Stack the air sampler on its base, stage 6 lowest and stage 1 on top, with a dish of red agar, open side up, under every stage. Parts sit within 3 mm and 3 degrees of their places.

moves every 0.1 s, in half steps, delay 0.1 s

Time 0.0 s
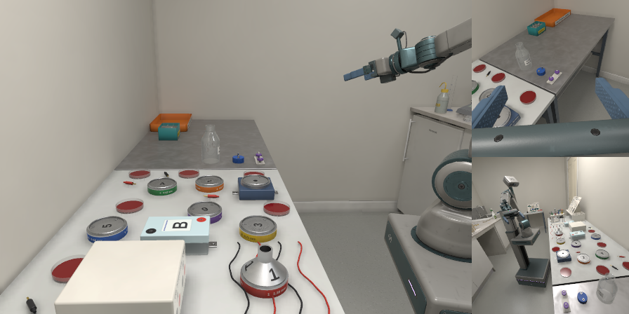C518 R599520529442536573579502561110e652474403

hold
R500496500
R500484500e500486500
R500470500e500468500
R500456500e500456500
R500448500e497454497
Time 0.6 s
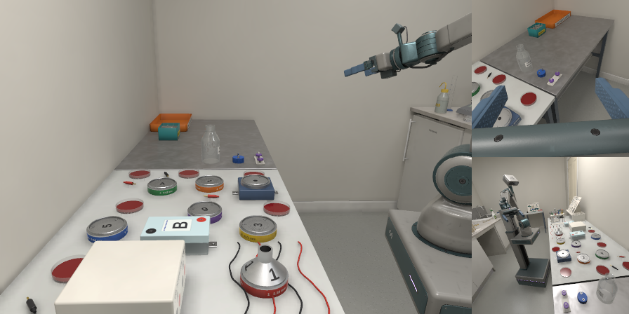C518 R599516529442536573579502561110e652471403

R500444500e497456497
R500452500e499458498
R500458500e500458500
R500460500e501458502
R500458500e500458500
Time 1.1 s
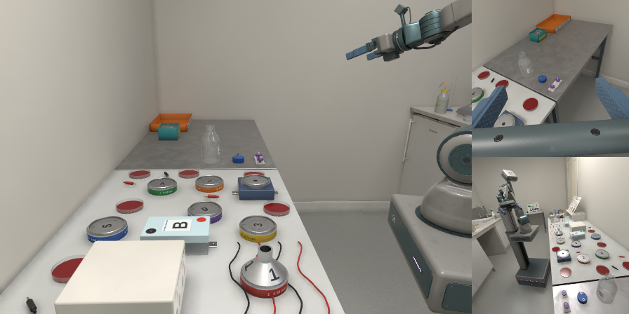C518 R599503529442536573579502561110e651460402

R500460500e501458502
R500458500e500458500
R500460500e500458500
R500464500e503458501
R500476500e504462505
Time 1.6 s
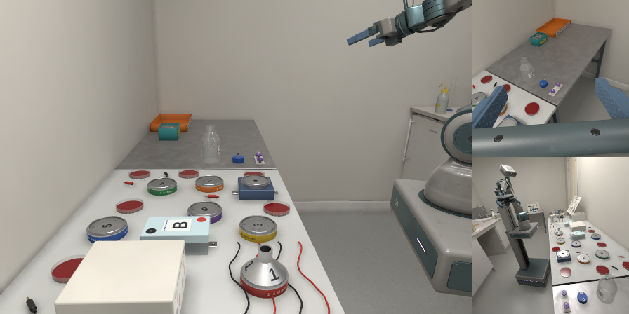C518 R599492529442536573579502561110e651448403

Re504480505
R500498500
hold
hold
hold
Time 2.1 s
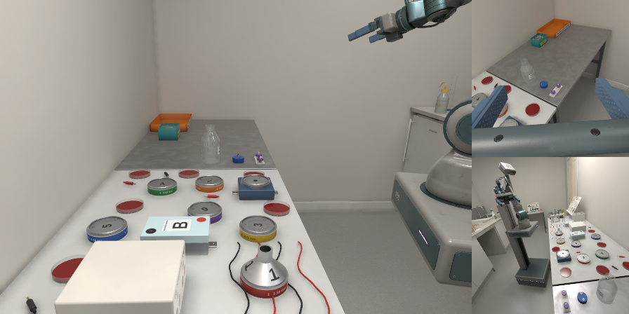C518 R599490529442536573579502561110e652444403

R481526497497498497500
R462554492493496494500
R444580487491496493500
R439592485490494491500
R437598479489494490500
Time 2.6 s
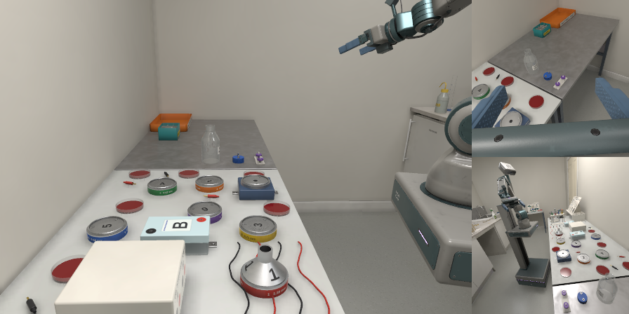C518 R590502527442542570577502563110e650443408

R437598479489494490500
R436600477489494490500
R438600477490494491500
R440598476490494491500
R441596473489494490500
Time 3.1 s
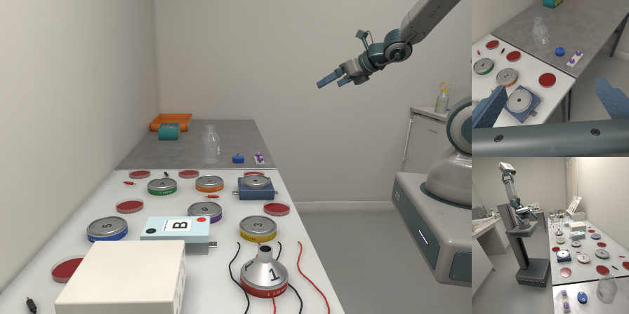C518 R575526522442552563574502567110e632439421

R442598471491494489500
R443598468491494489500
R446598465489494490500
R448598459489492490500
R451598456491492489500
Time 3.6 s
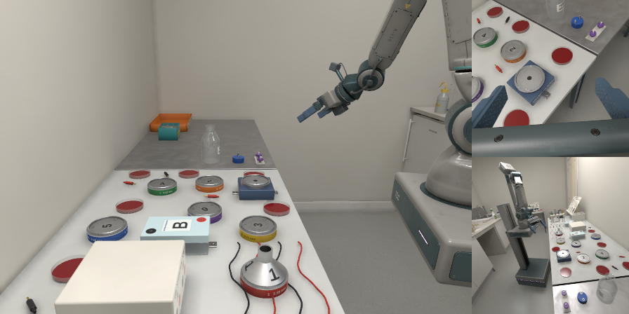C518 R559554514445564553570501571110e607442433

R453598453491494489500
R456596449491494489500
R460598448491494489500
R463600450493494490500
R464600452493494490500
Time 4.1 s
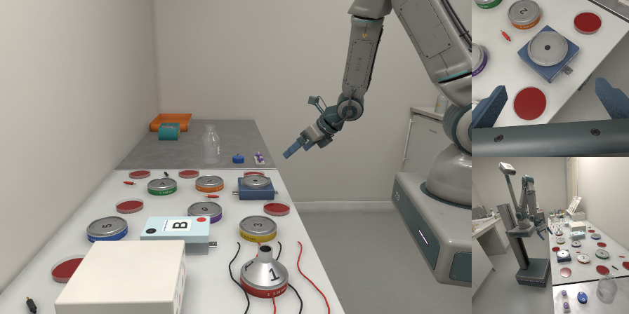C518 R547580501449574544566501575110e580454440

R467600460494494492500
R474598465495496493500
R484586478496498495500
R491566489
R498536494
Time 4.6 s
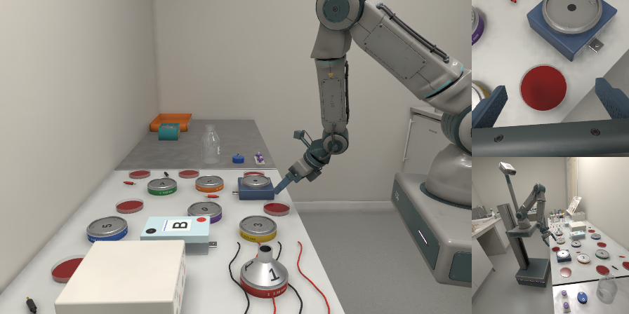C518 R540605492452579539563500578110e556474442

hold
hold
hold
hold
hold
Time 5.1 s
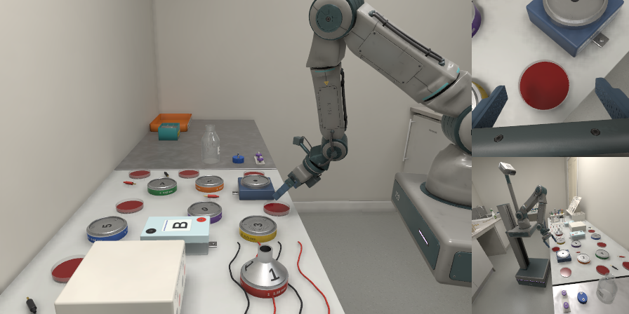C518 R540608492452579539563500578110e553479442

R488524497500500500492
R476546495
R471556499e457560490
R475550507e460560487
R479540511e469548489
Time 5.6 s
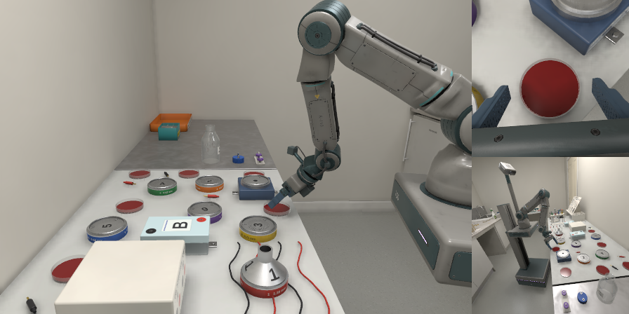C518 R535617492452579539563500578102e547486442

R482528510e483532496
R492514508e491516499
Re497504499
hold
R500500500499500498485
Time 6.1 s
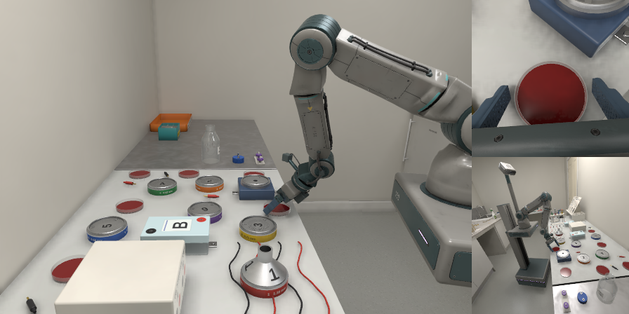C518 R533622494452579539563500578102e543494441

hold
hold
hold
R500494500
R500472500
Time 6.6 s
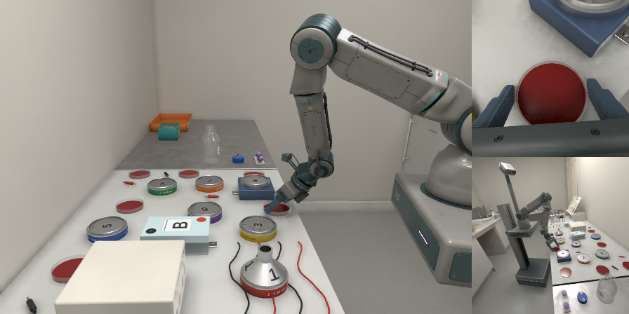C518 R533622494453579539563500578089e543494441

R498448505
R493424520
R488416538
R479428563500498500500
R473450584
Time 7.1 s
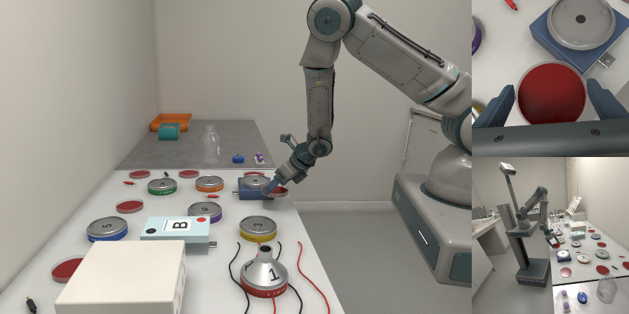C518 R531605499453579539563500578089e551480441

R469474594
R467492590
R474508572
R483516551501500502500
R491514525
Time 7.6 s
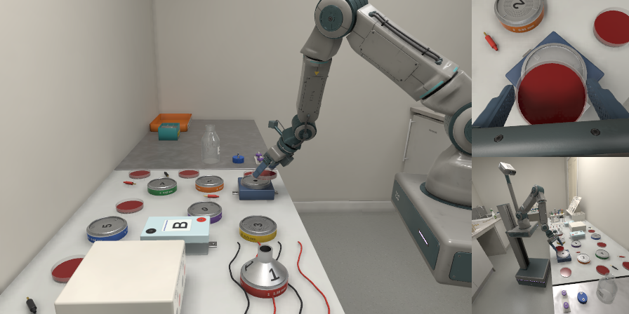C518 R524602521453579538563500578089e559478454

hold
hold
hold
R490500507
R480502513
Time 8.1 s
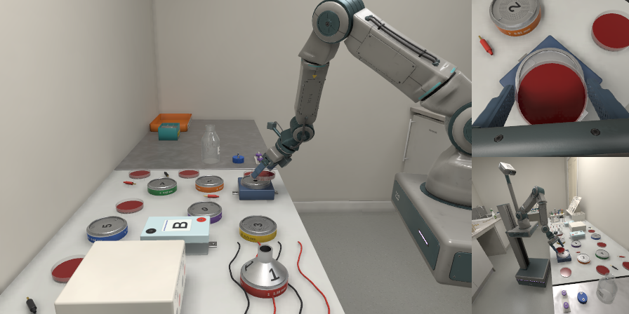C518 R523603523452579539563500578089e558480457

R476510515
R478518514
R483518512
R490514507
R496510502
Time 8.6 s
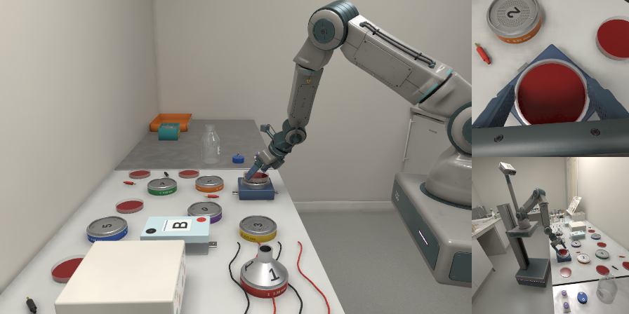C518 R518607527452579539563500578089e557484459

R499510498
R500508500
R500506500500500500521
hold
hold
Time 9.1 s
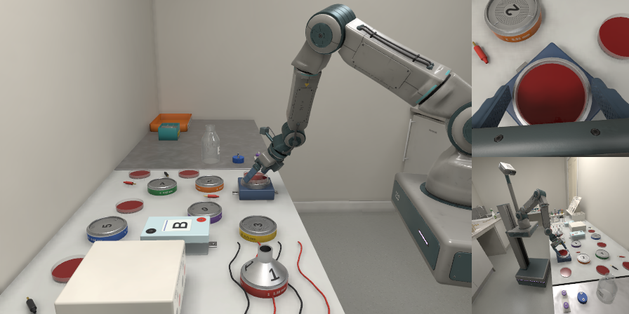C518 R517609527452579539562500578100e556486460

hold
hold
hold
R494478492500496500500
R484460478501494502500
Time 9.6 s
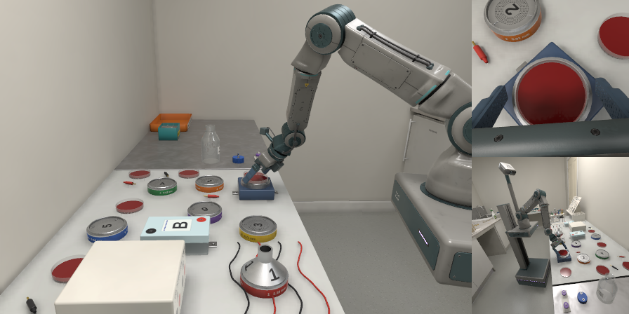C518 R517609526452579538562500578110e555486460

R469456452502488504500
R451470427502482504500
R439480415504476505500
R438490411504476505500
R440496411502476506500
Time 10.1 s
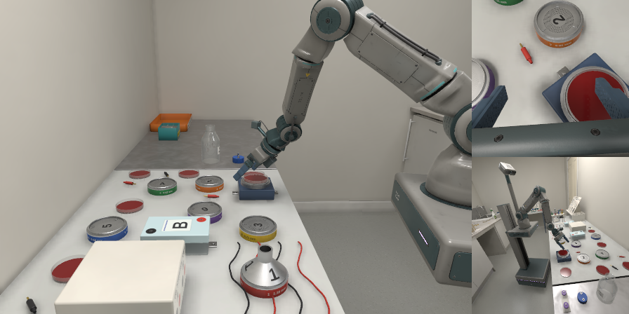C518 R508600513445577533552500585110e556479451

R441500412503476507500
R441508412503476507500
R441518412501478506500
R444530420501480506500
R454542433502482506500
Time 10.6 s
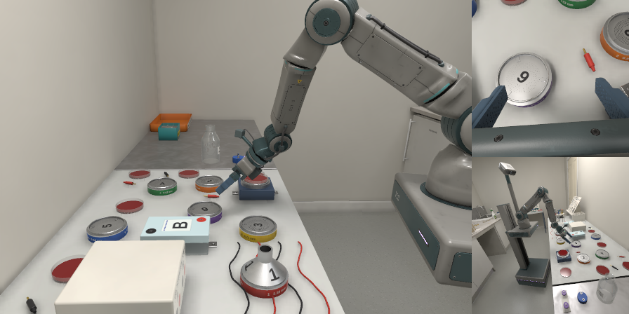C518 R490602488434572521531500595110e550482439

R470548456502488504500
R485546476501494502500
R495528493
R499510498500498500500
hold
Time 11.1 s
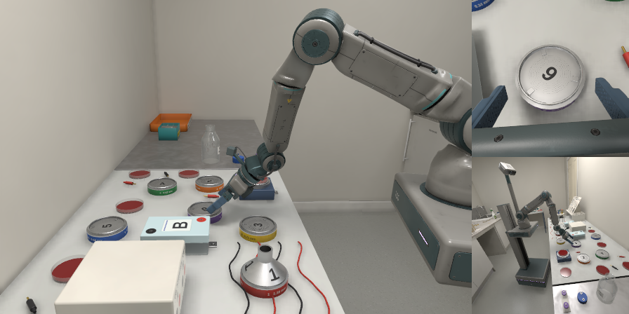C518 R484612480431571517523500597110e543491434

hold
R494526502
R488550503
R472550506
R460528508
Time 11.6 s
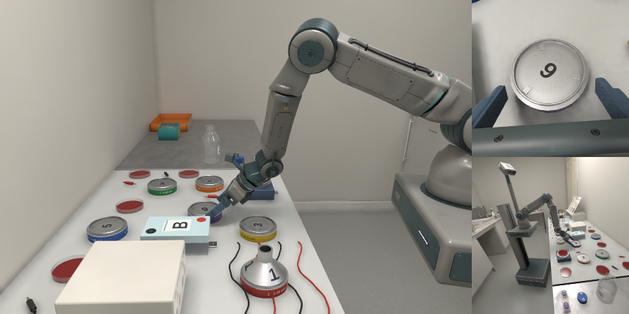C518 R482619480431571516523500597110e540496435

R460512508
R468504507
R482500503
hold
hold
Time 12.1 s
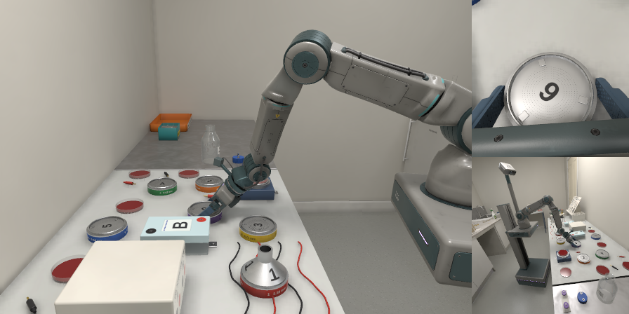C518 R474622482431571516523500597110e538502437

R500500500498500501492
hold
hold
hold
R501496502500500500490
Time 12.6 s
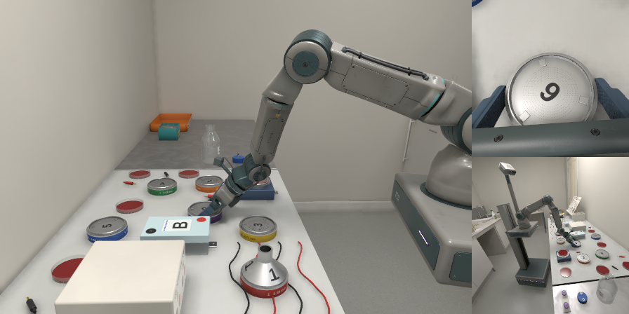C518 R474621482431571516523500597107e539502438

R503476503500502500490
R507448506500502500490
R524428516500504500500
R544422531500508500500
R564432547500512500500
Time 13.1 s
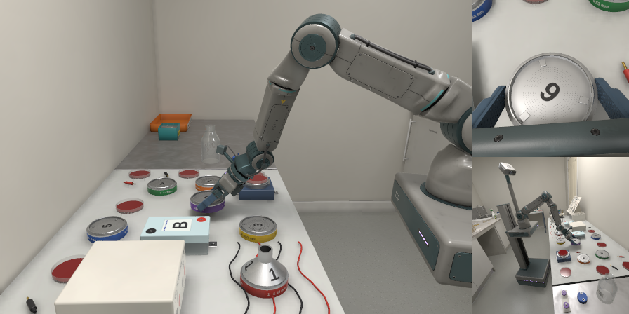C518 R476613483432571517525500597107e542494438

R573444554500514500500
R580460559500514500500
R583472562500516500500
R586482563500516500500
R586486563500516500500
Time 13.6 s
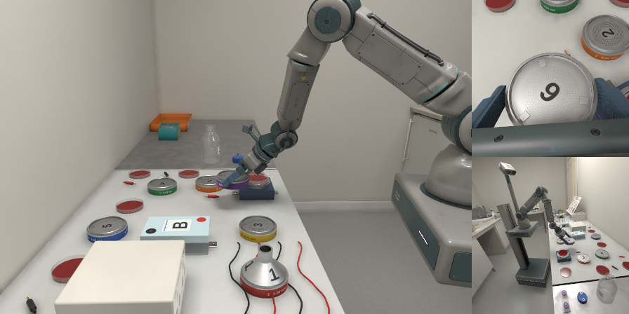C518 R498599499435571527538500592107e552480442

R587490565500516500500
R586494563500516500500
R585502561500516500500
R578510556500516500500
R558522545500512500500
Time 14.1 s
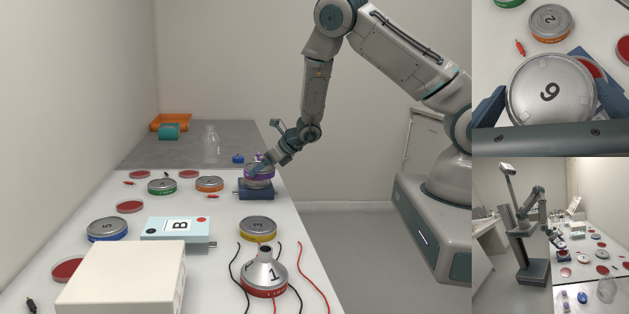C518 R521598515439571536551500586107e558477451

R537528530500508500500
R517520514
hold
R501498497
hold
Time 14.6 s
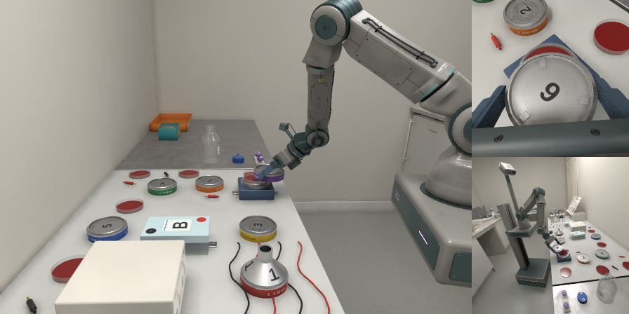C518 R528602520441571539555501583107e558481457

R498500501
R482500510
R469500518
R458502524
R458504524
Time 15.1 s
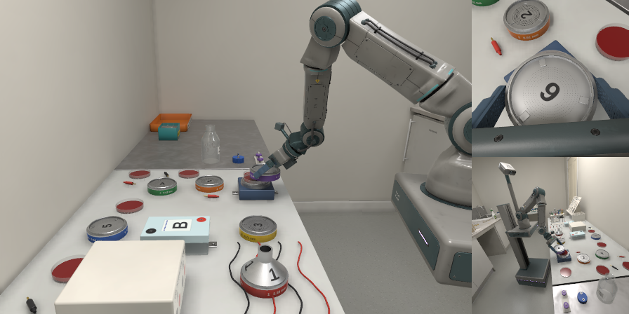C518 R524602522441571538555500584107e557482457

R467506521
R478508514
R488514507
R494518502
R498518501
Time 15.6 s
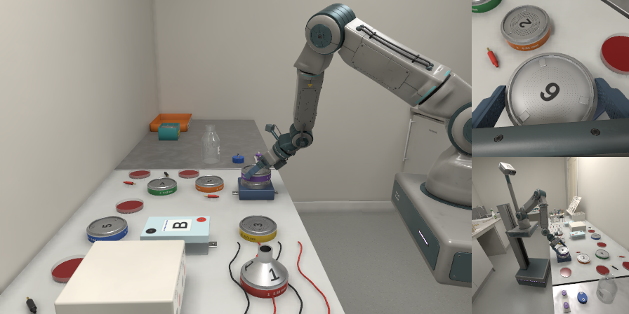C518 R517605527441571539555500583107e555486459

R499516498
R500512500
R500508500500500500510
hold
R502502499
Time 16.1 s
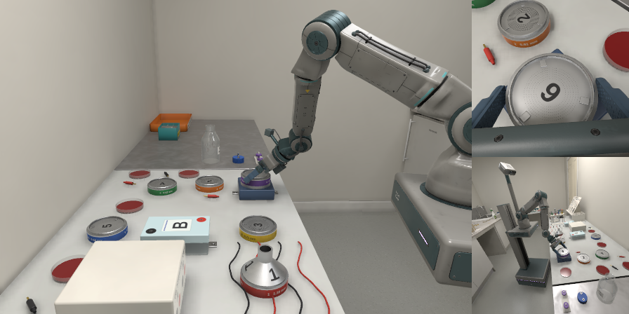C518 R517609527441571539555500584110e554490460

hold
hold
hold
R519496488
R537488475
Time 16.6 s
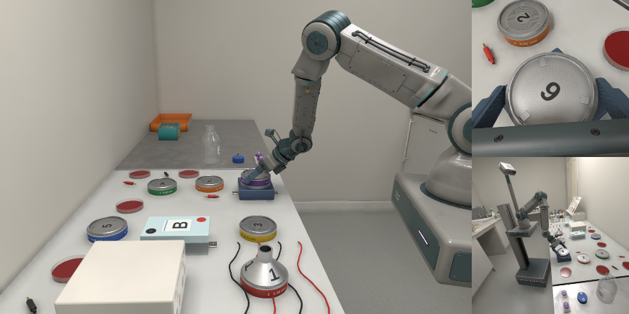C518 R517609526441571538555500584110e554490460

R540464472
R522440475
R480436478501498502500
R439446479503496503500
R413458479
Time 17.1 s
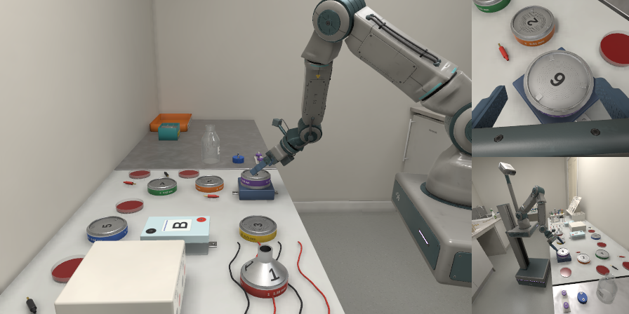C518 R522598520440570539555500584110e558479455

R406466479502498504500
R406472479502496504500
R408478479502496504500
R415482480
R431486482501498502500
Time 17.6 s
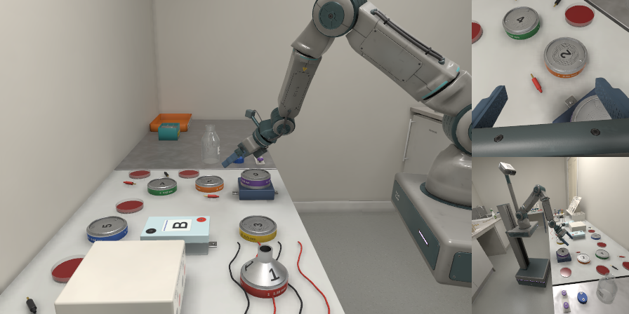C518 R496589515437568538552500586110e556477447

R458492490
R486496497501498502500
hold
hold
hold
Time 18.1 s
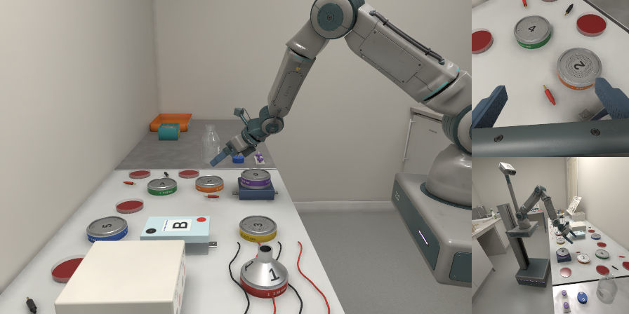C518 R488588513436567538551500586110e554478445

hold
B500500498
B500500492
B500500481
B500500470
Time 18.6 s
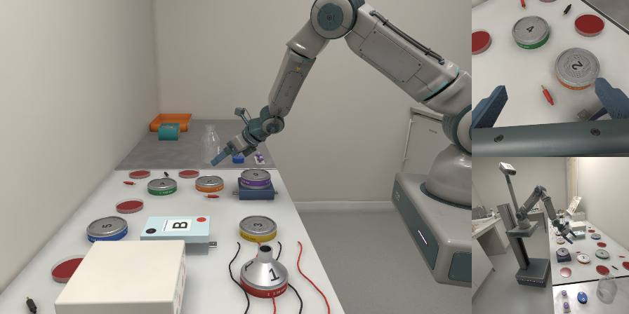C518 R489588515436567538552500586110e554478446

R502500504 B500500460
B500500453
R501500502 B500500445
R501500502 B500500438
B500500431
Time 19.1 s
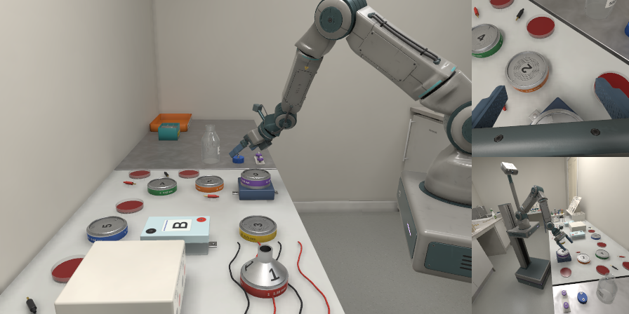C518 R508588539444567548565500576110e560478458

B500500426
R503500500500502500500 B500500422
B500500418
B500500416
B500500415
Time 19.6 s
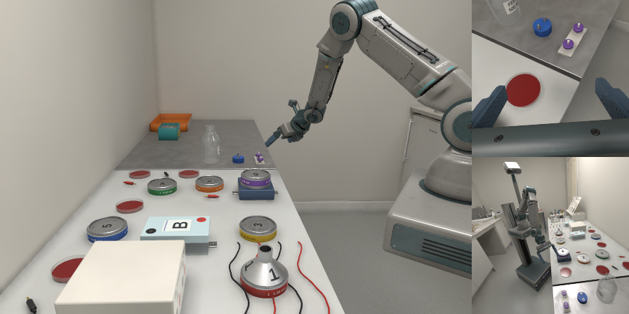C518 R548588570460567562584500554110e575478478

B500500415
B500500416
B500500419
B500500423
B500500428
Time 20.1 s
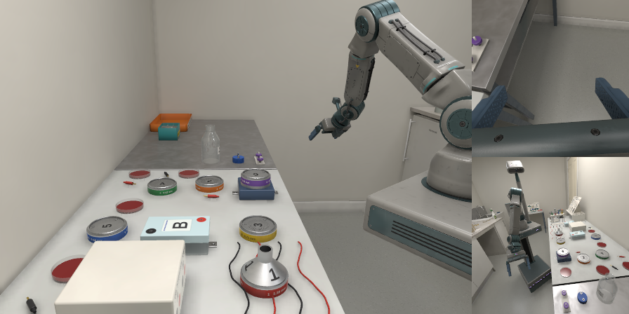C518 R594588590478567571595500530110e597478495

B500500434
B500500442
R498498499 B500500450
B500500458
R498500500 B500500466
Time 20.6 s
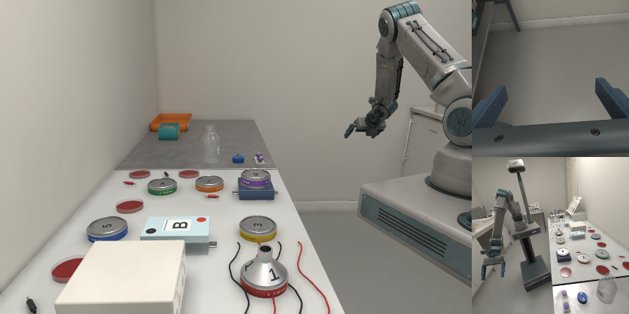C518 R638588596496567574600500506110e617478503

R498500500 B500500476
B500500486
R496500499500498500500
B502500506
B506500516
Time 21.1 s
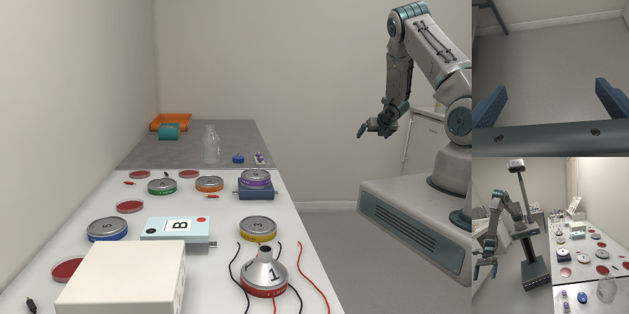C518 R649588595500567574600500500110e624478504

B511500527
R496500501 B515500535
R496500501 B518501544
B521501552
B524501559
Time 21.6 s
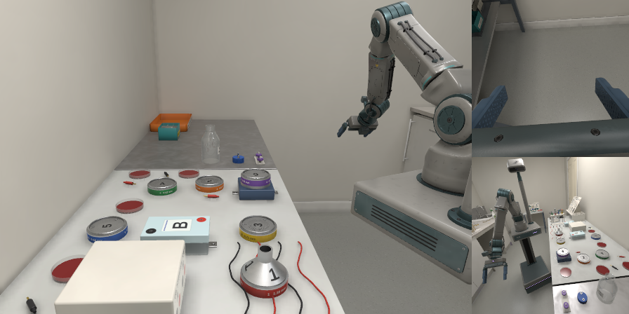C518 R625588602491567574599500512110e613478508

B527502564
R498500499 B530502571
B532502576
B533503579
R500500500 B534503583
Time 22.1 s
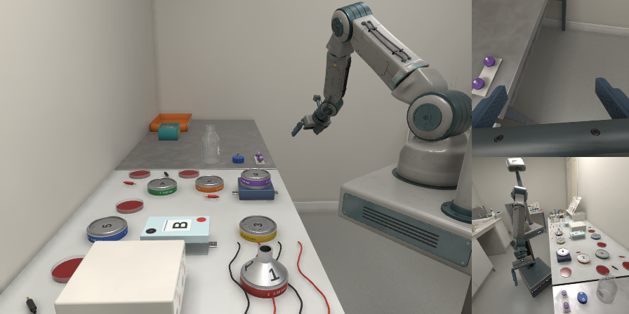C518 R572588605473567569593500536110e585478511

B535503584
B535503583
B535503583
B534503582
B533503579
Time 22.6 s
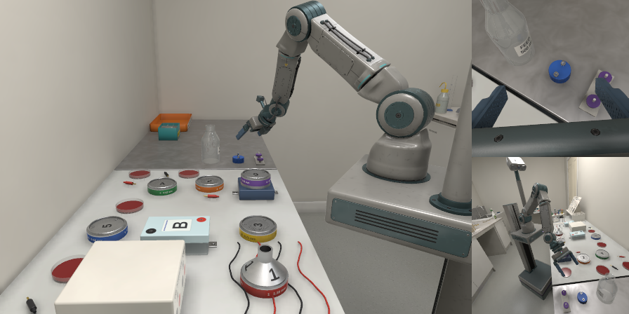C518 R508588592453567558578500563110e549478506

B532503575
B530503570
B527502563
B524502557
B522502550
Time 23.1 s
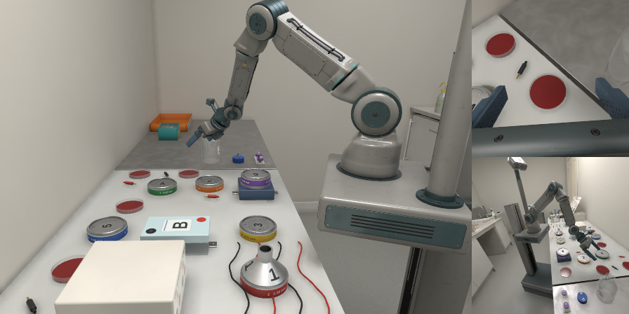C518 R463588567441567545560500580110e521478492

R501500502 B519502544
R501500502 B515501534
B510501524
R503498503 B506501516
R503498503 B503501509
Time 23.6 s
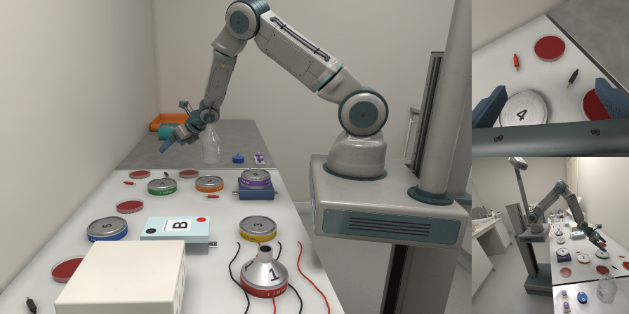C518 R438588548435567535548500588110e507478483

hold
hold
R500500500
hold
hold
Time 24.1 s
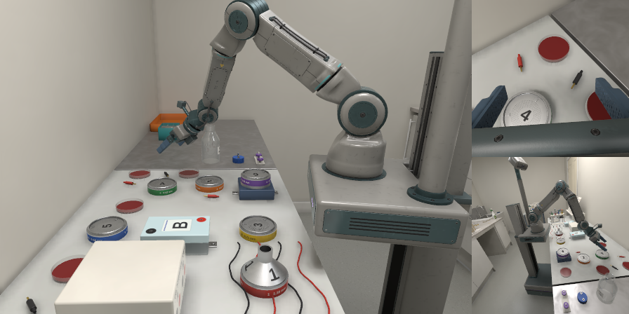C518 R437588547434567535547500588110e506478482

hold
R481514512 B500500500
R458532524
R438550539
R429556544
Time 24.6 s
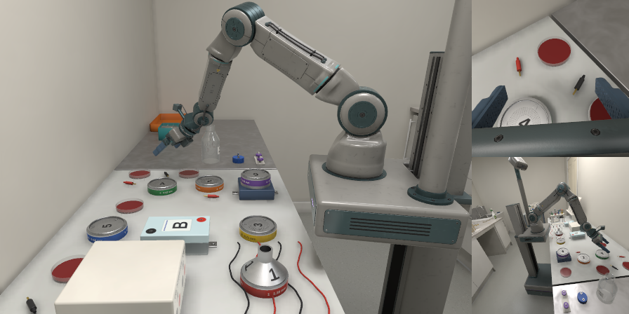C518 R431592550434567535547500588110e504482484

R424560548
R422560549
R423560546
R426556543
R439546536
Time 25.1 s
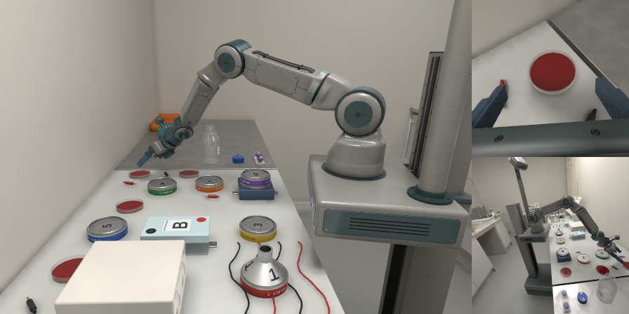C518 R413607561435567535547500588110e498505498

R456534530
R477516517
R492504507
hold
hold
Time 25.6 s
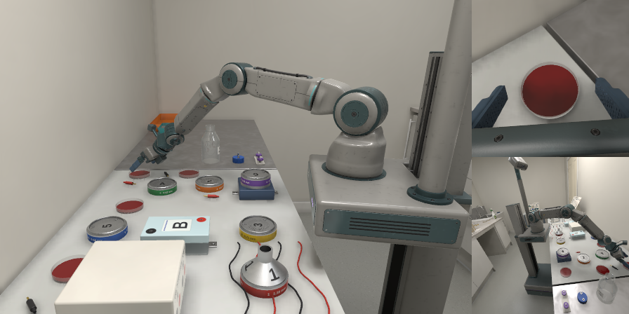C518 R404615568435567535547500588110e501520510

R486518503500500500492
R475534507
R475540512500502500500
R480526510
R489514504
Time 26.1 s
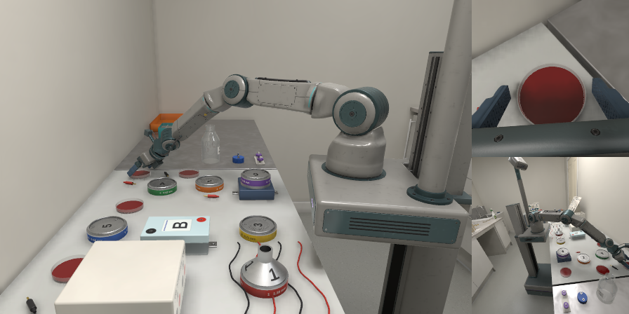C518 R400621569435567535548500588102e503530515

R497504503
hold
R499498498500500500485
hold
hold
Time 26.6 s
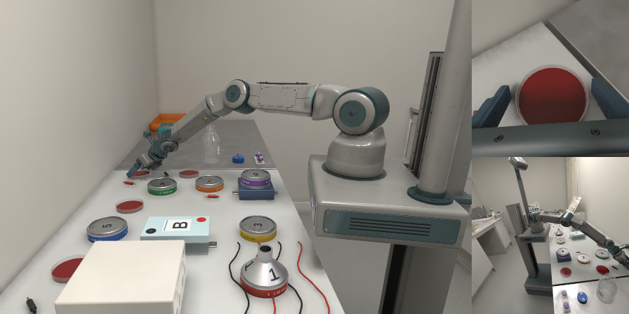C518 R399622570435567535548500588089e504535516

hold
R502496499
R513478495500498500500
R528458489501494502500
R558450483500490500500e491386465
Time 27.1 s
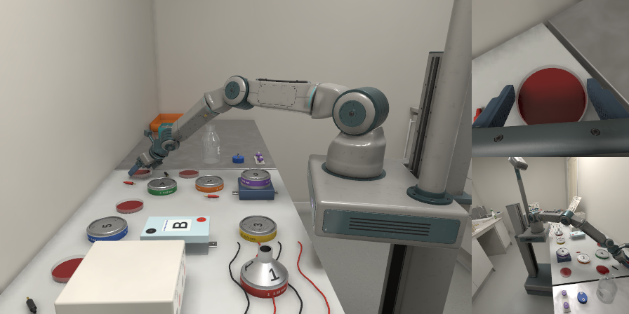C518 R400619569434567535547500588089e503531516

R584454479500486500500
R602460481500484500500
R607466477500484500500
R607474472499484498500
R606480470499482498500
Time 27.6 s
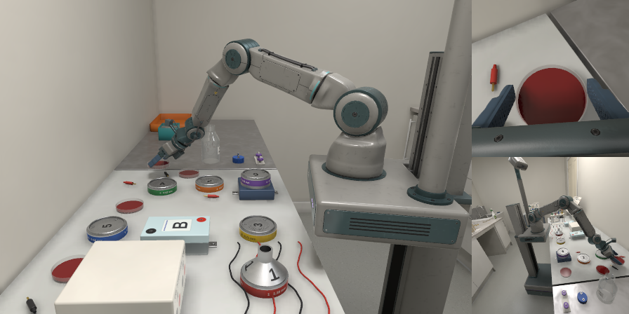C518 R423608563430566526535500594089e504503507

R606482470499482498500e544438515
R606482469500482500500e547442516
R604482465500484500500e545448513
R604484465500484500500
R604484463499484498500
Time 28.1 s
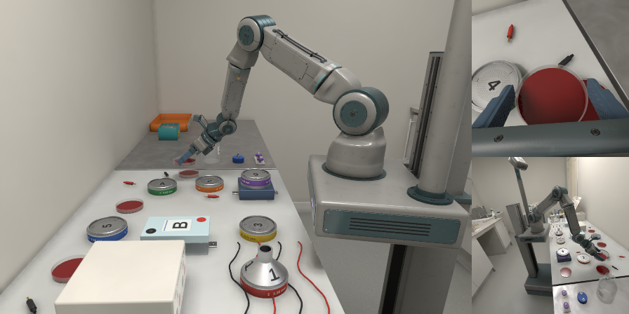C518 R451602555427566516522500598089e514487508

R604484463499484498500
R603484461500484500500
R602486459500484500500
R605486460500484500500
R604486458500486500500
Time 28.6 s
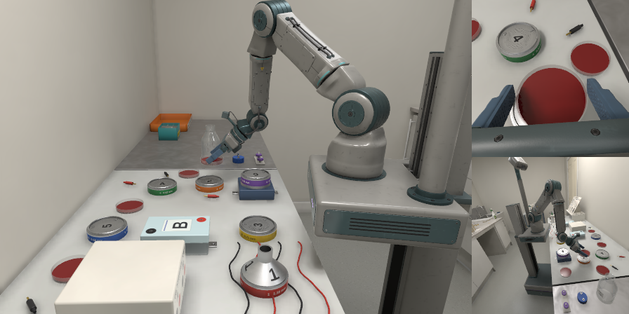C518 R478597545426567507509500600089e525476510

R604488458499486498500
R602490459499486498500
R604492458500484500500
R604494458500484500500
R602500459500486500500
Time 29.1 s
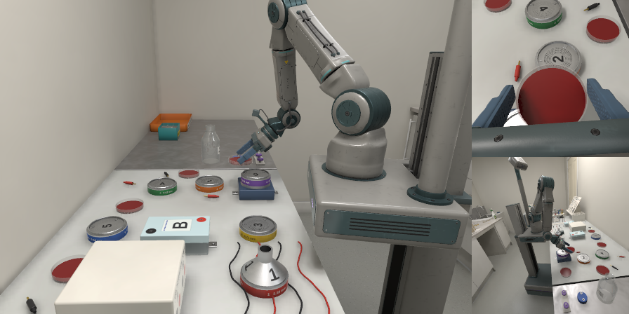C518 R505594534425567498497500600089e536470513

R595508462499488498500
R574520470499490498500
R549528482500492500500
R524522491
hold
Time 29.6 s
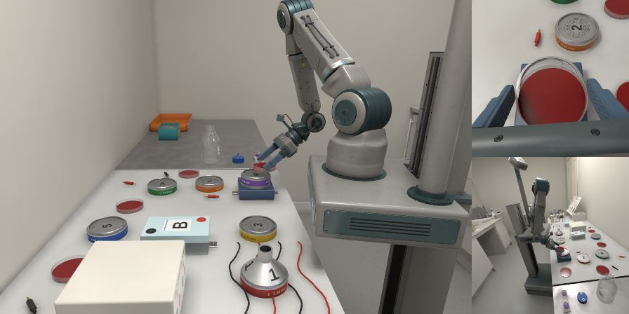C518 R524597527426567492489500599089e544473520

hold
hold
R484502497
R471502496
R464506494
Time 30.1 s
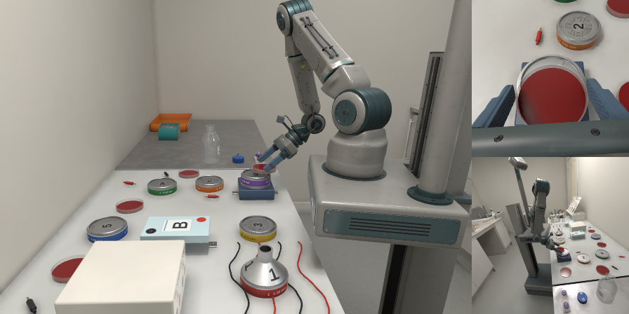C518 R524598526426567492489500599089e544474521

R466510494
R475512497
R484512497
R493512498
R500510500
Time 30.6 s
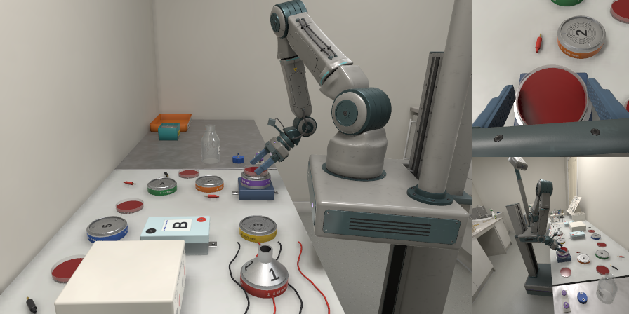C518 R516601525426567491488500599089e539475520

R501508502
R500506500500500500521
hold
hold
hold
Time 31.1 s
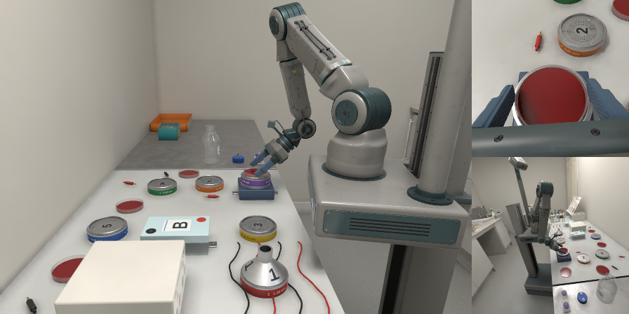C518 R516602525426567491488500599089e539477522

hold
hold
hold
hold
hold
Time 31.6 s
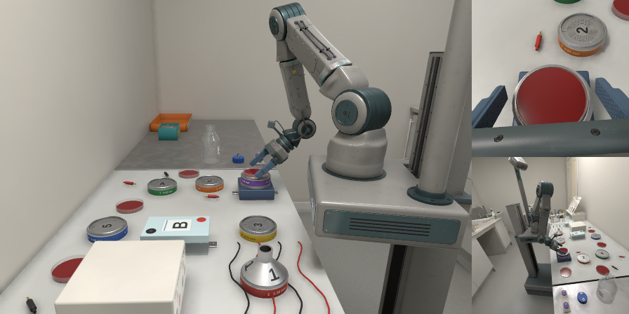C518 R516602525426567491488500599110e539477522

hold
R492476497500498500500
R479456489500496500500
R447458473500492500500
R418478458500488500500
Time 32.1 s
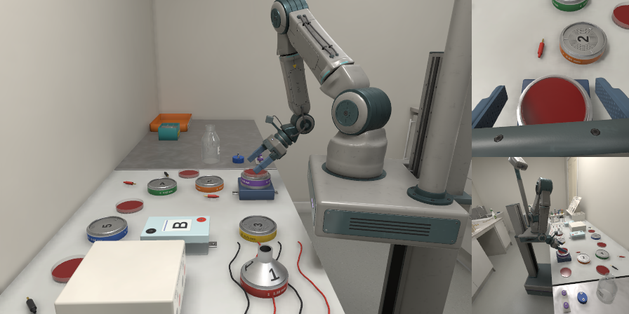C518 R513597524426567490487500599110e539473518

R401498454500486500500
R401508452500486500500
R402510451500486500500
R402510451500486500500
R402512451500486500500
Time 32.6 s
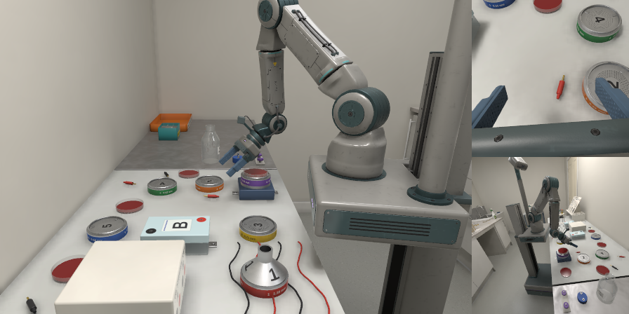C518 R487597512428567481474500597110e529470507

R404512449500486500500
R404512449500486500500
R405512446500486500500
R408512443500486500500
R409512440501484502500
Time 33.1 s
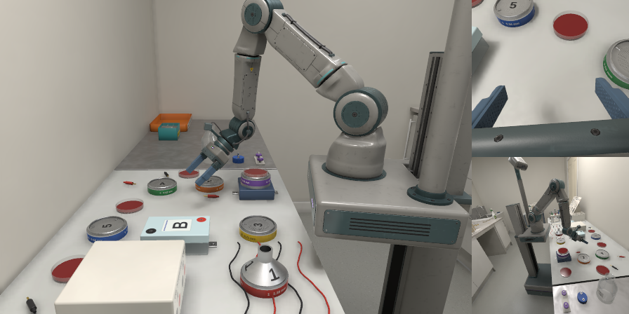C518 R462600499432567471462500592110e517475498

R412514437501484502500
R413514434500484500500
R416514431500484500500
R418514430500482500500
R421516427500482500500
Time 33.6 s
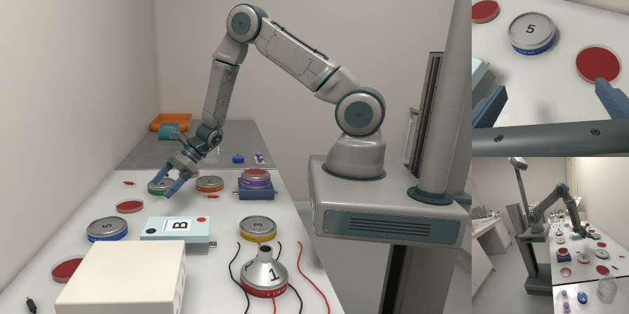C518 R441604484436567463450500586110e507482491

R422516425500482500500e460538462
R425518426500484500500
R431522432500484500500
R446526448500488500500
R462526463501492502500
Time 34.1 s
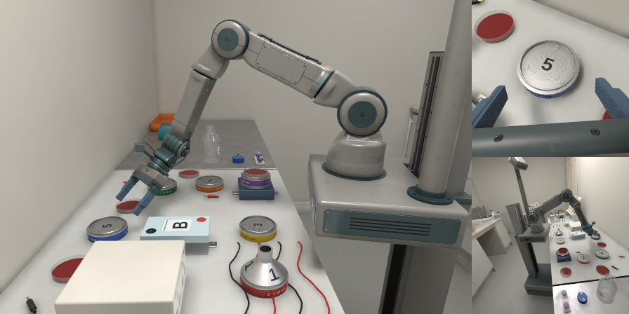C518 R420609465443567453436500577110e497493482

R480516482501496502500
R494506496
hold
hold
R499526496
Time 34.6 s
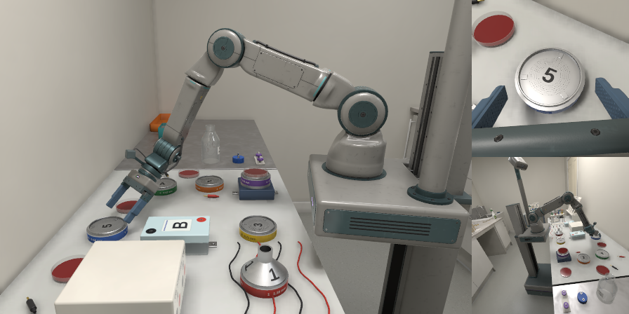C518 R415613460445567451433500575110e494498480

R493548492
R482550481
R470530471
R472512470
R476502477
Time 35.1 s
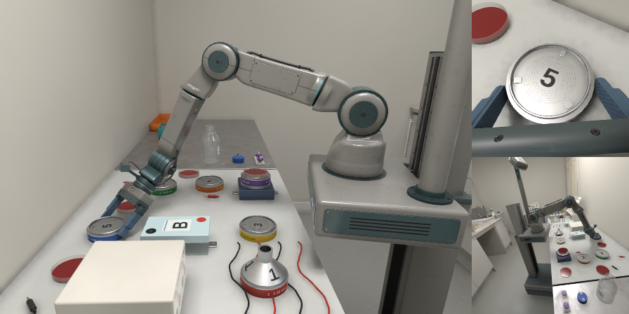C518 R410622456445567450433500574110e490506479

R487500488
hold
hold
R501498502500500500492
hold
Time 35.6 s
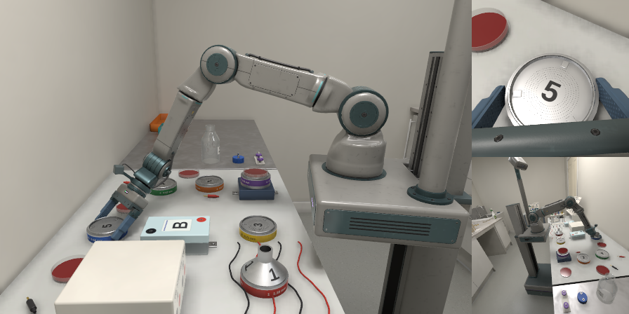C518 R408622453445567451433500575109e489508477

hold
hold
R500494500500500500490
R506474504500502500490
R516450513500502500490
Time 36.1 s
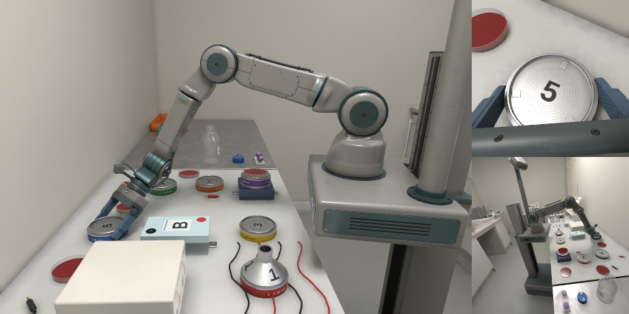C518 R408621454445567451433500575108e489508477

R538436533498506501500
R560438550498510501500e538422520
R573448562500514500500
R579460566500514500500
R583472571500514500500
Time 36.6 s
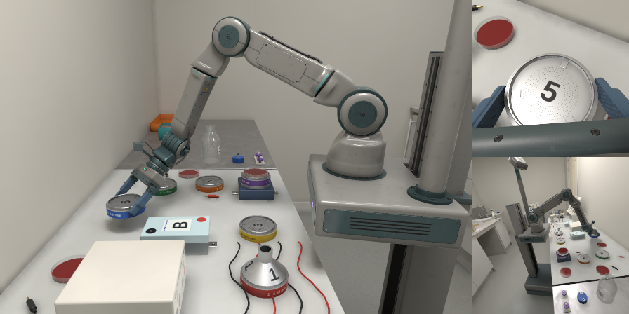C518 R421607465440567456440500580108e497491481

R585480573500514500500
R586482570500514500500
R586482568499514498500
R588484567499514498500
R589484567500514500500
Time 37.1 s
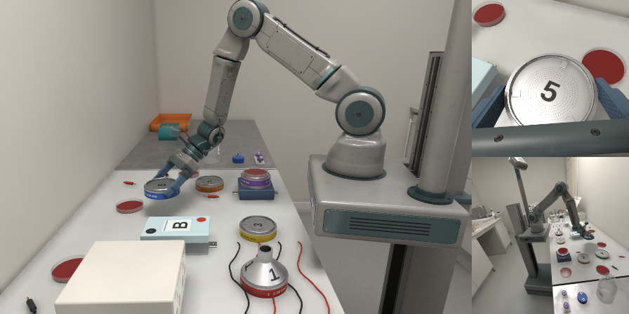C518 R444601483435567464451500587108e508479489

R592484562500514500500
R594484561500514500500
R595486558500514500500
R594486556500512500500
R595486554500512500500
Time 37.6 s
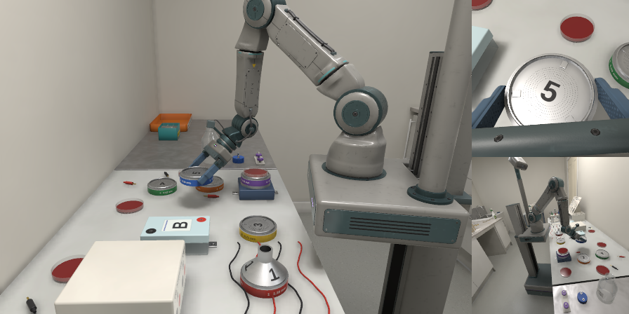C518 R469597498431567473463500593108e518472496

R597486553500512500500
R598486550500512500500
R599486548500512500500
R599486548500512500500
R599488548500512500500
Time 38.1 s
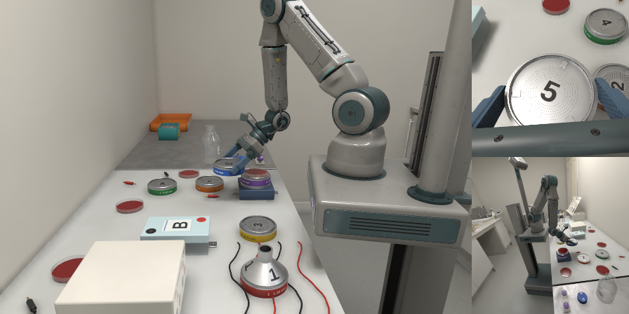C518 R495593511428567480473500596108e530467505

R599490548500512500500
R599494548499512498500
R599500546499512498500
R592508544500512500500
R571520535500510500500
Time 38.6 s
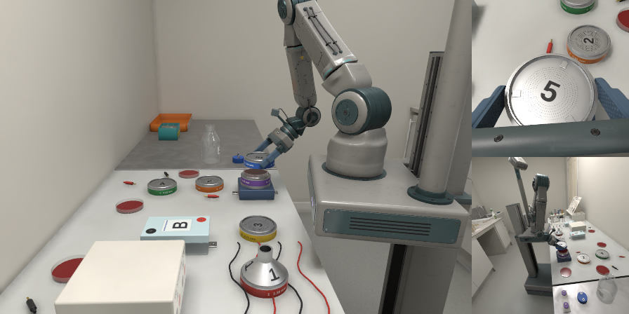C518 R522592523427567488484500599108e544466514

R548526525500506500500
R521520511
R508508503
hold
hold
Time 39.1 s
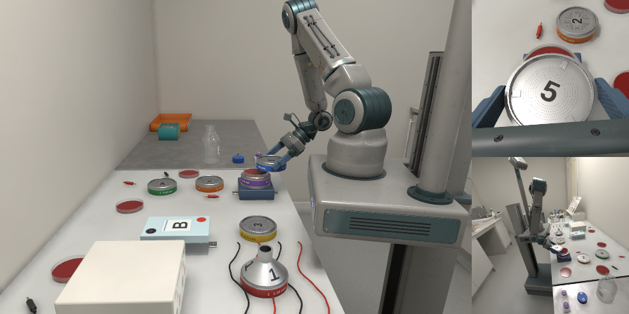C518 R530596527426567491488500599108e548472522

R480500497
R459500494
R448502492
R448504492
R459506494
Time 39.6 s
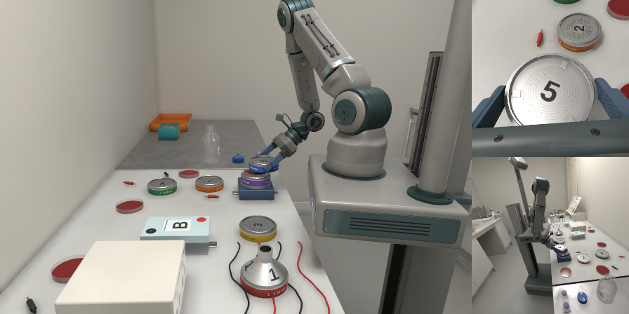C518 R523596526426567491488500599108e545472520

R471510496
R484514497
R493518498
R500518500
R503516501
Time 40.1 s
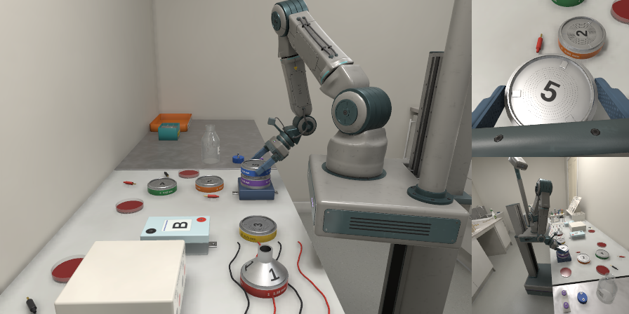C518 R516599525426567491488500599108e540474520

R502514499
R500510500500500500510
hold
hold
hold
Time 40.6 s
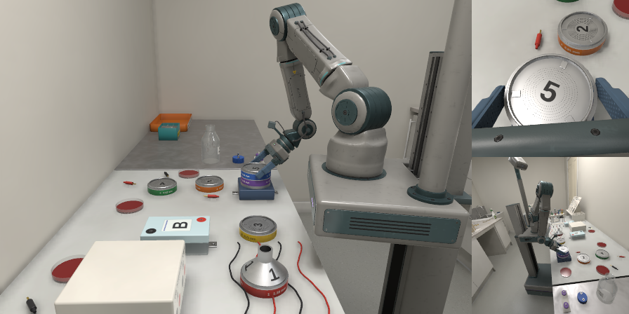C518 R517603525426567491488500599110e539478523

R527494503
R550484507
R542454503
R506432493500502500500
R454444479
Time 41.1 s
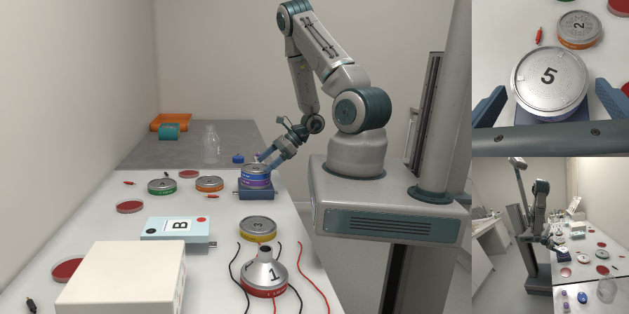C518 R524596526426567491488500599110e544474522

R412474471499504498500
R392500468499504498500
R391510466499506498500
R393516466
R391520466500506500500
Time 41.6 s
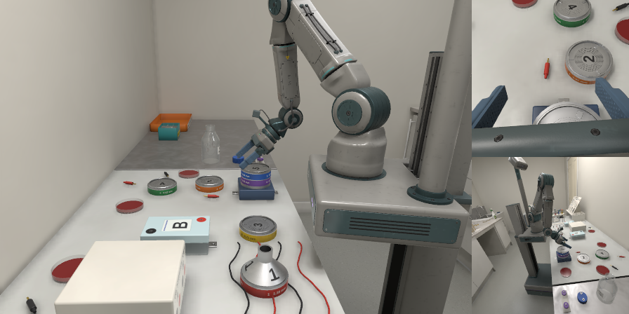C518 R500592519427568494492500600110e536465507

R391524466
R393524466501504497500
R396526467501506497500
R396528467
R396530467500506500500
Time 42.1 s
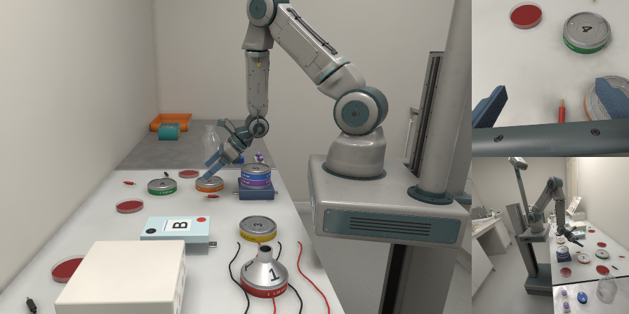C518 R472599511428569498497500600110e521471498

R394528469500506500500
R394528468499506498500
R395528467
R395528467499504498500
R396528469502506499500
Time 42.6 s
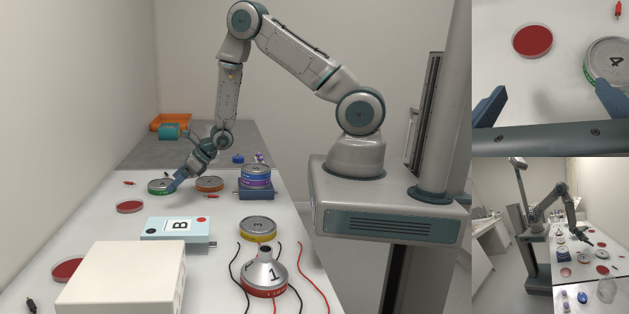C518 R443607502429570500501501600110e507480489

R396528469502506499500
R403526468500504500500
R418522475500504500500
R438516483500504500500e473534463
R467508491e484520470
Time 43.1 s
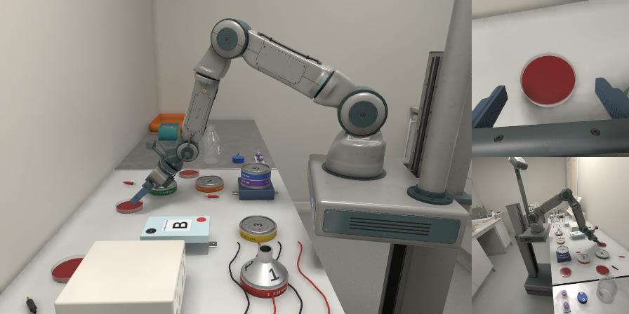C518 R419614495429571504505500600110e496492480

hold
R501498502500500500500
hold
hold
R487518501500500500492
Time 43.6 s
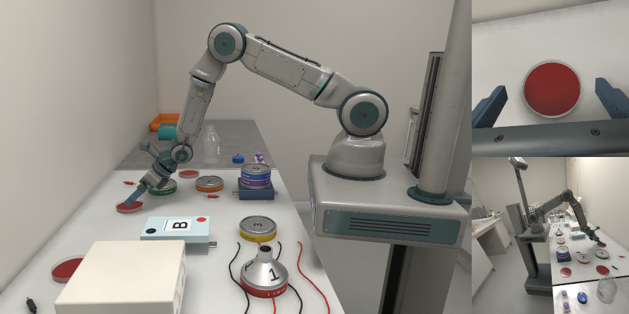C518 R416615495430571504506500600110e494494476

R475534503
R473538502
R481526501
R492514501
hold
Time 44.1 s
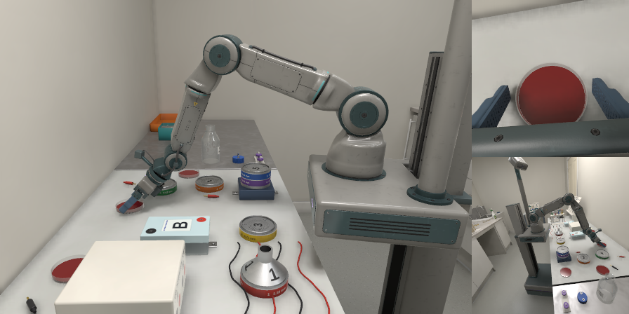C518 R411622495430571504506500600102e491501477

hold
R500498500500500500485
hold
hold
hold
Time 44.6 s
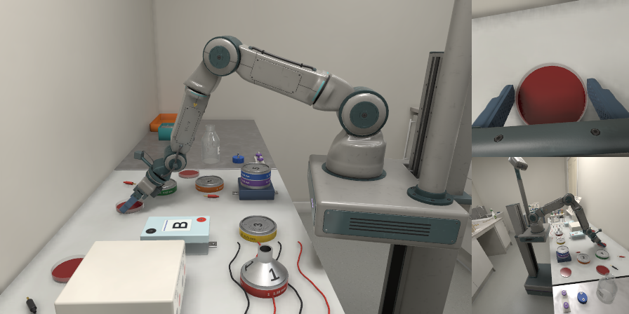C518 R411622495430571504506500600089e491502477

R503496501
R515480507
R534464517500498500500
R561454530500496500500
R579452539500494500500
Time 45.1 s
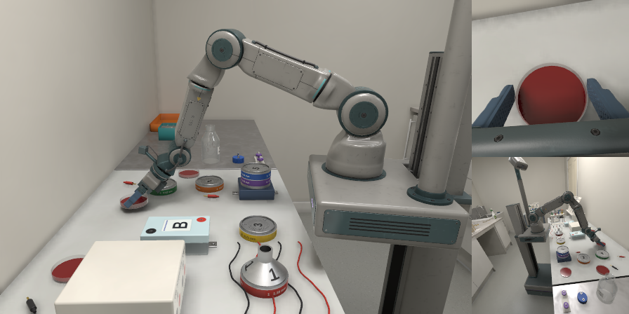C518 R414618497430571504505500600089e493498478

R589454543
R594458544500494500500
R595462543500494500500
R595464543500494500500
R597464540500494500500
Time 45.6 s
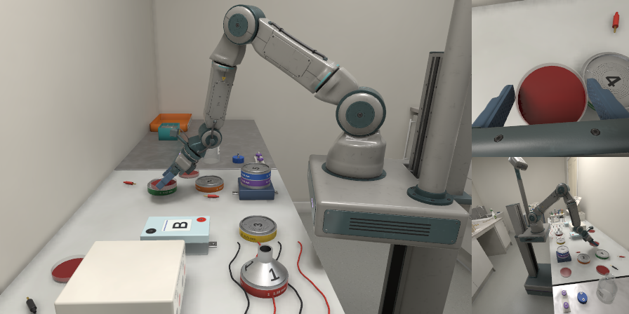C518 R437607507429571500501500600089e505482487

R599464535
R600466533500496500500
R601466530500494500500
R602468528
R602468526500496500500
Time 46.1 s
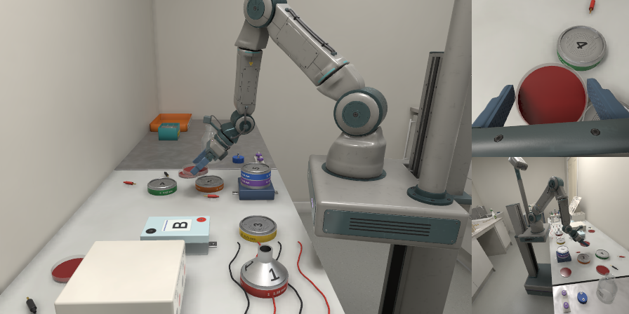C518 R466596516429571497496500600089e519471495

R603470523500496500500
R605470522500496500500
R606472520500496500500
R605474518500494500500
R605480518
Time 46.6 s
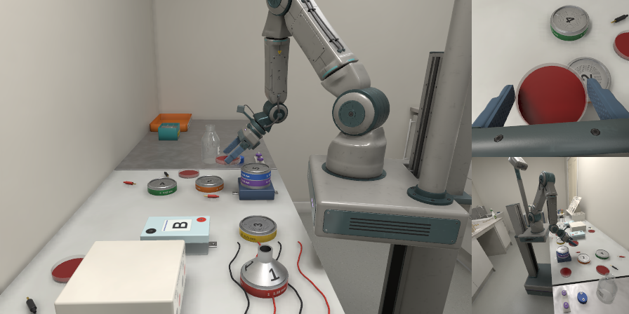C518 R494588521429570495492500600089e534462500

R606486520499496498500
R603498519499496498500
R596512517500496500500
R569532512e519528555
R538542509500498500500e503536552
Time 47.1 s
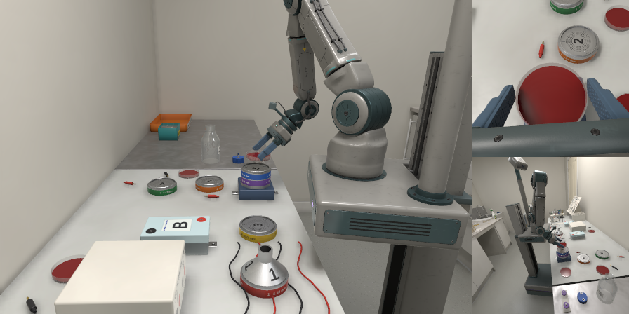C518 R520587525429570492489500599089e546461507

R514530503e498524533
hold
hold
R500500500
R498502501
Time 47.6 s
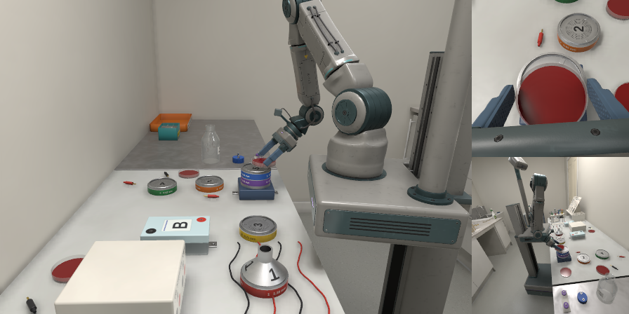C518 R524592526430570492488500599089e547466515

R489502500
R477502496
R471504496
R471508498
R480510497
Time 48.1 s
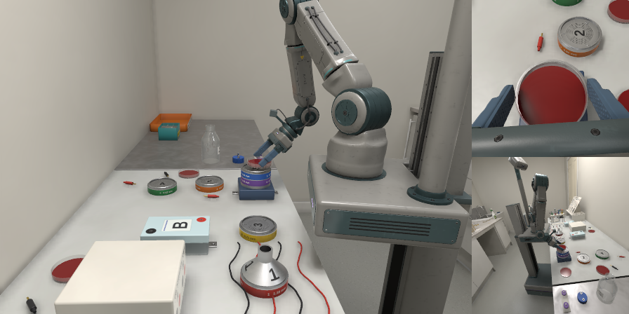C518 R519593525430570492488500599089e545466514

R489512498
R496512500
R498510501
R500508500
R500506500500500500521
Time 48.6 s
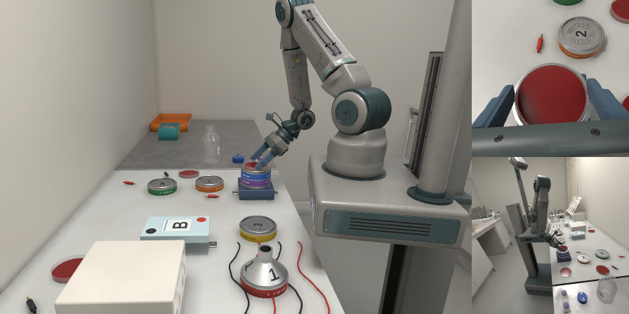C518 R516596525430570492488500599089e542469515

hold
hold
hold
hold
hold
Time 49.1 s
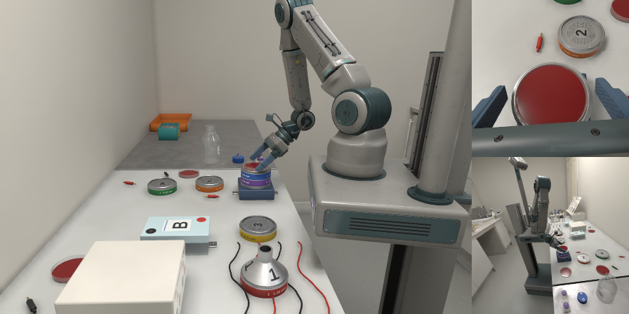C518 R516597525430570492488500599110e542469516

R487476501500502500500
R470456501500504500500
R436466501500510500500
R403492503500516500500
R384514505500518500500
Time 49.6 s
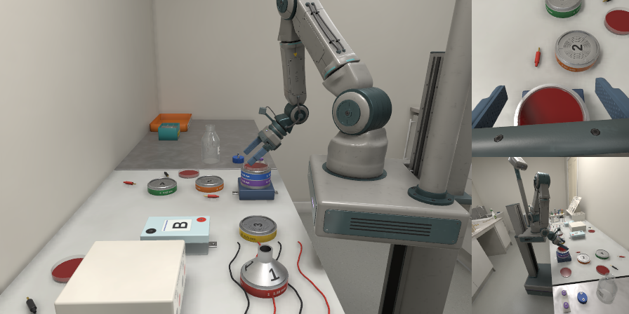C518 R507591526429570495493500600110e542464509

R386522505500518500500
R388524504500520500500
R386524505500520500500
R386526505500520500500
R388528504500518500500
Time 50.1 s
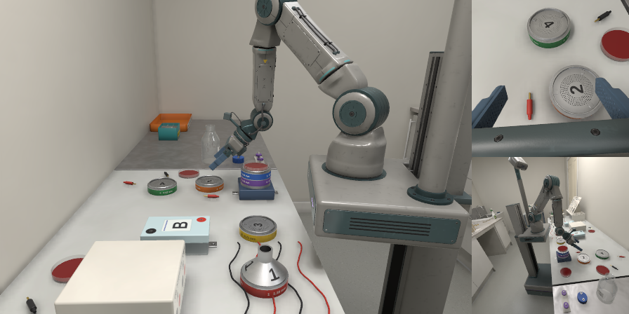C518 R477597528430571507510500599110e527469502

R388530504500518500500
R391534505502518499500
R394540504502518499500
R403544505500518500500
R427546504500514500500
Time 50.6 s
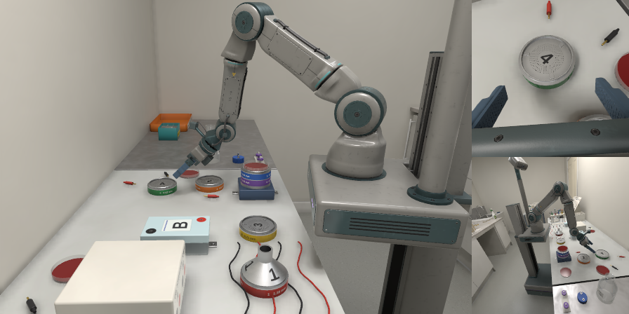C518 R448606529432571518526500597110e511480495

R453542505501508502500
R478526504
R494510502
hold
hold
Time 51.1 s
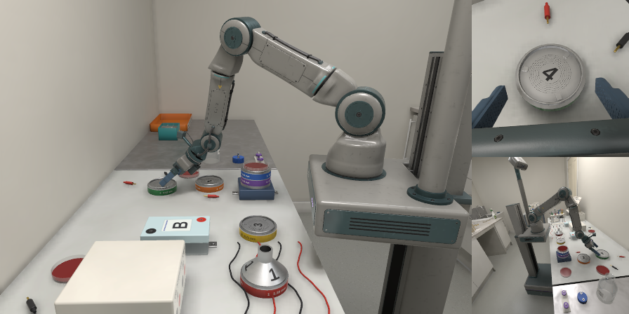C518 R440613530433571522531500595110e502489492

R494526502
R487548505
R473548508
R460528513
R462512512
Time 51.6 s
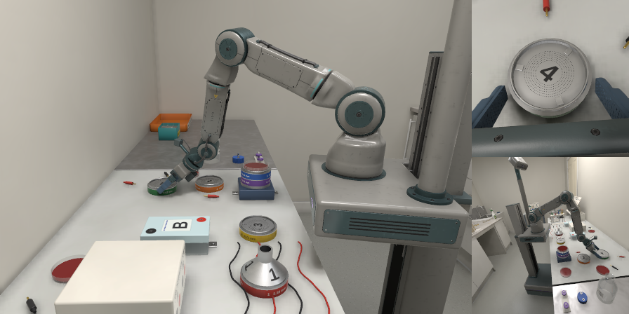C518 R436621531433571522531500595110e499496493

R469502509
R482498505
hold
R500500500
R500500500500500500492
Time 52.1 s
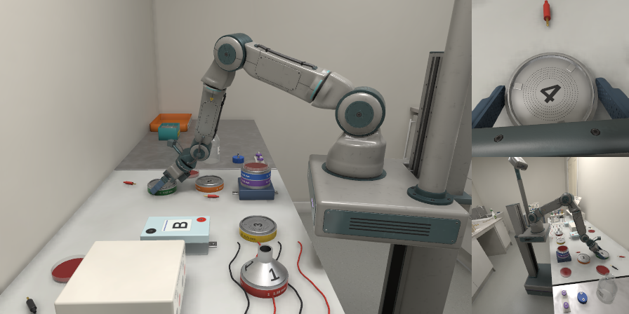C518 R430622533433571522531500595110e498500494

hold
hold
hold
R500494500500500500490
R504472500500500500490
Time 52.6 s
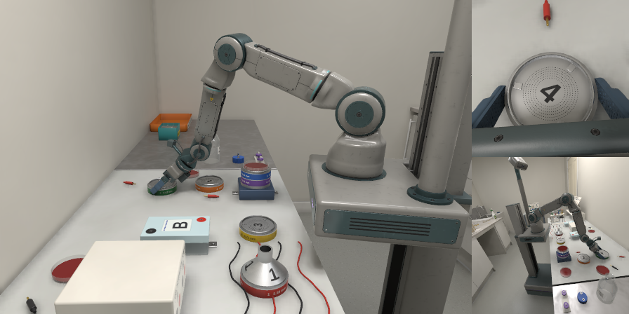C518 R430622533433571522531500595108e498500494

R511444500500500500490
R527420498500498500500e540426504
R546410498500494500500e555414509
R568416498500490500500e565414514
R582430497500488500500e568422515
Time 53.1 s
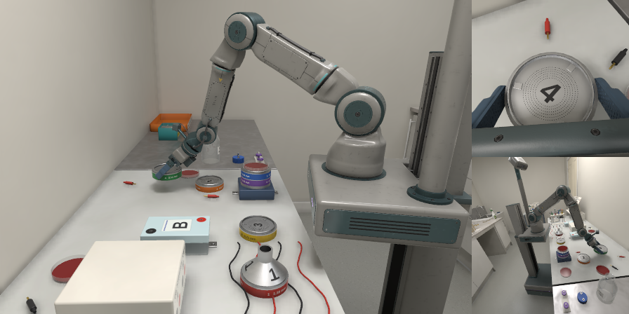C518 R437605532432571520528500596108e506486494

R595444496500488500500e568432517
R601454496500488500500e569440519
R605464495500486500500e567450519
R607470494500486500500e565458518
R609476495500486500500
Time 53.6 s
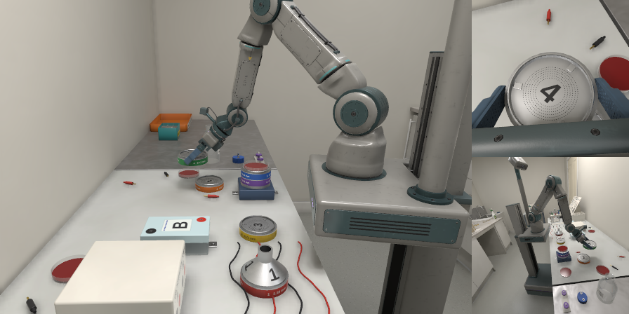C518 R462592531430571513517500598108e523469498

R610480497500486500500
R612486496499486498500
R611488494499486498500
R611490494500486500500
R612490496500486500500
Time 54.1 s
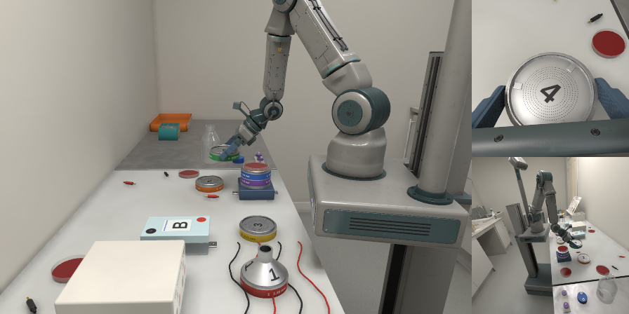C518 R491587529430571504505499600108e538461502

R612494496500486500500
R612496496500486500500
R609500495498486501500
R603506495498486501500
R580518497499490498500
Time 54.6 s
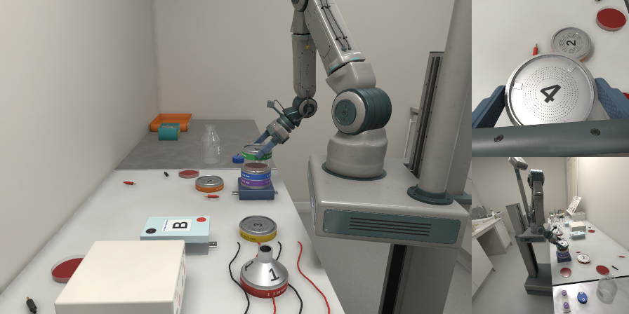C518 R520585527429571495493500600108e551458507

R555526498499492498500
R528520500
hold
hold
hold
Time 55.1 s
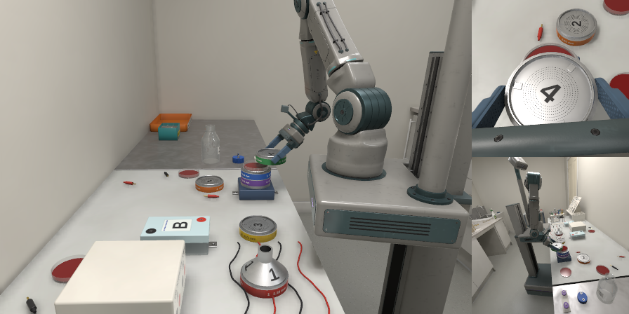C518 R530589527430571491488500599108e555462515

R481500496
R461502493
R450504491
R450506491
R462508495
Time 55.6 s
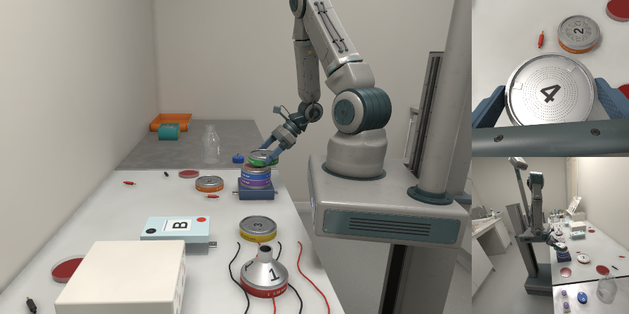C518 R522590526430571491488500599108e552462513

R473510497
R486514497
R493518498
R498520501
R501516502
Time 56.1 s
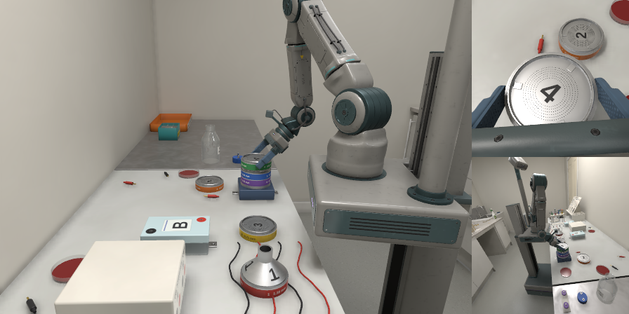C518 R516594525430571491488500599108e547465514

R502512499
R500510500500500500510
hold
hold
hold
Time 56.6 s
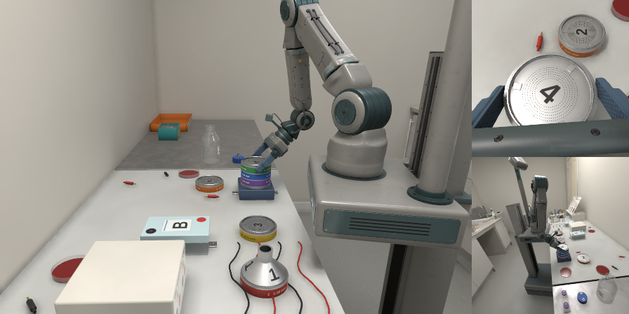C518 R516597525430571491488500599110e546468517

R527494503
R550484507
R546454502
R519428493501496502500
R469434469501488502500
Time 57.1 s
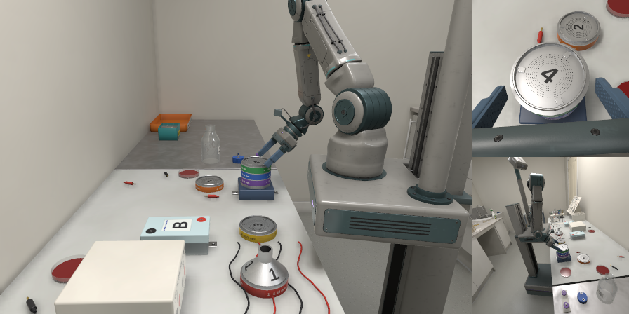C518 R524593526430571491488500599110e551465516

R430458452500482500500
R408484443500480500500
R403496441500480500500
R404504438498478501500
R405508440498478501500
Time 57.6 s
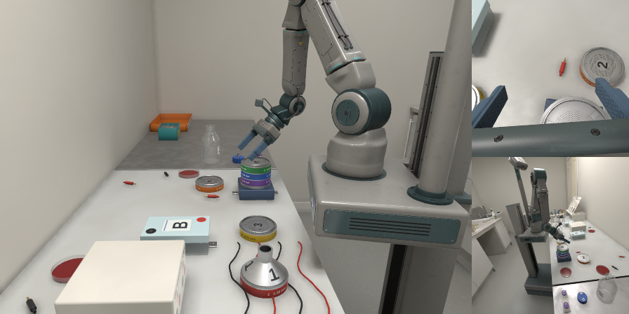C518 R504583513432571480472500596110e548456501

R405512440499480503500
R405514442501480502500
R406516439501480502500
R408518438500478500500
R410518438498478501500
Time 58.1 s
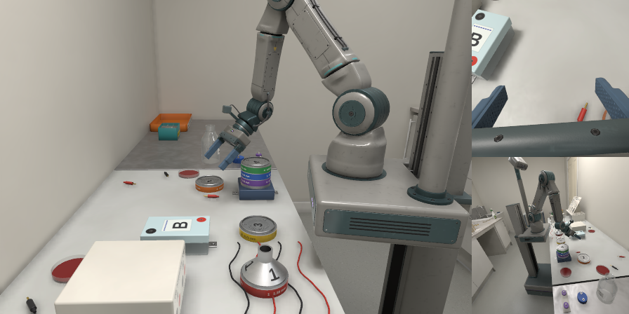C518 R479587497437570467454500589110e534460497

R410518438499478503500
R411520435501478502500
R412520433500478500500
R416520431498478501500
R418520430499476503500
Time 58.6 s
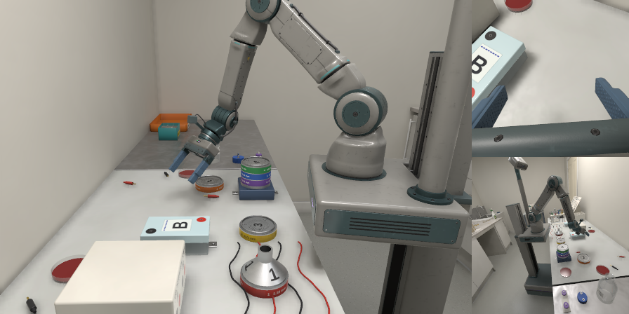C518 R455592481445570454437500577110e520468493

R420520425501476502500
R422520423501476502500
R425522421498474501500
R429522420498474501500
R432524417498474501500
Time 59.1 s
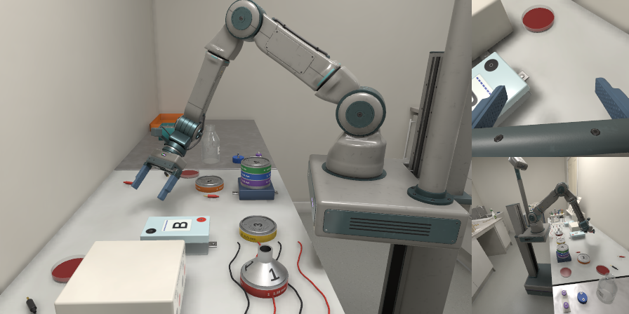C518 R434598461456569442420501561110e506480486

R436524411499472503500
R441526411499472503500
R443524411498472501500
R444526410500470500500
R446528407501470502500
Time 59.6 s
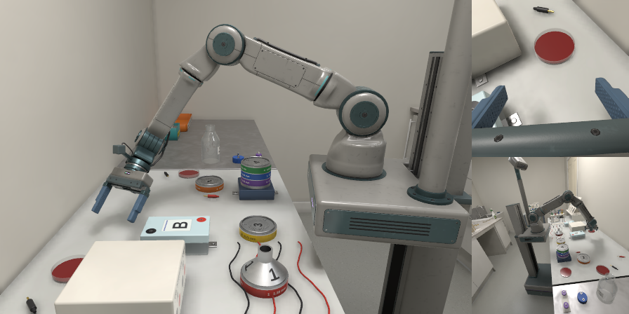C518 R418605438472568432408501538110e493496475

R447532411499472503500
R450532418498476501500
R459532436498480501500
R470528456498486501500
R485518478
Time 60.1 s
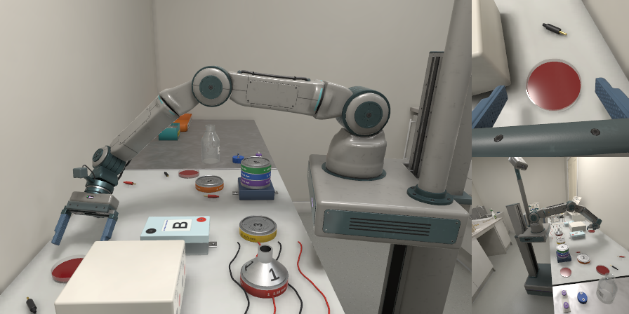C518 R405614418489567427401501516110e484520461

hold
R498498501501500502500
hold
hold
R500516489500500500492
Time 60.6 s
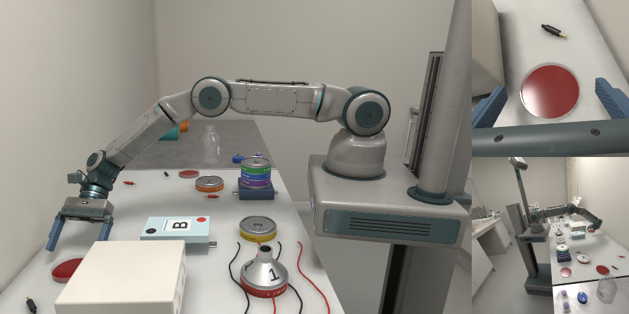C518 R404615416490567427401500514110e484526459

R500530478
R500536477
R499526481
R500514489
hold
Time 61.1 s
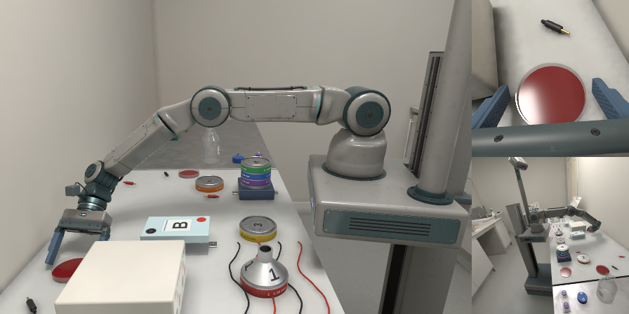C518 R404621412490567427401501514102e483533457

hold
R501500502498502501485
hold
R501500502500500500500
R500500500
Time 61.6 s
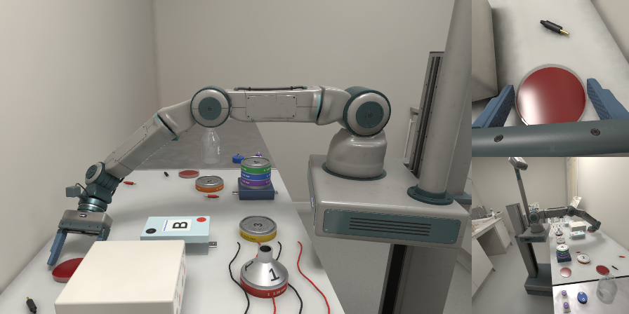C518 R404622412489567426401500515089e483533457

R499498503
R497482516500504500500
R497464537500510500500
R496452568500520500500
R496456591500526500500
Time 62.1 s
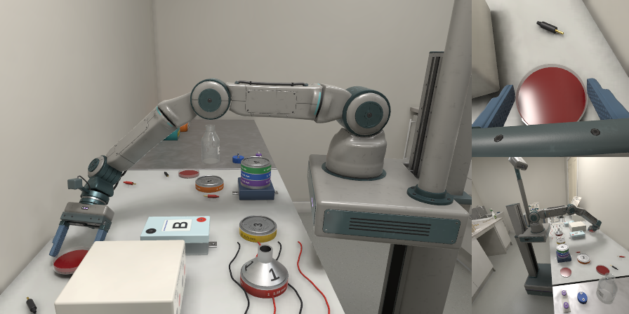C518 R403617417486567427402500519089e483528459

R497464606500530500500e515430552
R498468608500532500500
R502472608500532500500
R505472609500532500500
R510474612500532500500
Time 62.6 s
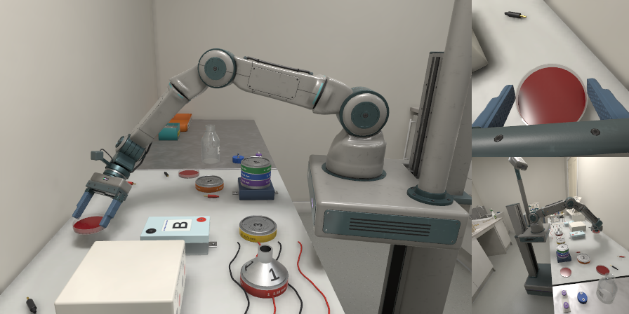C518 R404608444466567434411500546089e488510473

R514476610500532500500
R518478609500532500500
R522478609500532500500
R526476608500532500500e533456541
R530476606502534499500
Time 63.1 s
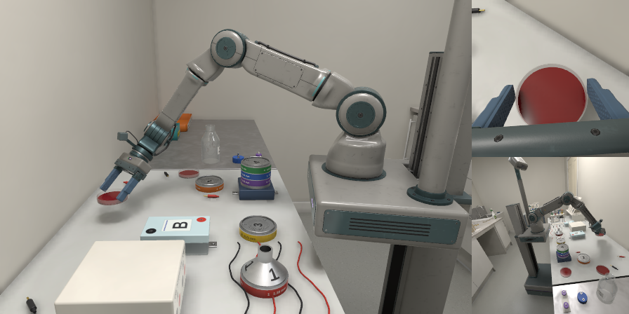C518 R408602473448567447429500570089e496498487

R531478606502534499500
R536480606499534498500
R540478607500534500500
R545478603500534500500
R549476601500534500500
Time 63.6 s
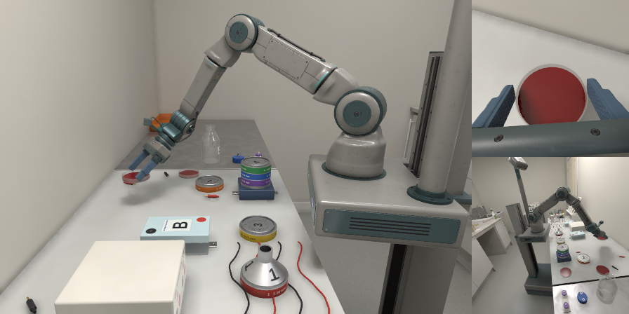C518 R418596501434567466454500589089e506488497

R551478601500536500500
R554478597500536500500
R560478595500536500500
R563476594500536500500
R567476592500536500500
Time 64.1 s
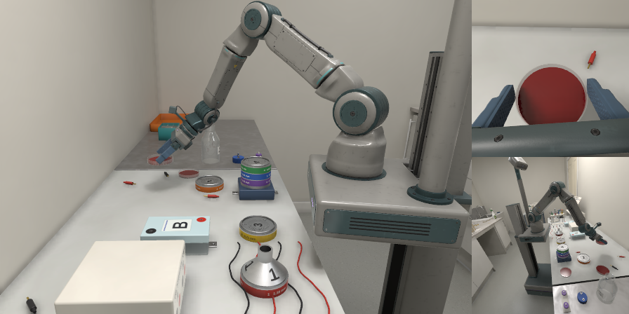C518 R433590526427567489485500599089e517479504

R567476588500536500500
R571478586500536500500
R576478582500536500500
R580476581500536500500
R580476577500538500500
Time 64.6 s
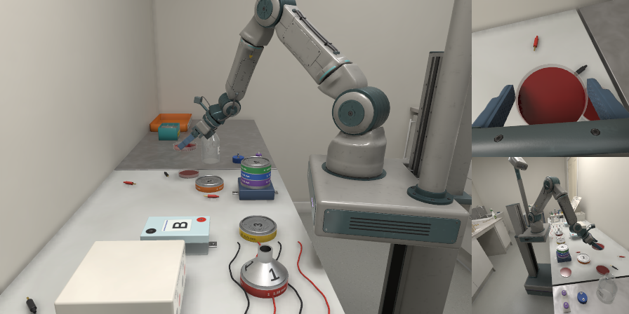C518 R453584549427567513518500598089e527471505

R583476573500538500500
R586476570500538500500
R589476567500536500500
R592476562499536498500
R590478556499536498500
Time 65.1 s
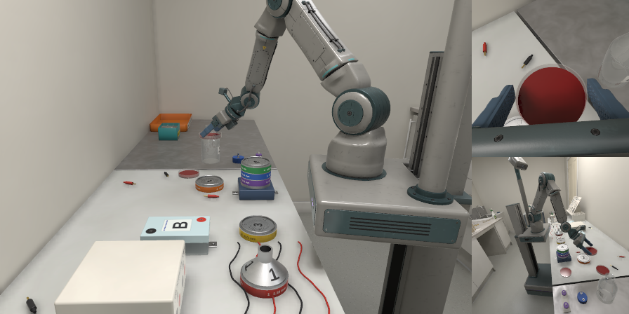C518 R476578567435567537550500587089e535464503

R582478548500534500500
R571482540500528500500
R543490522502518499500
R515496507
R500500500
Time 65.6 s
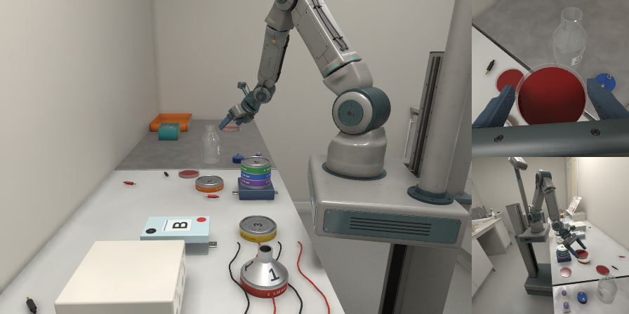C518 R493573577446567551569500573089e539459501

hold
hold
hold
B500500502
B500500508
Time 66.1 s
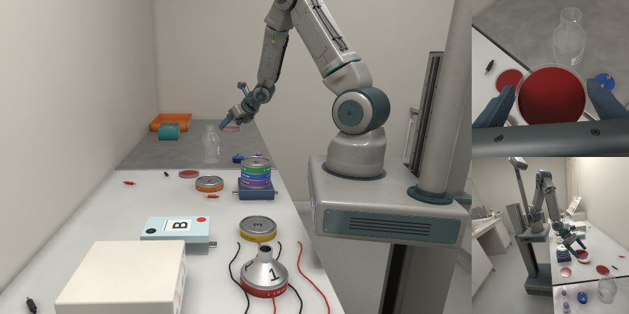C518 R493573577446567551569499573089e539459501

B500500518
B500500529
R497500497 B500500539
B500500547
B500500555
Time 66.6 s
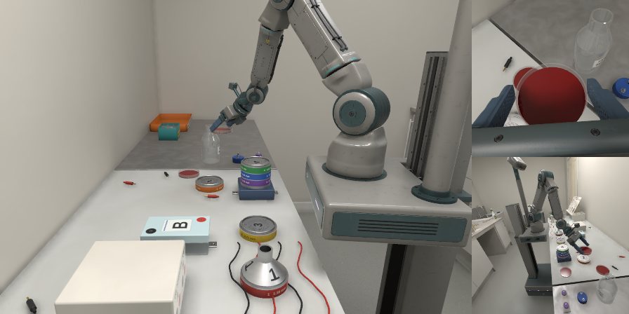C518 R482573567442567546562499579089e536459496

B500500562
R500498498 B500500568
B500500573
B500500578
R500500500 B500500582
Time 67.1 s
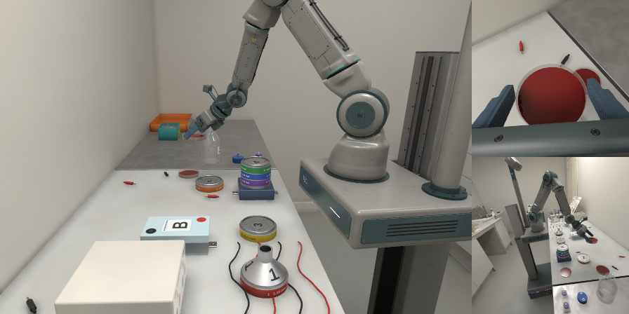C518 R458573537432567531541499591089e528459482

B500500584
B500500585
B500500586
B500500585
B500500582
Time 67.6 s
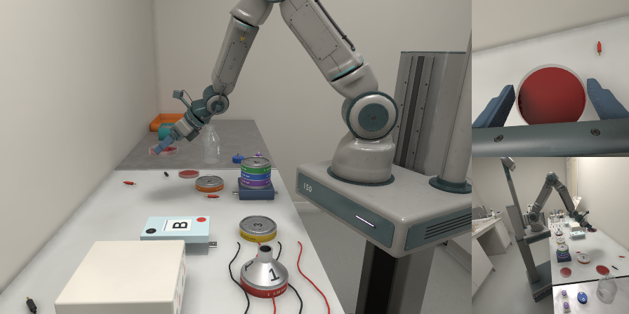C518 R441573497427567512515499599089e522459461

B500500578
B500500574
B500500569
B500500562
B500500554
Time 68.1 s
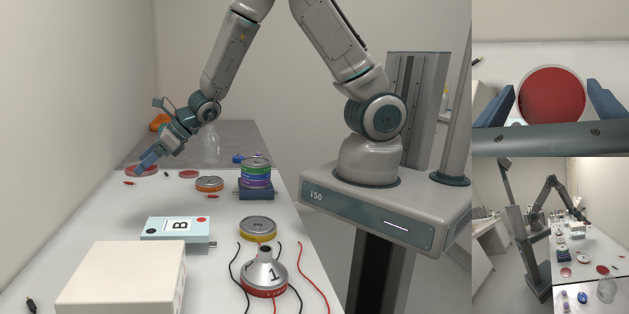C518 R435573449426567489485499599089e523459441

B500500546
R501500503 B500500537
B500500528
R500500503498500499500 B500500519
B500500509
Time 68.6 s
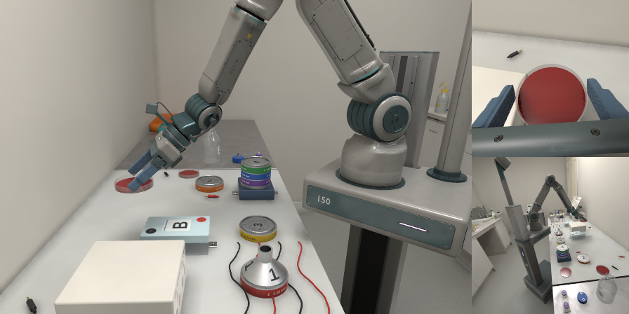C518 R438573427429567479471499596089e526459430

R499498502 B497500502
B491500499
B482500499
B473500500
B465500500
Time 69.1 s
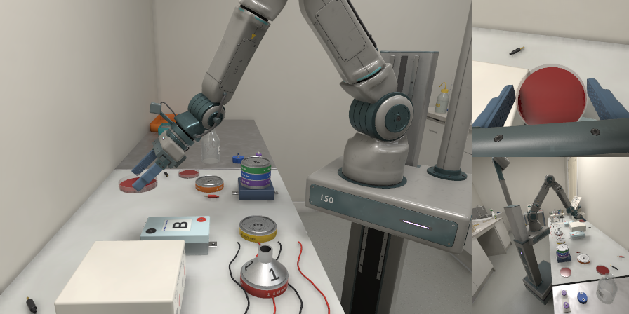C518 R441573430429567478470500595089e529459433

B457500501
R502500501 B450500501
B444500501
B439500501
B434500501
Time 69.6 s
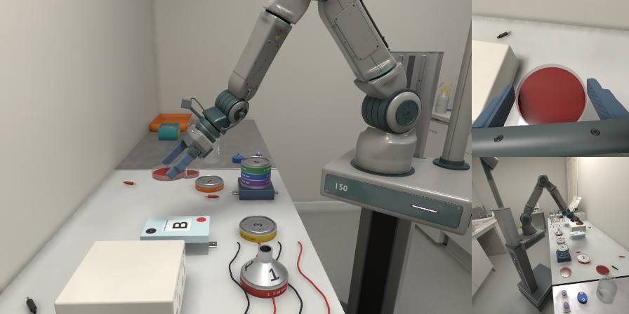C518 R457573449429567478470500595089e543459451

B431500501
B428500500
B427500500
B427500501
B428500501
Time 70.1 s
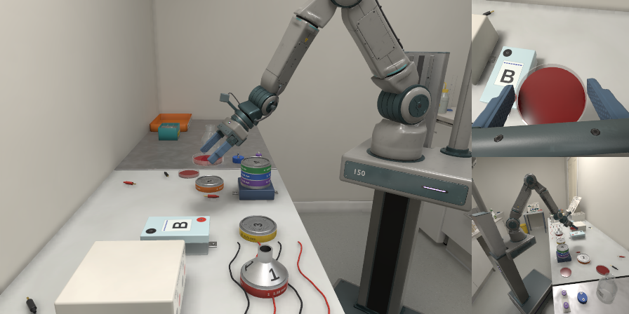C518 R480573478429567477470500595089e566459479

B430500501
B433500501
B437500501
B441500501
B447500500
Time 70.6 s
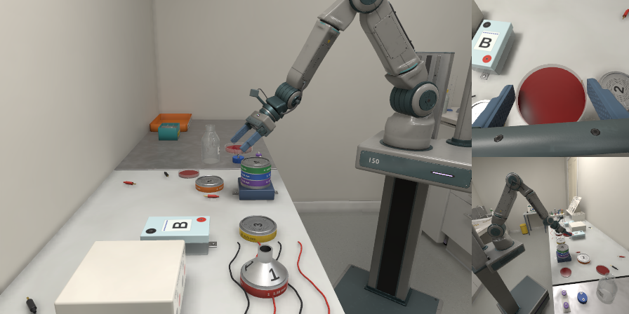C518 R500573503429567477469500595089e589459507

B454500500
B462500500
B469500500
B478500500
B486500500
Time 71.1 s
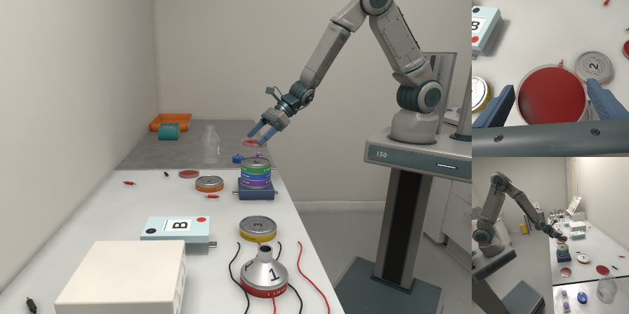C518 R515573522429567477469500595089e603459525

hold
hold
hold
hold
hold
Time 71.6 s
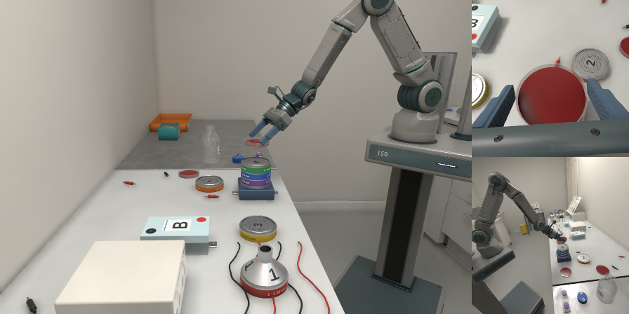C518 R516573523430567477469500595089e605459528

R512512508500494500500
R522524514500488500500
R530538523500482500500
R532544525500482500500
R528544519500486500500
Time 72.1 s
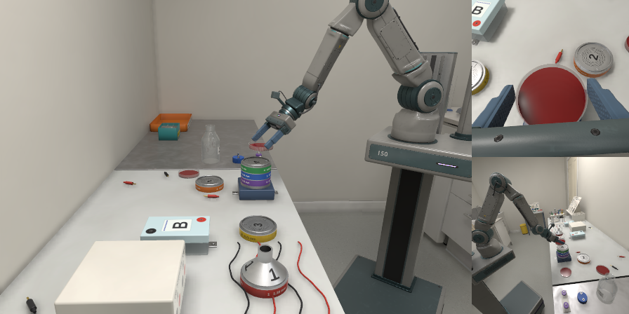C518 R521579527432567470460500592089e603461531

R516536511500490500500
R509522505
hold
hold
R500498500
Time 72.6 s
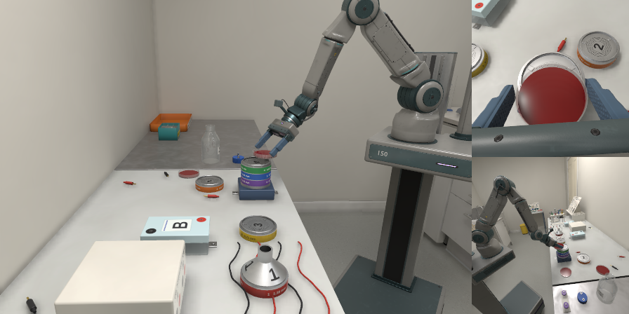C518 R525585529434567466455500589089e597465533

R496498499
R485500493
R473502485
R466508481
R467514483
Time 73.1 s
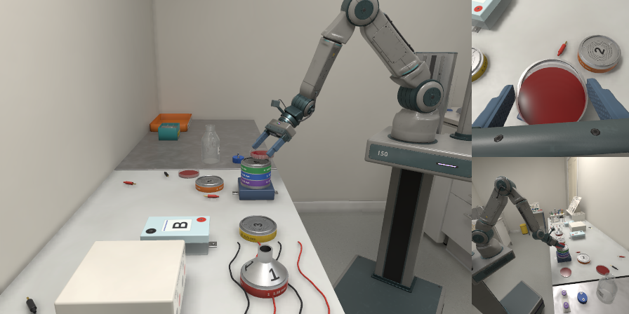C518 R521586527434567466455500589089e596466532

R478514489
R487514494
R494512498
R498510499
R502508501
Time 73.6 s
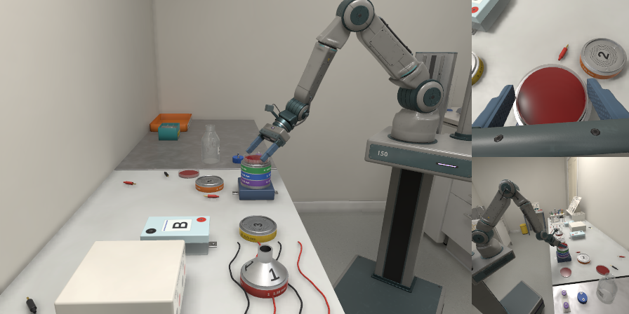C518 R516589525434567466455500589089e593470531

R500504503500500500521
R499502502
hold
hold
hold
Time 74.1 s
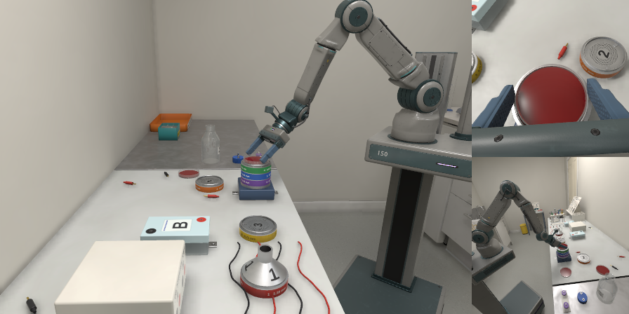C518 R516590525434567466455500589092e592471530

hold
hold
hold
R500472494
R497448485500498500500
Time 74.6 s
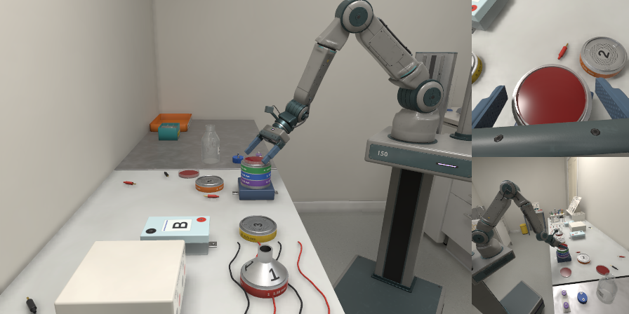C518 R516590525434567466455500589110e592471530

R492448451500496500500
R482470416501494498500
R476500393501492498500
R479522392501492498500
R489536393501492498500
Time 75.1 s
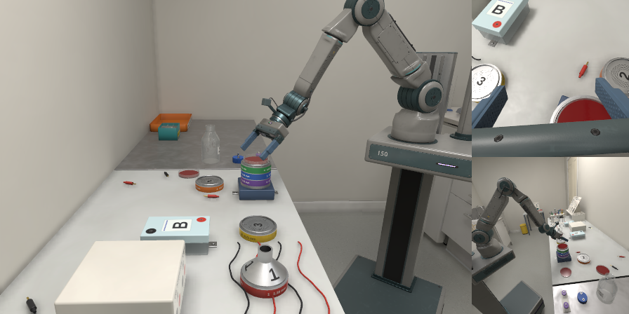C518 R512583507436568464451500587110e597467525

R497538392501492498500
R512540394501492498500
R525542397501492498500
R538544403501492498500
R546550410501492498500
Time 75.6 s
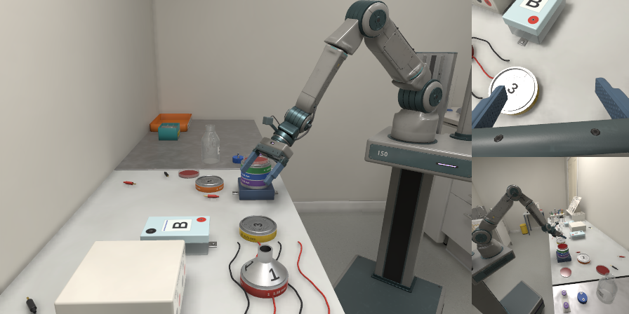C518 R514593479440569460444500583110e595476509

R544562424501492498500
R536572439501494498500
R523570461e490554460
R511558481e485546477
R502534494e489528488
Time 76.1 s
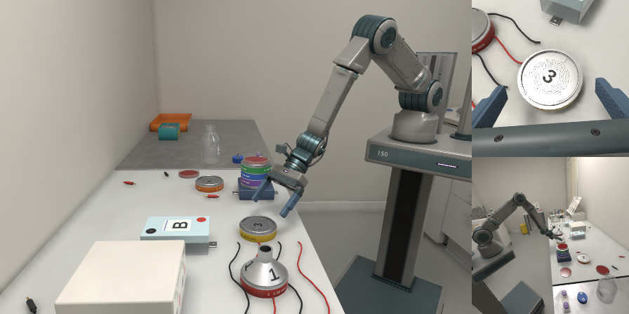C518 R523610463443571458440500580110e595487493

Re497510495
hold
hold
hold
R496526499
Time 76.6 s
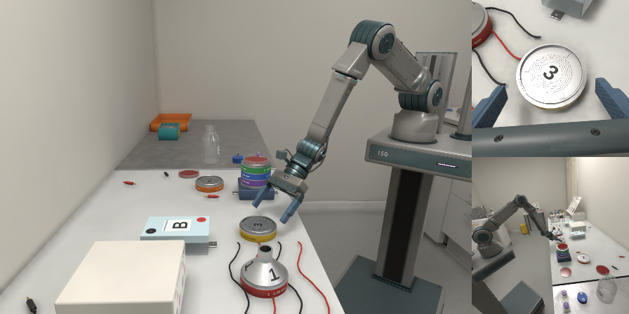C518 R523613463443570458440500580110e594491492

R487548494
R475548484
R464528474
R467512474500498500500
R474504481
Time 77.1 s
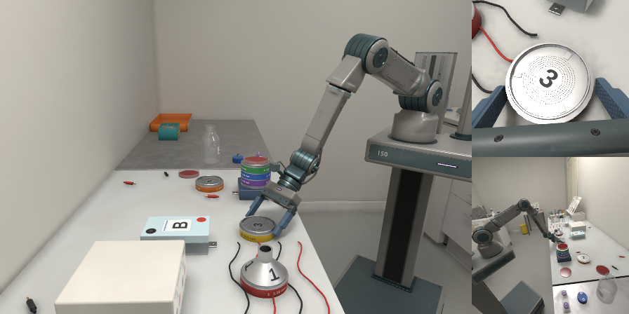C518 R517621459443571458440500580110e590500490

R485500490
R495498496
hold
R500498500500500500492
hold
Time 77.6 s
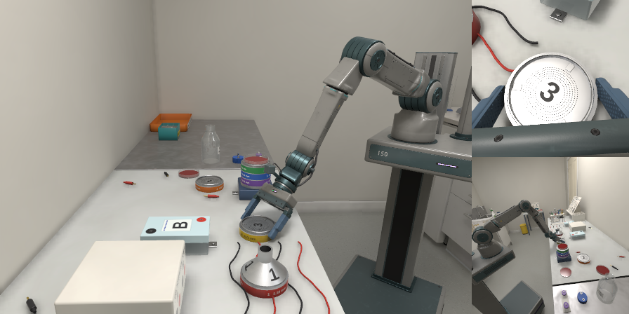C518 R514622457443571457440500580110e589502490

hold
hold
R500496500500500500490
R502474501500500500490
R502446504500502500490
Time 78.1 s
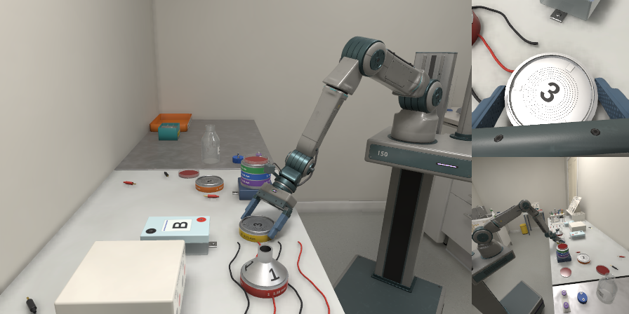C518 R514621457444571457440500580108e589502491

R504420511
R504406520
R507402535500502500500
R509406548500504500500
R512418563500506500500
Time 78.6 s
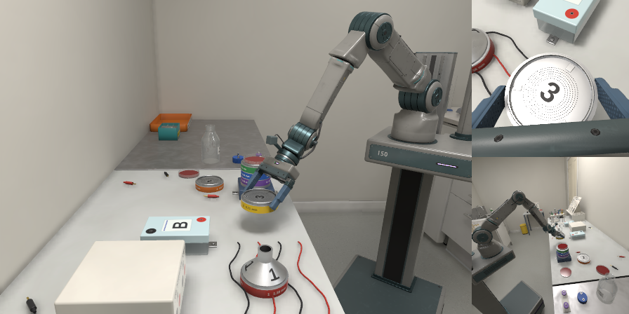C518 R515599462443571459441500581107e594485497

R513430574498508499500
R515444587500510500500
R516454592500510500500
R517466597500510500500
R517476604500510500500
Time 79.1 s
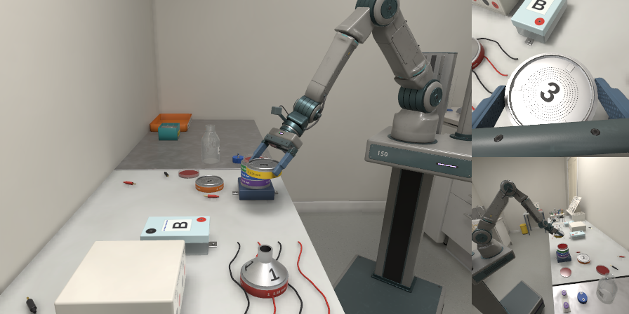C518 R520583484440571463448500585107e602468510

R518484605500510500500e510472550
R518488602500510500500e507476551
R516490604500512500500e505482546
R518496605500512500500
R518500602500510500500
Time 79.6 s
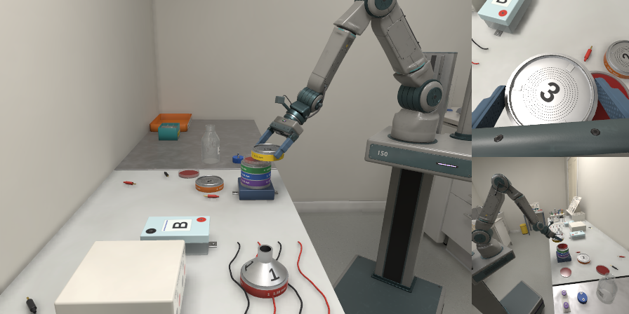C518 R525580511436571469456500590107e605461523

R517508594500510500500
R511518573500508500500
R508528546
R503520521500502500500
hold
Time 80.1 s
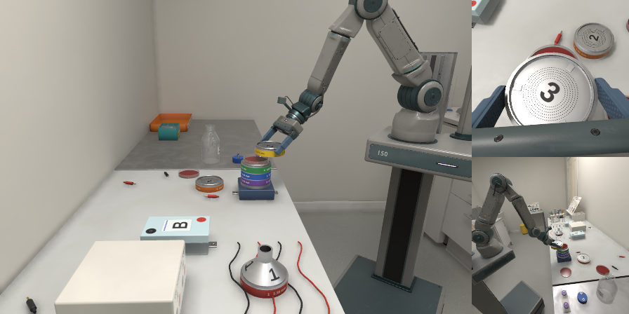C518 R529584530435571473462500592107e602461531

hold
hold
hold
hold
R482500493
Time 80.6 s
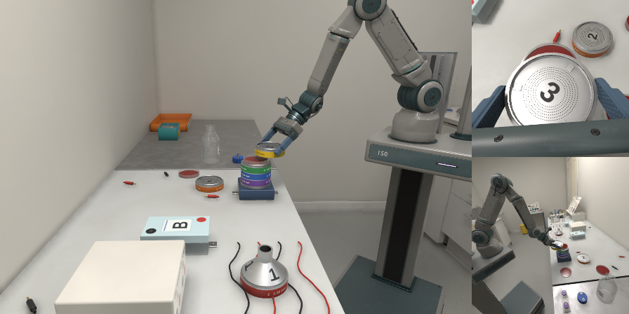C518 R529584530435571473462500593107e601462531

R465502483
R454502479
R455502482
R464506487
R475510489
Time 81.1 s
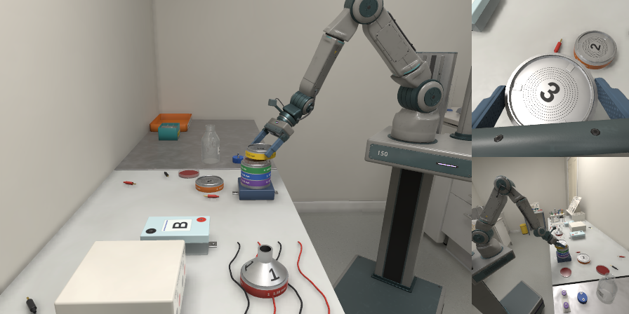C518 R519585526435571473462500593107e598465530

R487514494
R494516498
R497516500
R500516500
R502514501
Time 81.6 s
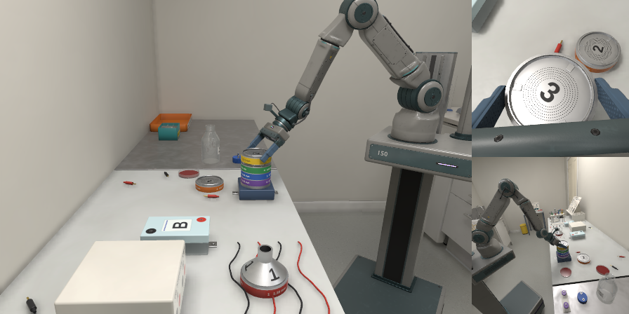C518 R516589525435571473462500593107e594469528

R500510503500500500510
hold
hold
hold
hold
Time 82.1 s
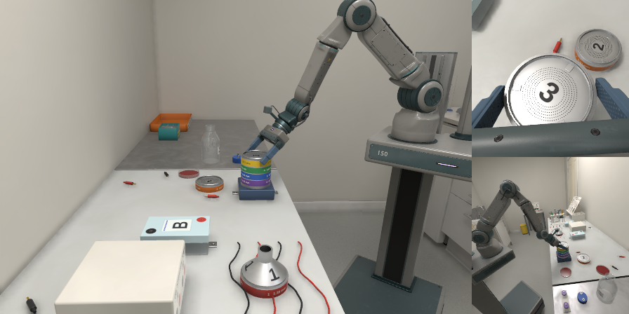C518 R516591525434571473462500593110e593471528

hold
R523496510
R547486519
R548456528500502500500
R533432536500506500500
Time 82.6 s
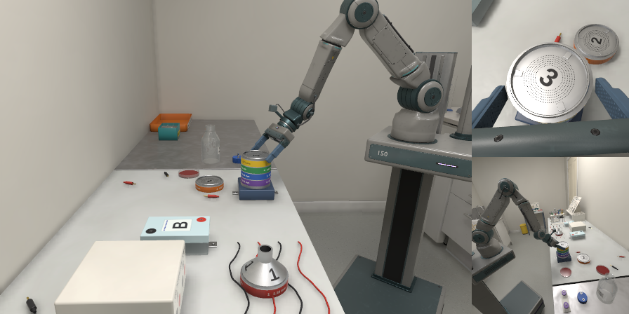C518 R522589528435571473463500593110e595468528

R513440564501514498500
R500466592503522497500
R491492608501528496500e505494541
R490512610501528496500
R492538601501526496500
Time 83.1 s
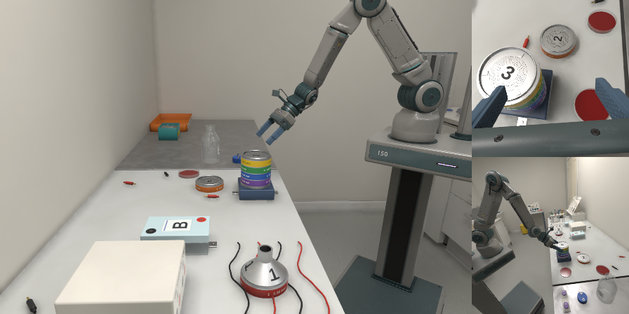C518 R524579549432572486479500598110e604459536

R492562586501522496500
R494584563500516497500
R495596546501512498500
R497600529501508498500
R500598516
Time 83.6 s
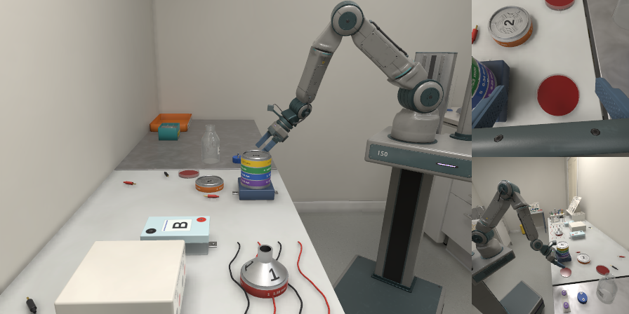C518 R523599567433574497495500600110e590472541

R501582508502504501500
R500562506
R500534500
hold
R500500500
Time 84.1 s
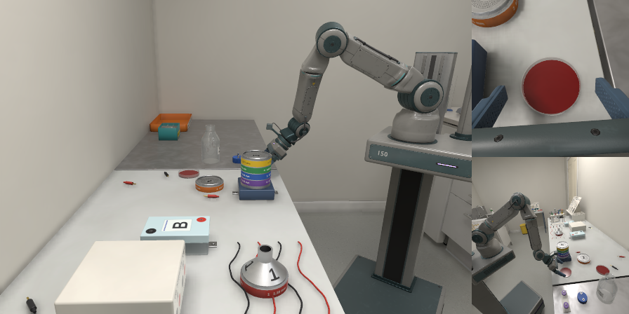C518 R523615569433574498497499600110e579489539

hold
R498502499498500499492
R487516500
R474530499
R473534498
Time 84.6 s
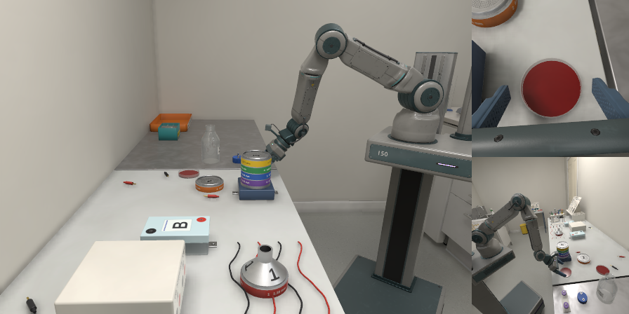C518 R522617569433574498497500600102e578491540

R479526497
R489512498
hold
R500500500
R501500498500500500485
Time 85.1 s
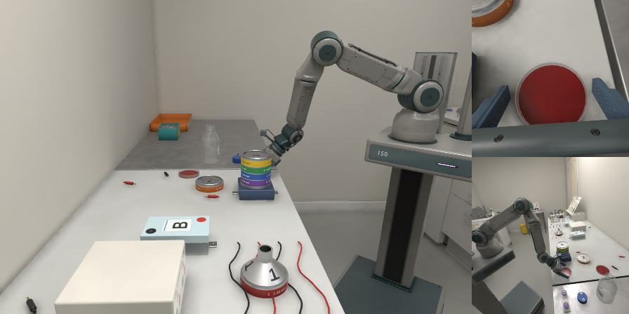C518 R518622568433574498497500600102e575496540

R500500500
hold
hold
R500494500
R501474498
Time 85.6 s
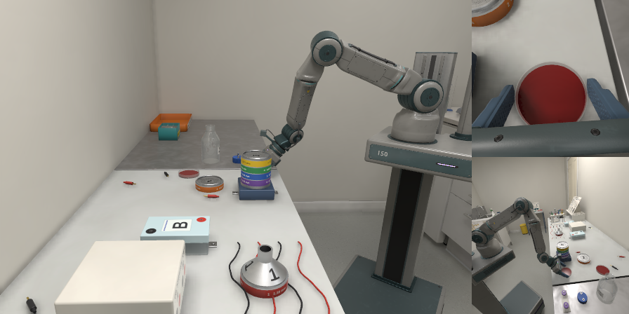C518 R518622568433575498497500600089e575496540

R501448498
R503424497500498500500
R502408494
R502398489500498500500e557412510
R503398481500496500500e563414509
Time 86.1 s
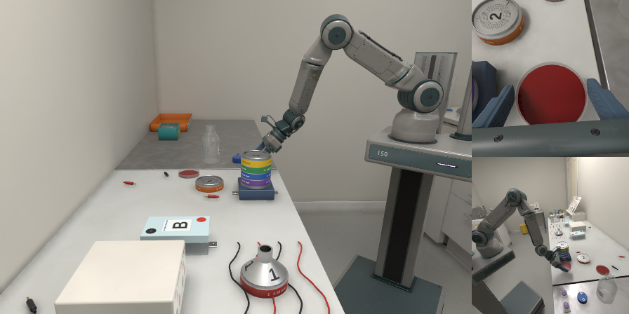C518 R518604567433574497496500600089e582483540

R505402473500494500500e566420506
R506406463500492500500e570428502
R508418444500490500500e565438495
R510434427500486500500
R511460410500484500500
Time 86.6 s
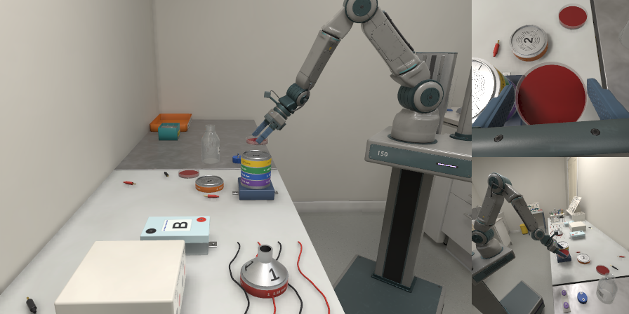C518 R519580557433574493489500599089e599463541

R512484400500482500500
R513502398500480500500
R513510405500482500500
R510518427500486500500
R507522448500490500500
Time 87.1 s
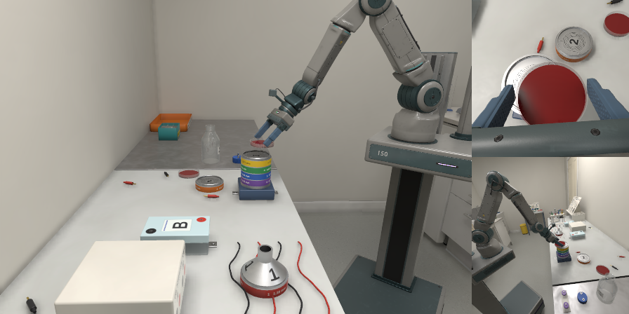C518 R522578534435574483475500597089e605459532

R504516474
hold
hold
hold
R489500498
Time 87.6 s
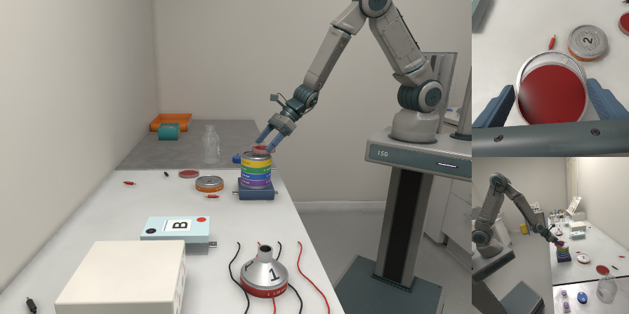C518 R523581527436574481471500596089e604460528

R478502495
R472506492
R474508493
R481510494
R489510498
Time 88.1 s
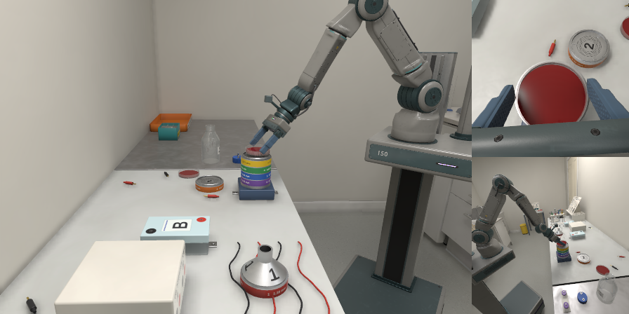C518 R517582526436574481471500596089e601463528

R496510499
R499510502
R502508501
R500504500500500500521
R500502500
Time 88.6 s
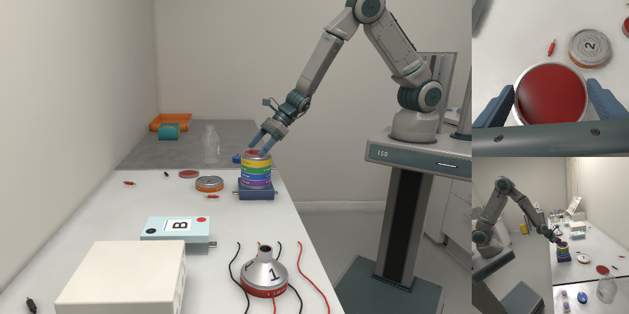C518 R516585526436574481471500596094e599465527

hold
hold
hold
hold
R493478502500498500500
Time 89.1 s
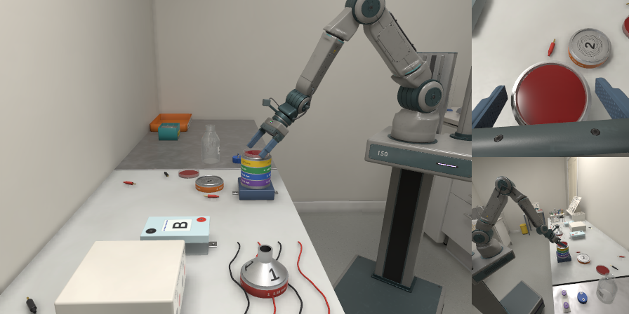C518 R516585526436574481471500596110e598465527

R482458506499494502500
R452454516499486502500
R424468524497478503500
R405484531499474504500
R403494533498472506500
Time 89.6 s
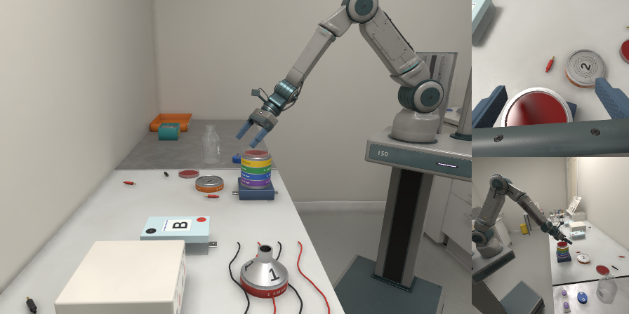C518 R504577529437573472460500592110e598464539

R412500535498468506500
R423504537496466505500
R439504540496464505500
R458510540496466505500
R473536538496468505500
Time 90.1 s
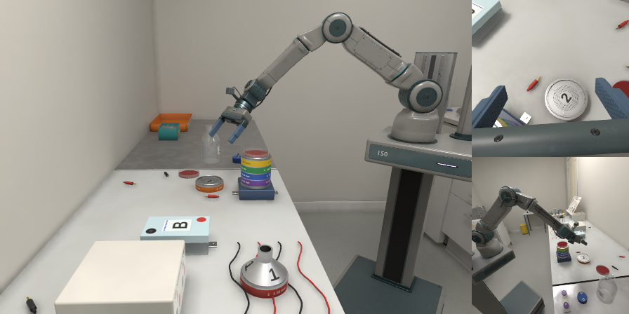C518 R484577540446570453435500576110e585479551

R483566533496474505500
R488588524497482503500
R491596513497488503500
R495598506
R497596503500498500500
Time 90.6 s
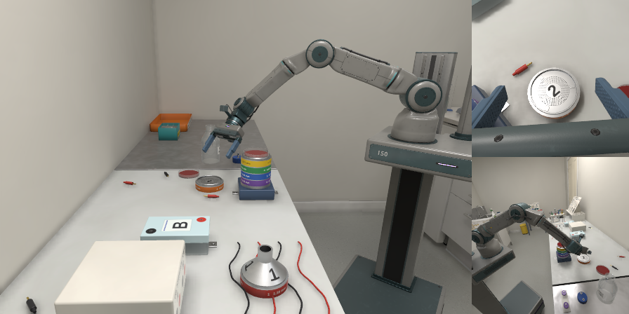C518 R481597546454567442422501562110e575501561

R499578502
R500558500
R500532500
hold
R500498500
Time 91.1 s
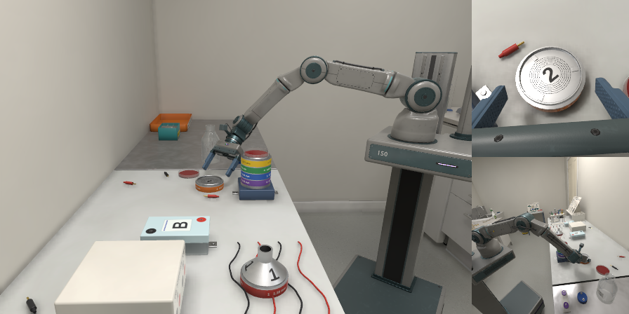C518 R481613546454567442421501562110e572515563

hold
R500504500
R497526495
R492548488
R484546476
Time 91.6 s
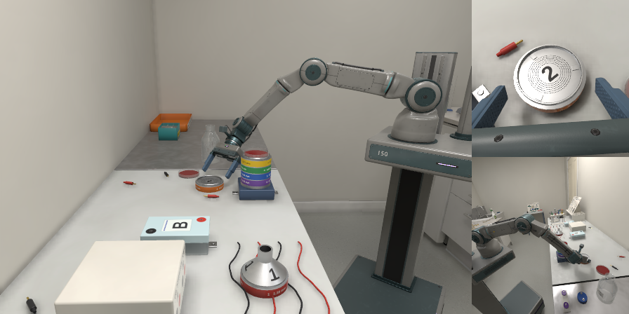C518 R480616546454567442421501562110e571517563

R475530465
R475512465500500503500
R480504475
R488498487
R497498495500500500500
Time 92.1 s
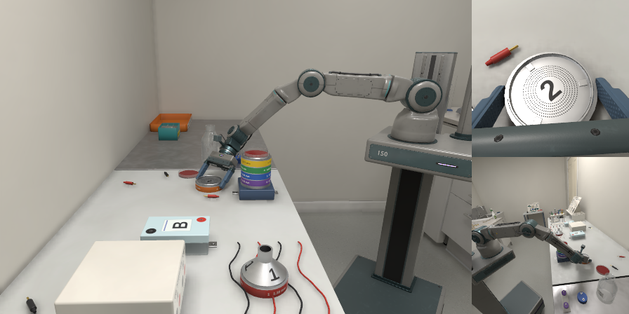C518 R475622539454567441421500562110e569527559

hold
R500500500500500500492
hold
hold
hold
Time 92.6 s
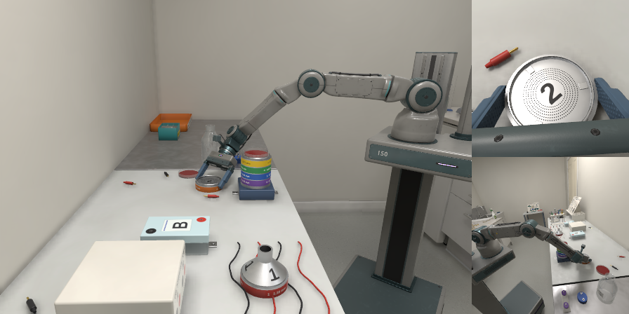C518 R474622538454567441421500562107e569527559

R502496501500500500490
R502470501500500500490
R500438500500500500490
R501406498
R507392498
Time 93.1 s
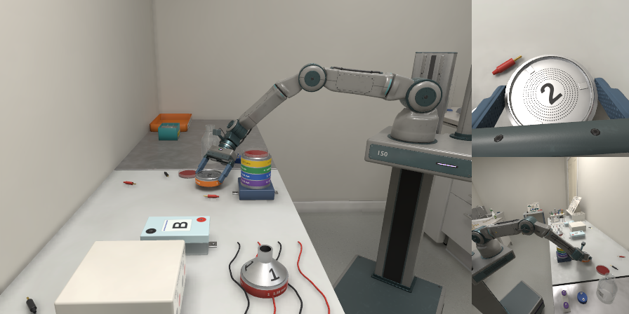C518 R474614538454567442421500562107e570522559

R507384498500502500500
R511384496500504500500
R518386494500506500500
R529392493498510499500
R554420489498520499500
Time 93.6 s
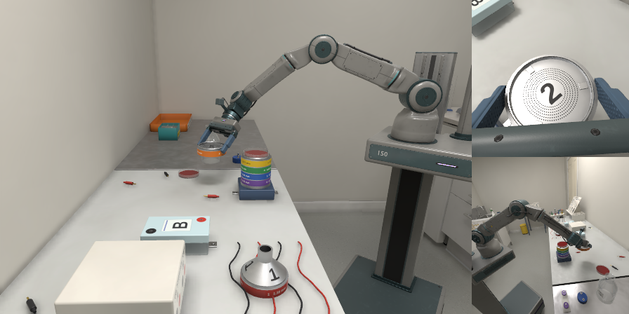C518 R477584538452567444424500565107e576497556

R580454484500528500500
R601480484500530500500e569402493
R611492487500526500500
R616500491500522497500
R614502493500518497500
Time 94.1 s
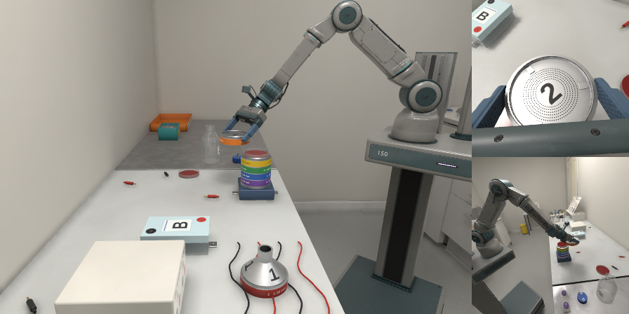C518 R500574534439566456441500581107e593470554

R612504493500516500500
R604508492500516500500
R585516493500514500500
R559520495498508499500
R528516498498504499500
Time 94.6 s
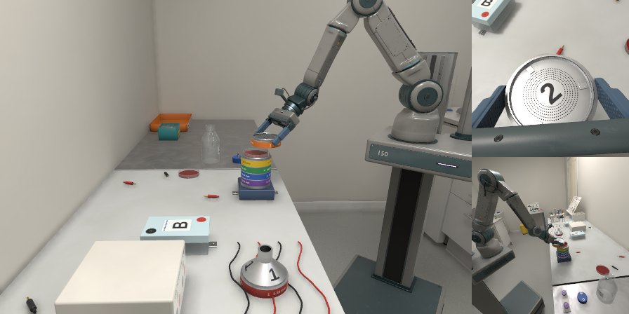C518 R527576532434567466454500589107e605458548

hold
R500500500
hold
R496500499
R482500490
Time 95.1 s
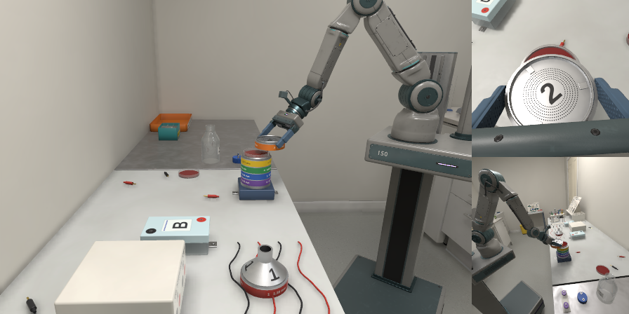C518 R529578531434567466455500589107e605458547

R466500479
R454502474
R453502475
R463506482
R475508486
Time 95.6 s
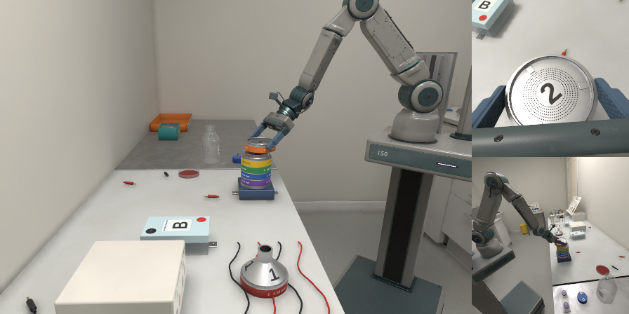C518 R519579526434567466454500589107e601461545

R488514492
R495516496
R500518500
R500516500
R499512502
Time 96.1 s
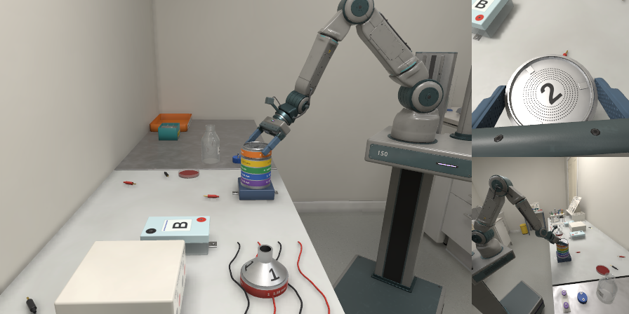C518 R516583525434567466454500589107e597465543

R500510503500500500510
hold
hold
hold
hold
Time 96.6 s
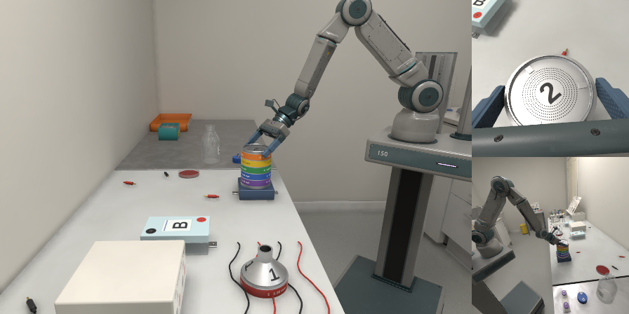C518 R516585525434567466454500589110e595467543

hold
R522496511
R541486522
R539458528500502500500
R515434526500504500500
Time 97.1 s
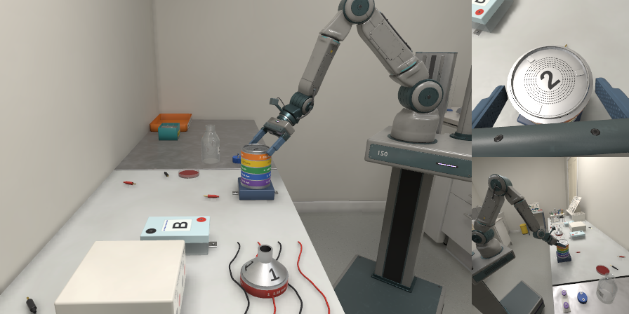C518 R522583528434567466455500589110e598464544

R470442529500508500500
R426466537500514503500e497504521
R401488542499518502500
R396498545499518502500
R398504545500518503500
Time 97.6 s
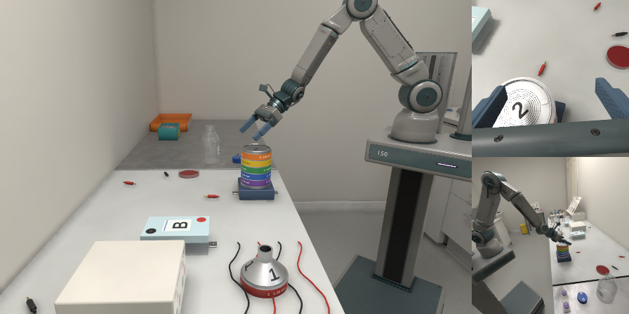C518 R507573538430566473465500594110e602461549

R400508543500520503500
R400510546499522502500
R402510550500522503500
R403510554499524504500
R405512556499526504500
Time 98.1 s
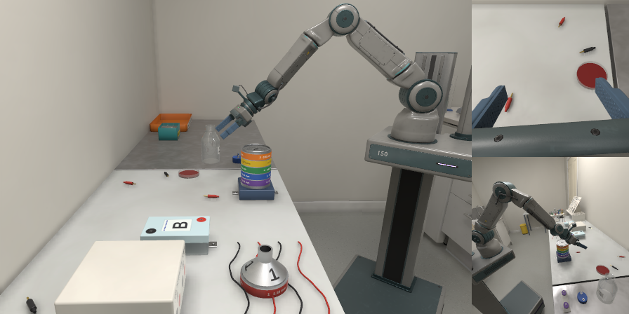C518 R484575549425565485480500598110e590473552

R408516561500528503500
R416524565500528503500
R428546559499526504500
R441572547500522503500
R457590532500516503500
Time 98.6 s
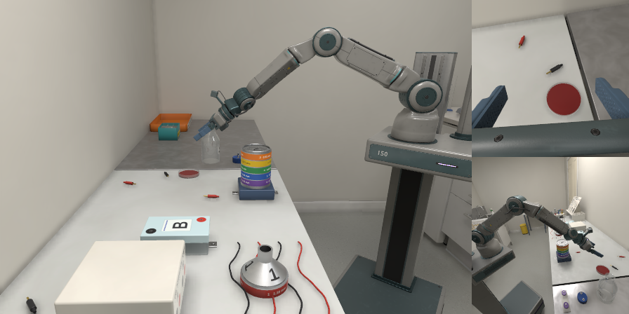C518 R460583567422563504506501600110e578491554

R471600522500512503500
R484602513
R490600505502504501500
R495584503
R497564500
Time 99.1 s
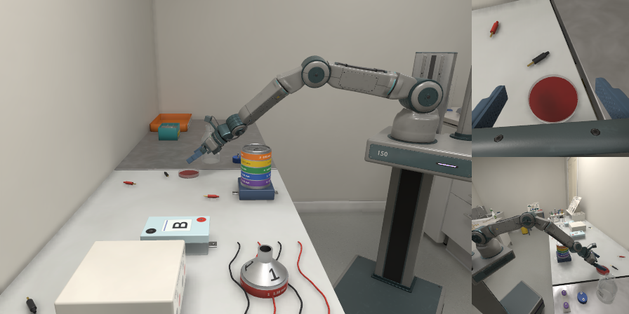C518 R455608571422562511514500599110e569516548

R500534500
hold
hold
hold
R489518501500500500492
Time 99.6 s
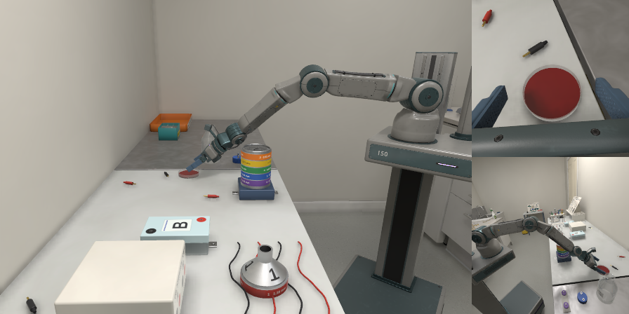C518 R455615571422562511514500599110e568524546

R476534503
R475540505
R480526504
R492512501
R497504500
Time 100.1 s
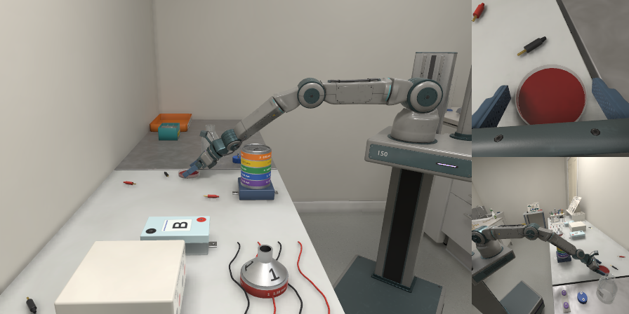C518 R450621572422562511514500599102e568535552

hold
R500500500500500500485
hold
hold
hold
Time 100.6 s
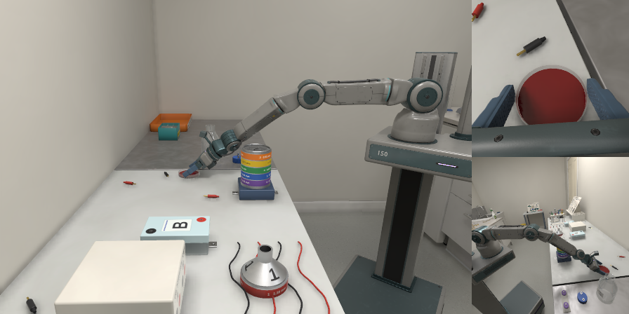C518 R450622572422562511514500599089e568536553

R500496500
R501472498
R504444498
R509414492500496500500
R516402487500494500500
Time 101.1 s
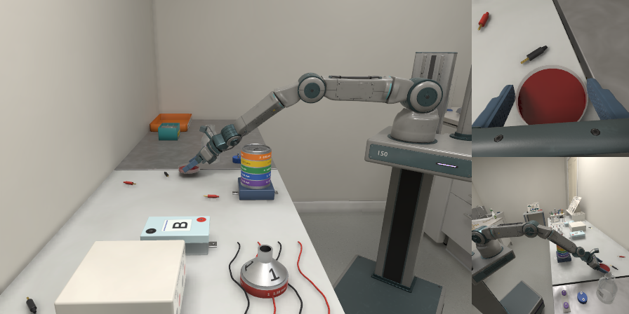C518 R450614572422562511514500599089e568530552

R527396478500490500500
R539402467500488500500e529384503
R552412455500482500500e534388500
R563426448501478498500e540394500
R575440440501474498500
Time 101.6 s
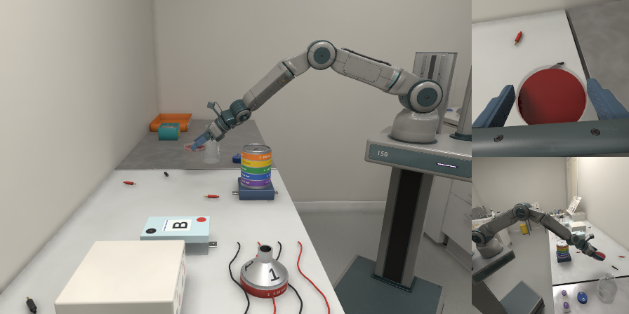C518 R459589564421561502502500600089e574501552

R582450438500474500500
R589458442500476500500
R591460443500476500500
R594464449500478500500
R595466450498478499500
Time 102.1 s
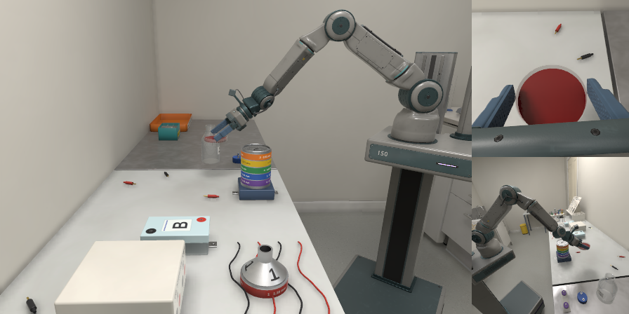C518 R481576549422561485481499598089e586478548

R597466454500480497500e557438501
R599468456501482498500e560442501
R600474457500482500500e558448497
R600482454500480500500
R597496457500482500500
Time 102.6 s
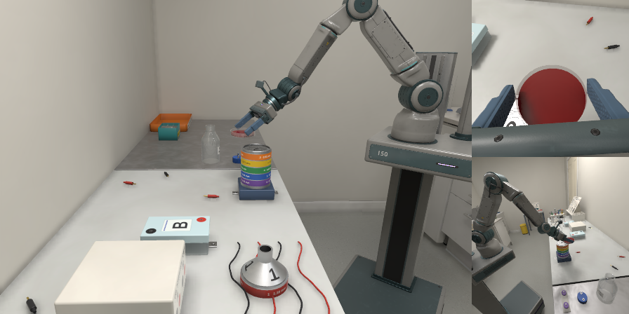C518 R507568536426561472465500594089e601462546

R591514462500484500500
R563534472501488498500
R531542485501492498500
R511532493
R504512498
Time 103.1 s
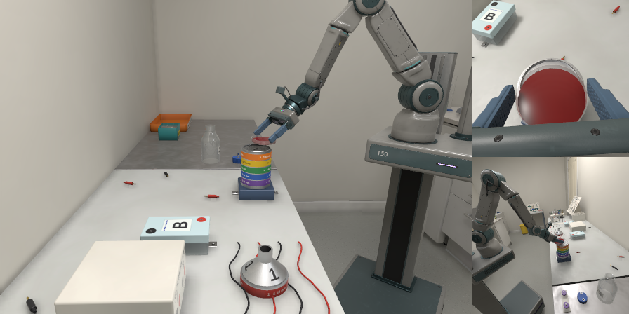C518 R523574529430562465455499589089e605458543

hold
hold
R485502493
R475502486
R469504484
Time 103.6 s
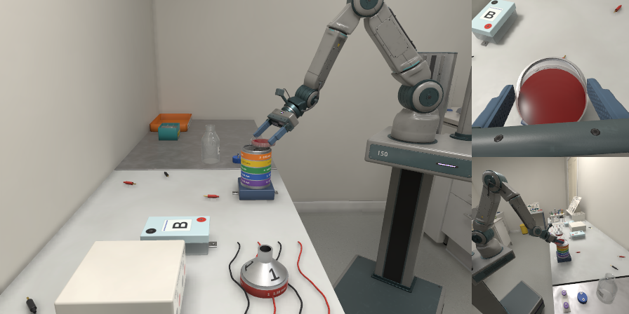C518 R522575528430562464454499589089e604459542

R472506487
R479510490
R488510492
R495512496
R500510500
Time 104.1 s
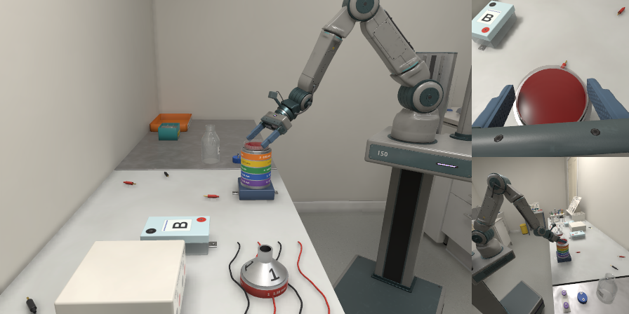C518 R516577525430562465455499589089e600463541

R500508500
R500504500499500502521
R500502500
hold
hold
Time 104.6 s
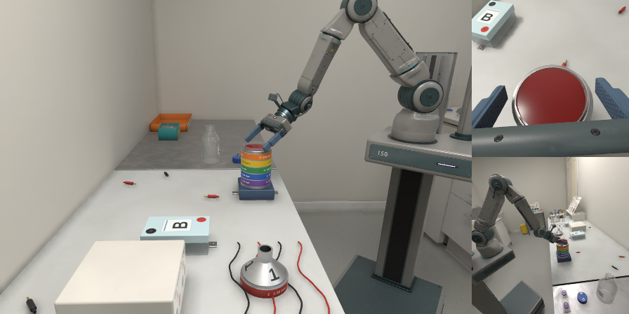C518 R516579525429561464455500589110e598464540

hold
hold
R500476494
R498452480
R496452446501498498500
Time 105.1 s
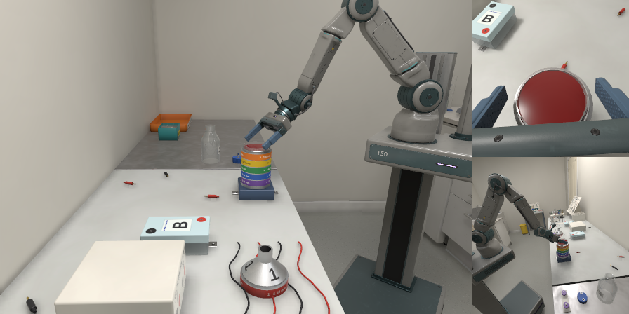C518 R516576524429561464455500589110e599463540

R491470416500496497500
R486492396500496497500
R489506393501496498500
R489516393501496498500e486520446
R490522394501496498500e483526446
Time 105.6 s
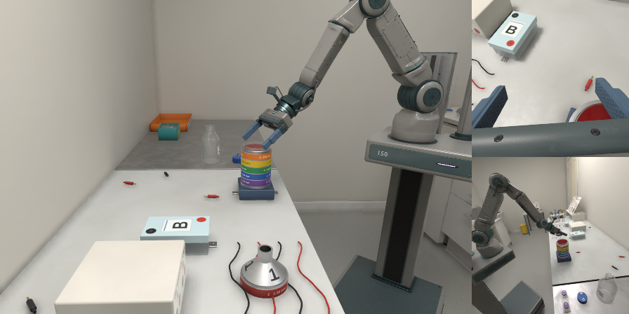C518 R513571501432563463452500588110e603461531

R491526397501496498500e485528437
R495528395501496498500e494532415
R500530395501496498500e504536400
R505530393498496499500e513538398
R508530396498496499500e518540402
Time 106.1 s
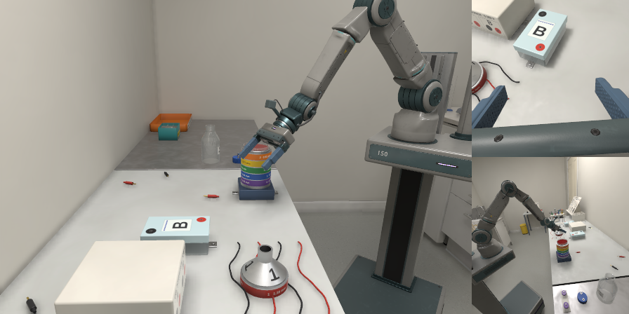C518 R511579473434564461448500586110e600468512

R509528397501494498500e524542405
R512530397e530546404
R515530397501496498500e530548413
R518532397501496498500e531550421
R518530399501496498500e531552429
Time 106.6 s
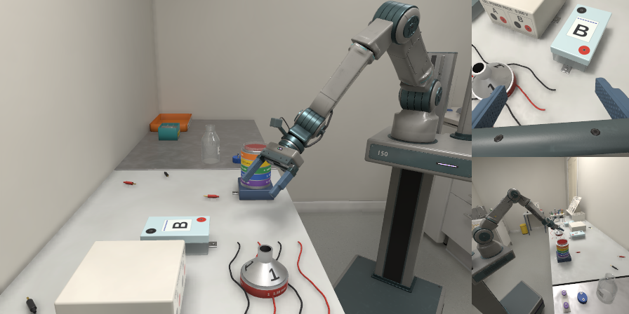C518 R513587446437566458445500583110e606480487

R521532399500496500500e529552438
R523530399500494500500e526550446
R525530403501494498500e520550452
R523528409501496498500e521548457
R520526422e516544466
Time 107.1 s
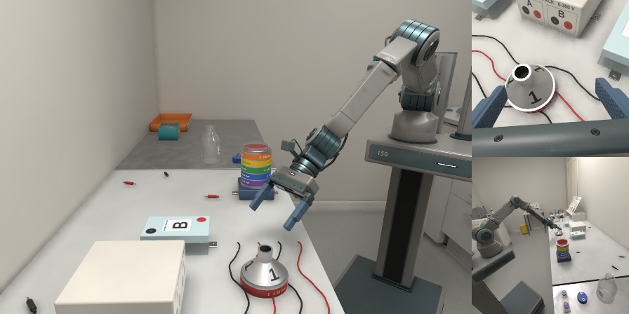C518 R519595419440567456441500581110e613493471

R517518441500498500500e508532478
R510510467e502516491
Re500506497
hold
hold
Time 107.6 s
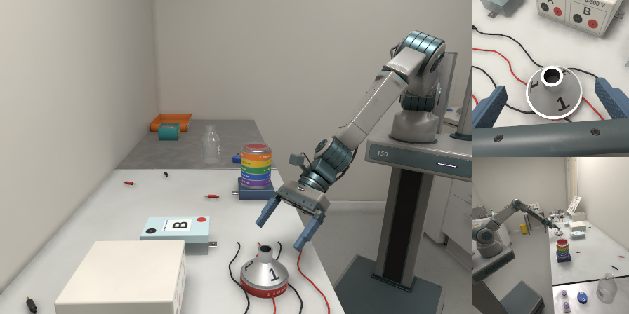C518 R521598409440567456440500580110e614500466

R488514492498498499460
R476526485498498499460
R467534483500500500461
R473528482
R482522484500500500500
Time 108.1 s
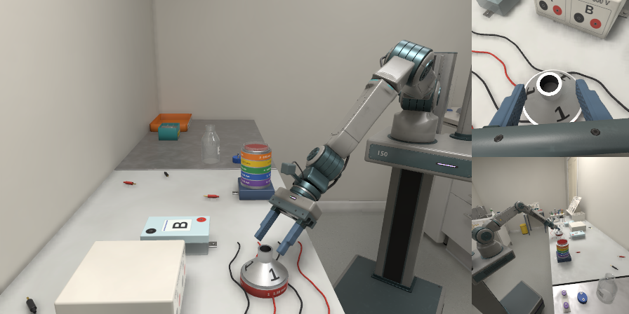C518 R516604406441567455440500580060e609506468

R485516490
R491510495
hold
hold
R500498500500500500467
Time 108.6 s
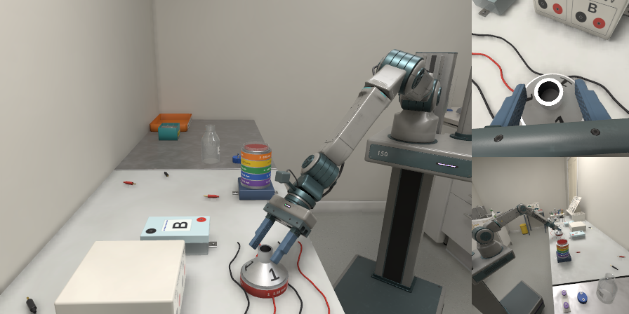C518 R514607404441567455440500580060e605511469

hold
hold
R500500500
R500496500500500500490
R500474503500500500490
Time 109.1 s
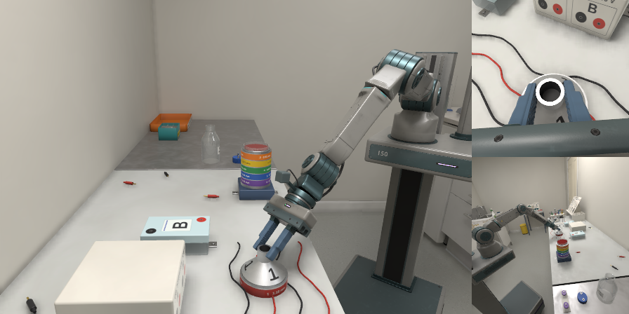C518 R514607404441567455440500580032e605511469

R501446508500500500490
R503418527
R505410546500502500500
R506412563500504500500
R506422576500506500500
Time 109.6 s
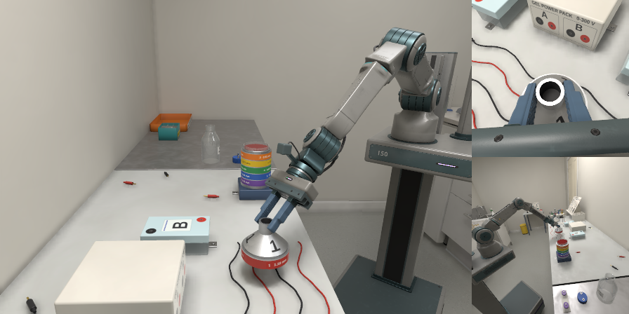C518 R515590411440567456440500580032e607497474

R508432586500506500500
R508440592500506500500
R509448597500506500500
R509452600500506500500
R509458603500506500500
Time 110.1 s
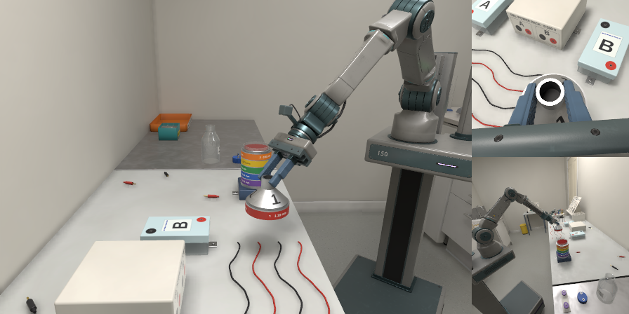C518 R517574434438567459445500583032e613477483

R509460603500506500500
R508464604500506500500
R509466603500506500500
R510468606500506500500
R510470606500506500500
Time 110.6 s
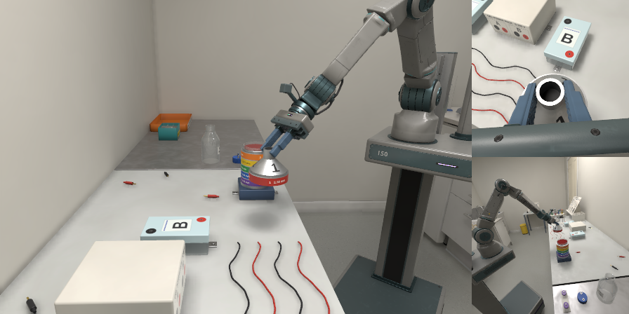C518 R520564461436567462449500586032e619463496

R510472606500508500500
R510472606
R510472606500506500500
R510474606500508500500
R510476606500508500500
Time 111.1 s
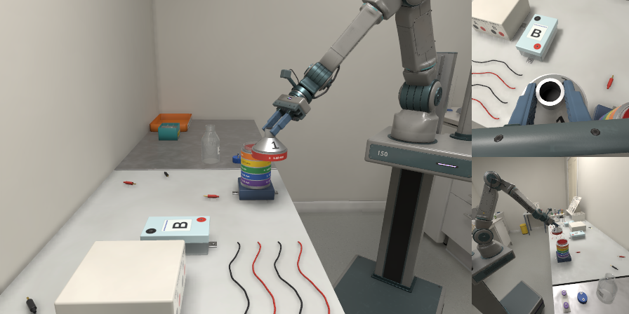C518 R523557489434567466454501589032e622454510

R510480606502506501500
R510482608502506501500
R508486607500506500500
R508494604500506500500
R509508597500506500500
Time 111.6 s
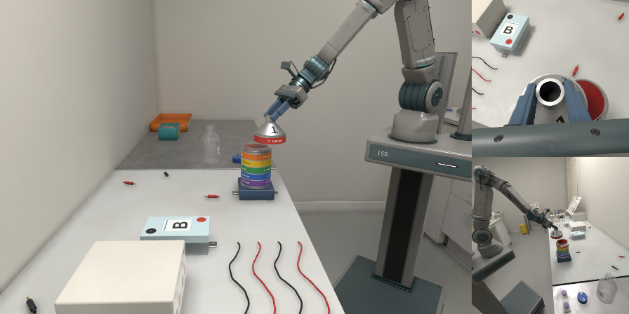C518 R526552517432567470460500591032e626448523

R507522572500506500500
R503530545
R502522520
R500508506
hold
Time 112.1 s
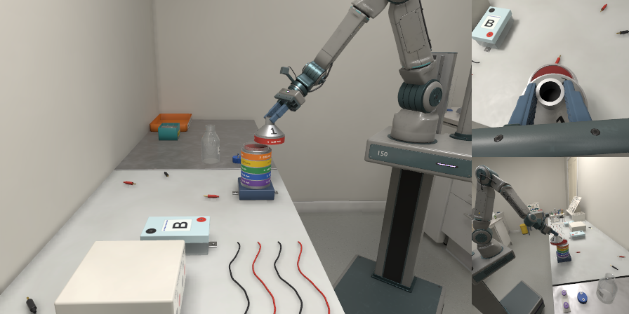C518 R528557530431567472462500593032e621450526

hold
hold
hold
R482500493
R465500486
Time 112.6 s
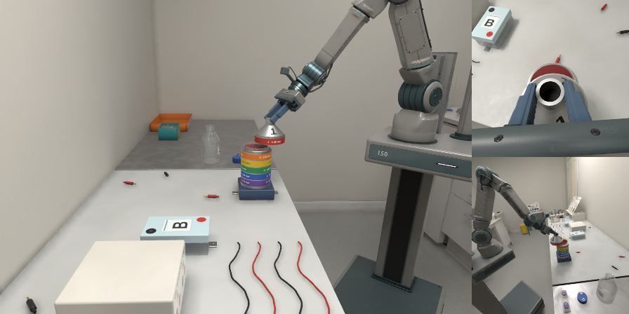C518 R528557530431567472462500593032e621450526

R456502481
R457500482
R465502486
R475508489
R487514494
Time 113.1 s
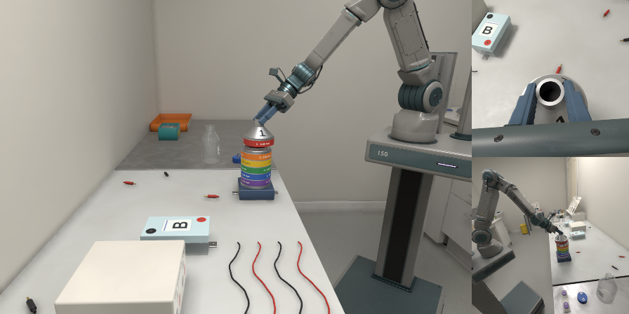C518 R518558526431567472462500593032e615454523

R497518497
R500518500
R502516501
R502512501
R502508501500500500538
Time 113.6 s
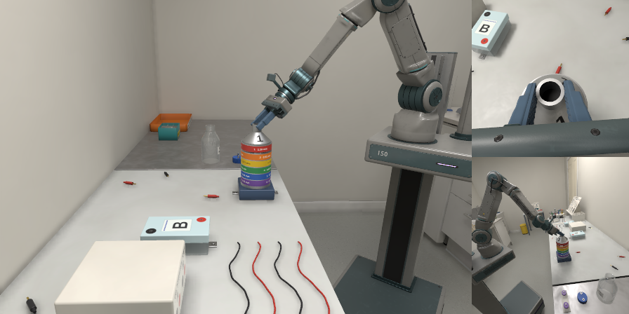C518 R516563525431567472462500593032e611457521

R500504500
hold
hold
hold
hold
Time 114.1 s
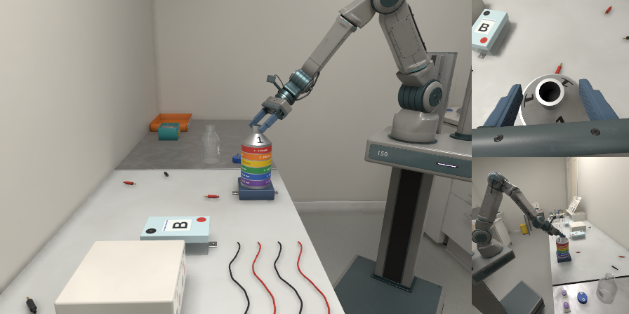C518 R516564525431567472462500593070e610457521

R506478502500500500540
R513452506
R531430513
R547426519
R556434524
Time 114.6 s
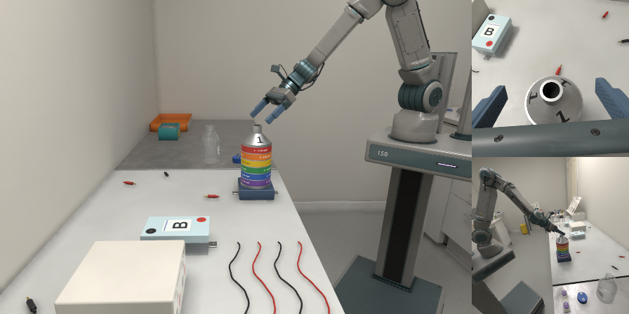C518 R519555527431567472462500593110e618452525

R560446525
R551460523
R539470515
R520486507
R506496502
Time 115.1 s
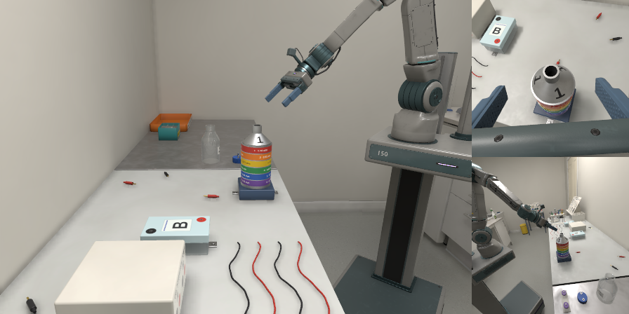C518 R533541532431567472463500593110e637443534

hold
hold
hold
hold
hold
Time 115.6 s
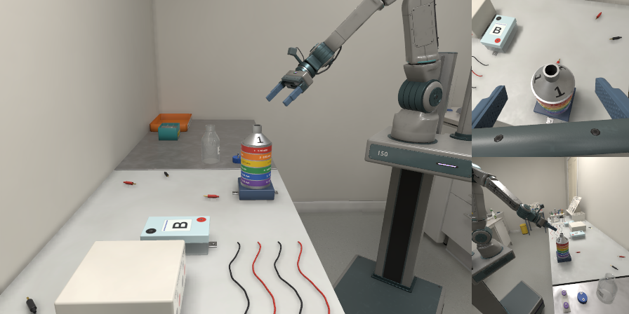C518 R533541533431567472463500593110e638442535

hold
hold
hold
hold
hold
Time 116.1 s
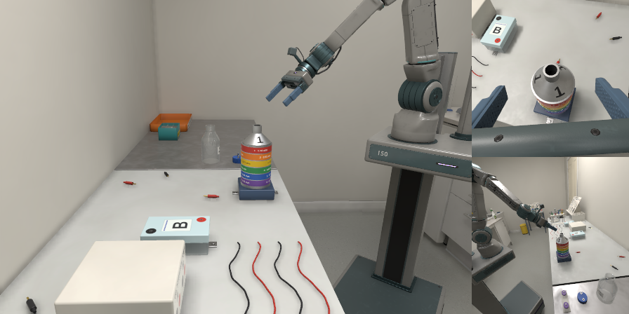C518 R533542533431567472462500593110e638443535

hold
hold
hold
hold
hold
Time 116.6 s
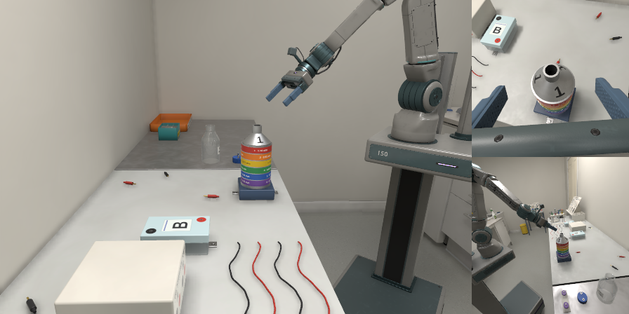C518 R533542533431567472462500593110e638443535

done
